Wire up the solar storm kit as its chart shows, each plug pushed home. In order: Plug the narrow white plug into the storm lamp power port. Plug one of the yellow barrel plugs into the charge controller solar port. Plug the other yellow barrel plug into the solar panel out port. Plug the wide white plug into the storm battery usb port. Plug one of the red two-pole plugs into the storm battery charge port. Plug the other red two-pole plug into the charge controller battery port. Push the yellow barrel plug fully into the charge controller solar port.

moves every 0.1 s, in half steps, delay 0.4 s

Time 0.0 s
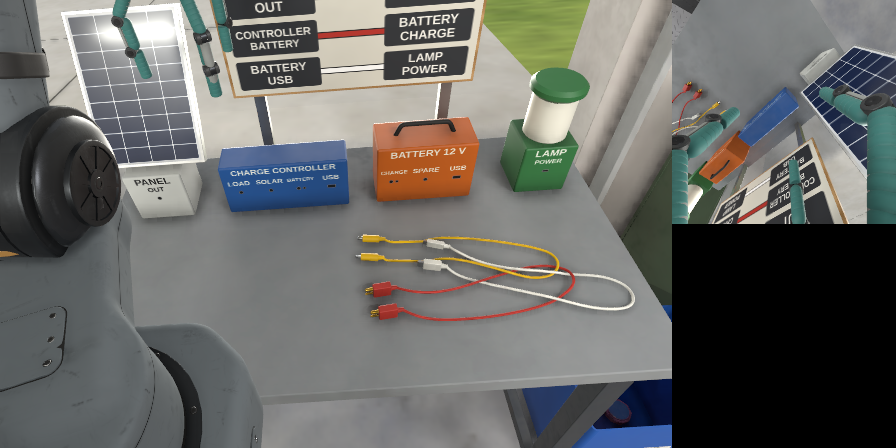C546 R447580402500600499400500496128e444487347

hold
B500495496
B500483487
B500467476
B501454467
B503447462
B504448461
B504454466
B504466474
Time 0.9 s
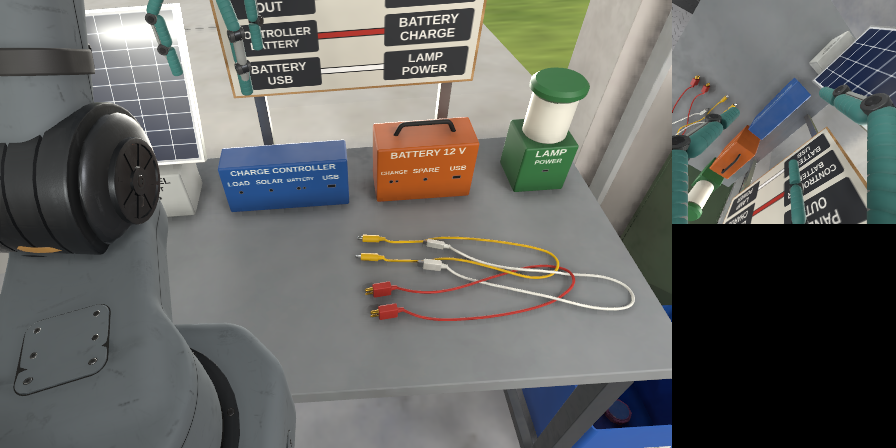C546 R462580403501600499400501500128e454487347

B503482486
hold
hold
hold
hold
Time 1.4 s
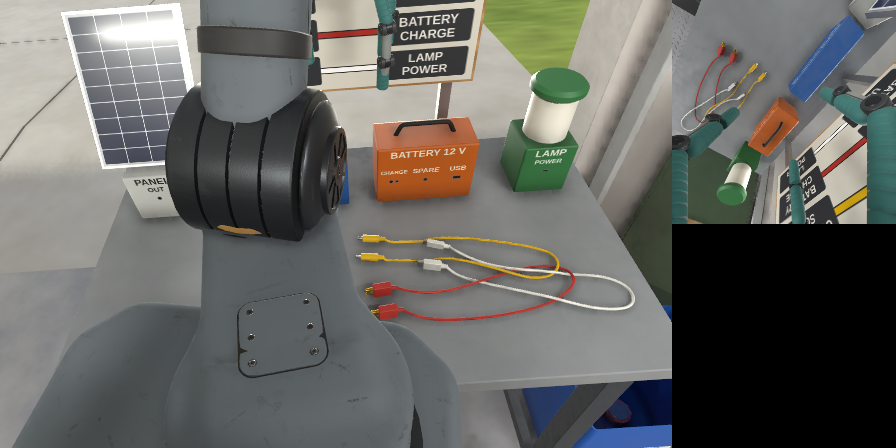C546 R506580403499600499401499513128e491487349

hold
hold
hold
R499500498498506501460
R503502498496512505460
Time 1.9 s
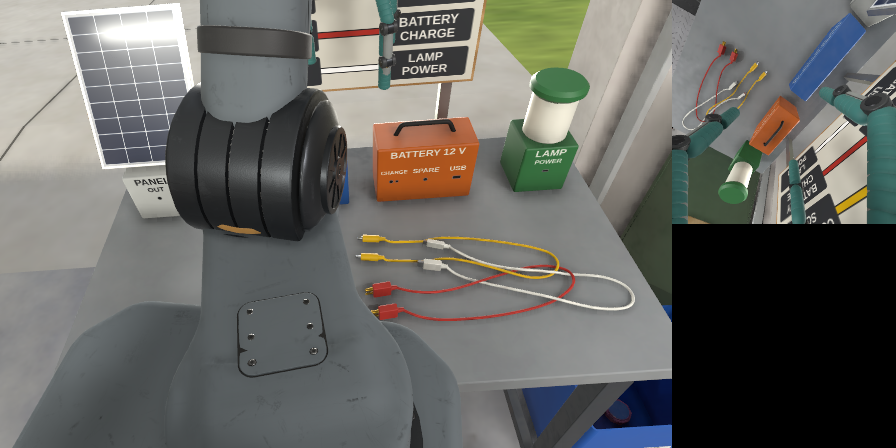C546 R505580403500600499401500513128e492487349

R507506493493520510460
R507508490490528514460
R509508489489532515460
R510510486489532515460
R513514484489532515460
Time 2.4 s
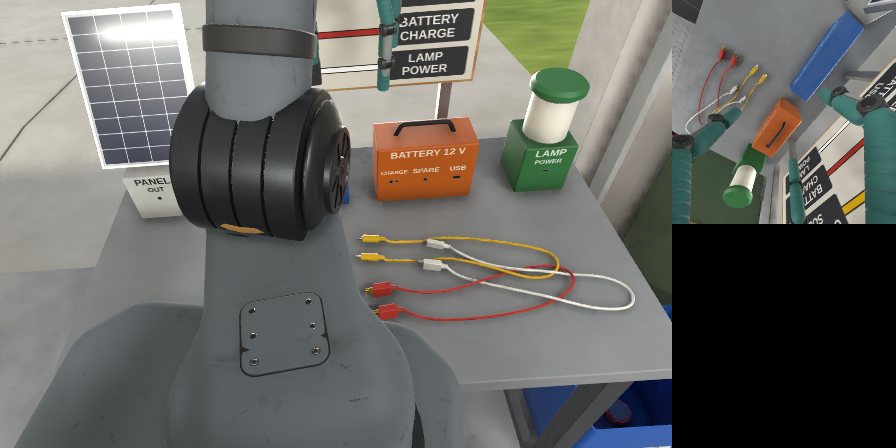C546 R505580403497600497402498519121e494487350

R513514481489532515460
R518516480489532515460
R518518477488532514460
R521520475488534514465
R521520475489532515500
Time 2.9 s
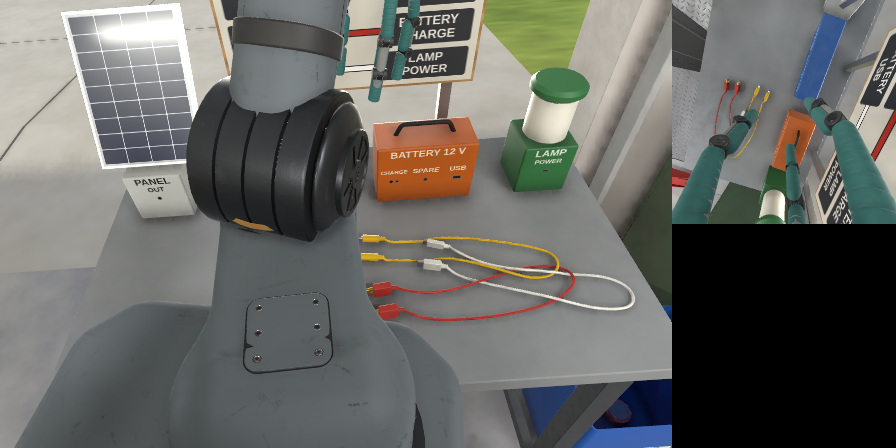C546 R508583399481598490413488548077e502490354

R523520474489532515500
R525522473489532515500
R525524470489532515500
R525526470490532514500
R526526471489532513500
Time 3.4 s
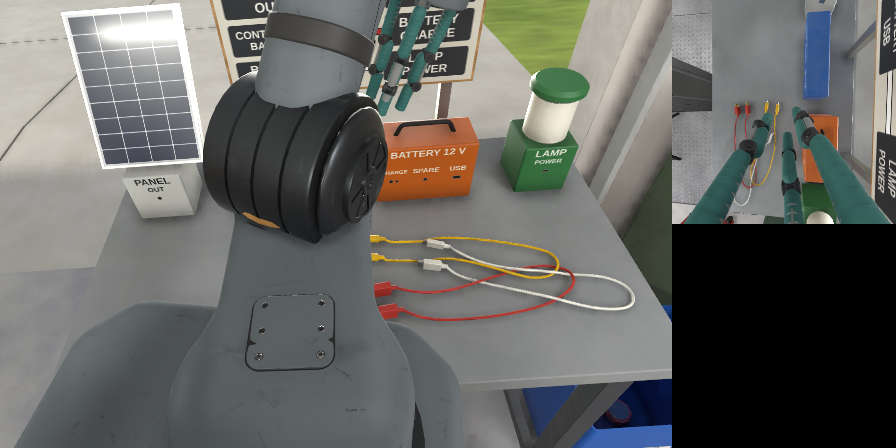C546 R513588392464593488434484574032e513493355

R528526470488532514500
R527526469488532514500
R527526469489532515500
R528528470489532515500
R530528469488532514500
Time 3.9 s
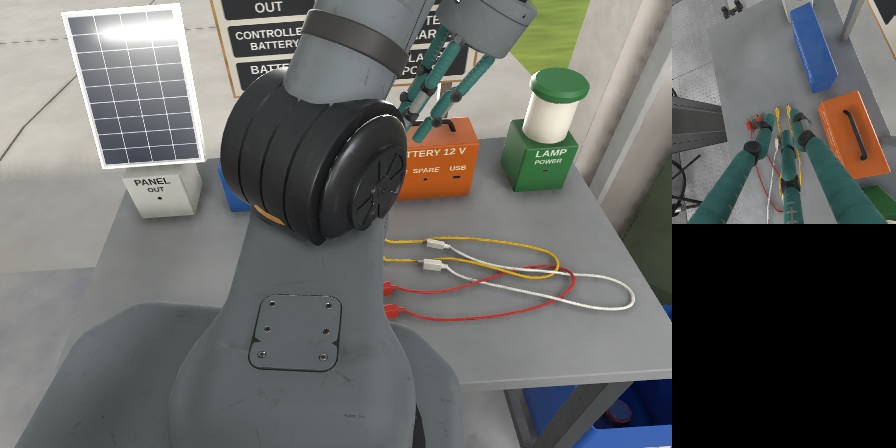C546 R520595384449585492462486592029e526497354

R528528470489532513500
R526528471489532513500
R526528471488532514500
R526528471489532515500
R526528474490532514500
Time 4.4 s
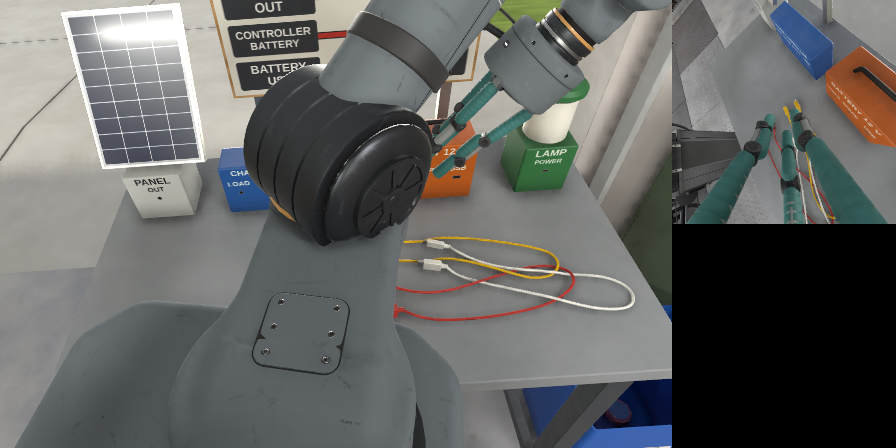C546 R528602376436577500494494600029e541503350

R523528474488532514500
R523526477488532514500
R524526478489532513500
R522526479489532513500
R518526480488532514500
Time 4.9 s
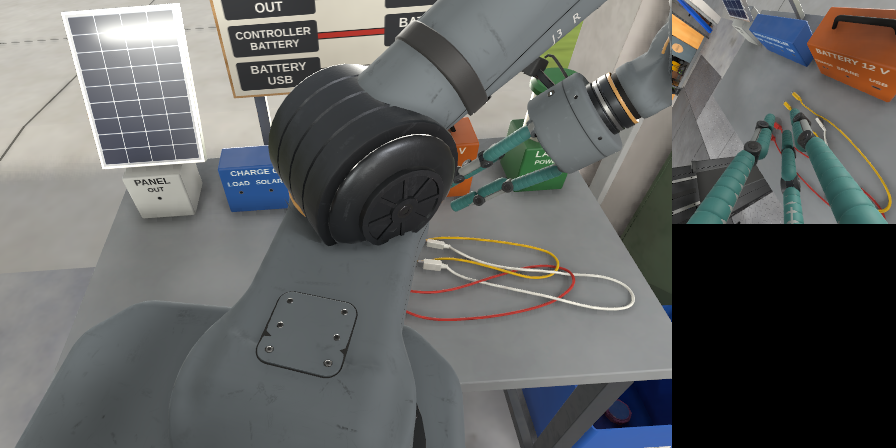C546 R535610368428568514524506597029e556511343

R516524484488534514500
R514522485488532514500
R514522488489532513500
R512520489489532513500
R509518491488532514500
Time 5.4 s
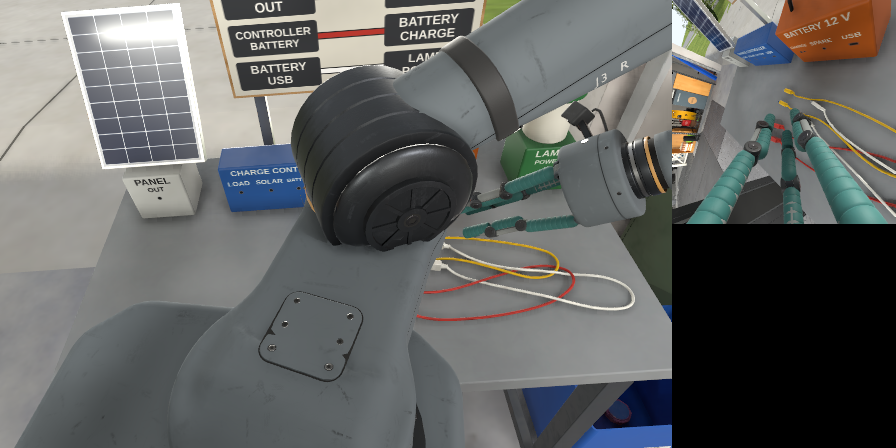C546 R540617363426560530551522583029e568520334

R507518495489530513500
R502518499493522510500
R500516500495514506500
hold
R498502501
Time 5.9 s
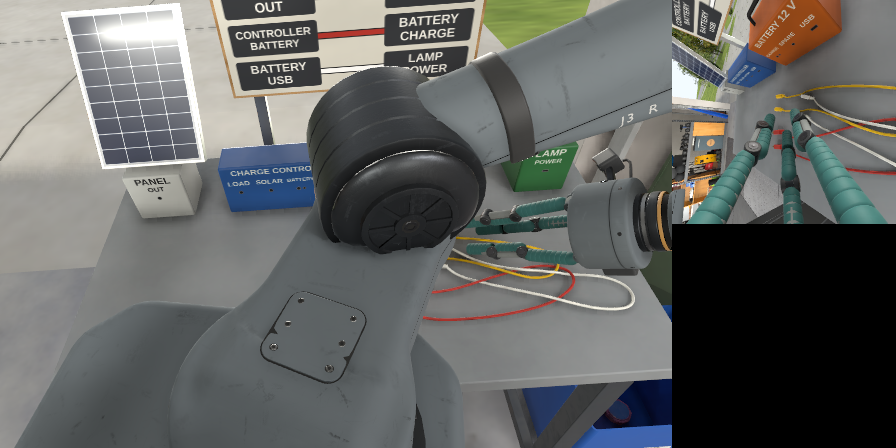C546 R543623360429554546569538562029e575526324

hold
R500500500
R501500502500500500489
R497502510500492500500
R492506520500482500500
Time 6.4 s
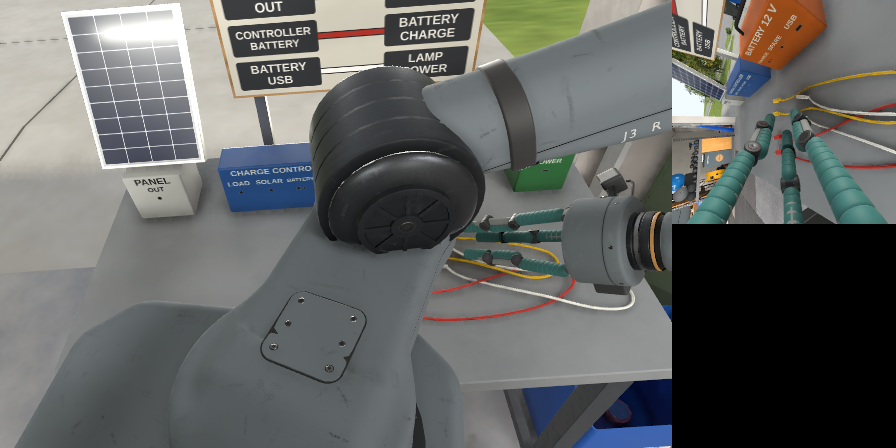C546 R543625360432553550573543554029e576530320

R489514533500476500500
R487524541499472498500
R485532545500468497500
R484538543502470499500
R485542538500478500500
R486544529500486500500
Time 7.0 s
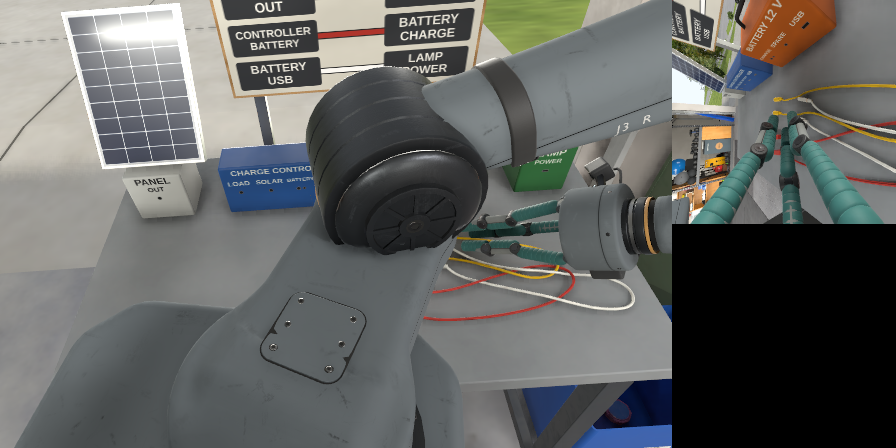C546 R542627364426553542566543562018e576532328

R490534517
R493524507
hold
hold
hold
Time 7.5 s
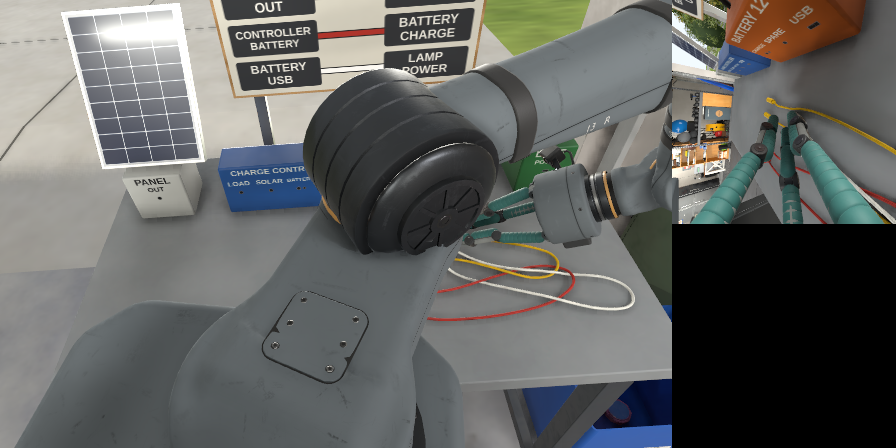C546 R538637374418553522549543576018e573546345

R498506501
R497510500
R494512499
R494510499502500499496
R497508500
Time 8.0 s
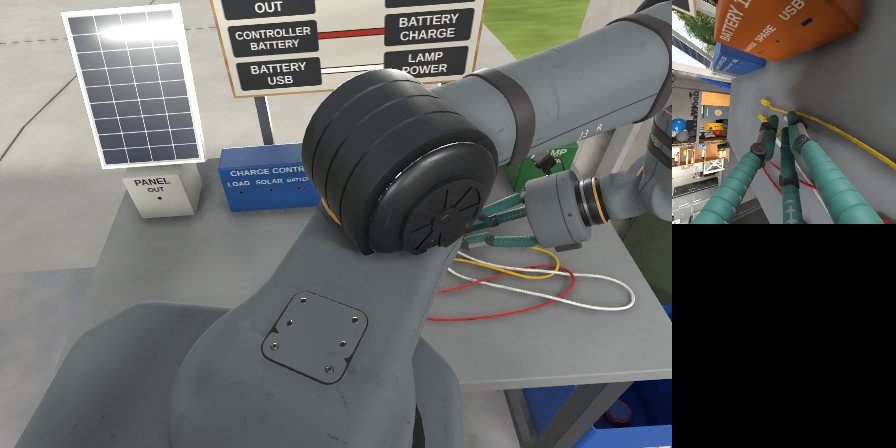C546 R537640375418553523549542576018e573548346

hold
hold
R500502500499500498487
hold
R500502500
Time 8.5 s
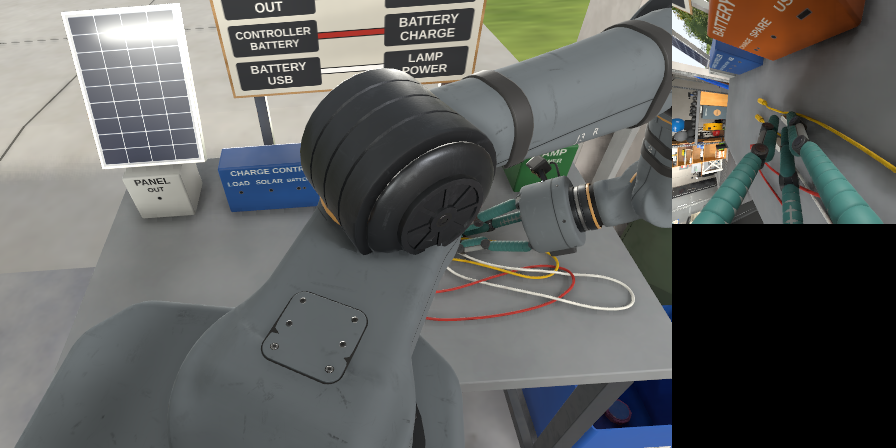C546 R536643375419553523549542576014e573550346

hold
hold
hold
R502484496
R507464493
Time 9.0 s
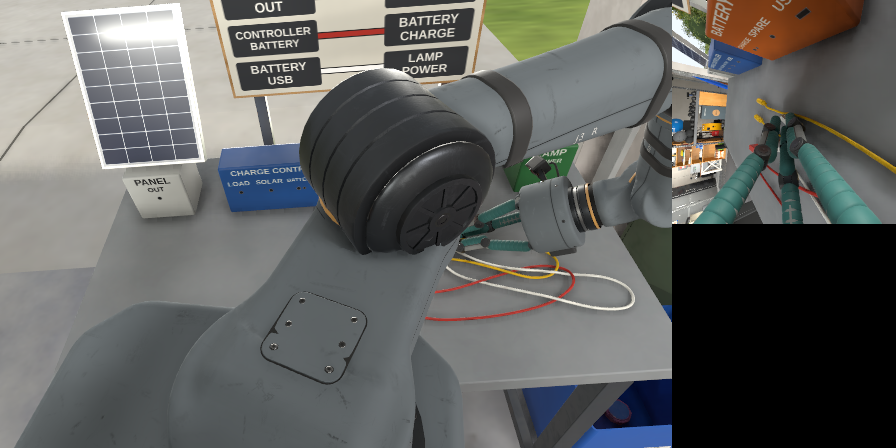C546 R536643375419554523549542576010e573550346

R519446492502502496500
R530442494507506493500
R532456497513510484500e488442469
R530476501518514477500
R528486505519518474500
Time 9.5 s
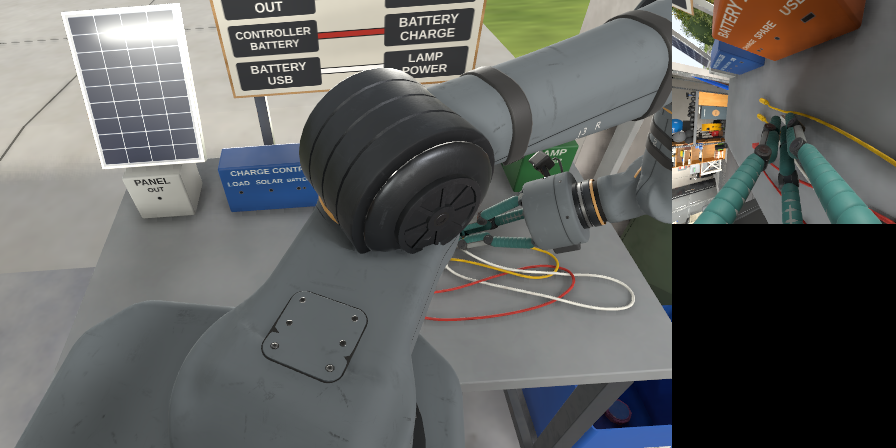C546 R537639375419554524550541576010e573546345

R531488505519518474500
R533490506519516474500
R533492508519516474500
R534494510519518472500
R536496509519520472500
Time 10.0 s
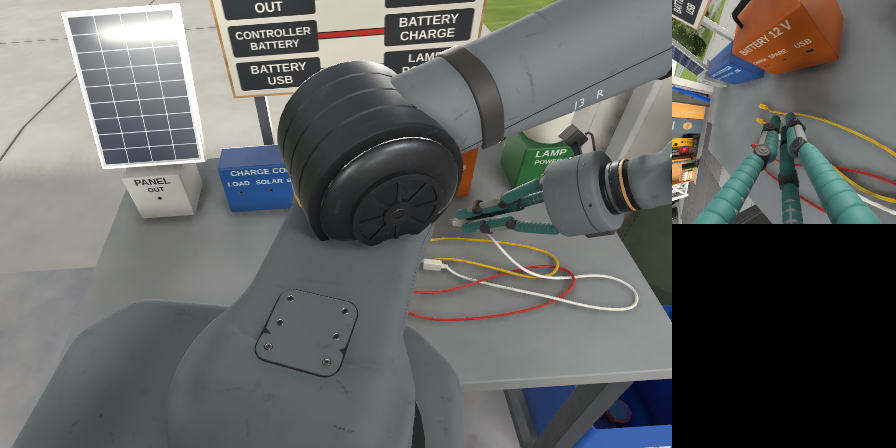C546 R545630374433563540564522573011e569530336

R536496509520518473500
R537498511520518473500
R538500512519518472500
R535502512519518472500
R535502512520520473500
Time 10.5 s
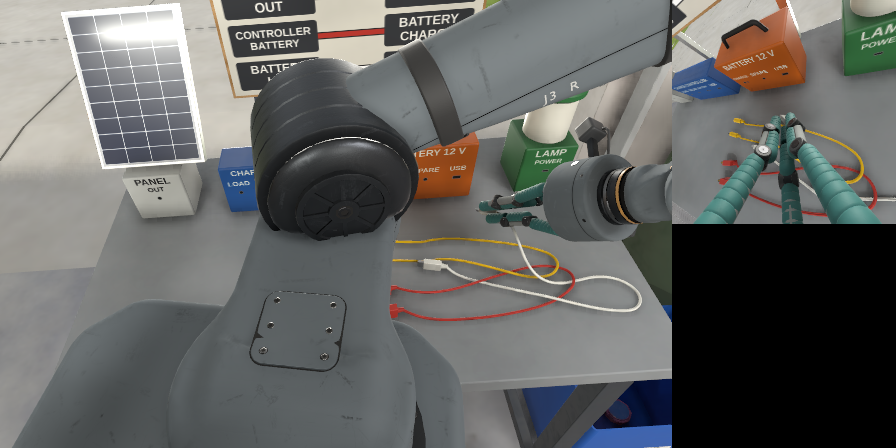C546 R554628377459568561578491562010e562523327

R535504512520520473500
R535504515519518472500
R533506516519518472500
R532508514519520472500
R530508515520520473500
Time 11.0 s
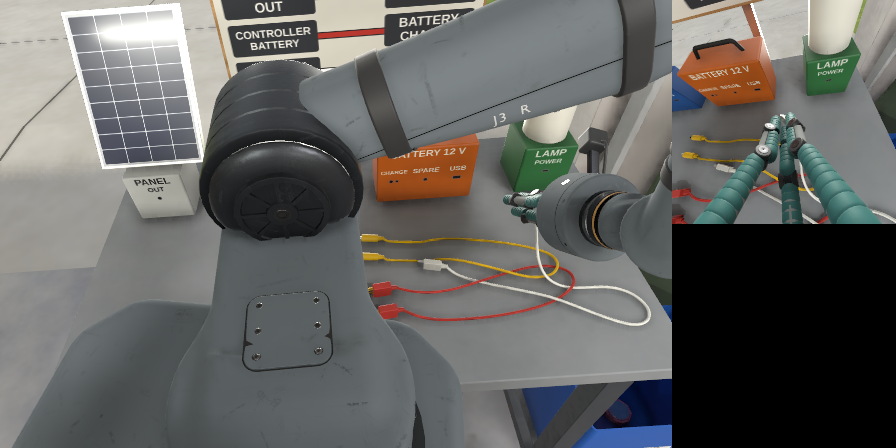C546 R564628380488561578580460544010e556526321

R528508515520518473500
R526508516520518473500
R524508517519520472500
R520510518519520472500
R516512518520520473500
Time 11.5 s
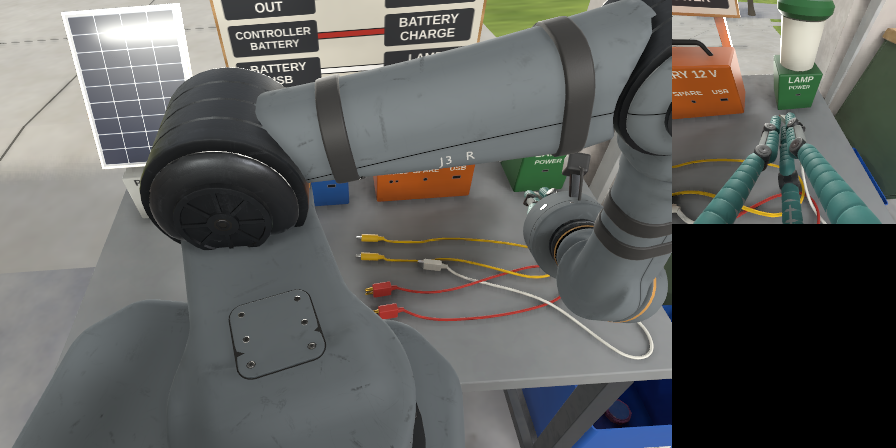C546 R573630384516545588572434521010e550538318

R513512518520518473500
R509512523517514478500
R504514529512510486500
R499510530507506493500
R497502524
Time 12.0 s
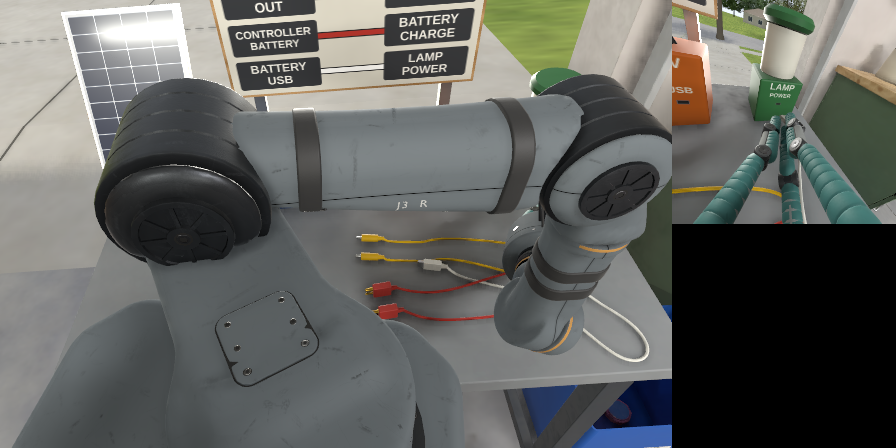C546 R579633388541522589554416496010e544558321

R498498514
hold
R498500501500500500500
hold
R500500503
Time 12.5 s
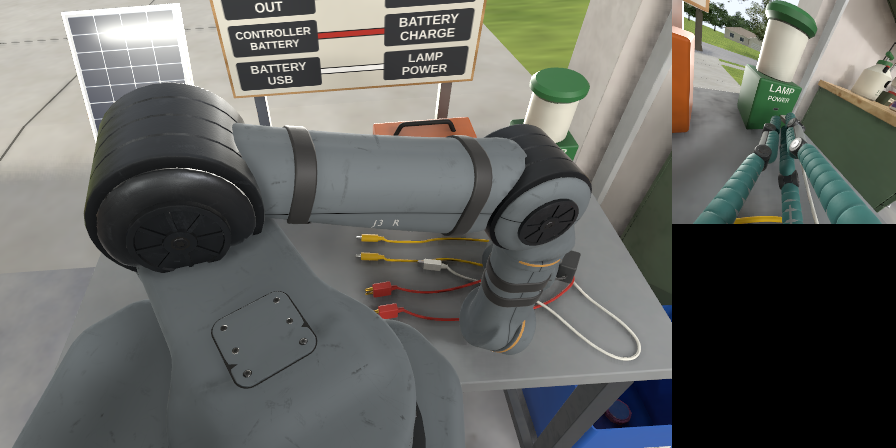C546 R581636394550508586542411484010e538571328

R500500507502500499500
R499502513
R500502514503500500500
R499502513503500500500
R500500510
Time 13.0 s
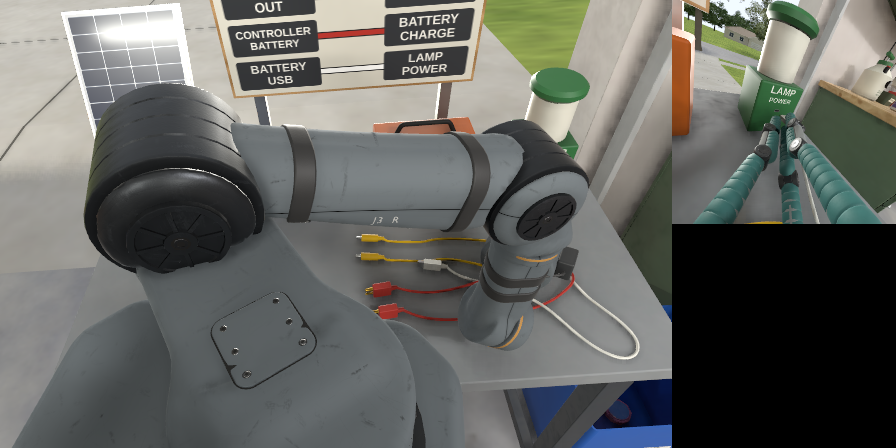C546 R580635395550508586543411484010e538570329

R500500510
R498500511
R496500515
R492500520
R490502524
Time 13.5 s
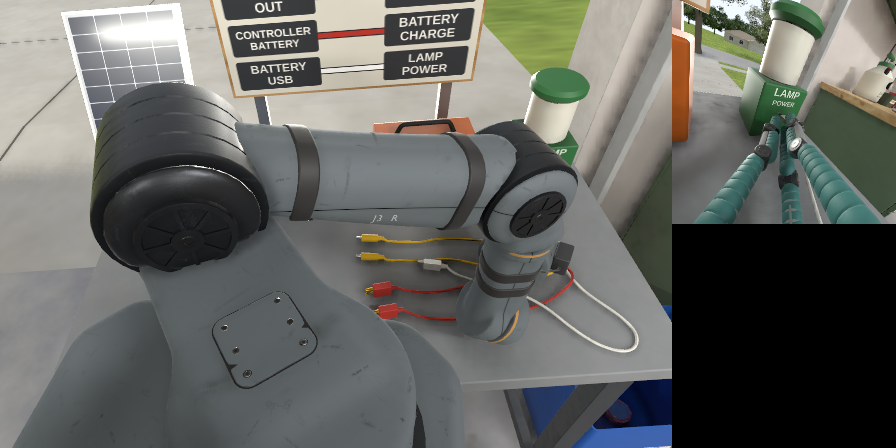C546 R580636398550506586542411482010e537572332

R489502530
R487502534
R487502536
R491502526
R494500519
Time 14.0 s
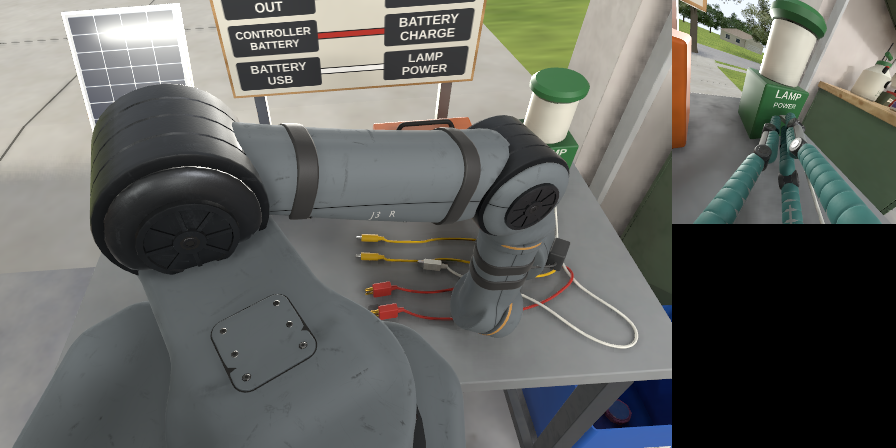C546 R580636400552506585542411481010e536572334

R497500510
R500500500
R503498493
R503498493
hold
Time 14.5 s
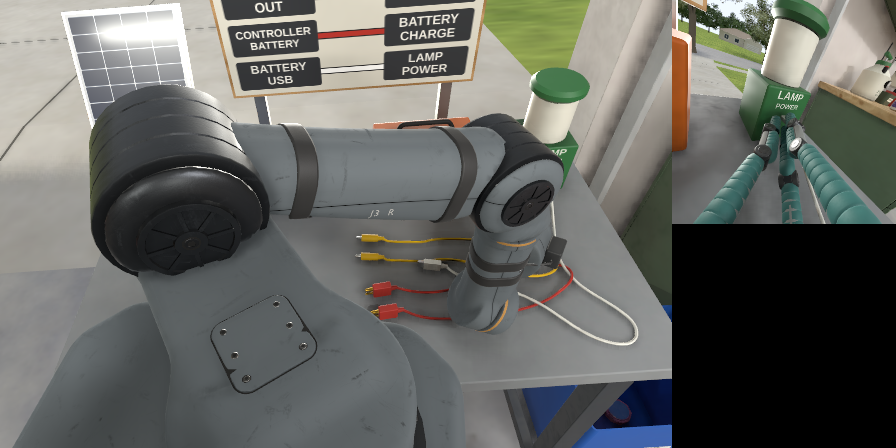C546 R580636401552506585542411481010e535573335

hold
R500500497502500499511
R498500501
hold
R498500504
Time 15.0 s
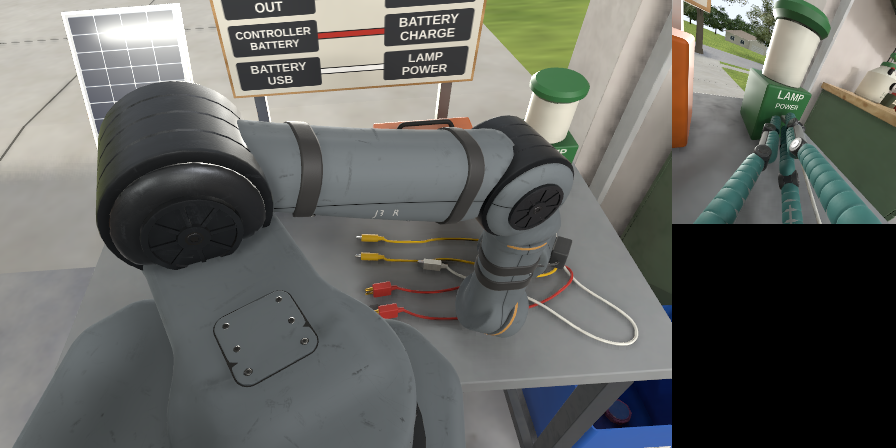C546 R580636401549507587543411483010e537572334

hold
hold
hold
hold
R495498493497500502500
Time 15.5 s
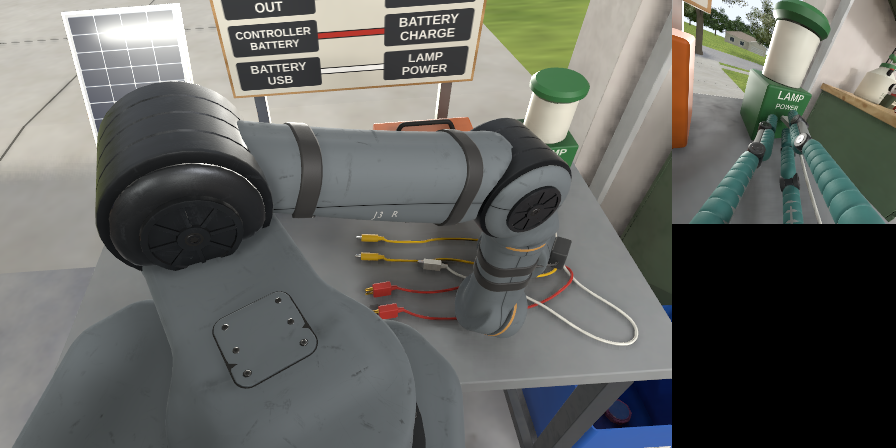C546 R580636401549506587542411482021e537573334

R490498483495500503500
R483496466491500504500
R477490457487500506500
R479470461492500506500
R481454469495498503507
R483454480490492510500
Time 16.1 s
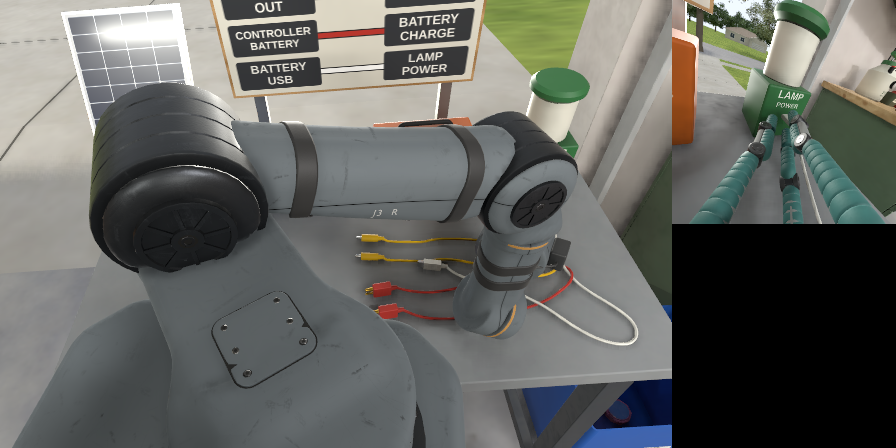C546 R578636398549509587544411485021e537571333

R482464488485484520500
R477472489481480526500
R473478490481478526500
R469480488480478524500e510416486
R465484488479480525500
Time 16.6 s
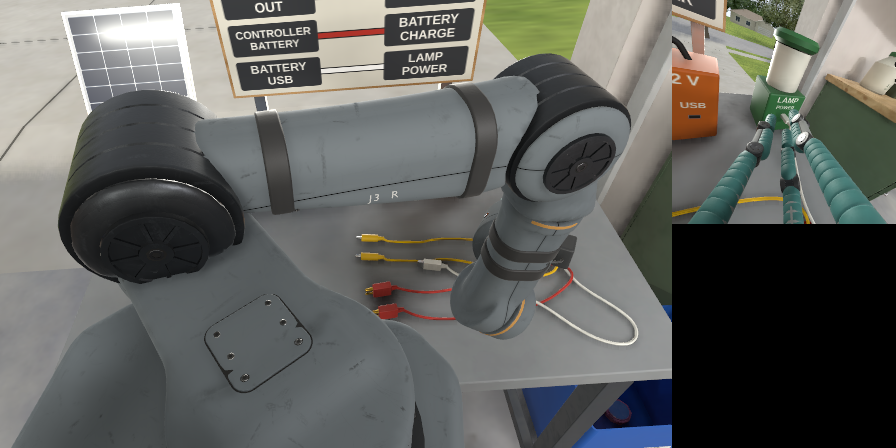C546 R573626390545522587551414495028e538553326

R463486489480480527500
R461488491480478527500
R459490487480478527500
R458492486480480527500
R456494487479480525500
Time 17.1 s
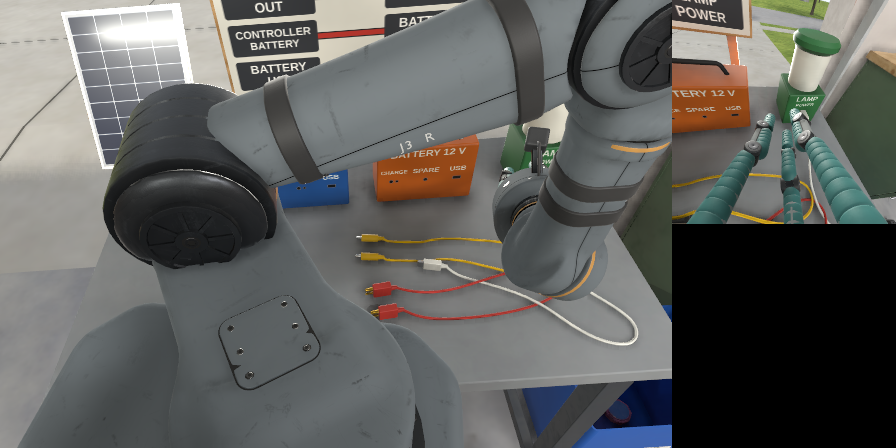C546 R564621387521546586568430521028e542530322

R455498488479478525500
R455500488481478526500
R455500488481480526500
R455500488480480527500
R453502489480480527500
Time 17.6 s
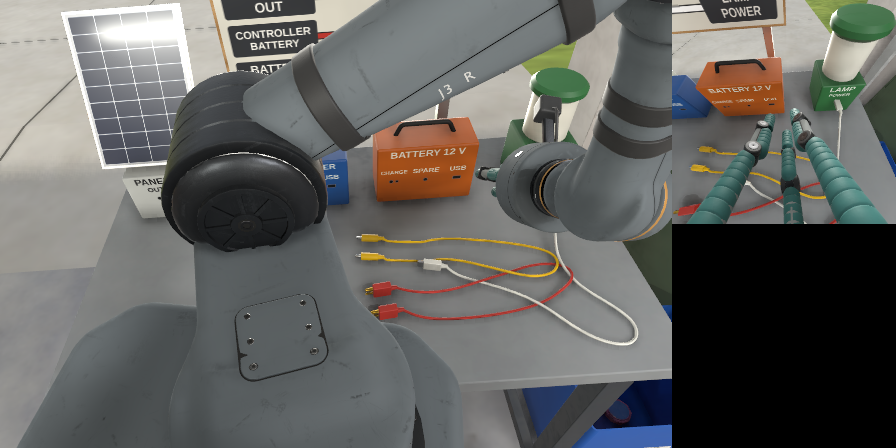C546 R552618383492563577576454546028e544515324

R456504490480480527500
R457506491480480527500
R459508490480480524500
R459508490480480524500
R460508492481480526500
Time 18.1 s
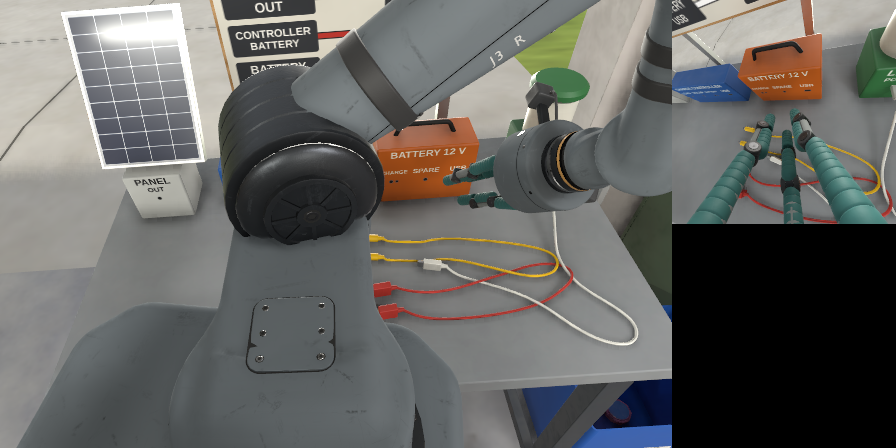C546 R540618380463571560574483566028e549510330

R463510492481480526500
R465510493481480526500
R468510493481482526500
R472512495481482526500
R478512496482482523500
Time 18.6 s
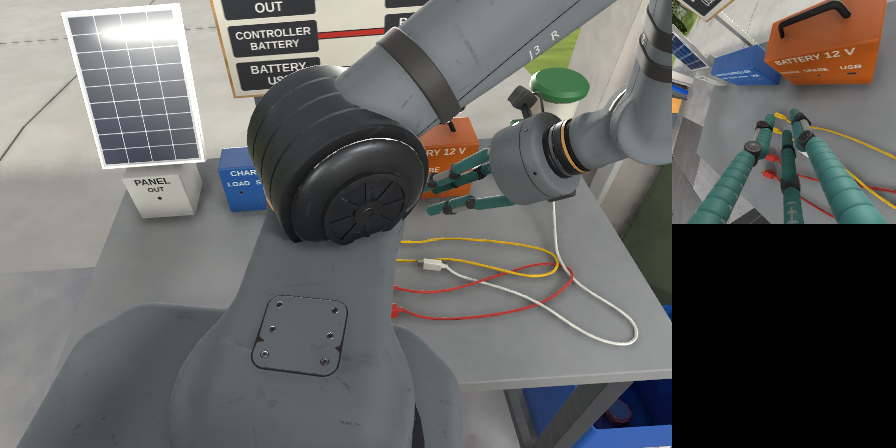C546 R528620377437568537560513579028e555514340

R482514498487486516500
R486514498493492510500
R492508499
R497502500
hold
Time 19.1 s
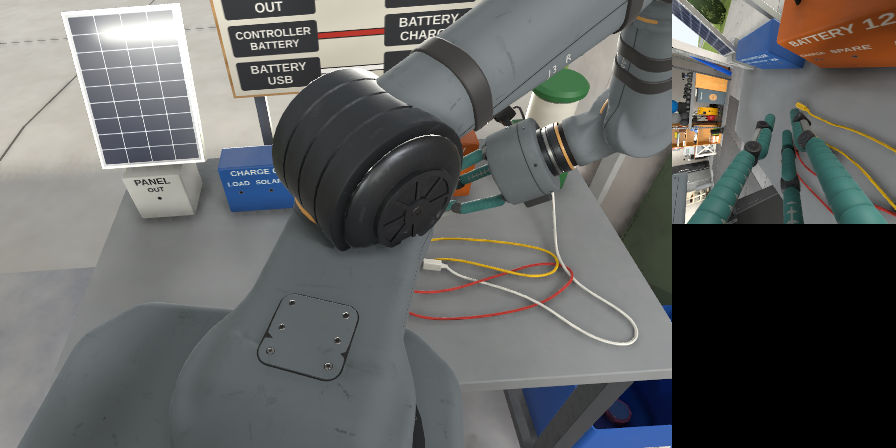C546 R521623376418556513540539583028e561527351

R500500500500500500500
hold
R498502501
R487508506
R476518515
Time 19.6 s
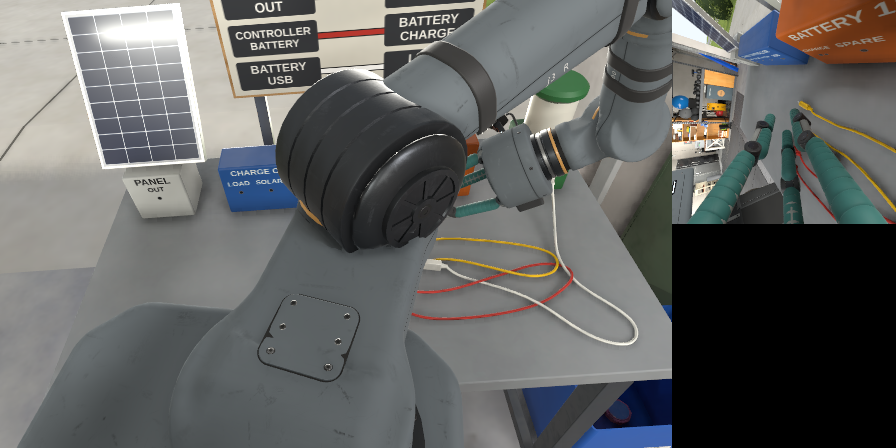C546 R519624376416553510536542583028e562531354

R471534518500498500500
R469546519
R472552515
R477550509500500500500
R485538506
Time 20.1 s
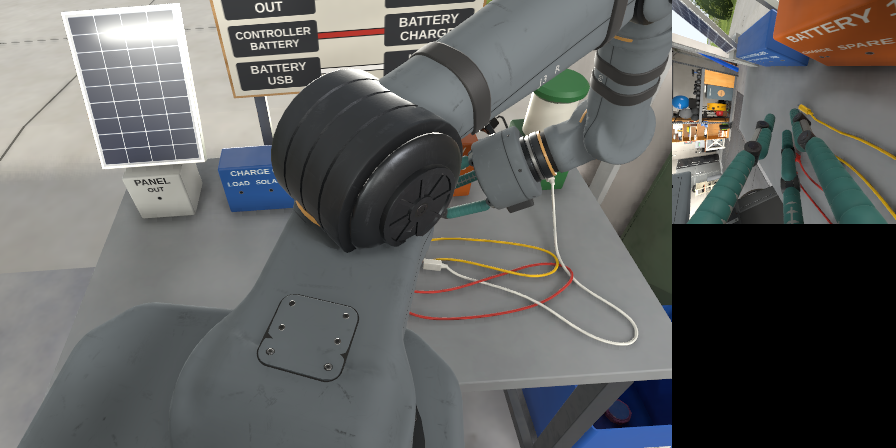C546 R516627378416553509536542583028e560533356

R491526504
R496512501
hold
hold
R500504500
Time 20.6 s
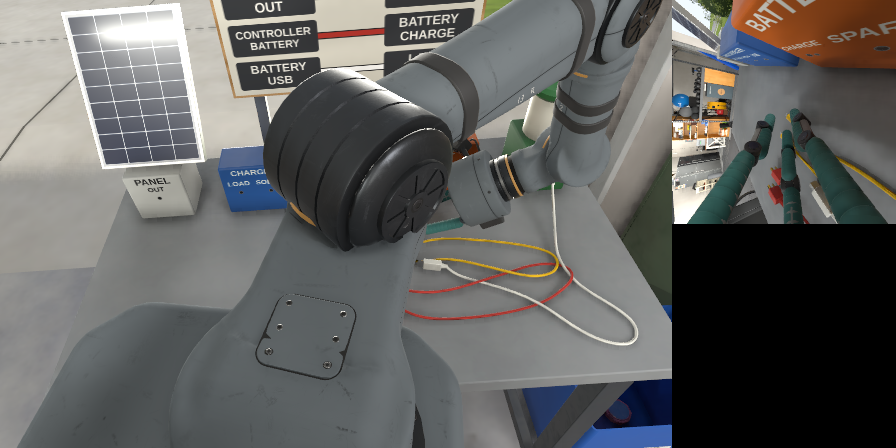C546 R510640381415552508535543583028e558545361

R496508501499498498500
R496510501
R496510501502498499490
R497508500
R500506500500500500500
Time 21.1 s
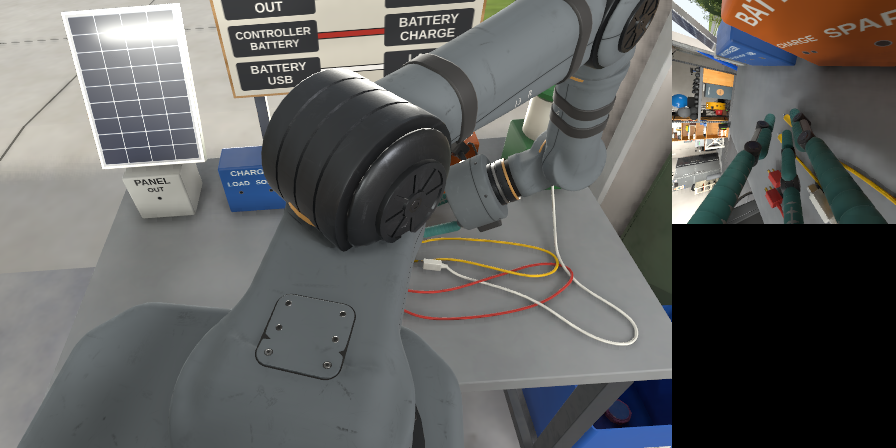C546 R509641380415553508535543583028e557546361

hold
hold
hold
R500500500500500500482
hold
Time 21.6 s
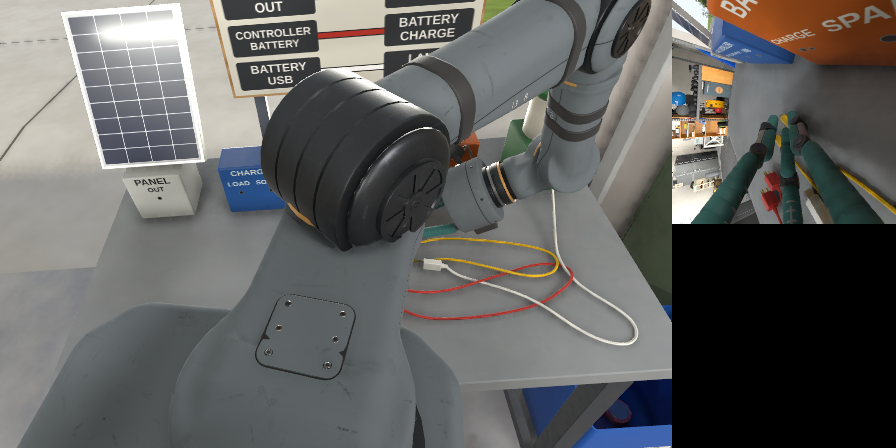C546 R509643380416553507534543584018e557548362

hold
R500500500
hold
hold
hold
hold
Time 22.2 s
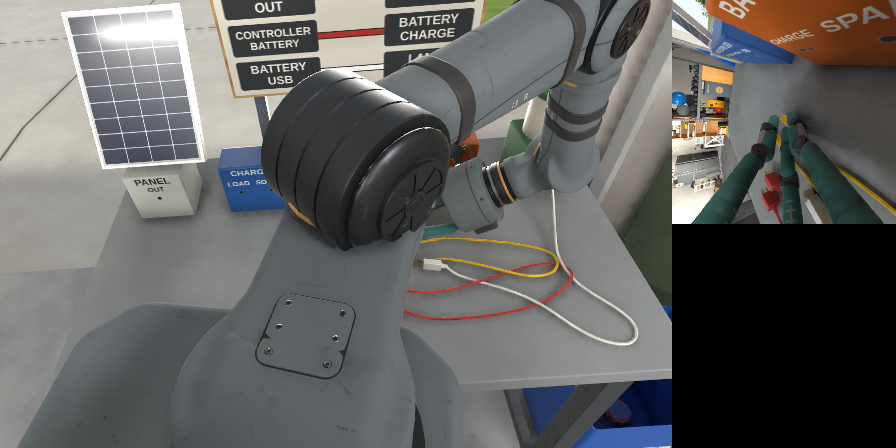C546 R509643380416553507534543584015e557548362

R498484494
R494466487
R481448479500504500500
R467438474498508501500
R463448479495518506500
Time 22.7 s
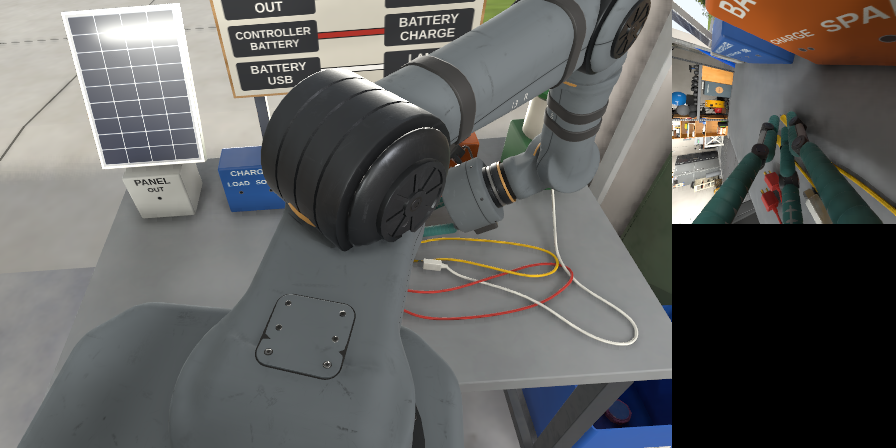C546 R508643380416553507534543584015e557548362

R465466488493526510500
R465478495493532510500
R463482497493534507500
R460484496493534507500
R460486499493534507500
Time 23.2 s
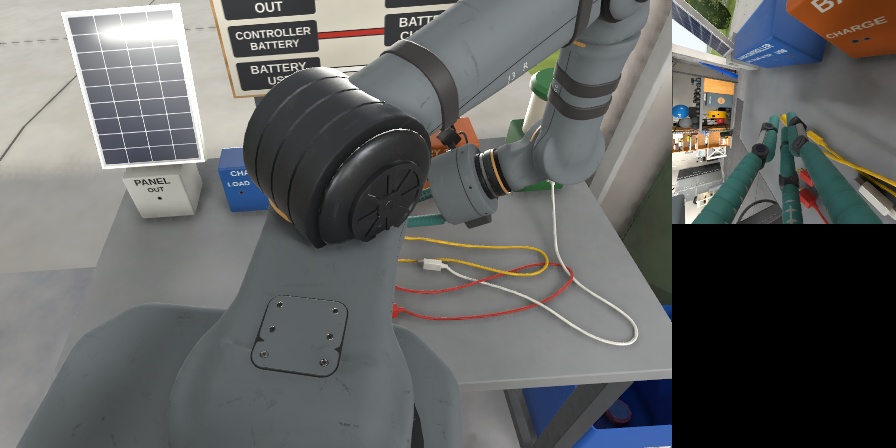C546 R502630375416552516543545579015e555533358

R460490502493534507500
R458494503493534507500
R456496504493534507500
R456498504493532507500e478516469
R457500506493532507500e466520465
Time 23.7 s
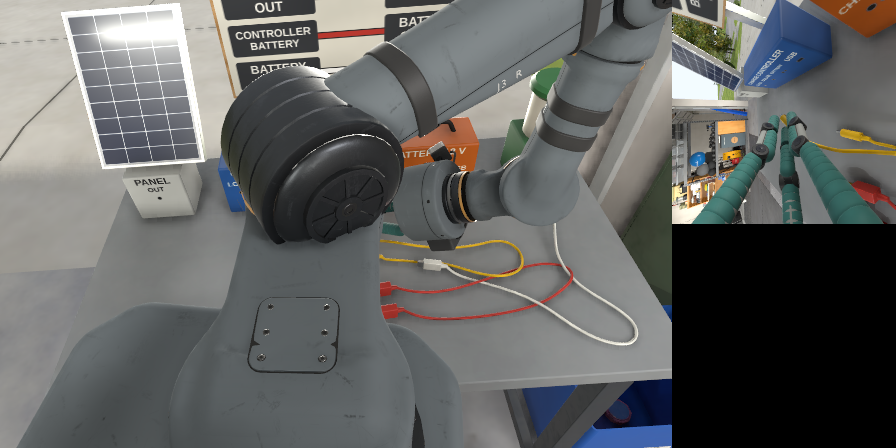C546 R491625375422548539562553558015e555531349

R459502507493534507500
R460504509493534507500e451520473
R464506511491534509500e442518480
R465508513491534509500e437520491
R468510513493534507500e434518500
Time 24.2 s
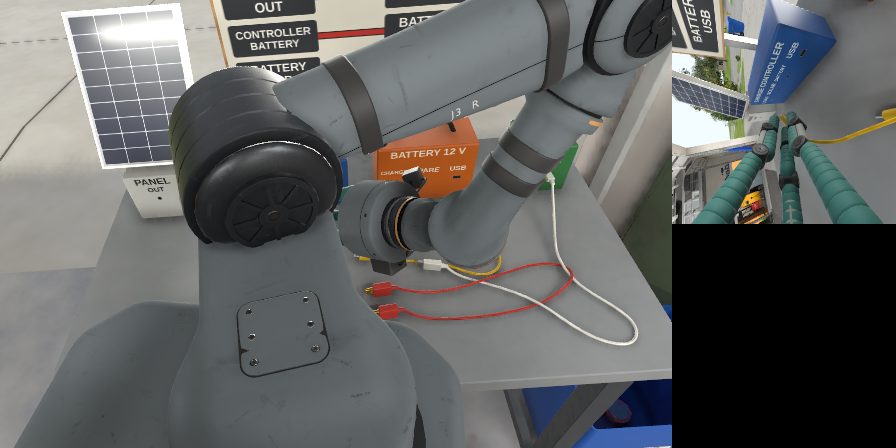C546 R479624377434546560572561532015e550535340

R473512514493534507500e425522509
R477514516493534507500e420520522
R481516518492534506500e412518538
R485518520493534505500e399514545
R487518524496528505500e404512544
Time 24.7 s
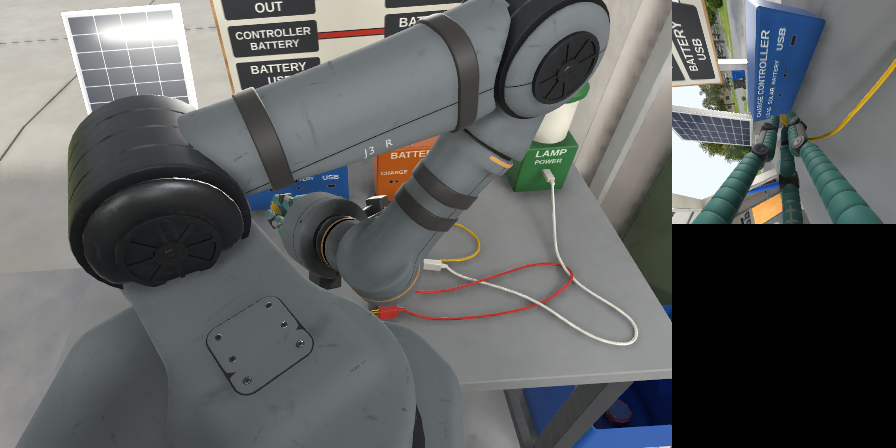C546 R469627380453547575573568504015e534541336

R491516529498518504500
R496508530498510501500
R500502524
R499498513
R498498504
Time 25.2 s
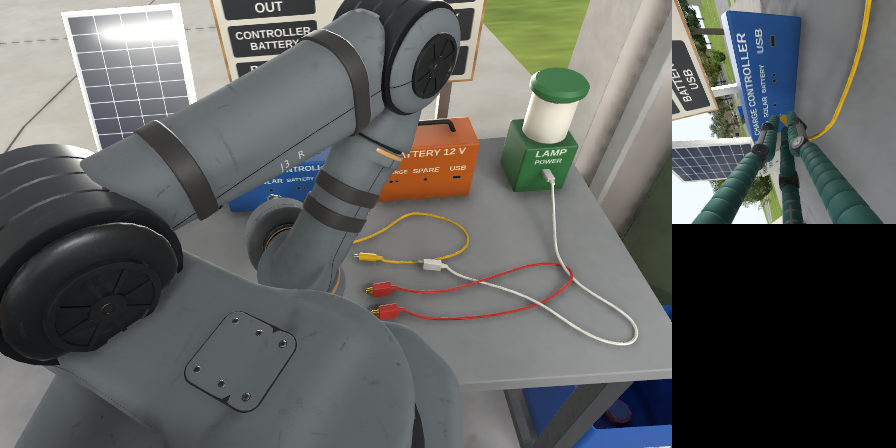C546 R465632385473549583567571479015e511545345

Re487490485
Re488490484
Re492494489
Re495496493
Re495496496
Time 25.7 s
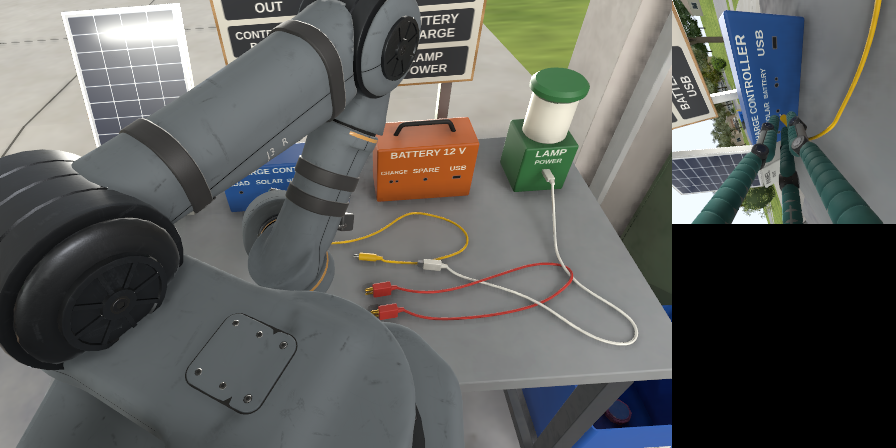C546 R465632389475550583566571477015e503545352

hold
hold
R501500504
R503502508501500502500e495498496
R501502509e493494497
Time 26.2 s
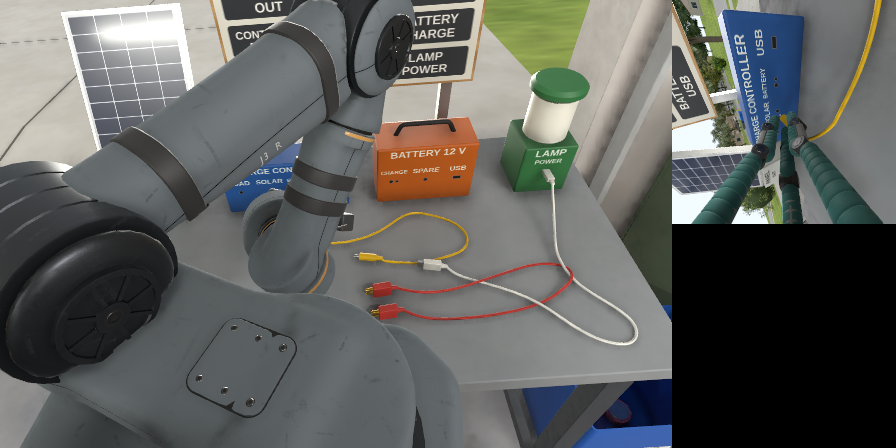C546 R465633389475550583566571477015e502544350

R500500507e490492500
R500500507e487492502
R501500509
R501502512
R500500514
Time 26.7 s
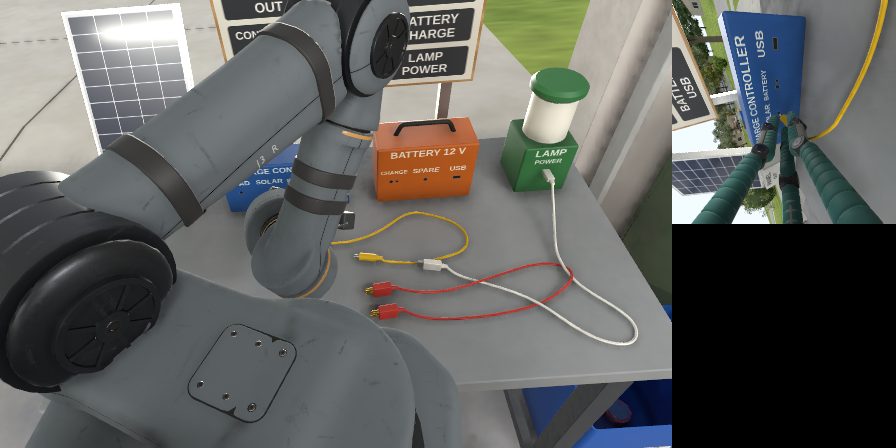C546 R465633391475550583566572477015e501543350

R500498517
R501500519500502500500
R502500523
R502500528
R503500525
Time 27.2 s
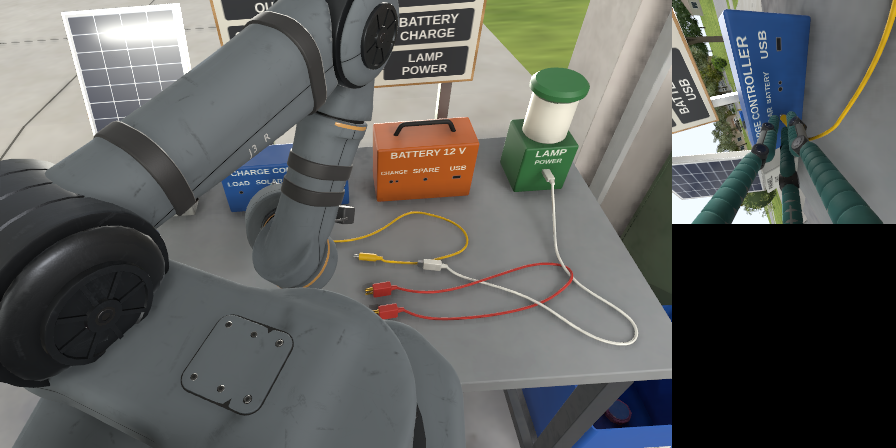C546 R465633393475550583566572477015e498542351

R504498517
R502498506
R501498494
R500498493
hold
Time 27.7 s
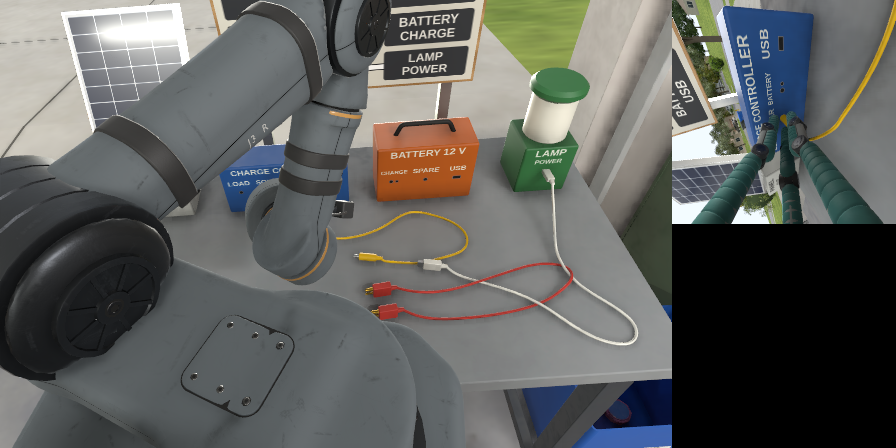C546 R465633395475551582566571476015e497540353

hold
R500498497498500501511
R500498500
R500498500500498500500
hold
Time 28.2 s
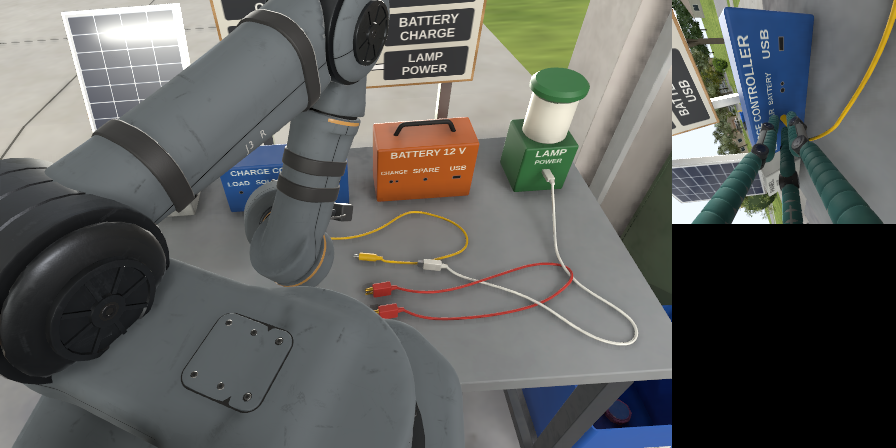C546 R465633395476550583566572477015e497542352

hold
hold
hold
R501496494
R504490485
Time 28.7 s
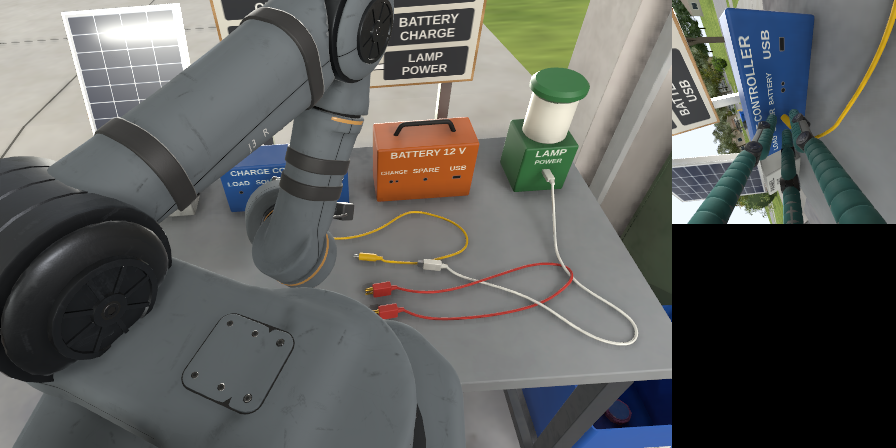C546 R465632395475550583566572477026e497541352

R509480471
R512470465e524472458
R517456466502496499500e526450443
R521446471503490498503e530434435
R527452476505480497500e551438437
R534464478505470494500
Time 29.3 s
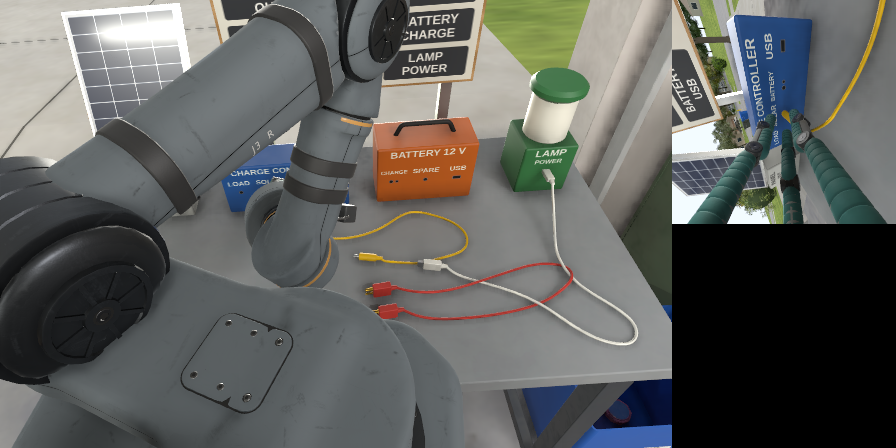C546 R466629390475550583566572477026e500540349

R544472476507466493500
R549478472507464493500
R551484469507464493500
R557490469507464493500
R560494470507464493500
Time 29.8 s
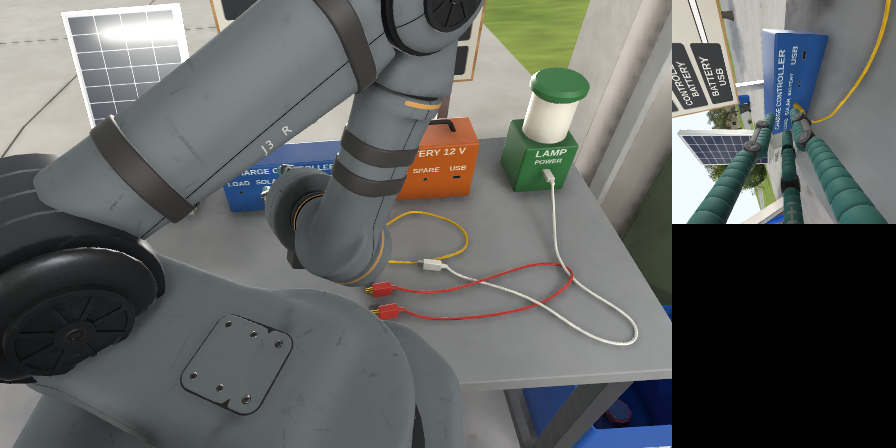C546 R473617383463548580571570491029e511526333

R561496469507464493500e563498499
R563500468507464493500e562504505
R564504469505466494500e549510507
R562506470505466494500
R558508471507466493500
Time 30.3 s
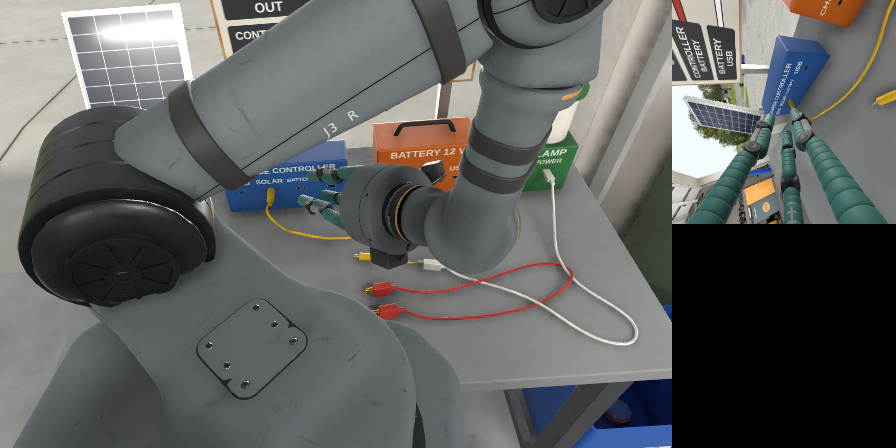C546 R488613375442546567574564520029e527520324

R558512474507466493500
R556514475507466493500
R551514476508466494500
R545516478507466493500
R538520481507466493500
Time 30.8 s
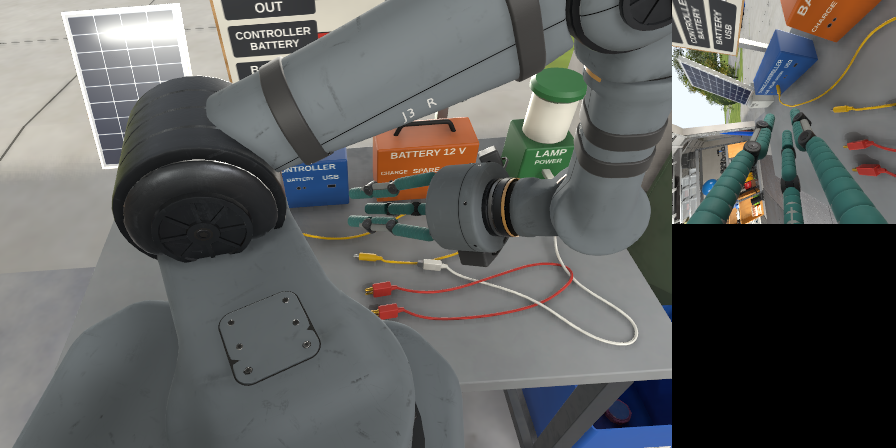C546 R505615366426547548567557548029e541523326

R532520482507466493500
R524520485507466493500
R516520488507468493500
R507520493505478494500
R500518497505486497500
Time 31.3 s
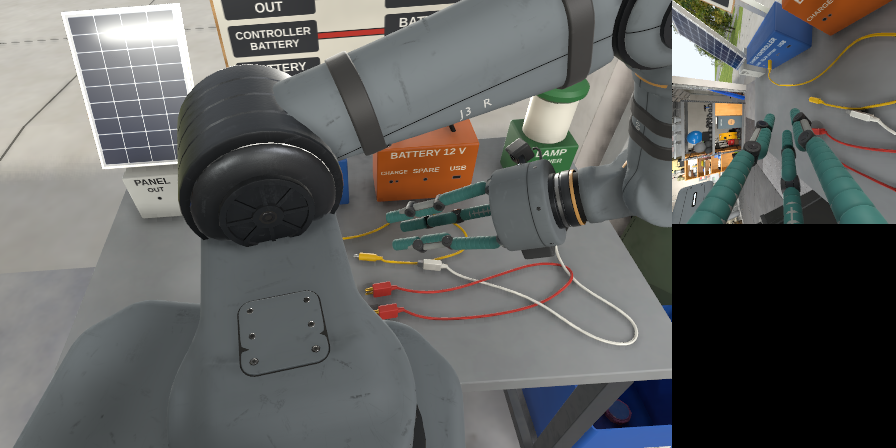C546 R518619360417549525551549571029e551530333

hold
hold
R500500500
hold
hold
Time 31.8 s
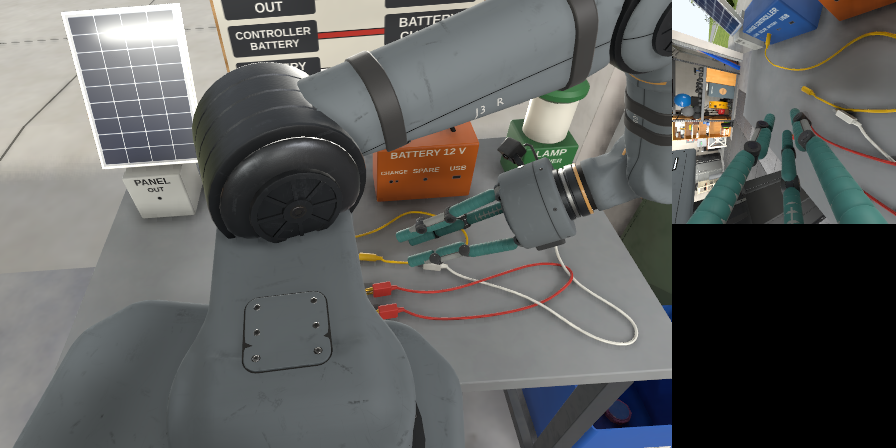C546 R520624357415552509535543583029e554534339

hold
R489504513500502500500
R479510522
R470522531499504498500
R469532536499506498500
R471536535
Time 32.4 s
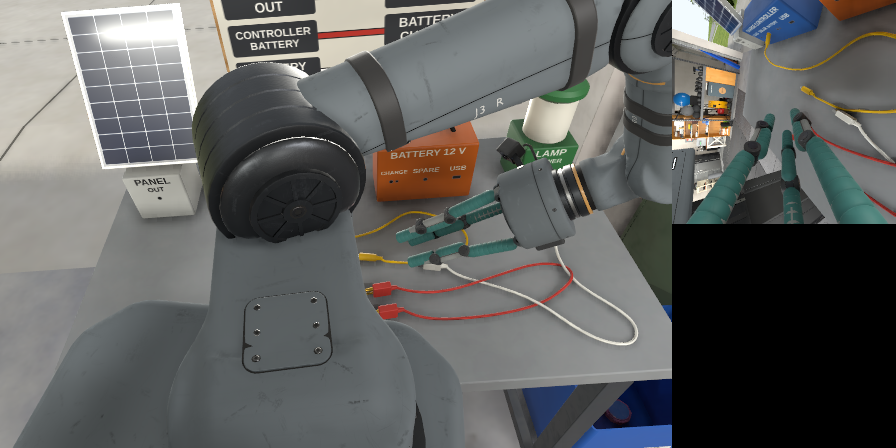C546 R520624358416553510536542583029e554535340

R473540531500504500500e478534518
R474544526
R478542521502504499500
R486532512
R492522506
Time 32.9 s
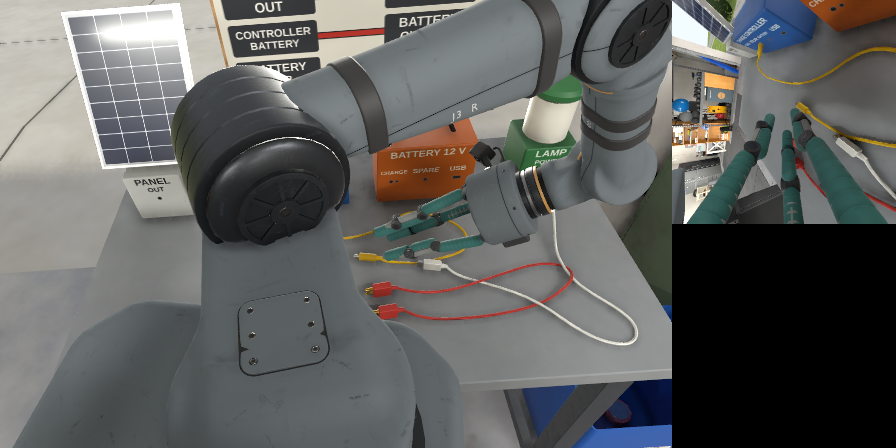C546 R512632366416553512538543582029e550540345

R497512502
hold
R500500500
hold
hold
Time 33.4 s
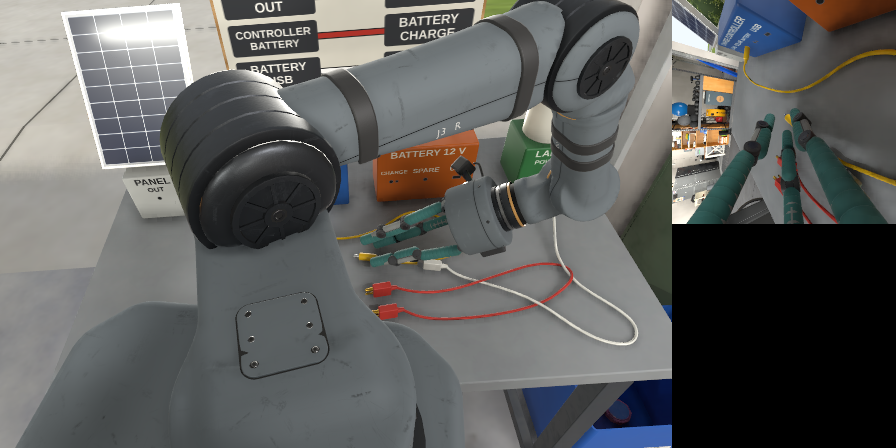C546 R508640370416553514540543581029e547548348

hold
R499504498
R496508498
R496508501500498500500
R496508501500498500489
R497508500
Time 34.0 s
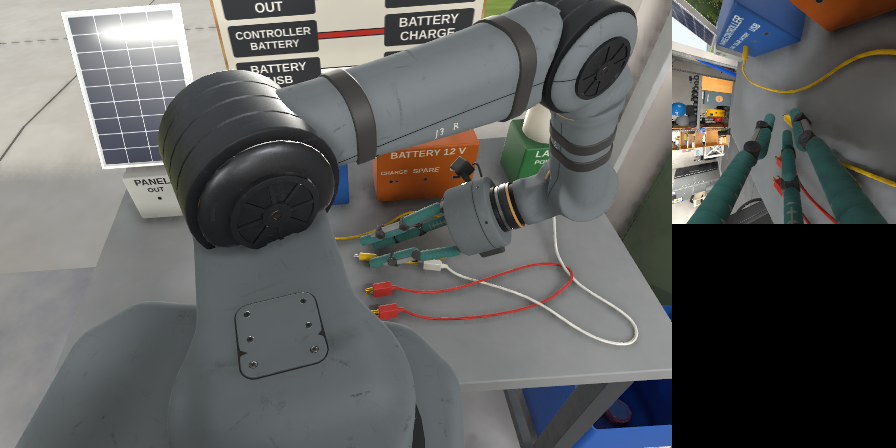C546 R508641370416553514540542581029e547548348

R500506500
hold
hold
R498500501500500500482
hold
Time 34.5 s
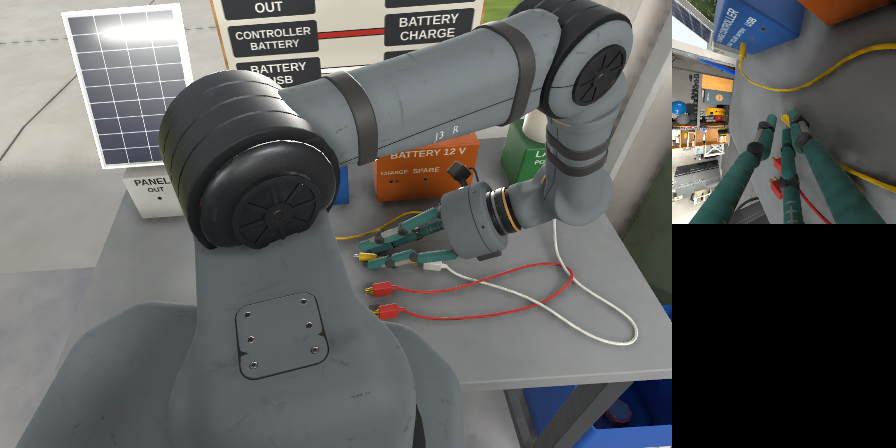C546 R507643370416553513540543581020e547550348

hold
hold
hold
hold
R503486500
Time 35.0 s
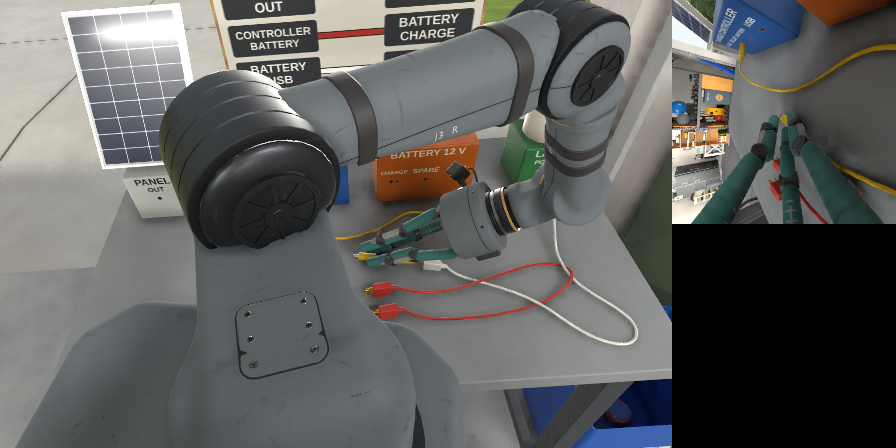C546 R507643370416553513539543581016e547550349

R504470499
R506452498
R508440497
R508442497
R506456498
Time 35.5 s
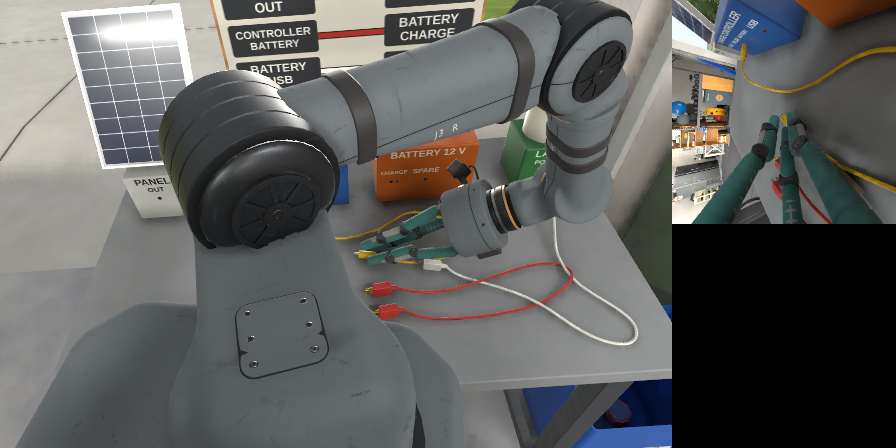C546 R507641370416553513540542581015e547549348

R503476500
R500492500
hold
hold
B499503500
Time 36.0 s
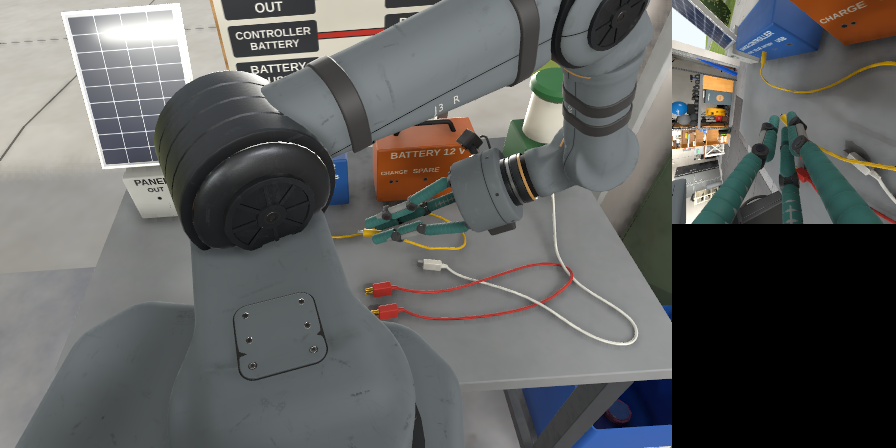C546 R509628370417553513540542581015e545537347

B498512500
B496525500
B493537500
B491548500
B490555500
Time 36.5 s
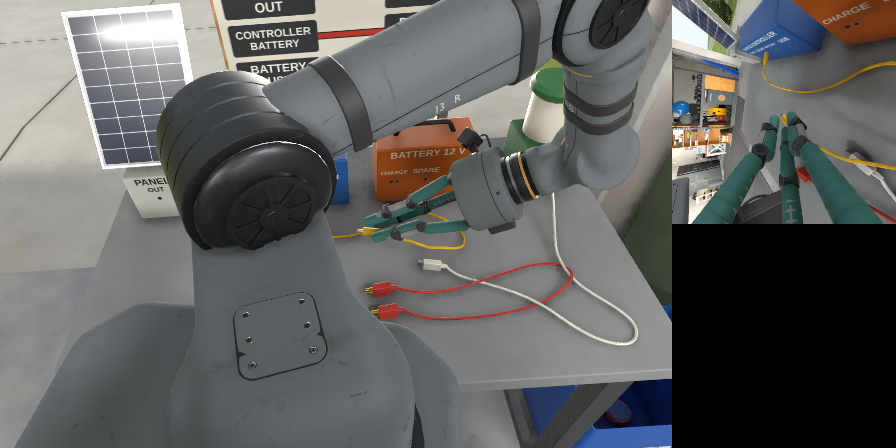C546 R508627370416553513539543581015e545536347

B489560500
B489561500
B489560500
B490556500
B491550500
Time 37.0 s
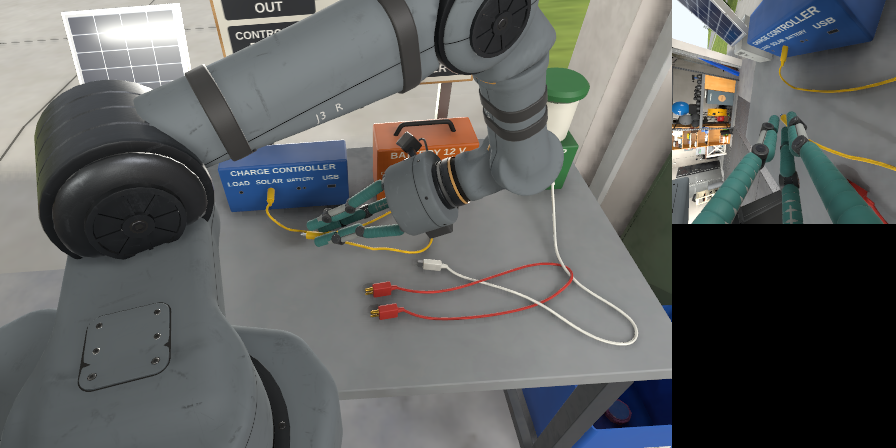C546 R484627369416553513539543581015e524536346

B493540500
B495529500
B497517500
hold
hold
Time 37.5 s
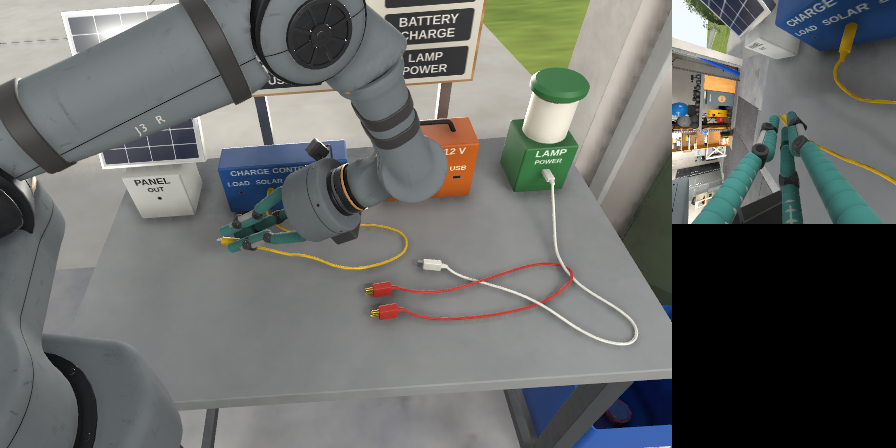C546 R452627367416553513540543581015e491536344

hold
hold
hold
hold
hold
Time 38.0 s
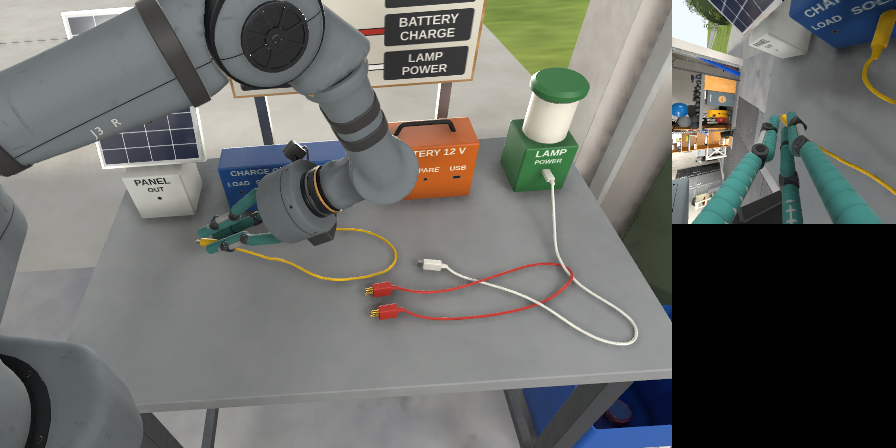C546 R447627367416553513540543581015e483536344

hold
R499492498498504501500
R495482496498510501500
R489480498496520505500
R483482500494530509500
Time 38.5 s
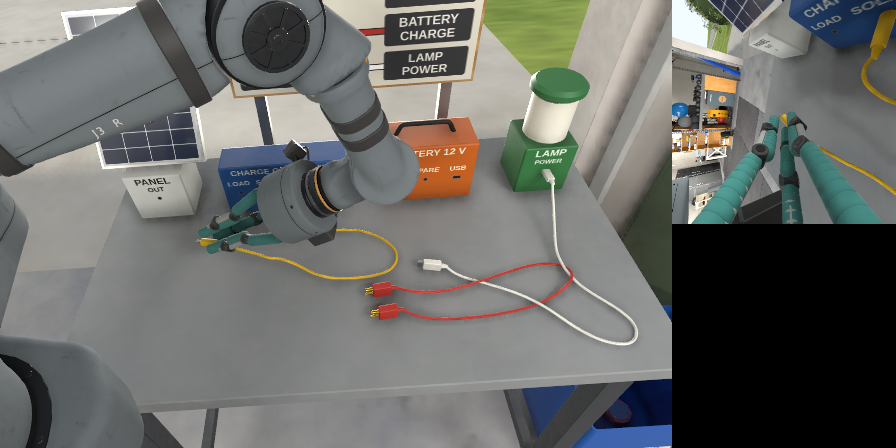C546 R447627367416553513539543581015e483536344

R480484502493534510500
R475486503493534507500
R472490505493534507500
R467494506491536509500
R465498510491536509500
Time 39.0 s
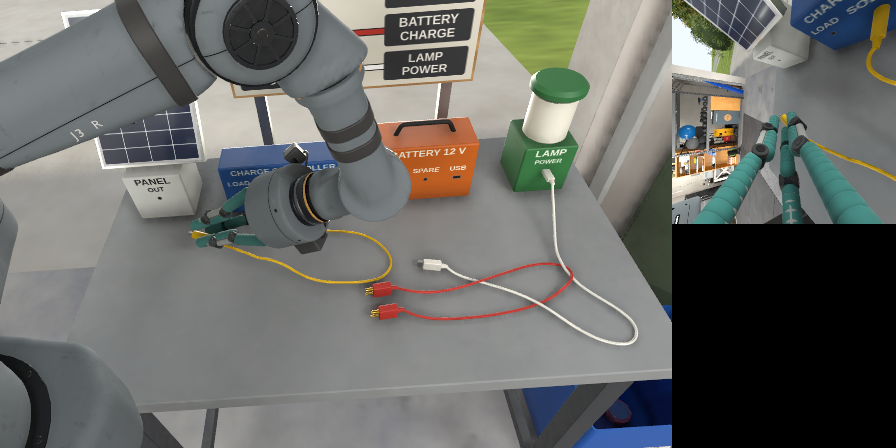C546 R444623367417550527552548571015e482533339

R464502511493534507500
R462504512493534507500
R460506513494536509500
R462508515494536509500
R463510517491536509500
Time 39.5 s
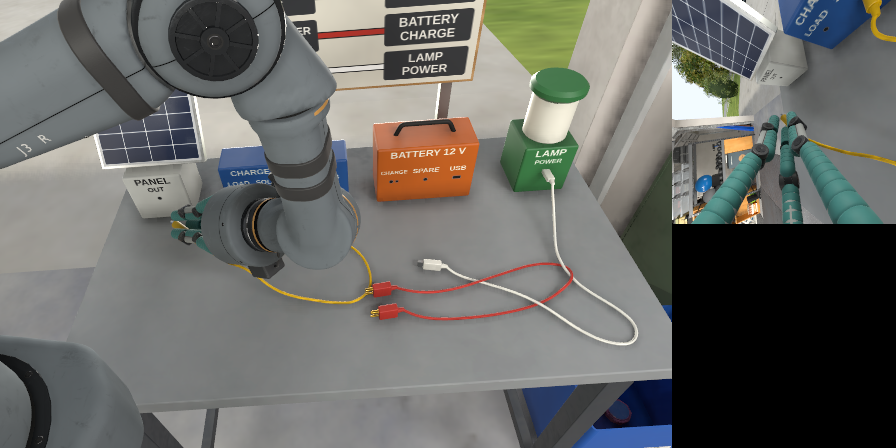C546 R435621369427547550568557547015e478529329

R464514518491534509500
R467516519493534507500
R471518521493536507500e462522505
R475520523491536509500e456522517
R479522525491536509500
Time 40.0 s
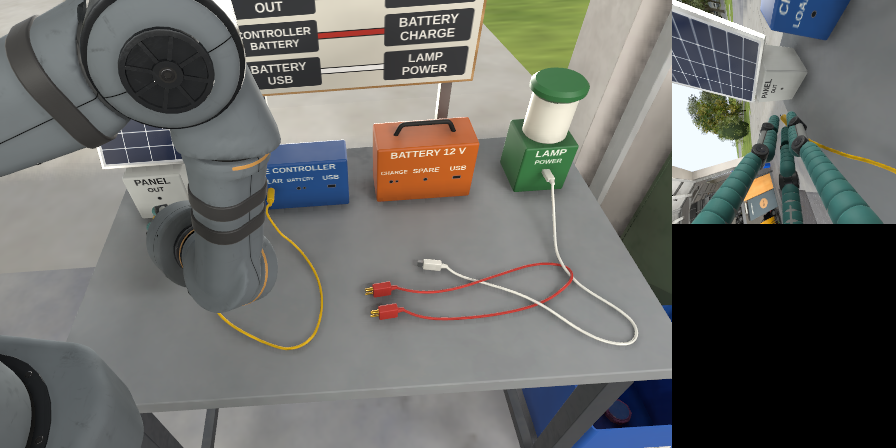C546 R424624373443545569574565518015e472531324

R484524526493534507500
R489524530493528505500
R493520532495520503500
R496512530498510501500
R497504524
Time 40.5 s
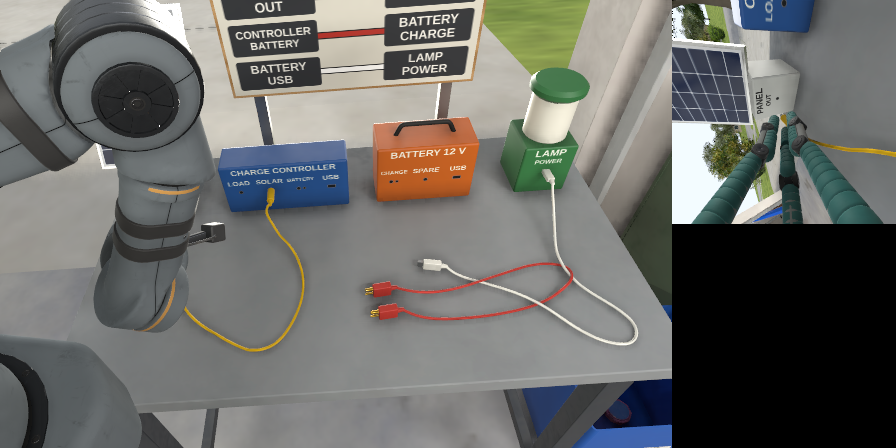C546 R417629380465547581570571489015e462538327

R500498514
hold
hold
hold
R499500506501502502500
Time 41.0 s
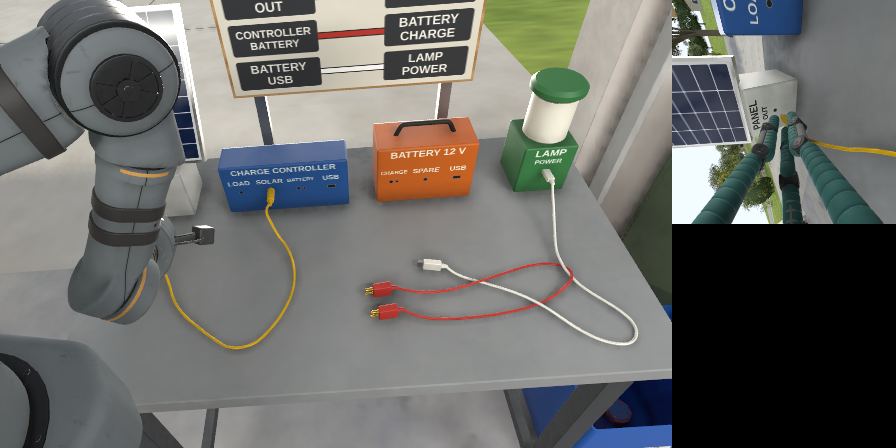C546 R416633387474549583566572479015e453542338

R498500511
R496500512
R498500511
R499500508
R499498508
R501498512
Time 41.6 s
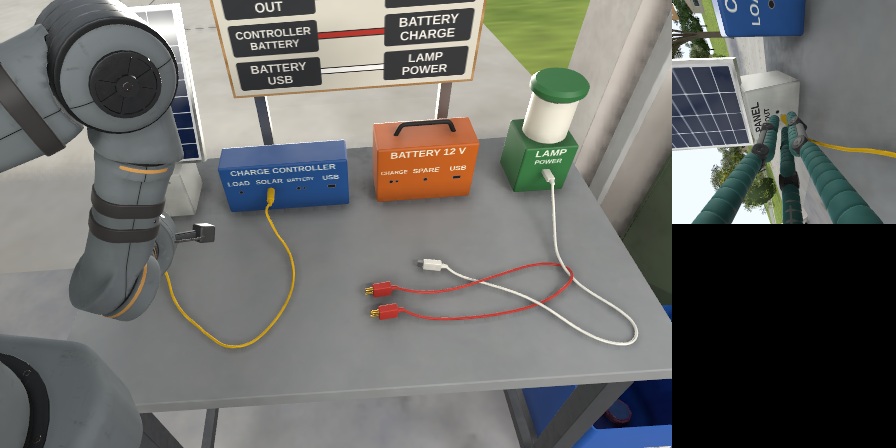C546 R416633388474548584566572478015e452542339

R500500514
R500500517501500502500
R502502520
R502502523
R501502526
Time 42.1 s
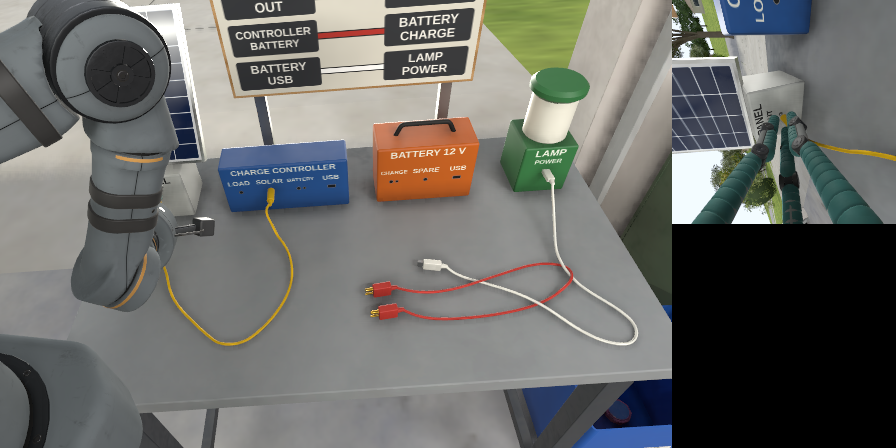C546 R415633391474549583566572478015e450541342

R502502520
hold
R500500507
R499500498
R498500497
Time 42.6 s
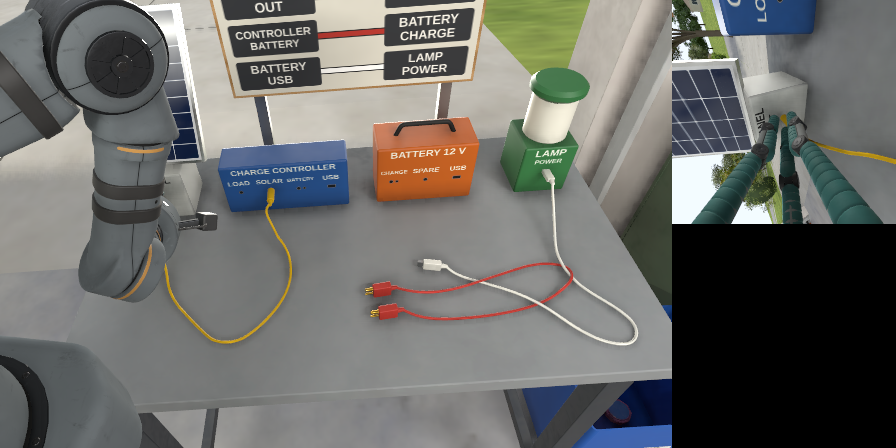C546 R415633393473549583565573478015e449541344

hold
hold
R499500498500500500511
hold
hold
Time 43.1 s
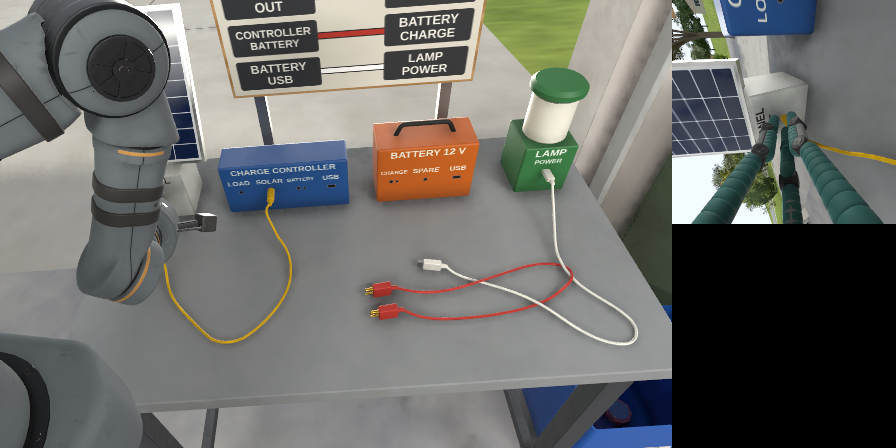C546 R415633393474548584565573479015e449541343

R500500500
hold
hold
hold
hold
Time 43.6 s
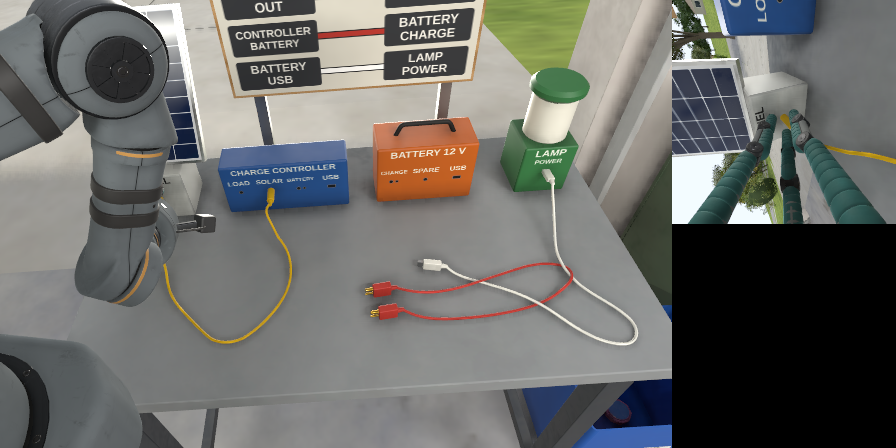C546 R415633393474548584565573479026e449542343

R503494493
R506488484
R509480471
R515470465500498500500
R516456471500492500500e533450457
R520448483503486498503e530444459
R521454492506476498503e538452468
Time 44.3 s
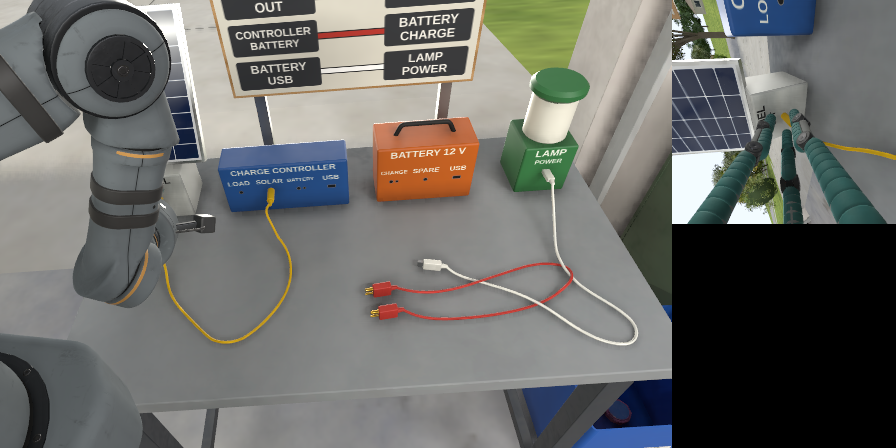C546 R416632391474548584565573478026e450540342

R524468495509466499500
R528478498509462499500
R530482498508462497500
R533484498509464496500
R537486501510464497500
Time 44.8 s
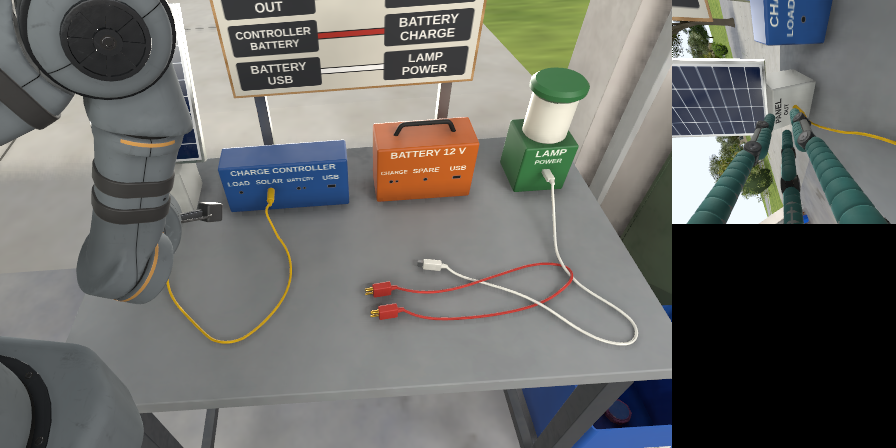C546 R420620385466547582568572487029e459529331

R540490501510464497500
R543494502509464496500
R543496502508464497500
R543498502509464499500
R543502502510464497500
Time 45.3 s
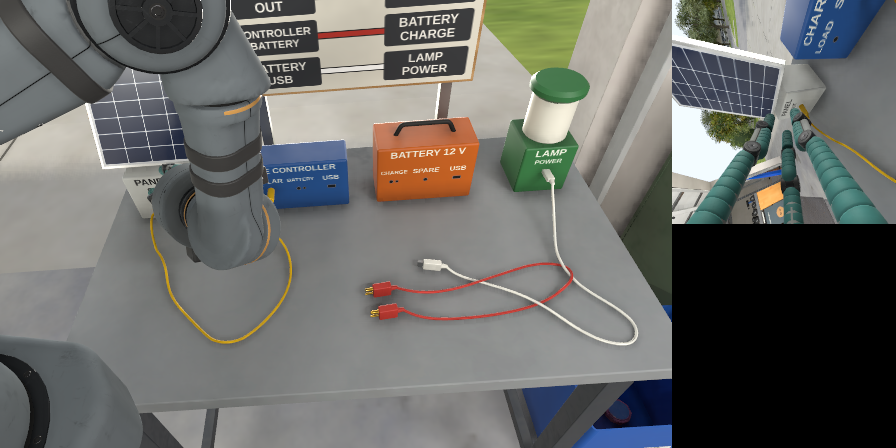C546 R429615384441541569569570517029e470525332

R544504503509464496500
R542506504509464496500
R542508504510466497500
R542510504509466499500
R541510503508466497500
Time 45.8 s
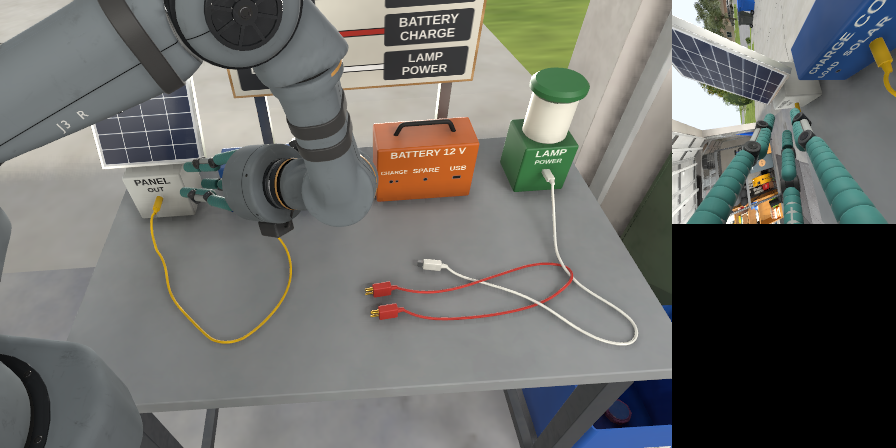C546 R441614385421538548560565546029e481530340

R537512503509466496500
R534514503510466497500
R531516502510466497500
R530516501509466496500
R524516500509464496500
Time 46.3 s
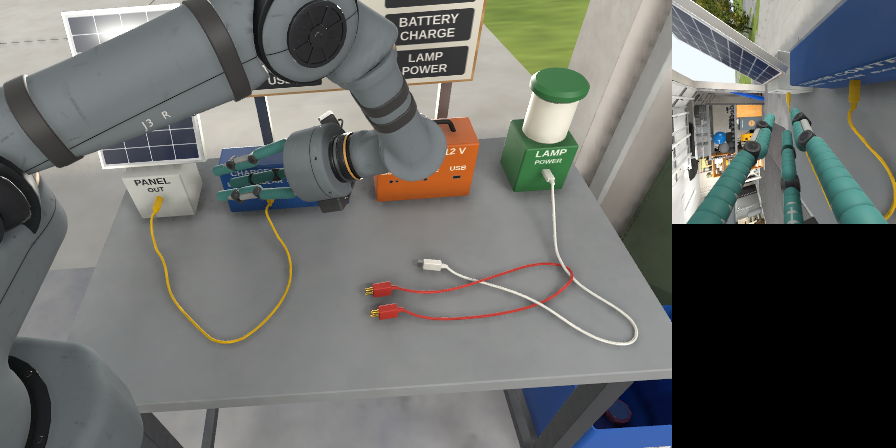C546 R453616385410538522542559569029e490540351

R520518501510464497500
R514518500510466497500
R509518499508468497500
R502516499506476498500
R497516500504486499500
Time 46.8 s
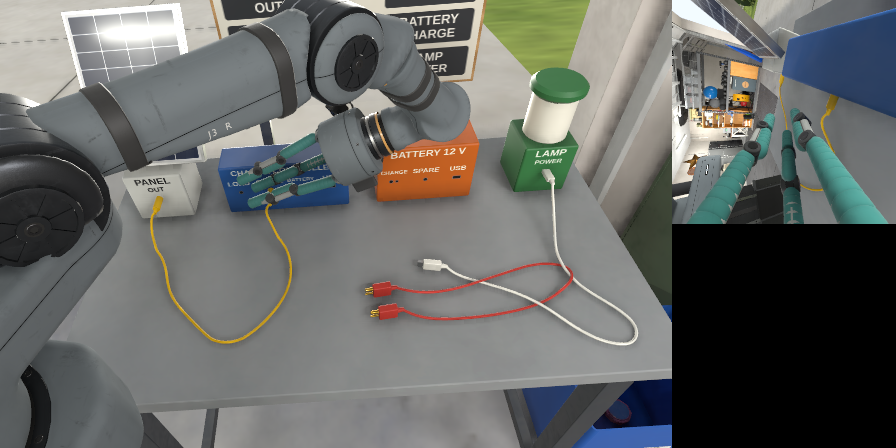C546 R462620385409540493517551584029e496552360

hold
hold
R500500500500500500500
hold
hold
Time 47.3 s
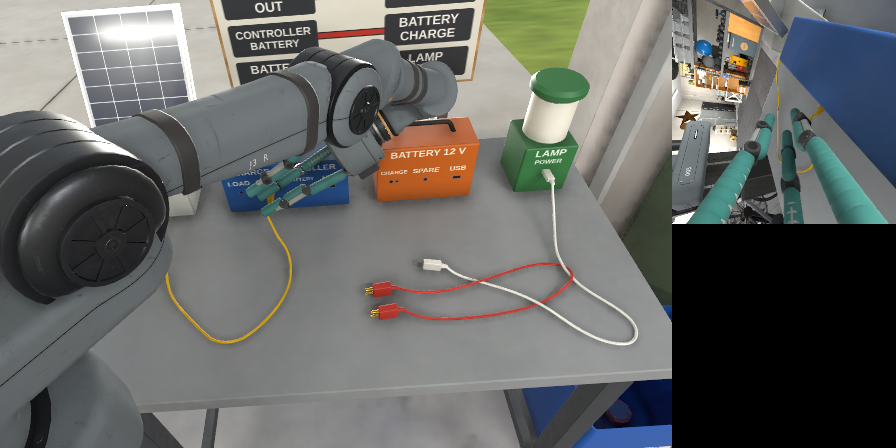C546 R464625385414543473495546589029e495568362

B500499499
B500495492
B502489478
B504481462
B505474449
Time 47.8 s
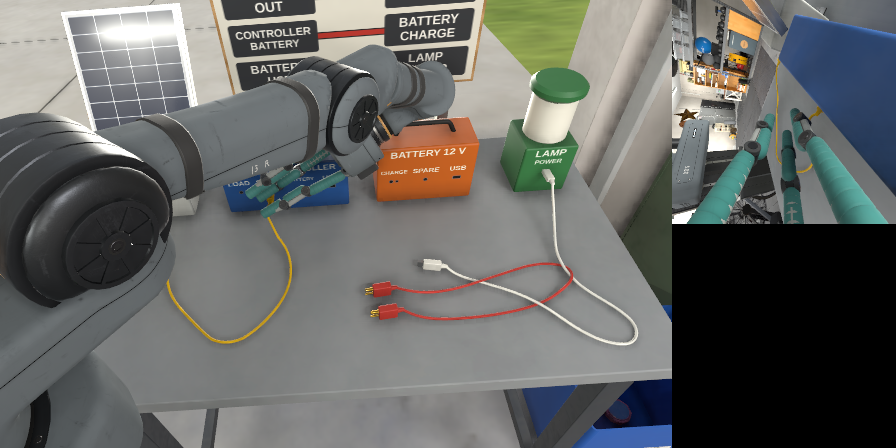C546 R464625385414543473495545589029e495569362

B508469439
B510467432
B511466430
B513468432
B514472438
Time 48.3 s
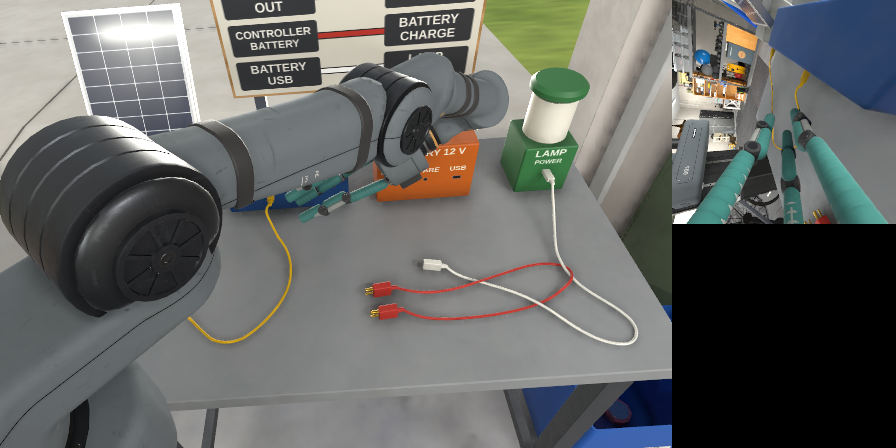C546 R484625381412544482504546589029e513569354

B513477447
B510482459
B507489474
B503496489
hold
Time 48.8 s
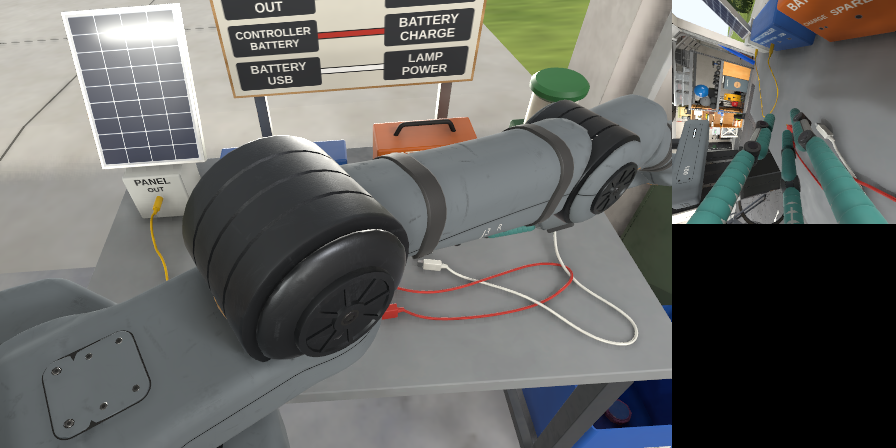C546 R532625365410543505526545585029e553569332

hold
hold
R503502499
hold
hold
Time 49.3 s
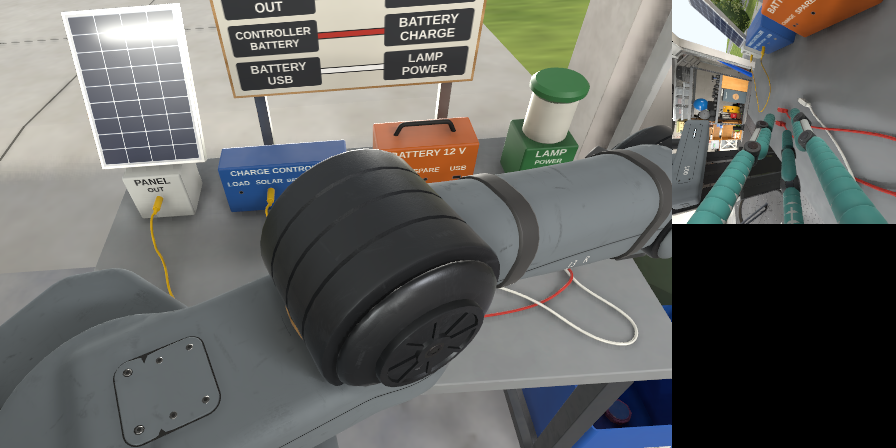C546 R547625358411543513534546582029e565569323

hold
E509505
E532519
E562536
E582548
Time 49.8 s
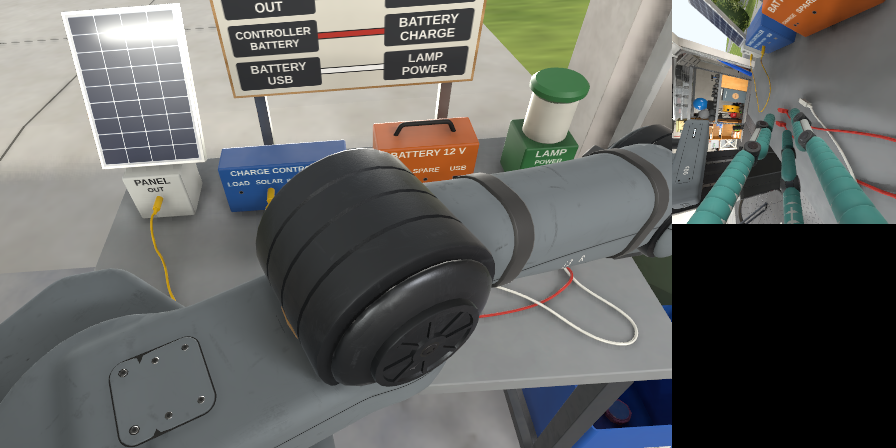C546 R546625358411543512534545583029e565569324

E581548
E558535
hold
hold
hold
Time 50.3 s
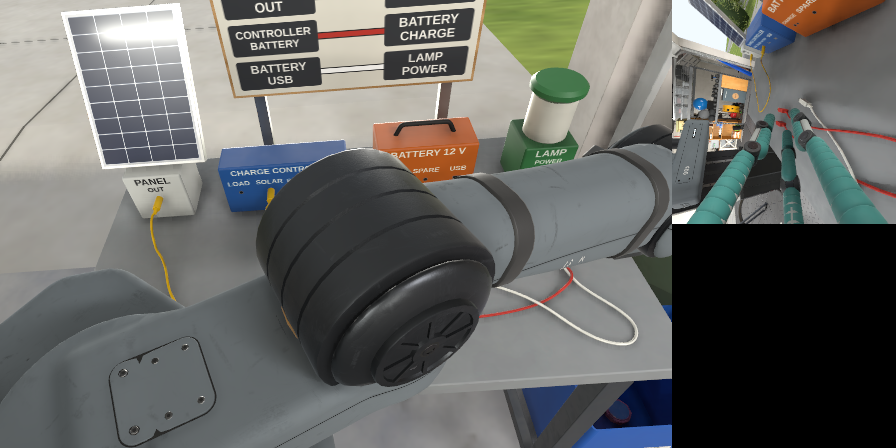C546 R547625358411543512534545582029e565569323

hold
hold
hold
R486506508500502500500
R472516516500504500500
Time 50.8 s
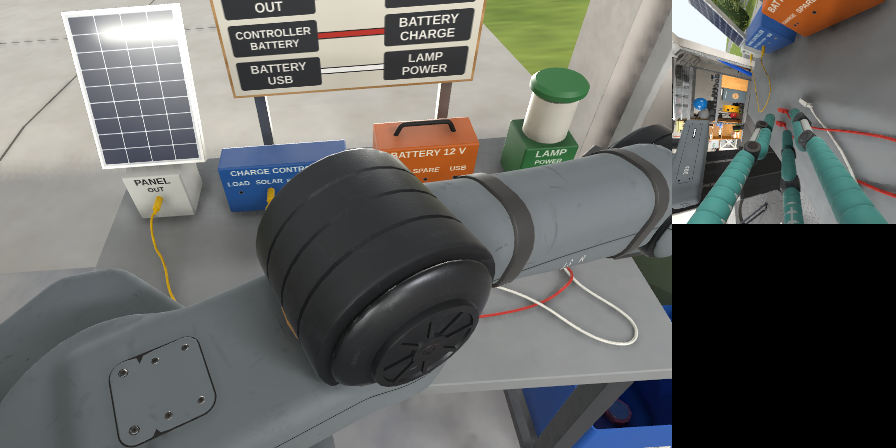C546 R547625358411543512534546582029e565569323

R463530524500504497500e493470528
R461542522500504497500
R466548518
R474550515499504498500
R480540510
R488524504502502499500
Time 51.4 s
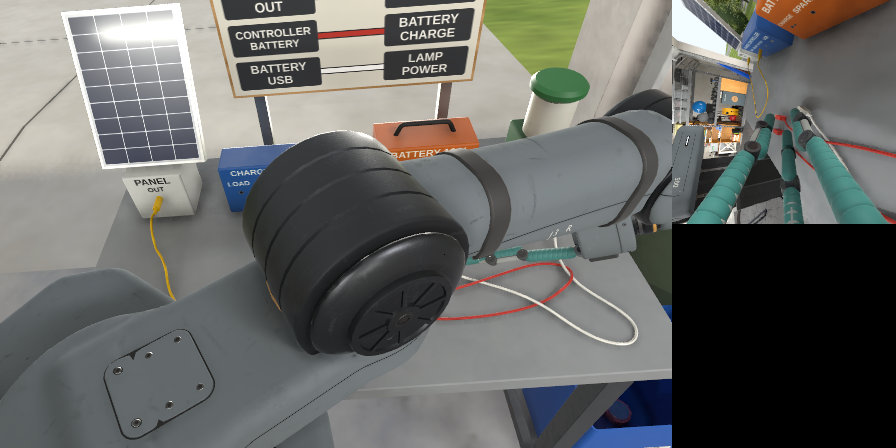C546 R540630362411543515535545582029e564563328

R498512501
hold
hold
hold
R497504500
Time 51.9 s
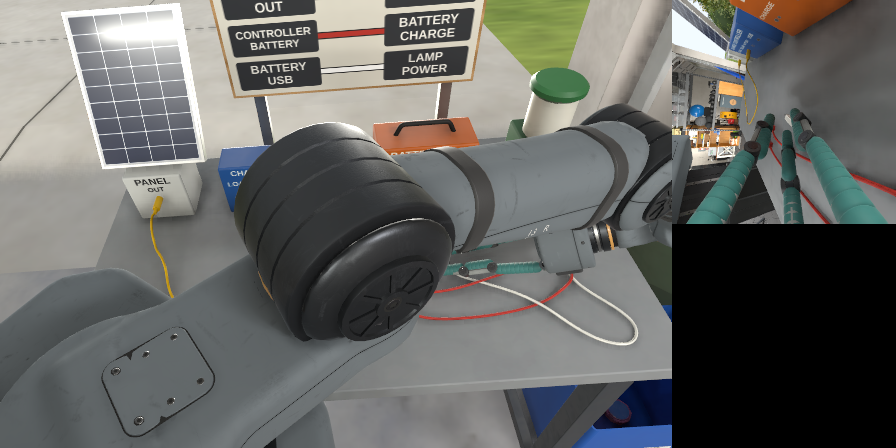C546 R534640364411543517537545581029e561568331

R494508502499498498500
R494510502499496498500
R494508502500496500487
R498506501
R500506500
R500504500
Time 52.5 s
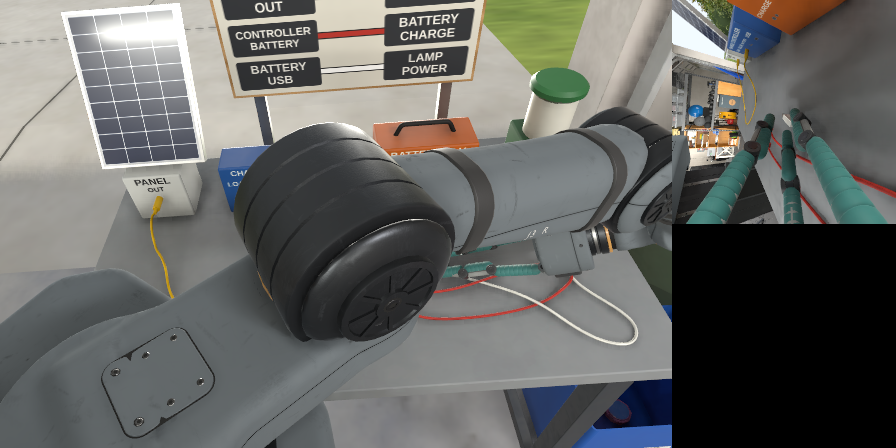C546 R534641364412544516538545581029e560569331

hold
R500500500500500500484
hold
hold
hold
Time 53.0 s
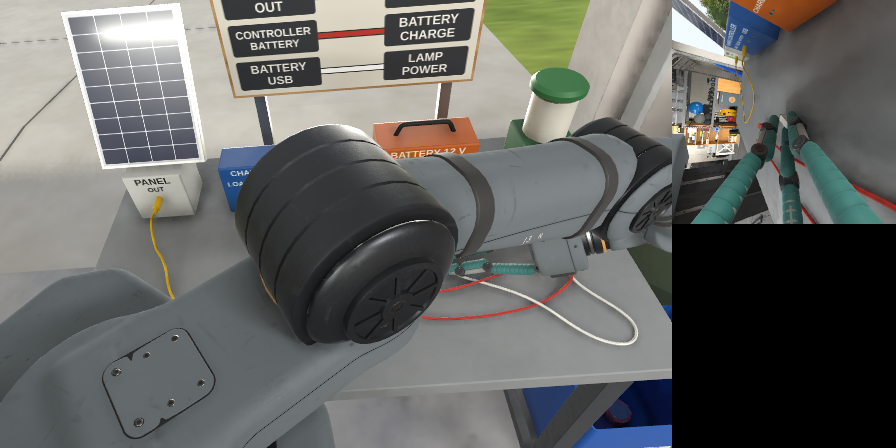C546 R533643365411544515536545582016e559572331

hold
hold
hold
hold
R500482503
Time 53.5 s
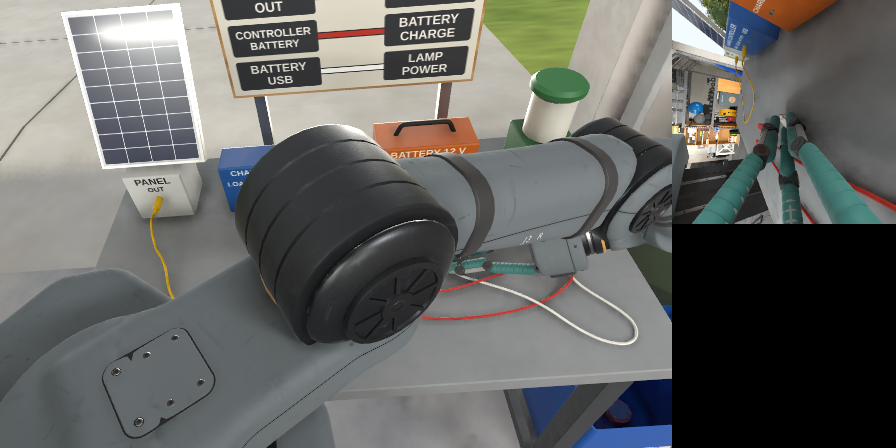C546 R533643365411544515536545582012e559572331

R502462506
R503448510504504495500
R501444514507506490500
R503456513512510483500
R504474512517516479500
R506486511519518478500
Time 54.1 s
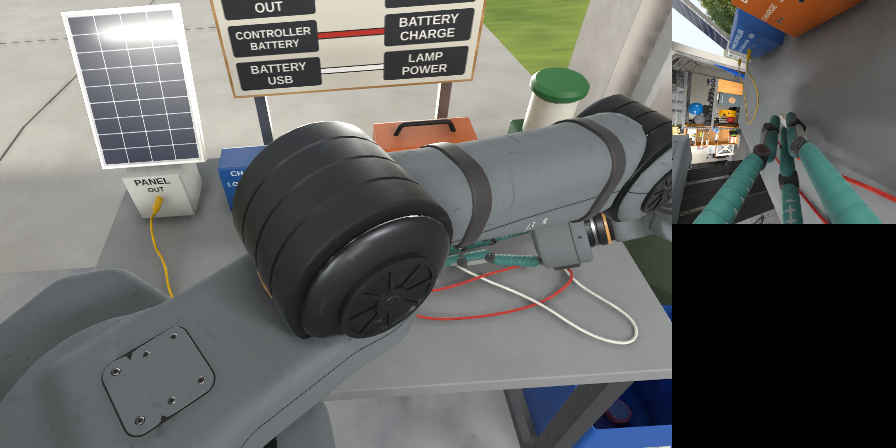C546 R533638366412545516537544582012e560567332

R506488511519518478500
R506490511519518475500
R506492511519518475500
R507494512519518475500
R507496512519518475500
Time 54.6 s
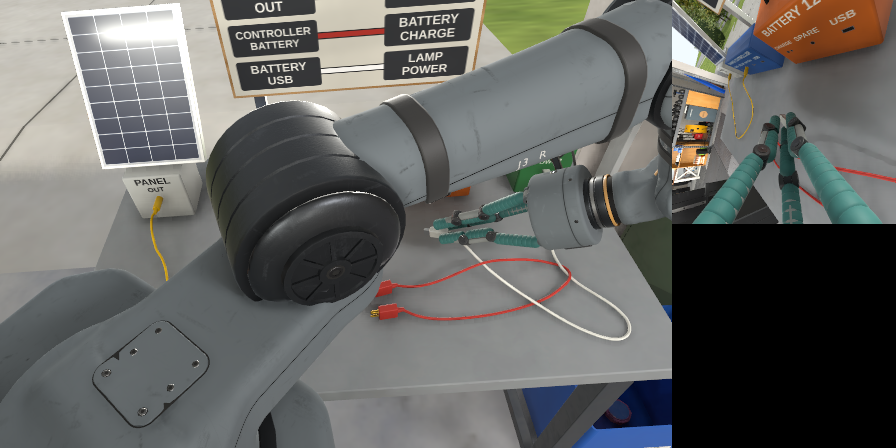C546 R534629369425556535555524580012e559541331

R507496512519518475500
R505498514519518475500
R507498515520518477500
R508500514520518477500
R508502514519518475500
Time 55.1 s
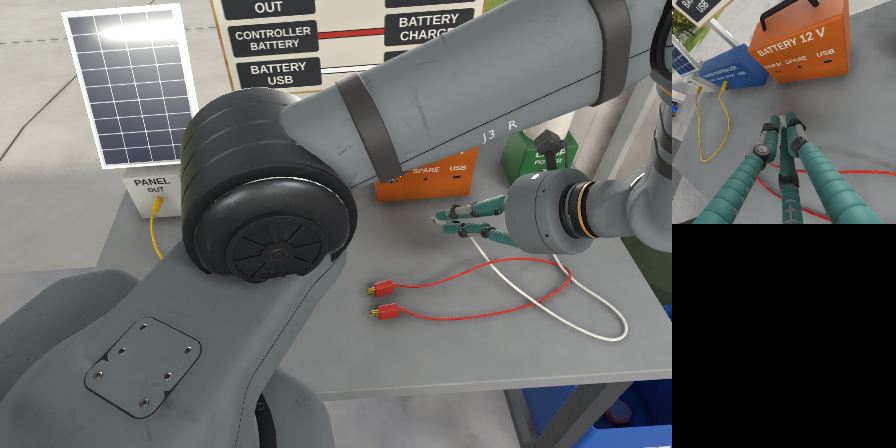C546 R536628373447562558571495570012e553528325

R505504514519518475500
R505504514519518475500
R507504515519518475500
R507506515519518475500
R507508515519520475500
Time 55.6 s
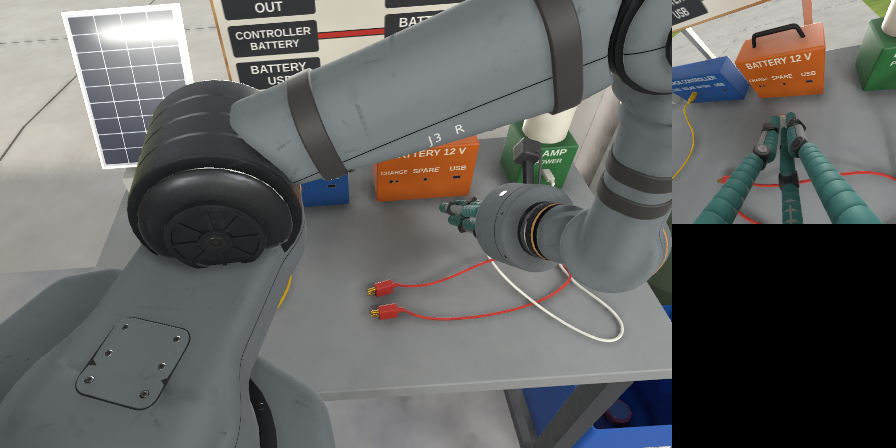C546 R538628377473559576577466554012e546526319

R507508515519520475500
R507508515519518475500
R507508515519518475500
R507508515521518474500
R504510515521520474500
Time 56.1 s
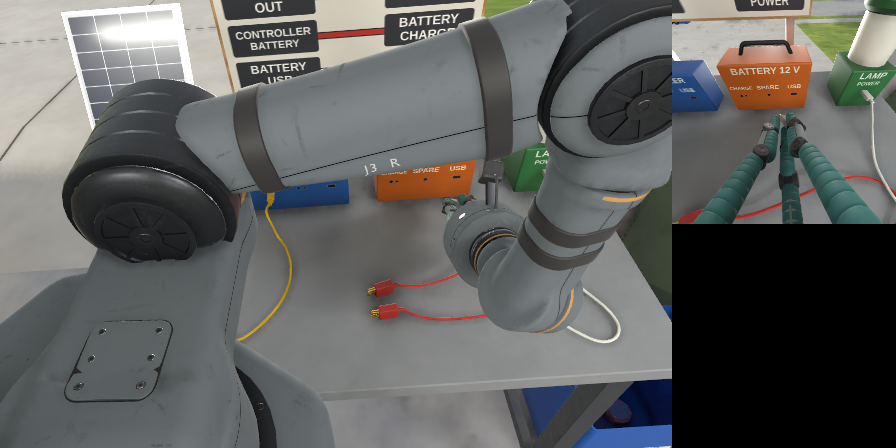C546 R540629381500547588574441531012e539534315

R504510515519520475500
R505510516519520475500
R503512518520518477500
R500514520517514482500
R498514527510510487500
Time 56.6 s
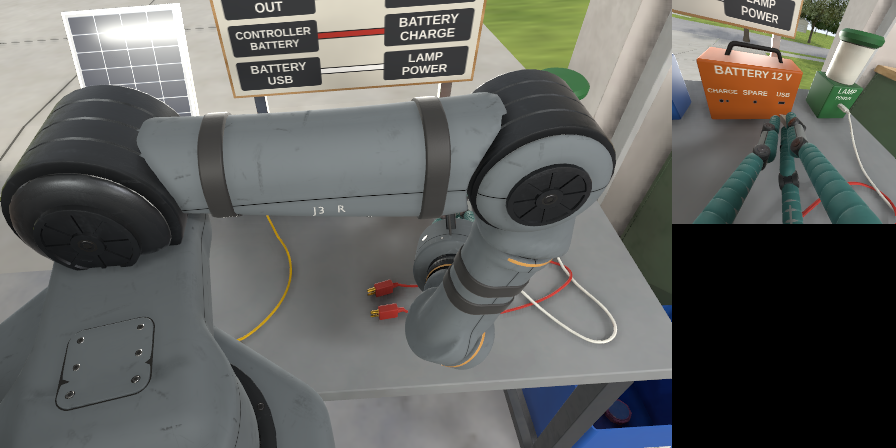C546 R541632385525527593561421507012e531551316

R498508527505506494500
R500502523
R500498513
hold
R498500501
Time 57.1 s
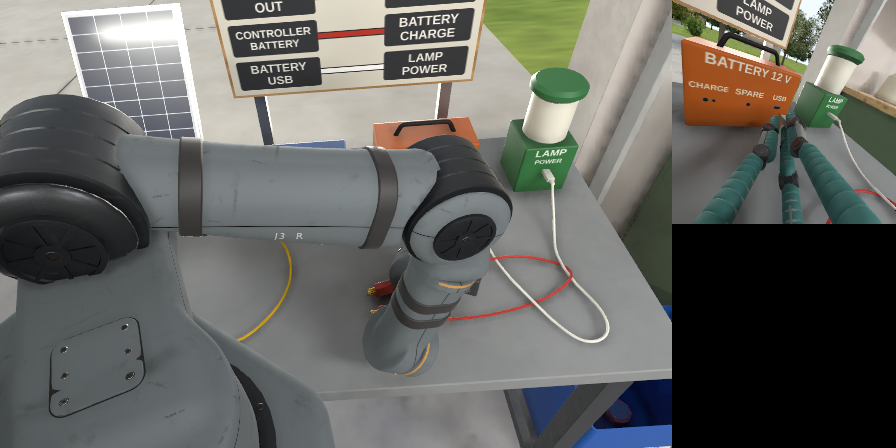C546 R542635391540509591546412488012e521570324

hold
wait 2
R501500504
R502500509502498499500
R500500510
R499500508500498497500
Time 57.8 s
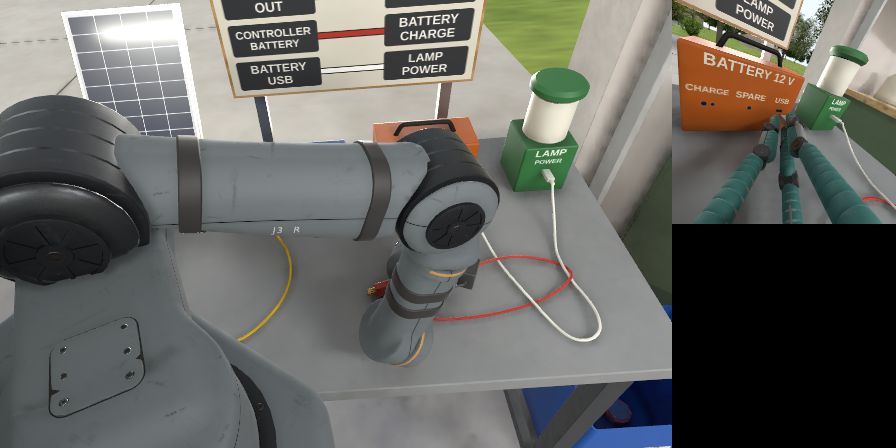C546 R542635393541509591546412487012e519570327

R499500508
R499500511
R498500514
R497500515
R493500518
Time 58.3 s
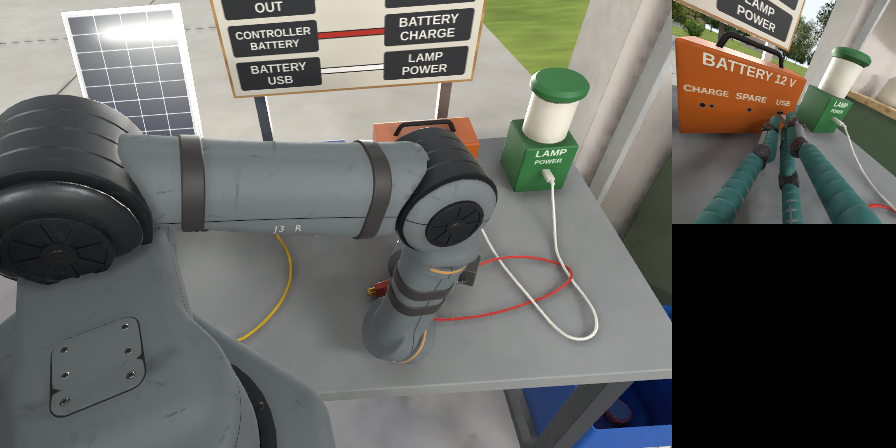C546 R542635395540507591545412487012e519571329

R491500522
R490502530
R490502536
hold
hold
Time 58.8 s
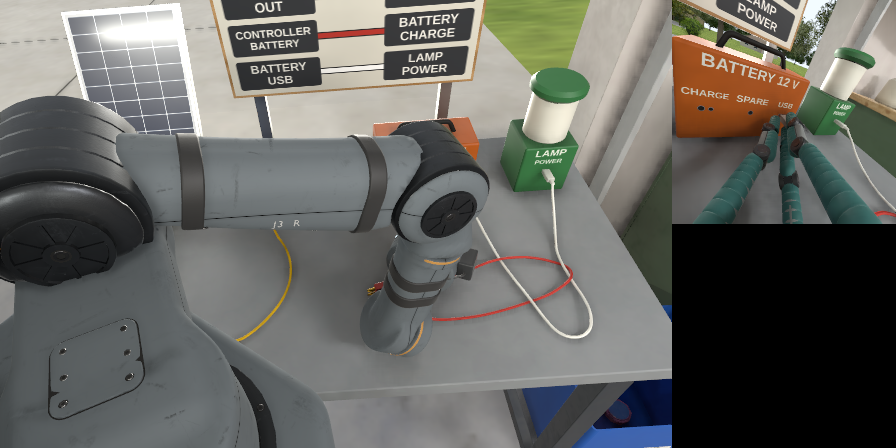C546 R542636397541508591545412487012e517571332

R494500515
R496500508500494500500
R500498500
R502498493
R501498492
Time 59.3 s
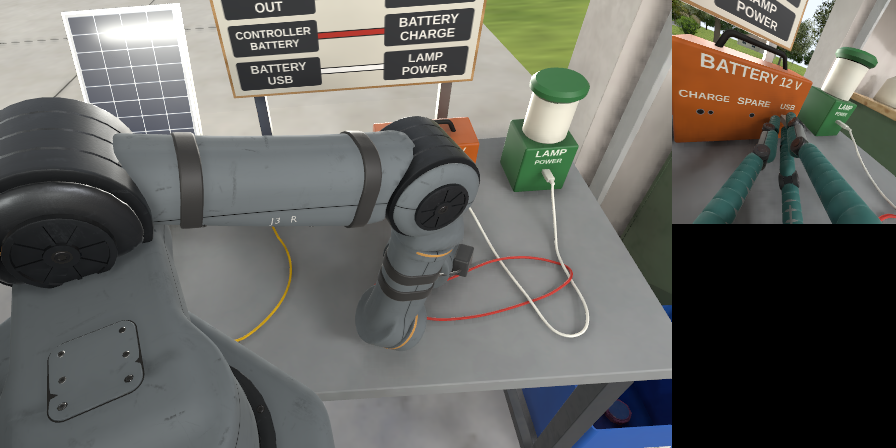C546 R542636399542507590545412486012e516571334

hold
hold
R500498497500500500511
R500500500
hold
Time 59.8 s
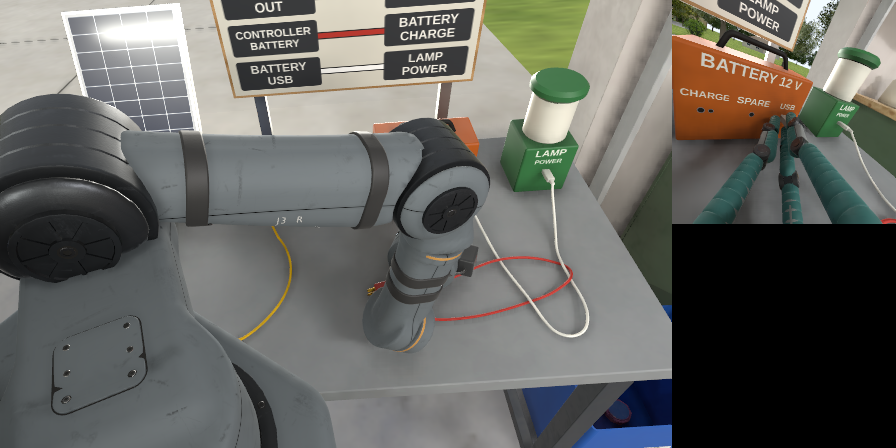C546 R542636399539508592545412488012e518571332

hold
R500500500
hold
hold
hold
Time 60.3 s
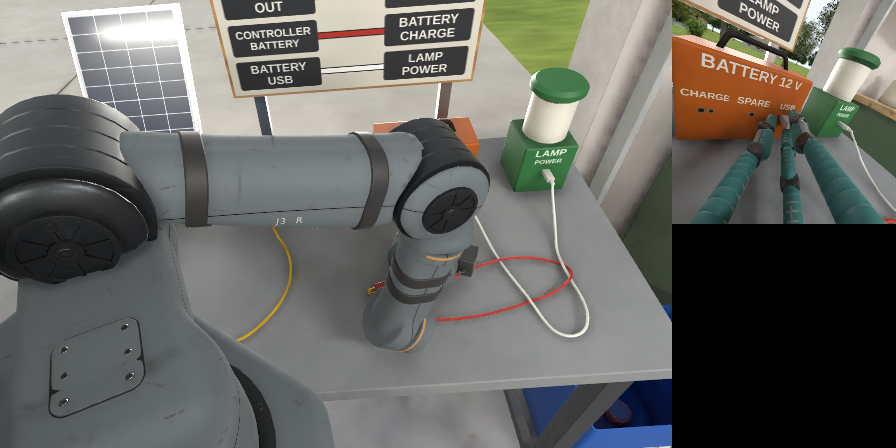C546 R542636399539508592545412488024e518571332

R497500492498500501500
R493498480495500504500
R486494465491500504500
R480488455488500504500
R483470458490500503500
R492452466492498503505
R495454476489488509500
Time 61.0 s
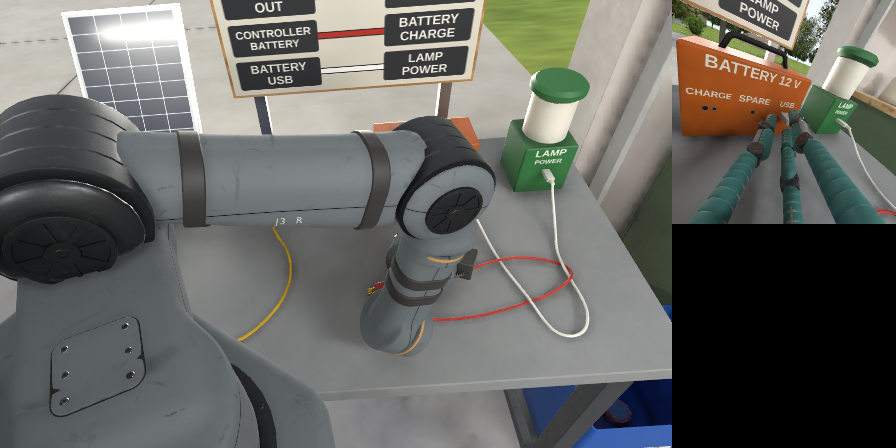C546 R541635396540511591547412490024e519569331

R495466484482480516500
R495476484478478517500
R494480482476476518500
R490480480476476518500
R491482479475476519500
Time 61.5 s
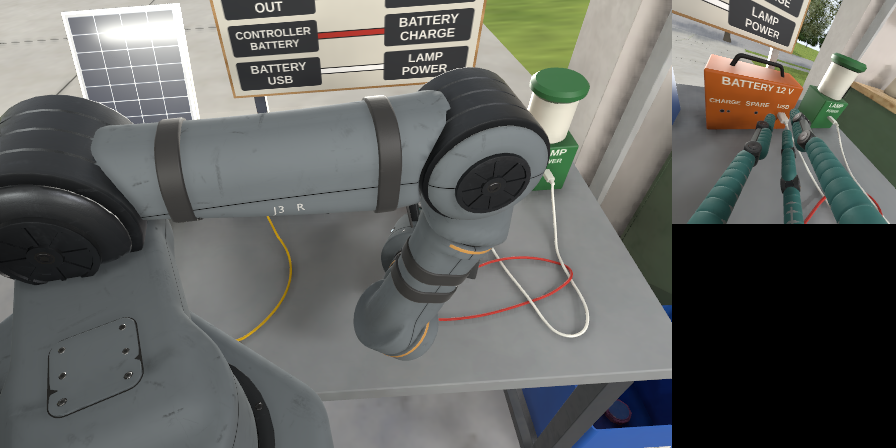C546 R537626386534524591552415503029e523553321

R491484479475476519500
R492488476476476518500
R491490474476476518500
R489490476475476519500
R489492476475478519500
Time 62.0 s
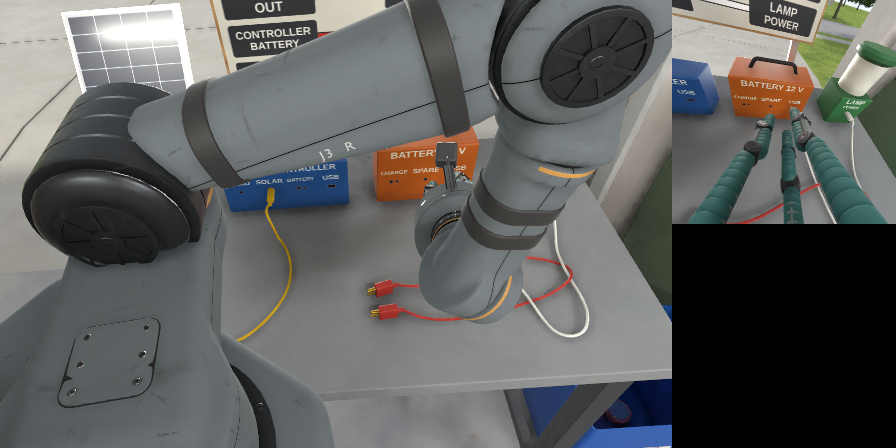C546 R535620381509548587562429533029e531528316

R489494476476478518500
R489496476476476518500
R491496474476476518500
R491498474477478520500
R488500474477478520500
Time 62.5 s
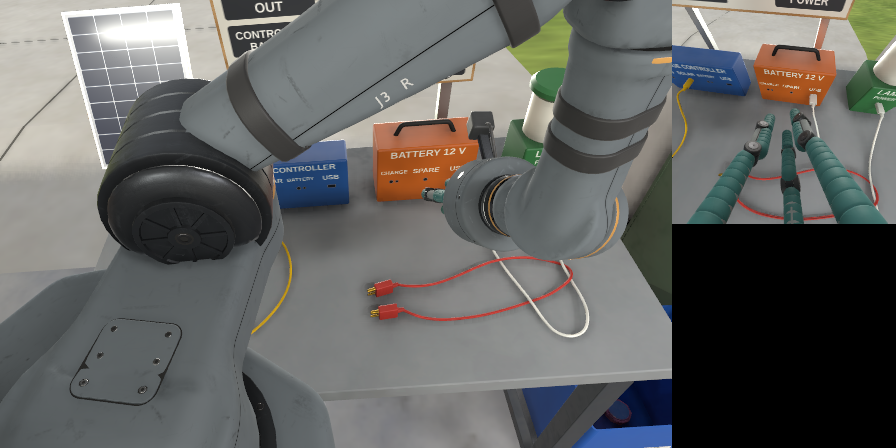C546 R532618374482566573563451560029e534512318

R486502475476478518500
R486502475476478518500
R487504477475478519500
R487504477475478519500
R487506477476478518500
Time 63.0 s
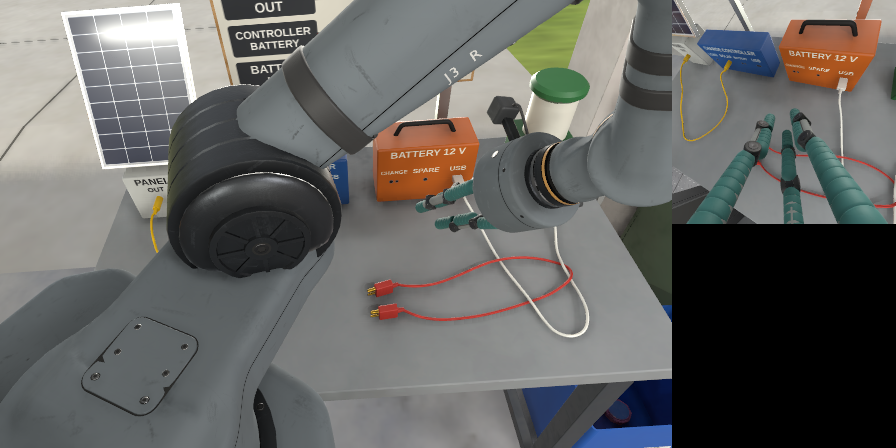C546 R529617367456574550554477581029e540507323

R487506477476478518500
R487508480476478518500
R488510481476478518500
R488510484476478518500
R488510484476478518500
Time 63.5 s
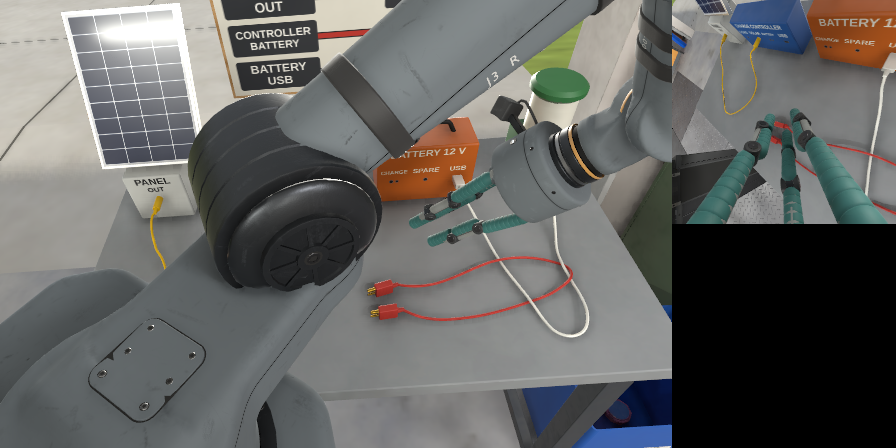C546 R526618360435573521537506593029e546512331

R489510486476478518500
R490512487478480517500
R488514491484486512500
R490512493490492507500
R494506495497496502500
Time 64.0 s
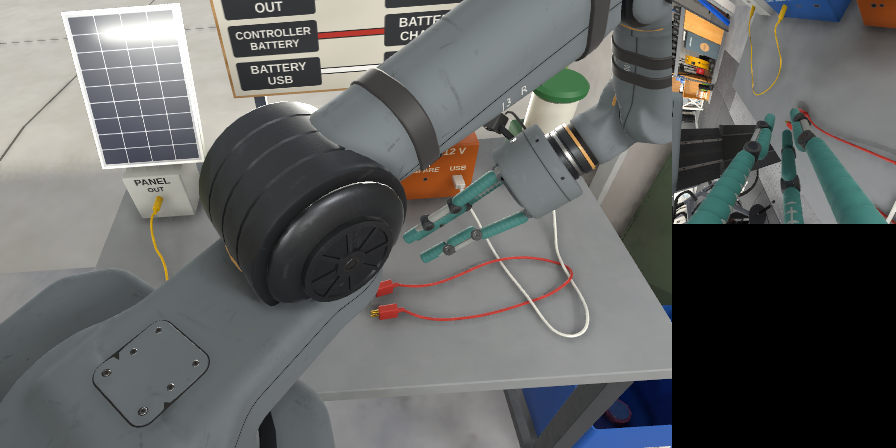C546 R523620355422561490513532594029e550526341

hold
hold
hold
R492512506501500502500
R483526511
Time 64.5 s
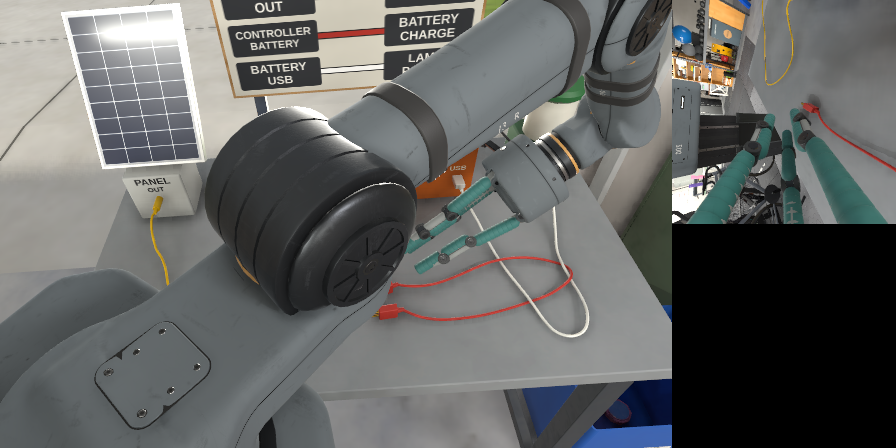C546 R520623353419553476501543590029e551539347

R480540510500498500500
R482548509500498500500
R482550506
R485548504
R490536503
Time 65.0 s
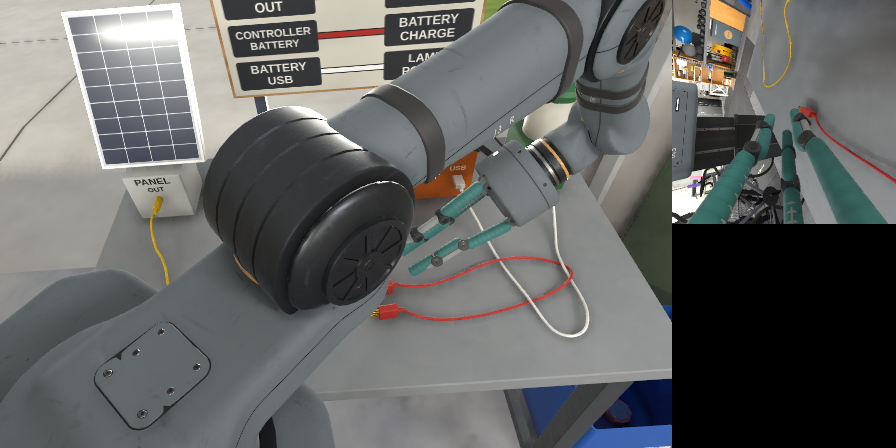C546 R518627354418553476500542591029e550541348

R493524500
hold
R500502500
hold
hold
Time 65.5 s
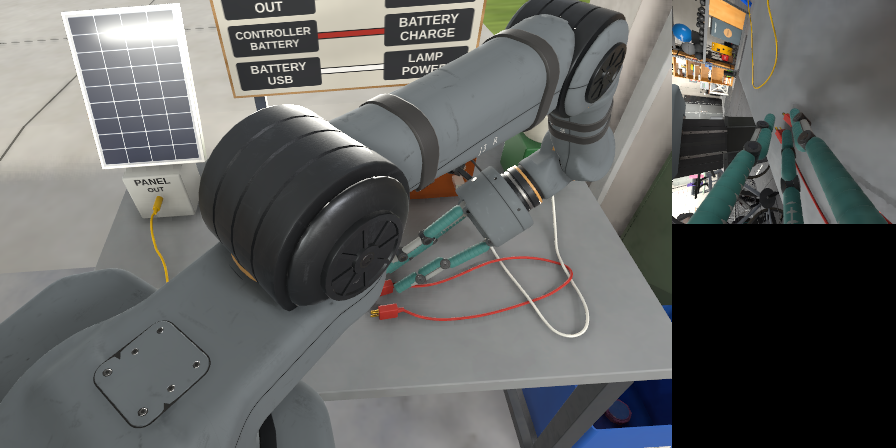C546 R514638356418552475499543590029e548552351

R499504498
R496508498
R495510496
R495510496500498497490
R496508498
R498506501500500500500
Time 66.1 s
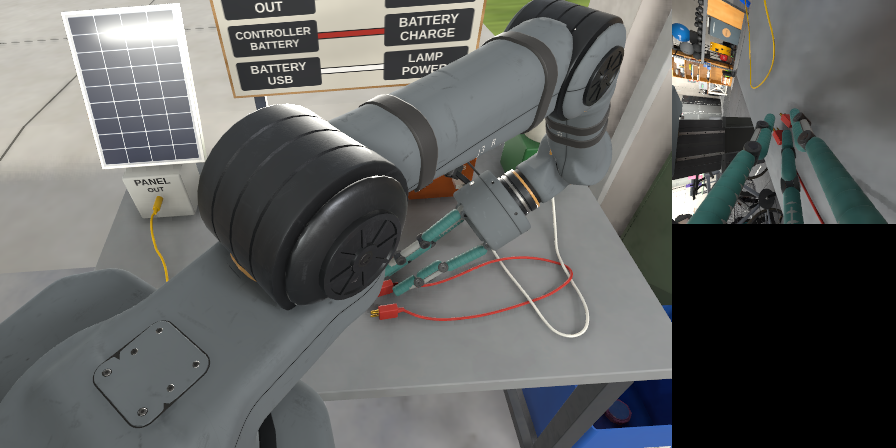C546 R514640355419553475500542591029e548553351

hold
hold
hold
R500500500500500500482
hold
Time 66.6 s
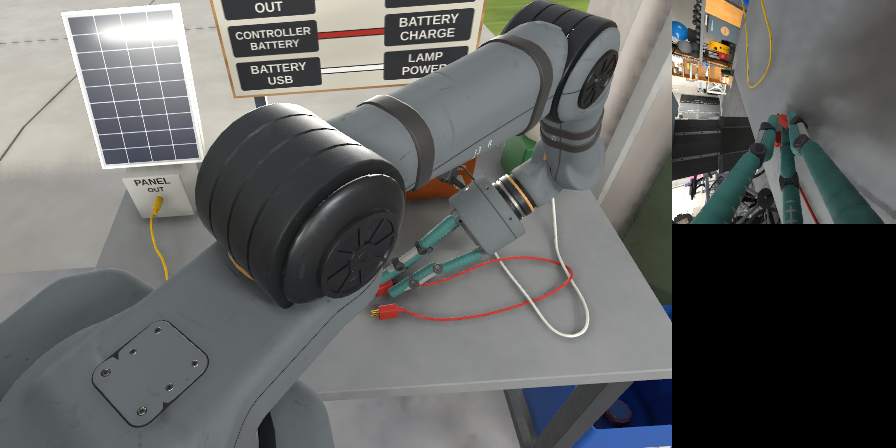C546 R513642355419553475499542591019e548554351

hold
hold
hold
hold
hold
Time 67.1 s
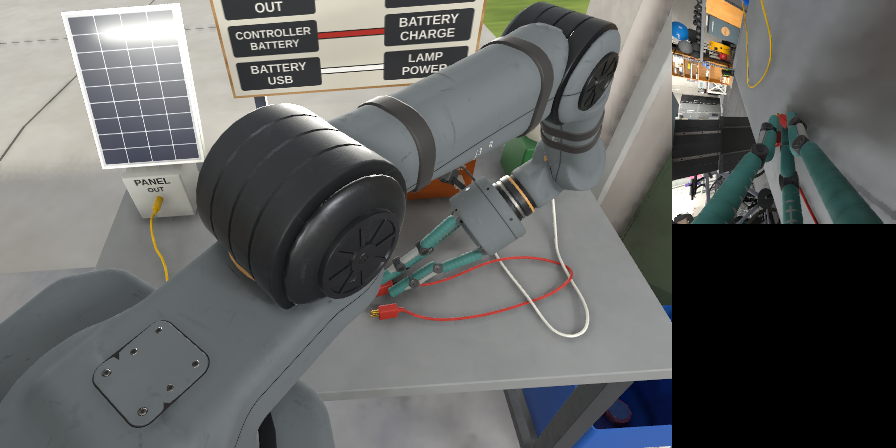C546 R513642355419553475499542591016e548554351

hold
R499482506
R500464513502500499500
R497450522505504496500
R496446528506508495500
R498460527513514490500
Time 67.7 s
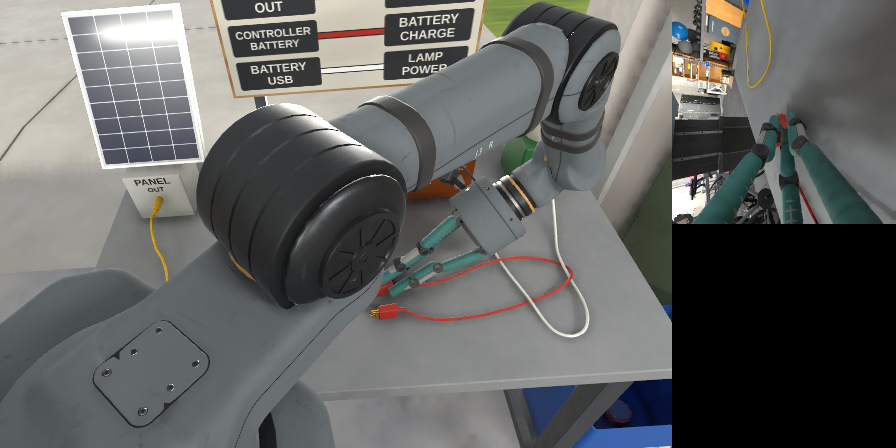C546 R513641355419553475499542591015e548554351

R497478520520520487500
R499488516523522485500
R501490514522522483500
R502490516522522483500
R501492517522522483500
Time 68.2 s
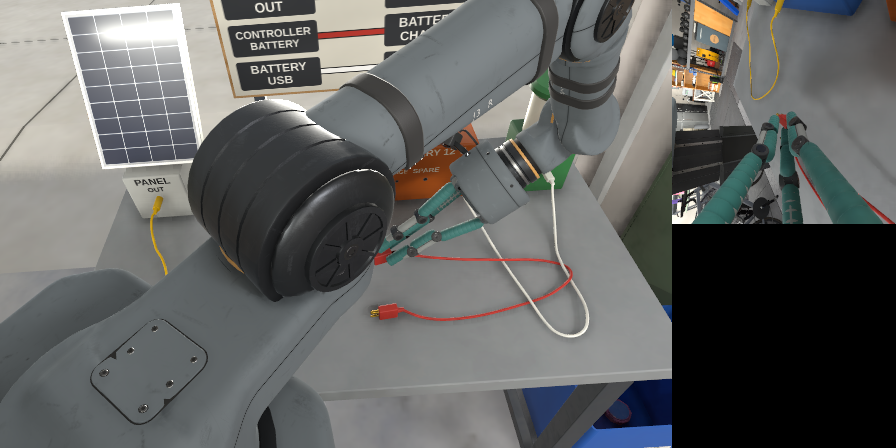C546 R512630362421560486510534593015e546538351

R501494517523522485500
R501496517523524485500e483468465
R502496516522524483500e475474464
R499498516522522483500e477480467
R499498516522522483500
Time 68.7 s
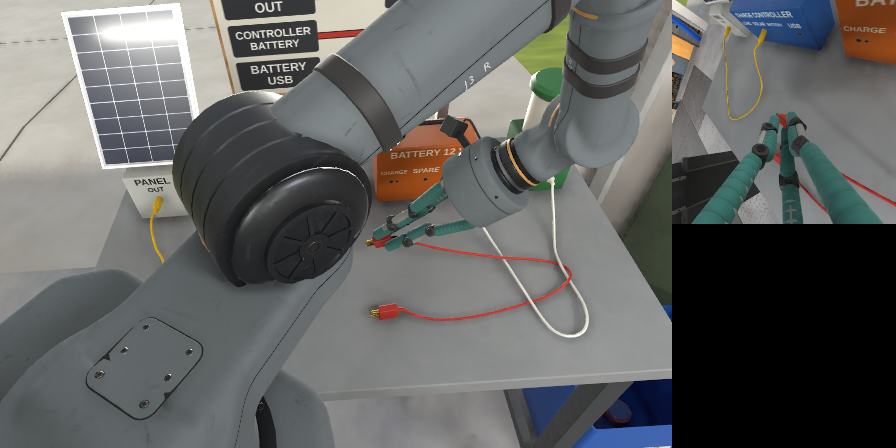C546 R512628366432572517534510594015e544521342

R502500516522522483500
R502502516522522483500
R502502516524522482500
R502502516524522482500
R501502514522524483500
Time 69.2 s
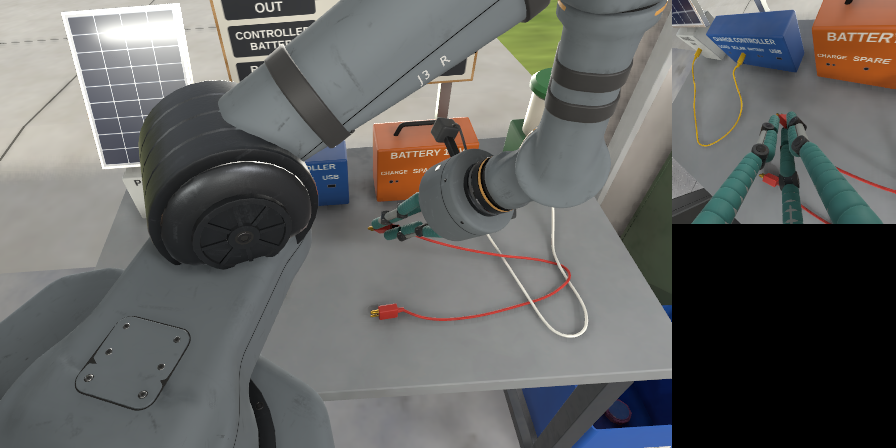C546 R512627371451574546553483583015e538514333

R503504513522524483500
R504504515524522482500
R502504516524522482500
R502506516522522483500
R504506515522524483500
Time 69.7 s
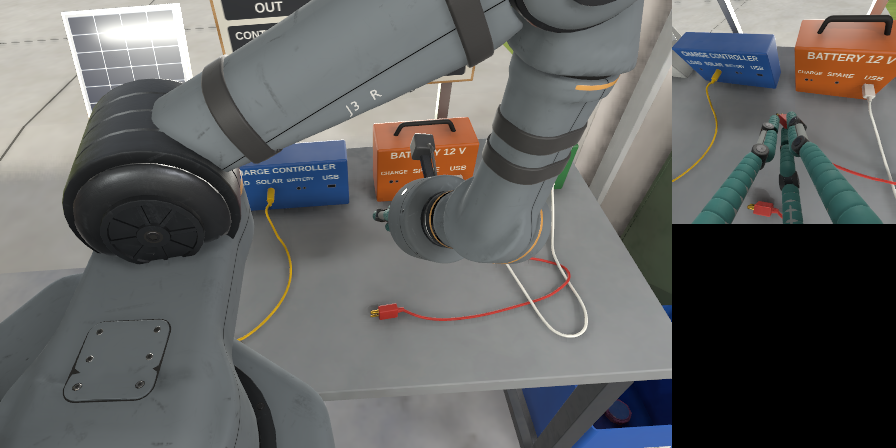C546 R513628375476567570565457563015e531518324

R504506515524524482500
R503508513524522482500
R501508514522522483500
R501508514522524483500
R502508516524524482500
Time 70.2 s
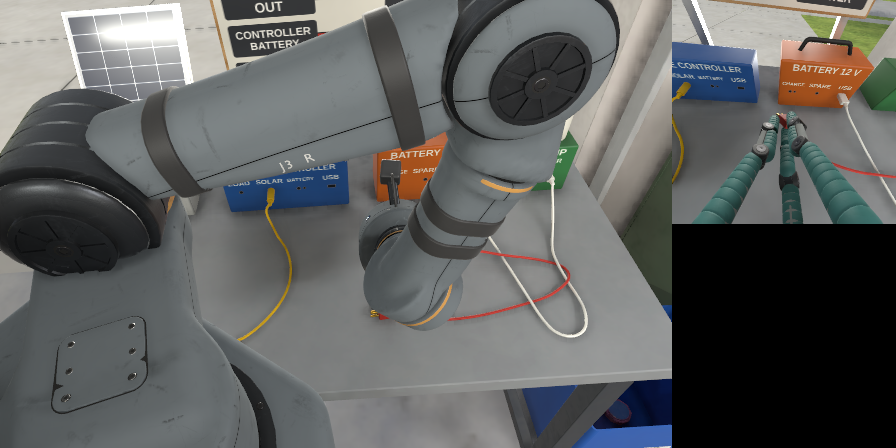C546 R514630379503552585567435537015e525531317

R502508516524524482500
R501508514524524482500
R501508514525524483500
R499508516523522485500
R497512522519518488500
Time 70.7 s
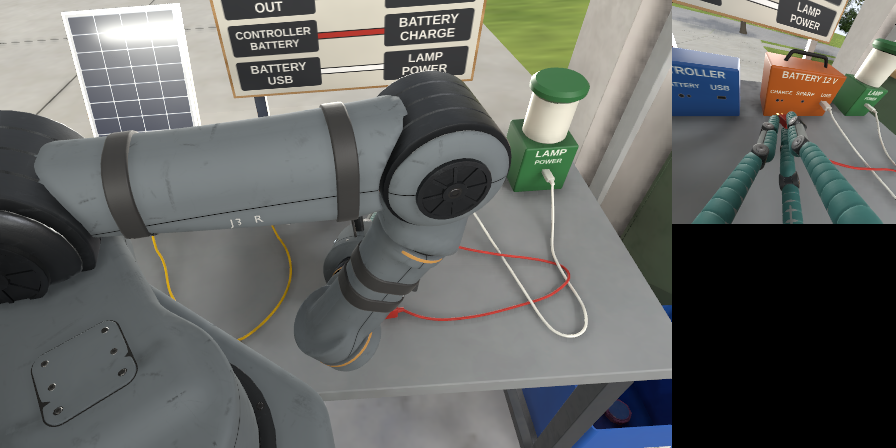C546 R514632383529530591559420508015e516552319

R497512530513514490500
R497506530506506495500
R497500525
hold
R499500506
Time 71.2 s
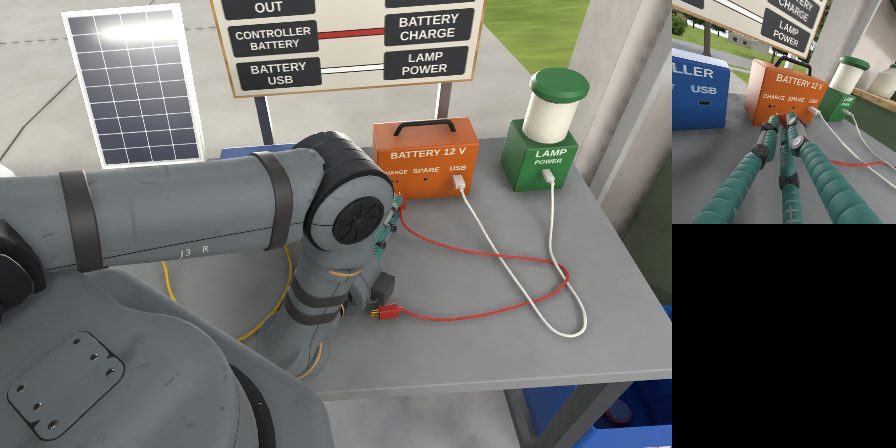C546 R515635387549507587546413481015e496572331

R500500503
hold
hold
hold
R498500504502500499500
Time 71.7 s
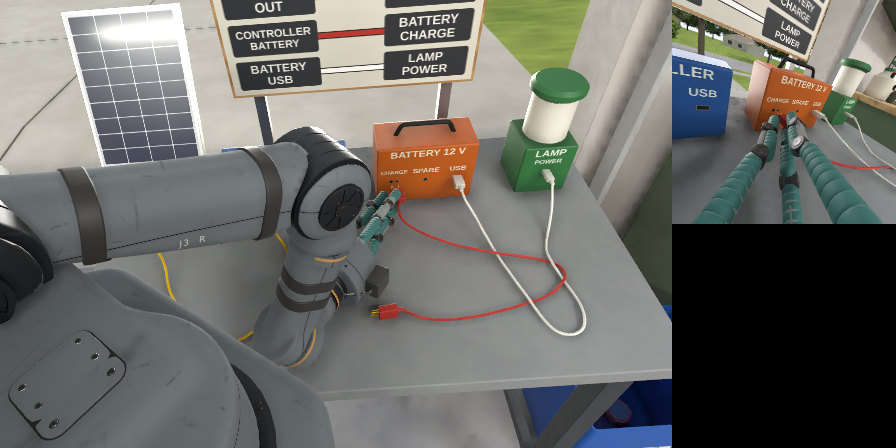C546 R515636391550505586545413479015e491575337

R499500508500500497500
R499500508500498497500
R499500508
R498500507
R499500508
R500500510
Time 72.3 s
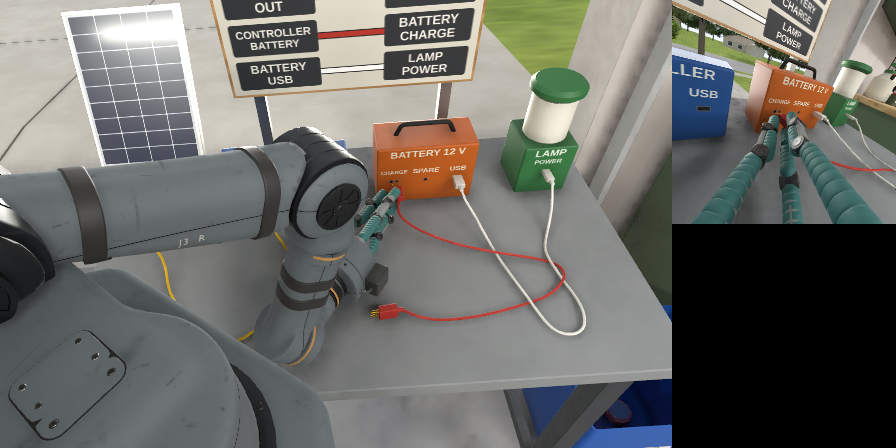C546 R514636393550504586544413479015e491576338

R500500513
R497500515
R495500519
R494500522
R494500525
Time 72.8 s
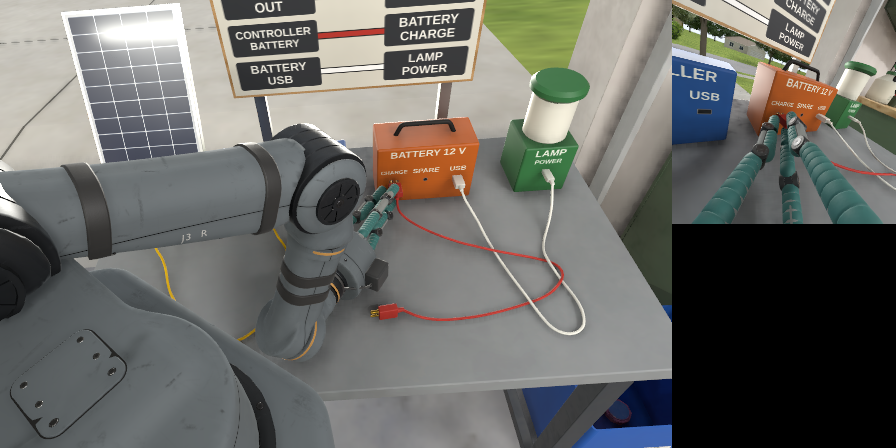C546 R514636395550504587544413479015e490576340

R492500529
R492498532
R492498529
hold
R493498518
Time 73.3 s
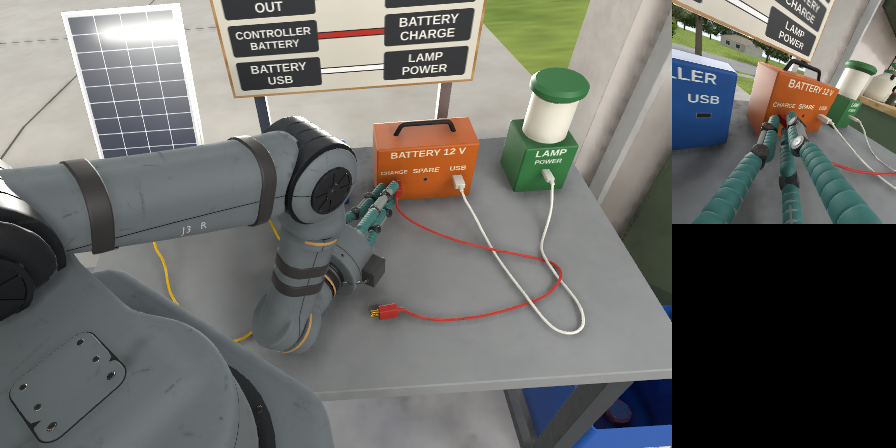C546 R514636397552504585543413478015e488576344

R496498511
R498498501
R499498496
R499498496
hold
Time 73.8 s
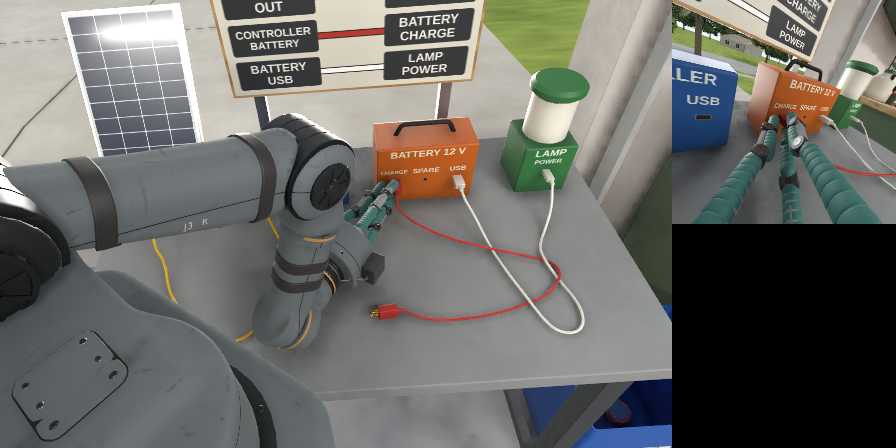C546 R514636397551504586543413478015e488576345

R499500496502500499500
hold
hold
R499498498500500500511
R498500501
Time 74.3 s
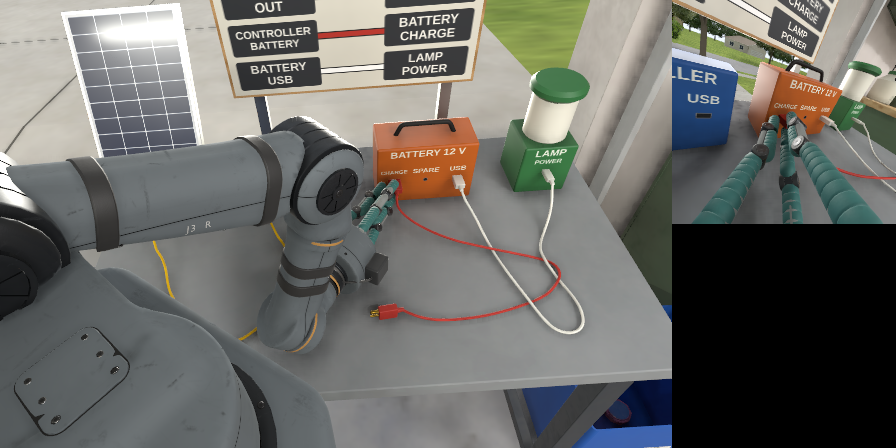C546 R514636397549504587544412479015e490576343

hold
hold
hold
hold
hold
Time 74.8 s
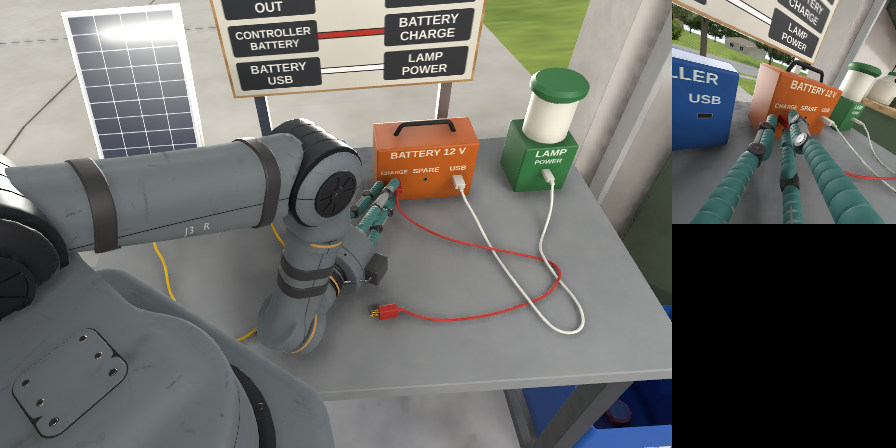C546 R514636398549503587543412479025e489576343

hold
R496498491496500501500
R490498480494500502500
R482496466491500504500
R477492457489500506500
R486470458492500506500
R499452466494498505503
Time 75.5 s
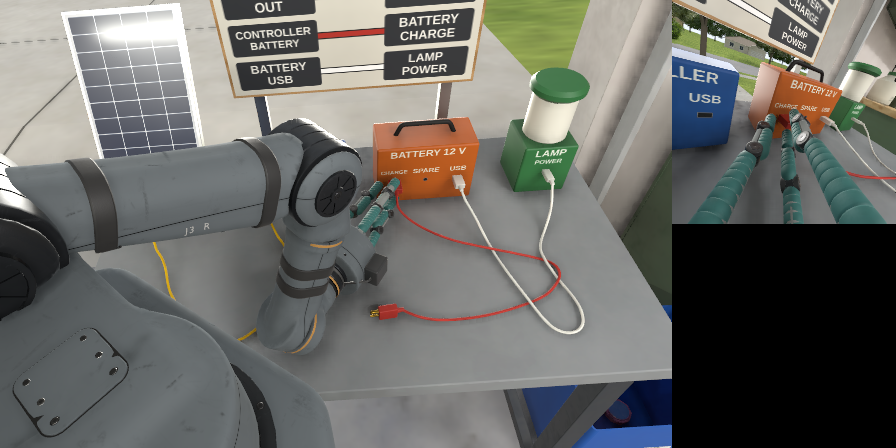C546 R514636397549505587544412480026e489575342

R506456475489490509500
R510470480484480515500
R511478481482476519500
R511480479480474520500
R510482477477472520500
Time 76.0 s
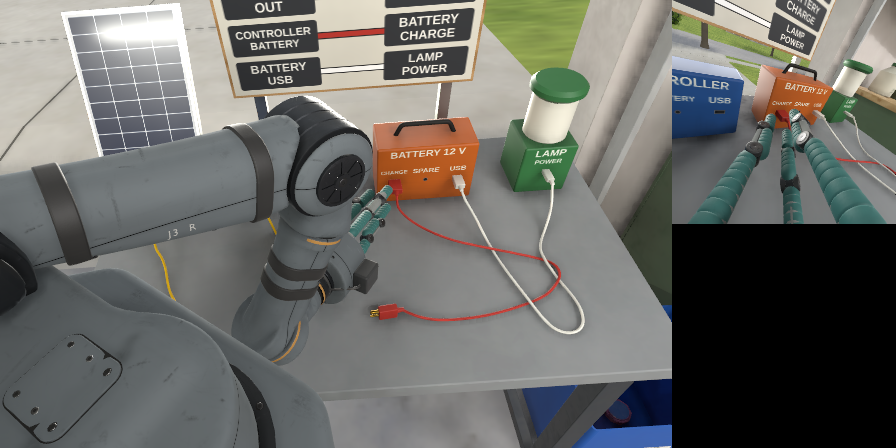C546 R510630387549515586548413488026e493564336

R512484476477474520500e560404444
R513488475479474521500e530402457
R514488472479474521500e519406468
R514490469477474520500
R517494469476474521500e515428493
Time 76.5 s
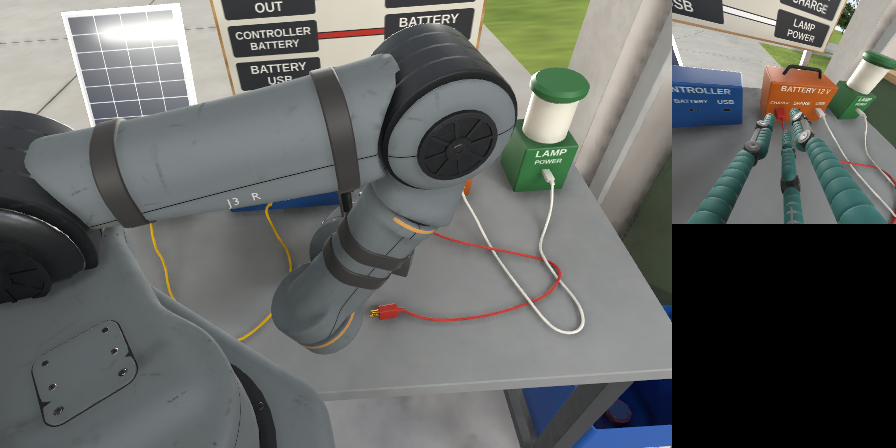C546 R512623381526537589562423514029e517542319

R519496468476474521500
R519496468477476520500
R518496468477476520500
R519496468477476520500
R517498469477476520500
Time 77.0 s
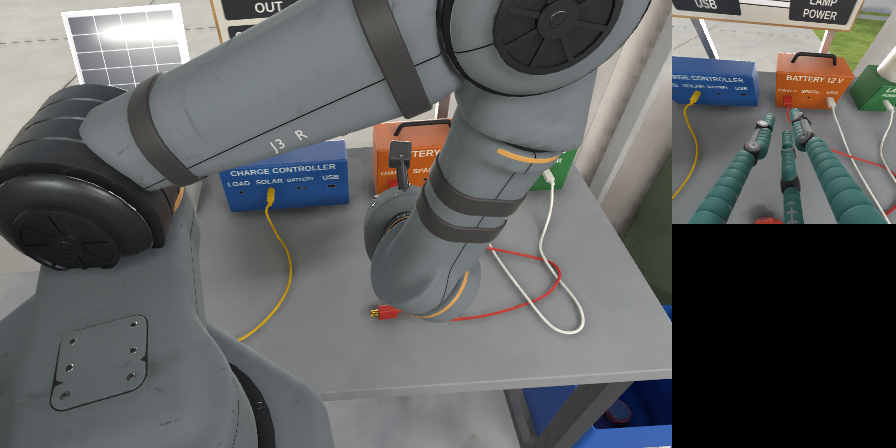C546 R516620374497557582568441543029e523519312

R517500469477476520500
R516500468477476520500
R514500469480476520500
R513502470480476520500
R513504470477476520500
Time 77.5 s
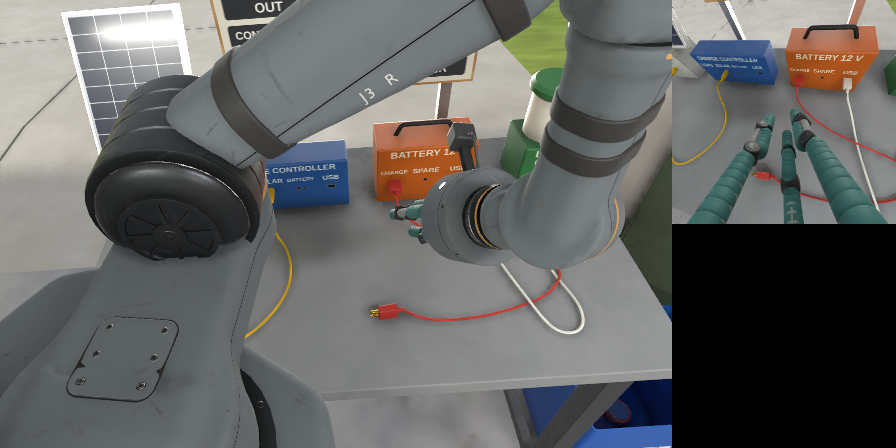C546 R520618365468569564564466569029e533509316

R513506470477476520500
R512506473477478520500
R511506474477478520500
R508506474479476519500
R506508475480476520500
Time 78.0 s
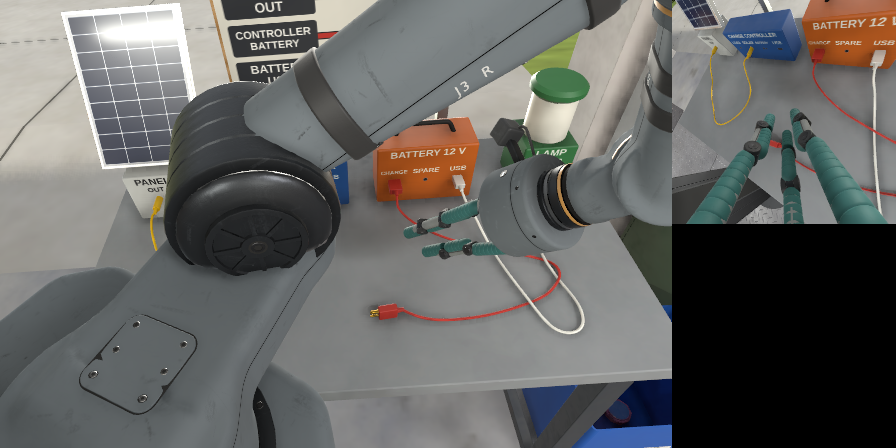C546 R524619356442572539550493586029e545511322

R506508478479476521500
R505510481477476520500
R504510482479476519500
R499510483479478519500
R497510487481480517500
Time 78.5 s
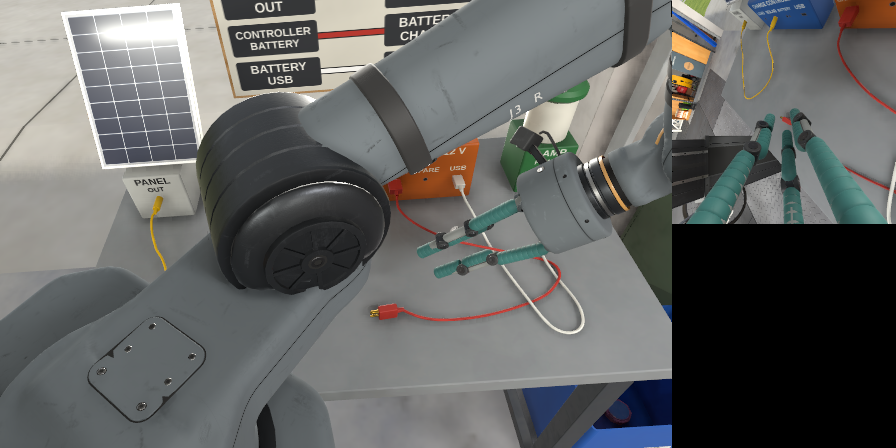C546 R527620349424564510528520594029e554523329

R496512491485484514500
R494512492492490509500
R495506496496496505500
hold
R500500500
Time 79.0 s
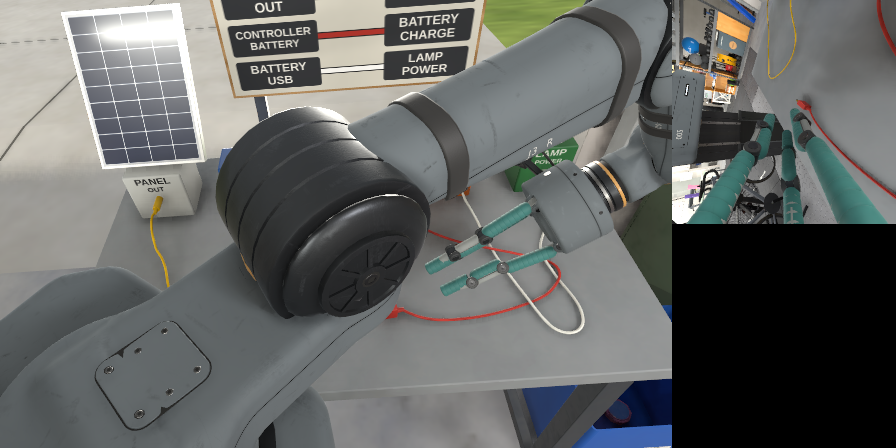C546 R528623344415548480502542591029e558543338

hold
R498502501
R485508504500506500500
R472518506500512500500
R463530508502514499500
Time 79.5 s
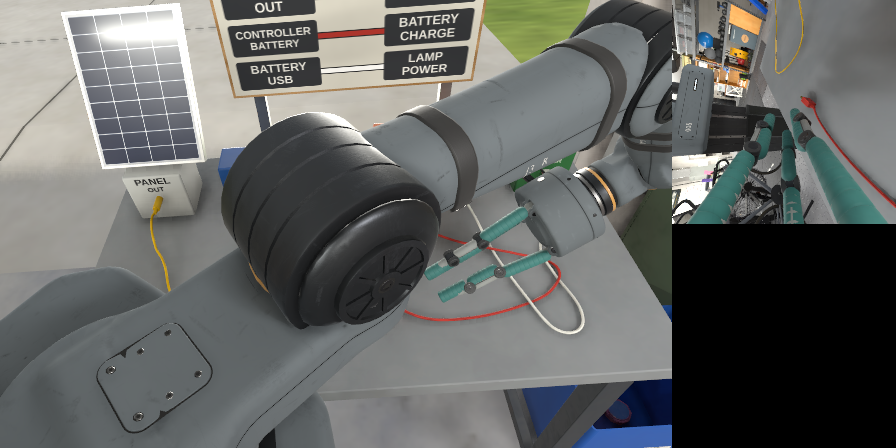C546 R527624342414543474496545589029e558549339

R462542506502514499500
R466548506500510500500
R472548503500506500500
R481538502502504499500
R490524500
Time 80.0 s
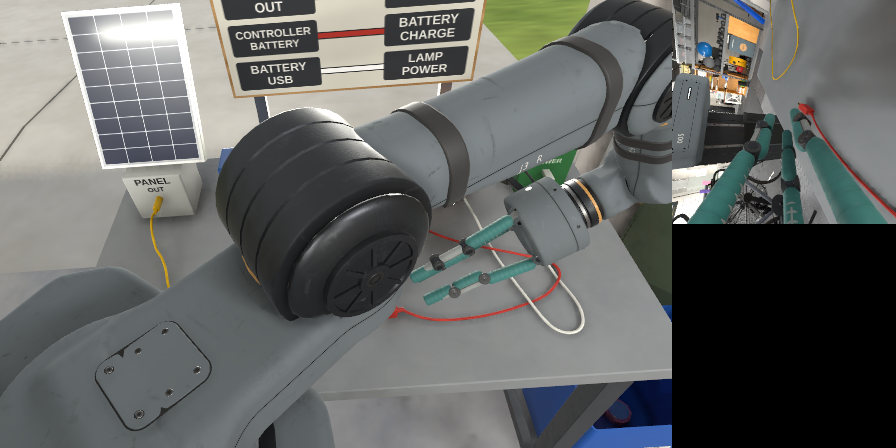C546 R522628344412543480502545589029e557549339

R496512498
R500504500
hold
hold
R494506499
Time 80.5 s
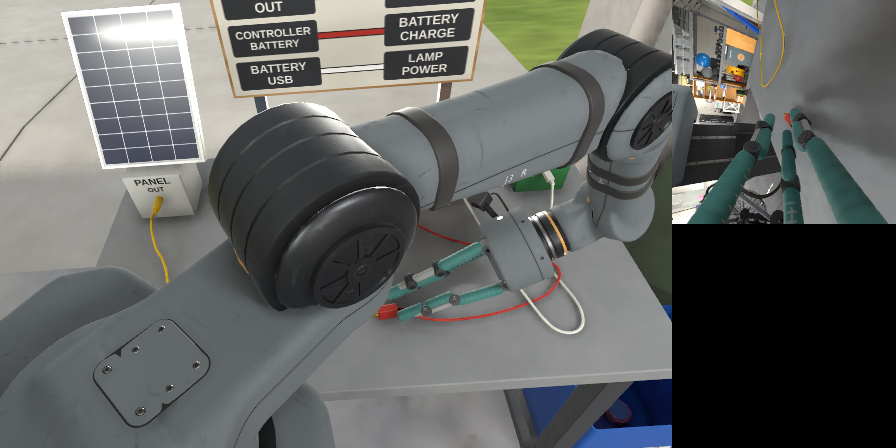C546 R515639344411542485507545589029e556556340

R492512499499500498490
R493512500
R497508500
hold
hold
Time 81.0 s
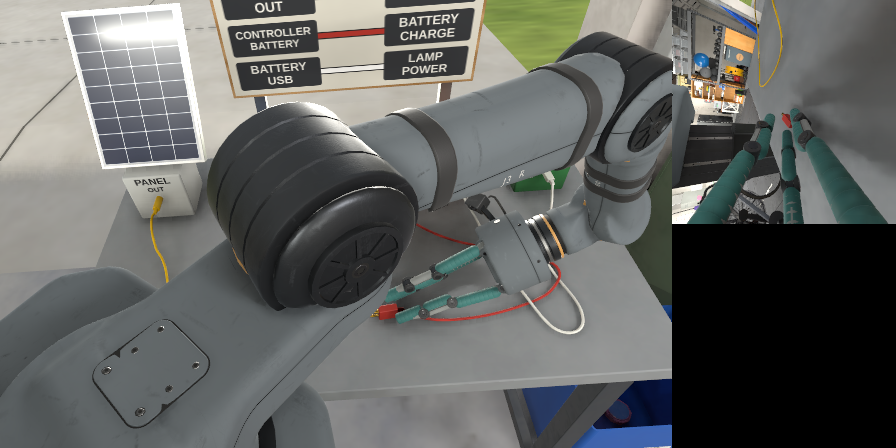C546 R514640344411543486507545589029e556556340

R501500502500500500481
hold
hold
hold
hold
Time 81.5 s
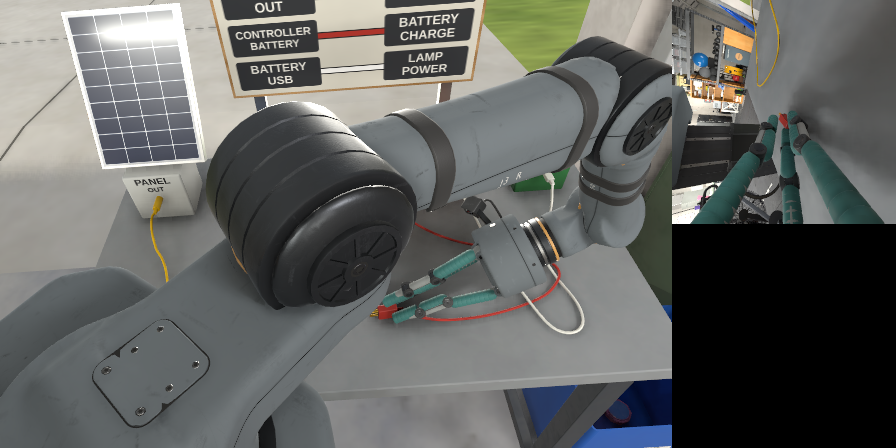C546 R514642344411543485507545589018e556557340

hold
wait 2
R502484499
R503468500
R506452501
R508442501
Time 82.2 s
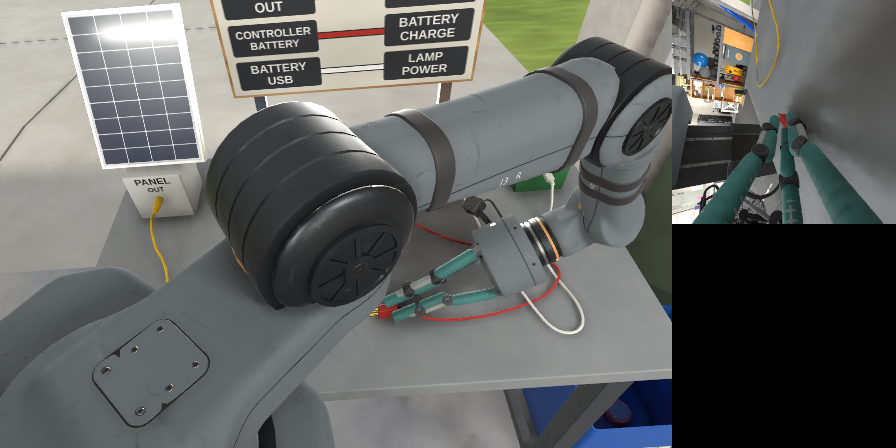C546 R514642344411543485507545589015e556558340

R508444501
R506456501
R502476499
R500492500
hold
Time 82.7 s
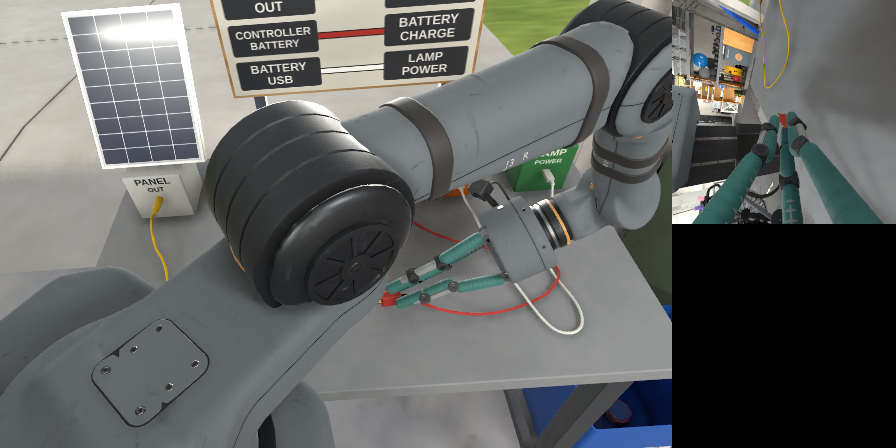C546 R515632345411544486508545589015e556548340

hold
B499501500
B495507500
B487519500
B478531500
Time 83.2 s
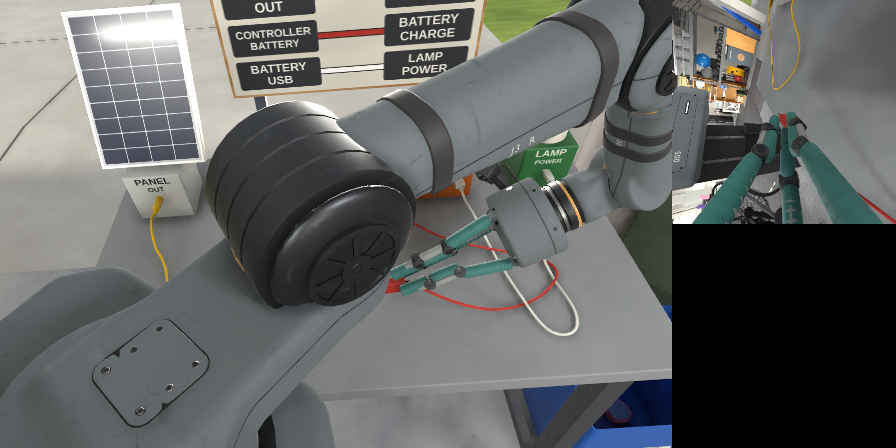C546 R516626345411543485507545589015e556543340

B471540500
B468544501
B468544501
B471540500
B477532500
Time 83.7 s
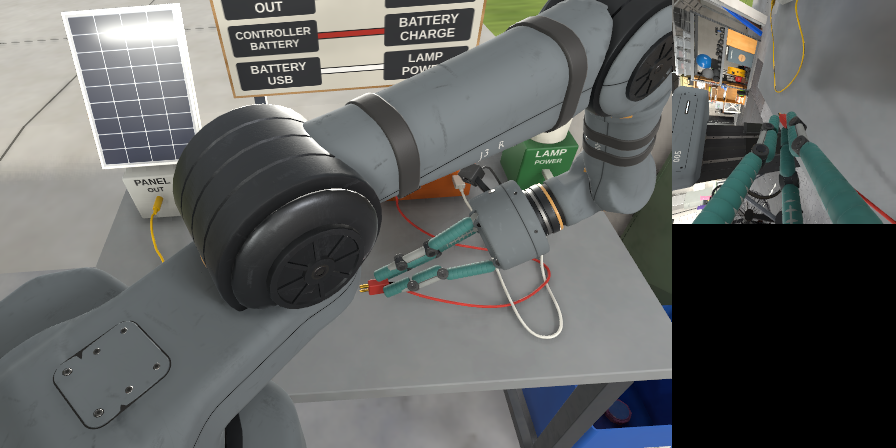C546 R508626344411543485507545589015e547543339

B486520500
B495507500
hold
hold
hold
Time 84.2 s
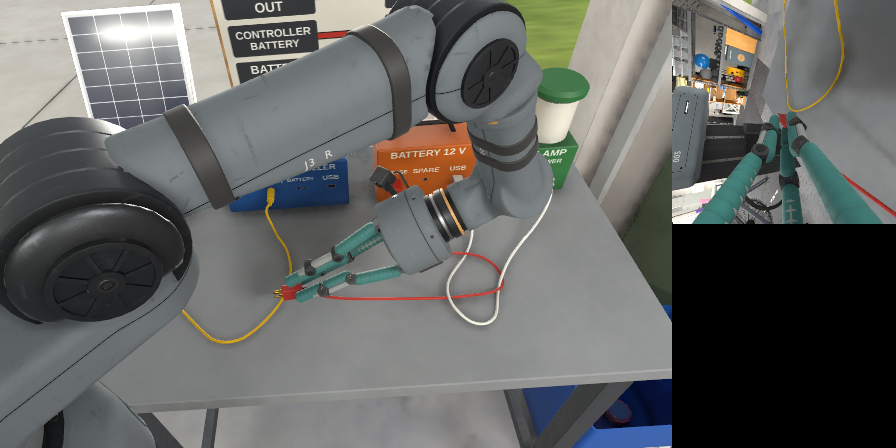C546 R479626343411544485507545589015e519543338

hold
hold
hold
R501500502
R498494511502502499500
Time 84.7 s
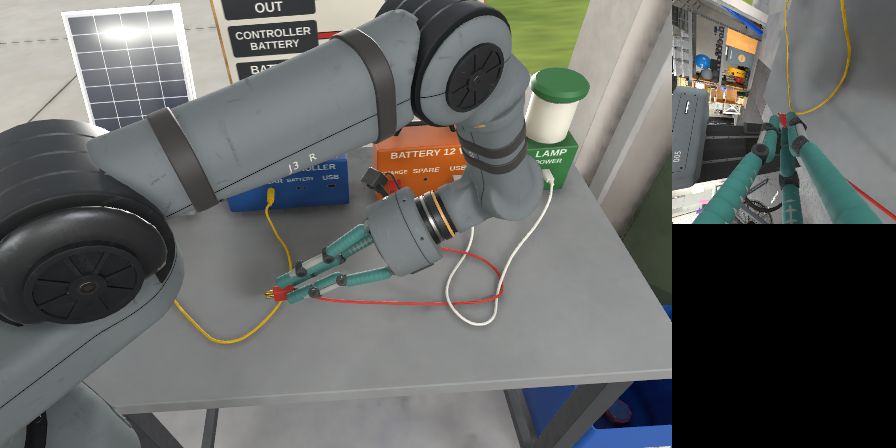C546 R478626343411543485507545589015e518543338

R497486522505504496500
R497486530512510489500
R497490530518518484500
R499492528523522480500
R499492528524524479500
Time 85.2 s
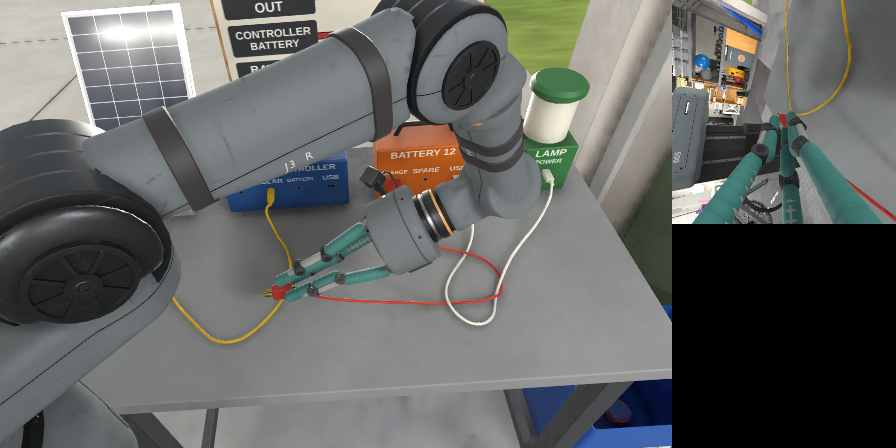C546 R477626344411544486508545589015e517543338

R497494530523522480500
R496496528523522480500
R498498527523522480500
R498498527525522481500
R498500527525522481500
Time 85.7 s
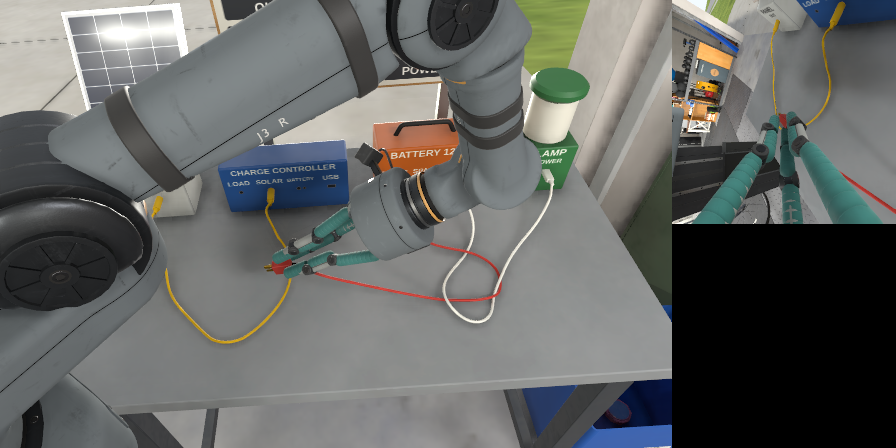C546 R477623352419557509528526592015e514527334

R498502527523522480500
R497504525523522480500
R497504525523522480500
R495506524523522480500
R495508524523522480500
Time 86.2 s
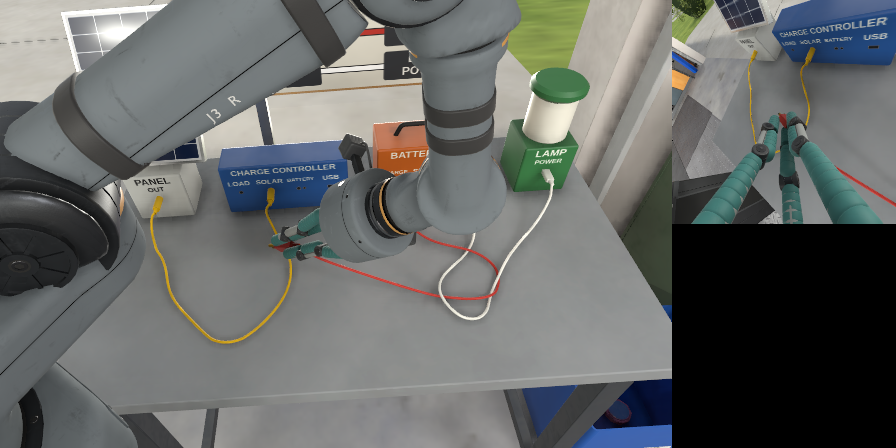C546 R476623360435566539550498587015e508517326

R497508522524522479500
R498508524524522479500
R499508521524524479500
R499510521523522480500
R499512521523522480500
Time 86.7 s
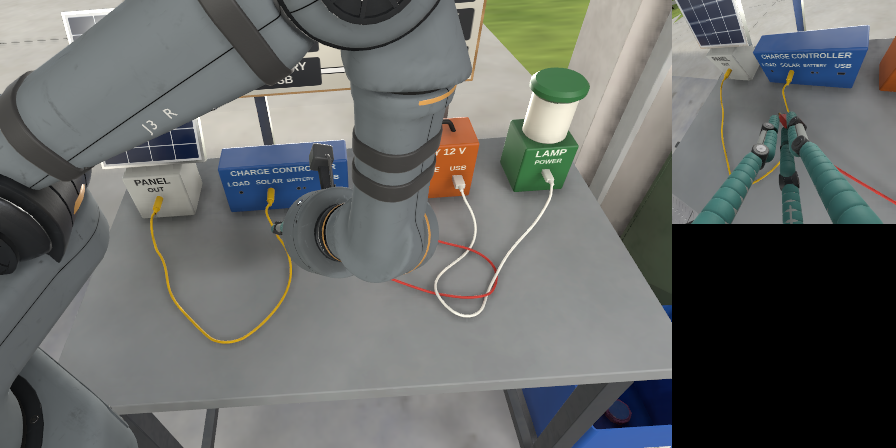C546 R475624367459565564564470571015e502517318

R499512521523522480500
R497512520524522479500
R497512520523522477500
R497512520524524479500
R499512521524524479500
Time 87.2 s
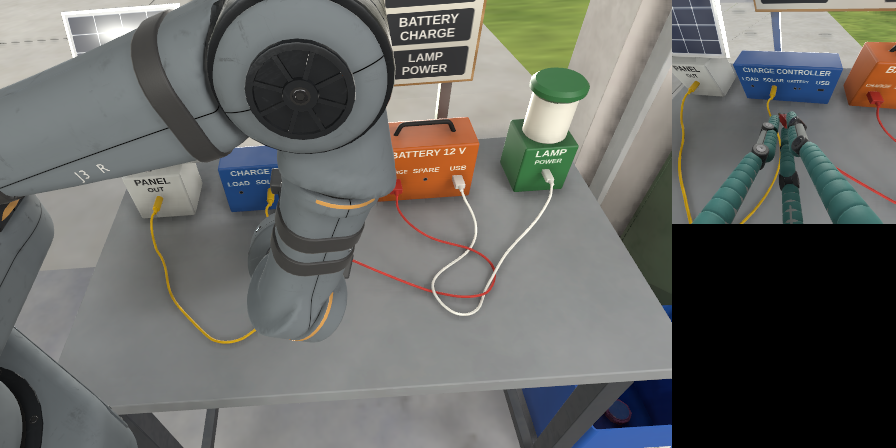C546 R474627373486553584569444547015e495529311

R500512520524522479500
R499512518523522480500
R499512518524524479500
R499514521523524480500
R498516524519518485500
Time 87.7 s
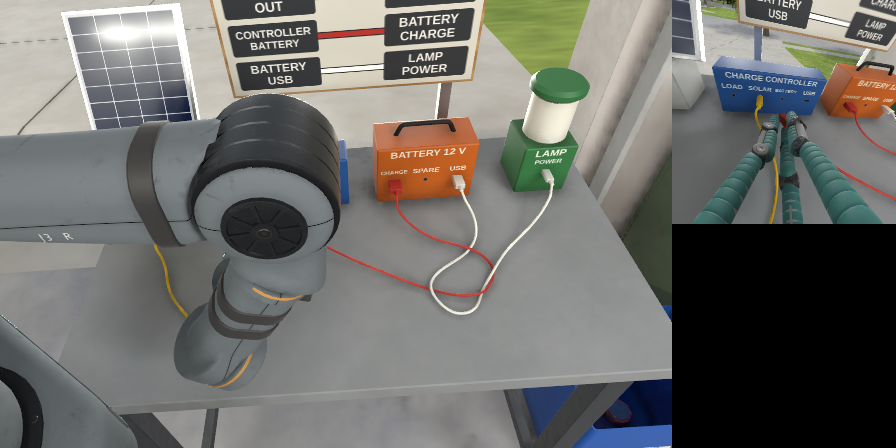C546 R474631379514533593563424517015e486551310

R497514530514512489500
R497508530508508494500
R497500525
R495498516
R498498507
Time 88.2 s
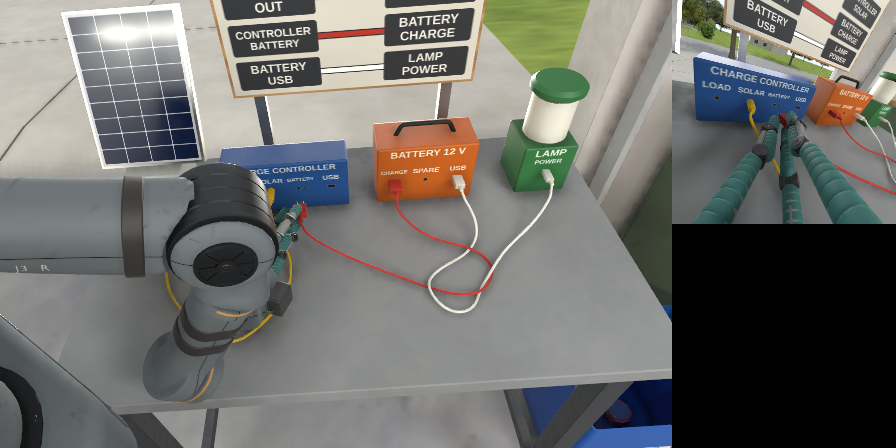C546 R474635384537510593549413490015e470573322

hold
hold
R499500506502498499500
R500498510
R501498512503498500500
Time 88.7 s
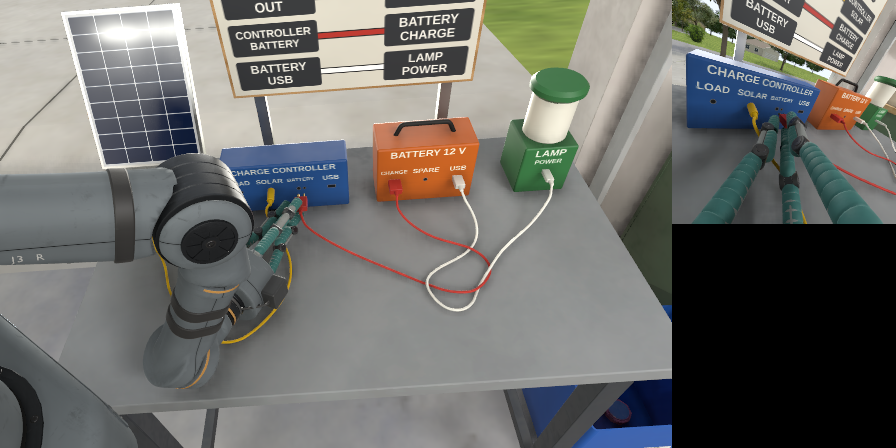C546 R473636389540506591546412485015e463576330

R500498510503498500500
R497500510502498499500
R497500510
R500502513
R499500518
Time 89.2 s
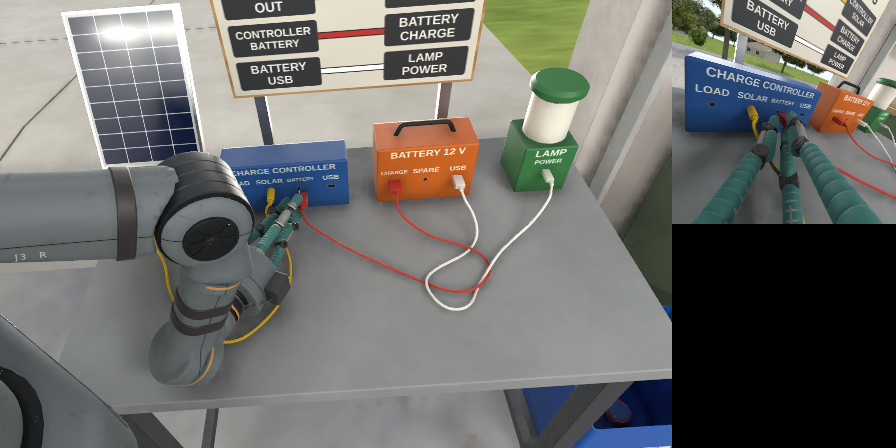C546 R474636391539504592546412484015e463577331

R496500521
R493500523
R491500527
R491500532
R490498530
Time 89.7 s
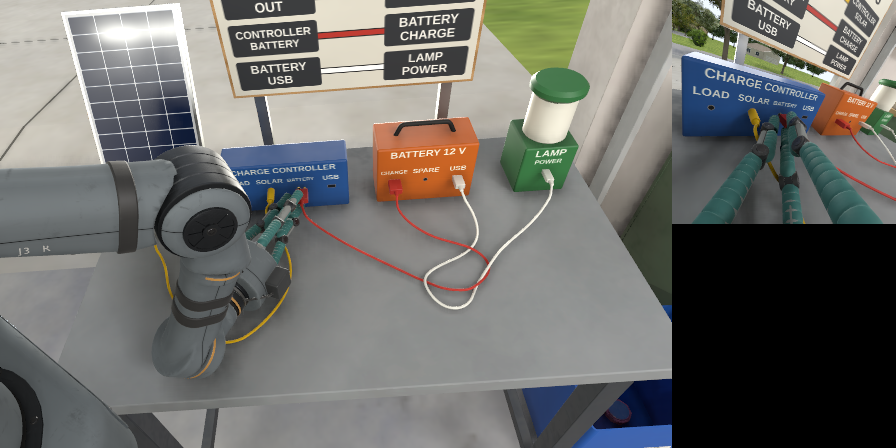C546 R474636393539504592545412484015e461577335

R492498519
R496498508
R500498497
R501498494
hold
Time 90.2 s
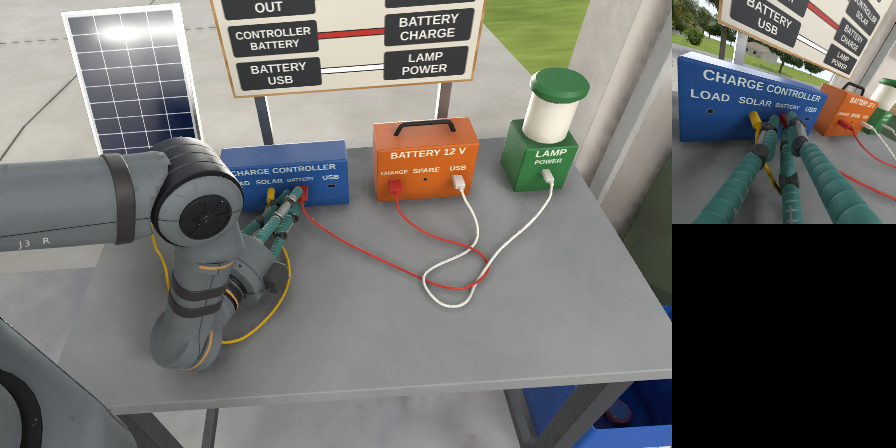C546 R473636395541504591545412483015e459577339

hold
R502498499500500500510
R503498500500500500508
hold
R503500500502500499500
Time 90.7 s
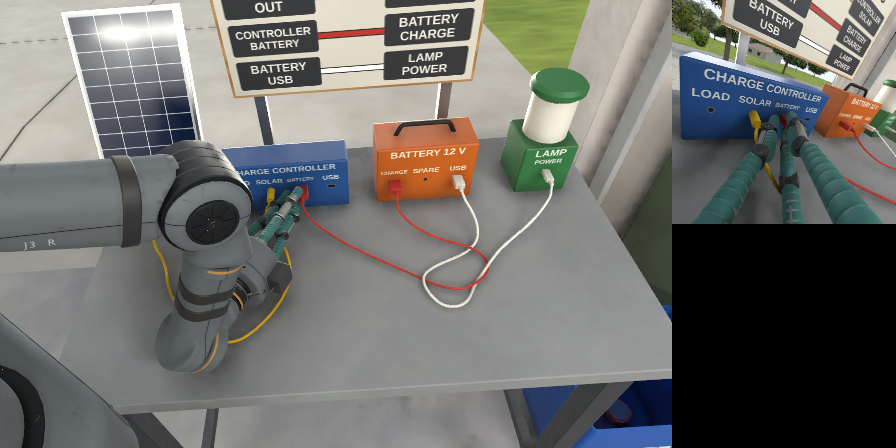C546 R473636395538504592546412485015e461577336

hold
hold
hold
hold
R495500494498500501500
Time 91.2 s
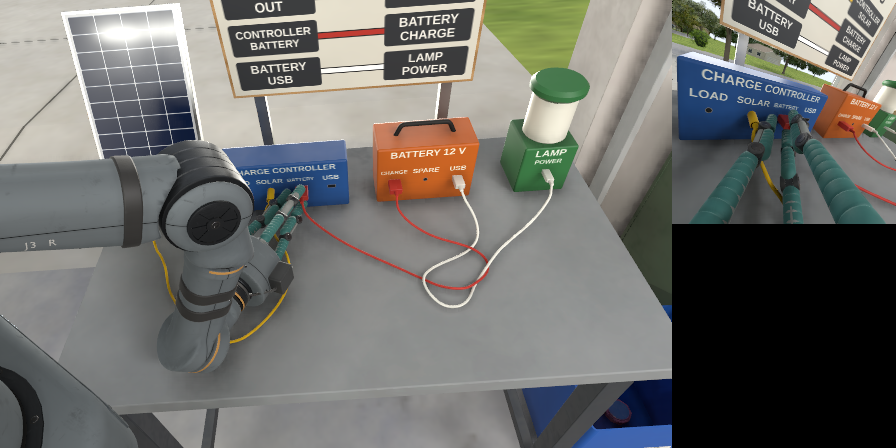C546 R474636395538504592545412485023e462577336

R492498483494500502500
R487496467490500503500
R486492458488500504500
R487476460491500504500
R491456464495500504540
R497438467498500501540
R501424469502500499540
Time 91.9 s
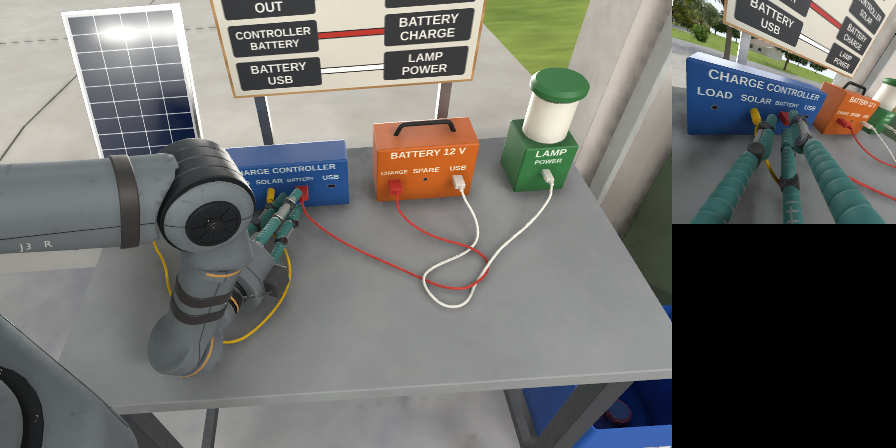C546 R472635391538508592547412489023e464574333

R504416472502500499540
R502418476502498499540
R501436484502498499540
R503456490504500499540
R503478498504500499534
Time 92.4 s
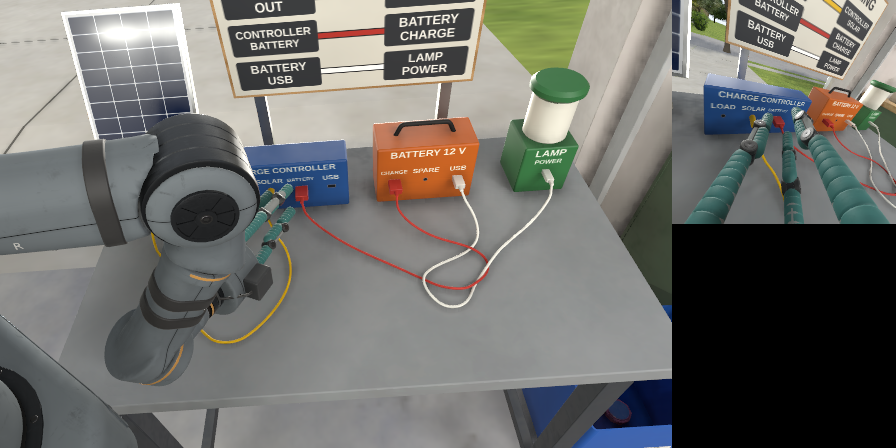C546 R470622381539515591549413493039e469560323

R501492502
hold
hold
hold
hold
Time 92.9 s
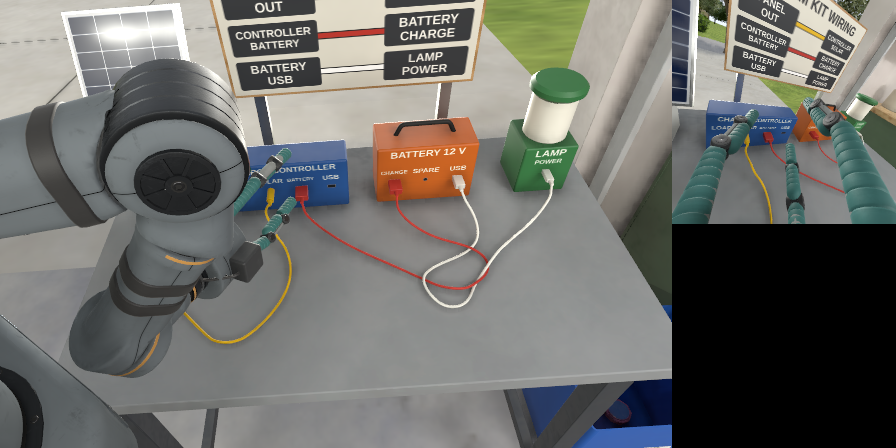C546 R470608377538514591549413493084e471546317

hold
hold
hold
hold
hold
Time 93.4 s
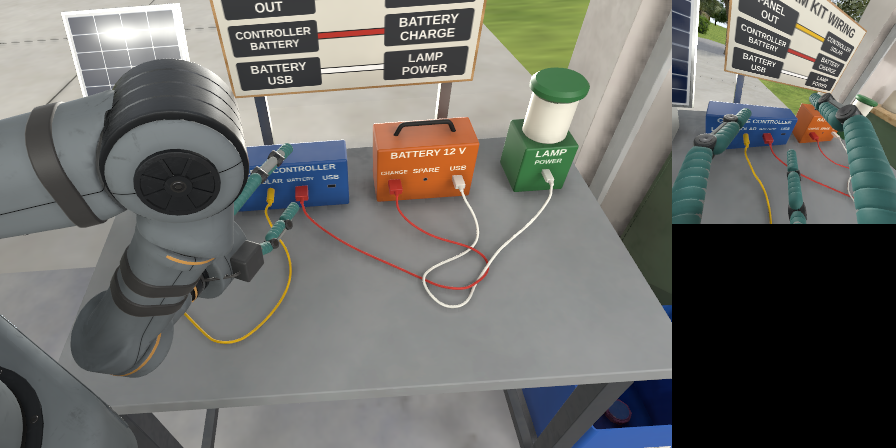C546 R470607378538513592549413492100e471546317

hold
hold
hold
hold
hold
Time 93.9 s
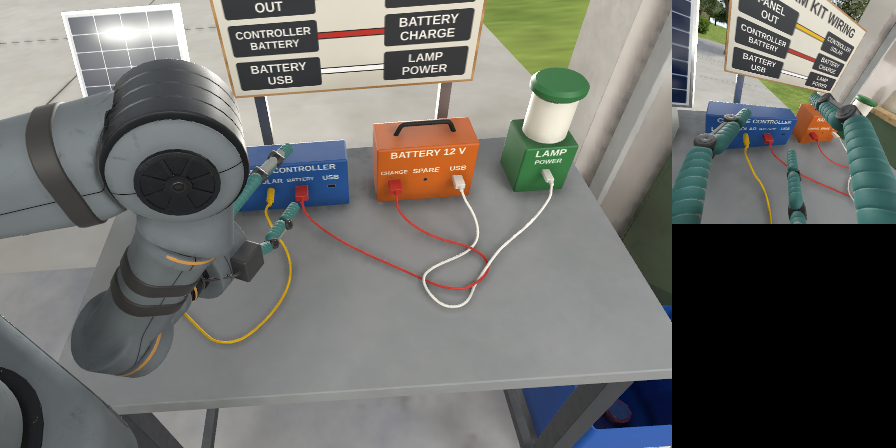C546 R470607378538513592549413492100e471546317

done
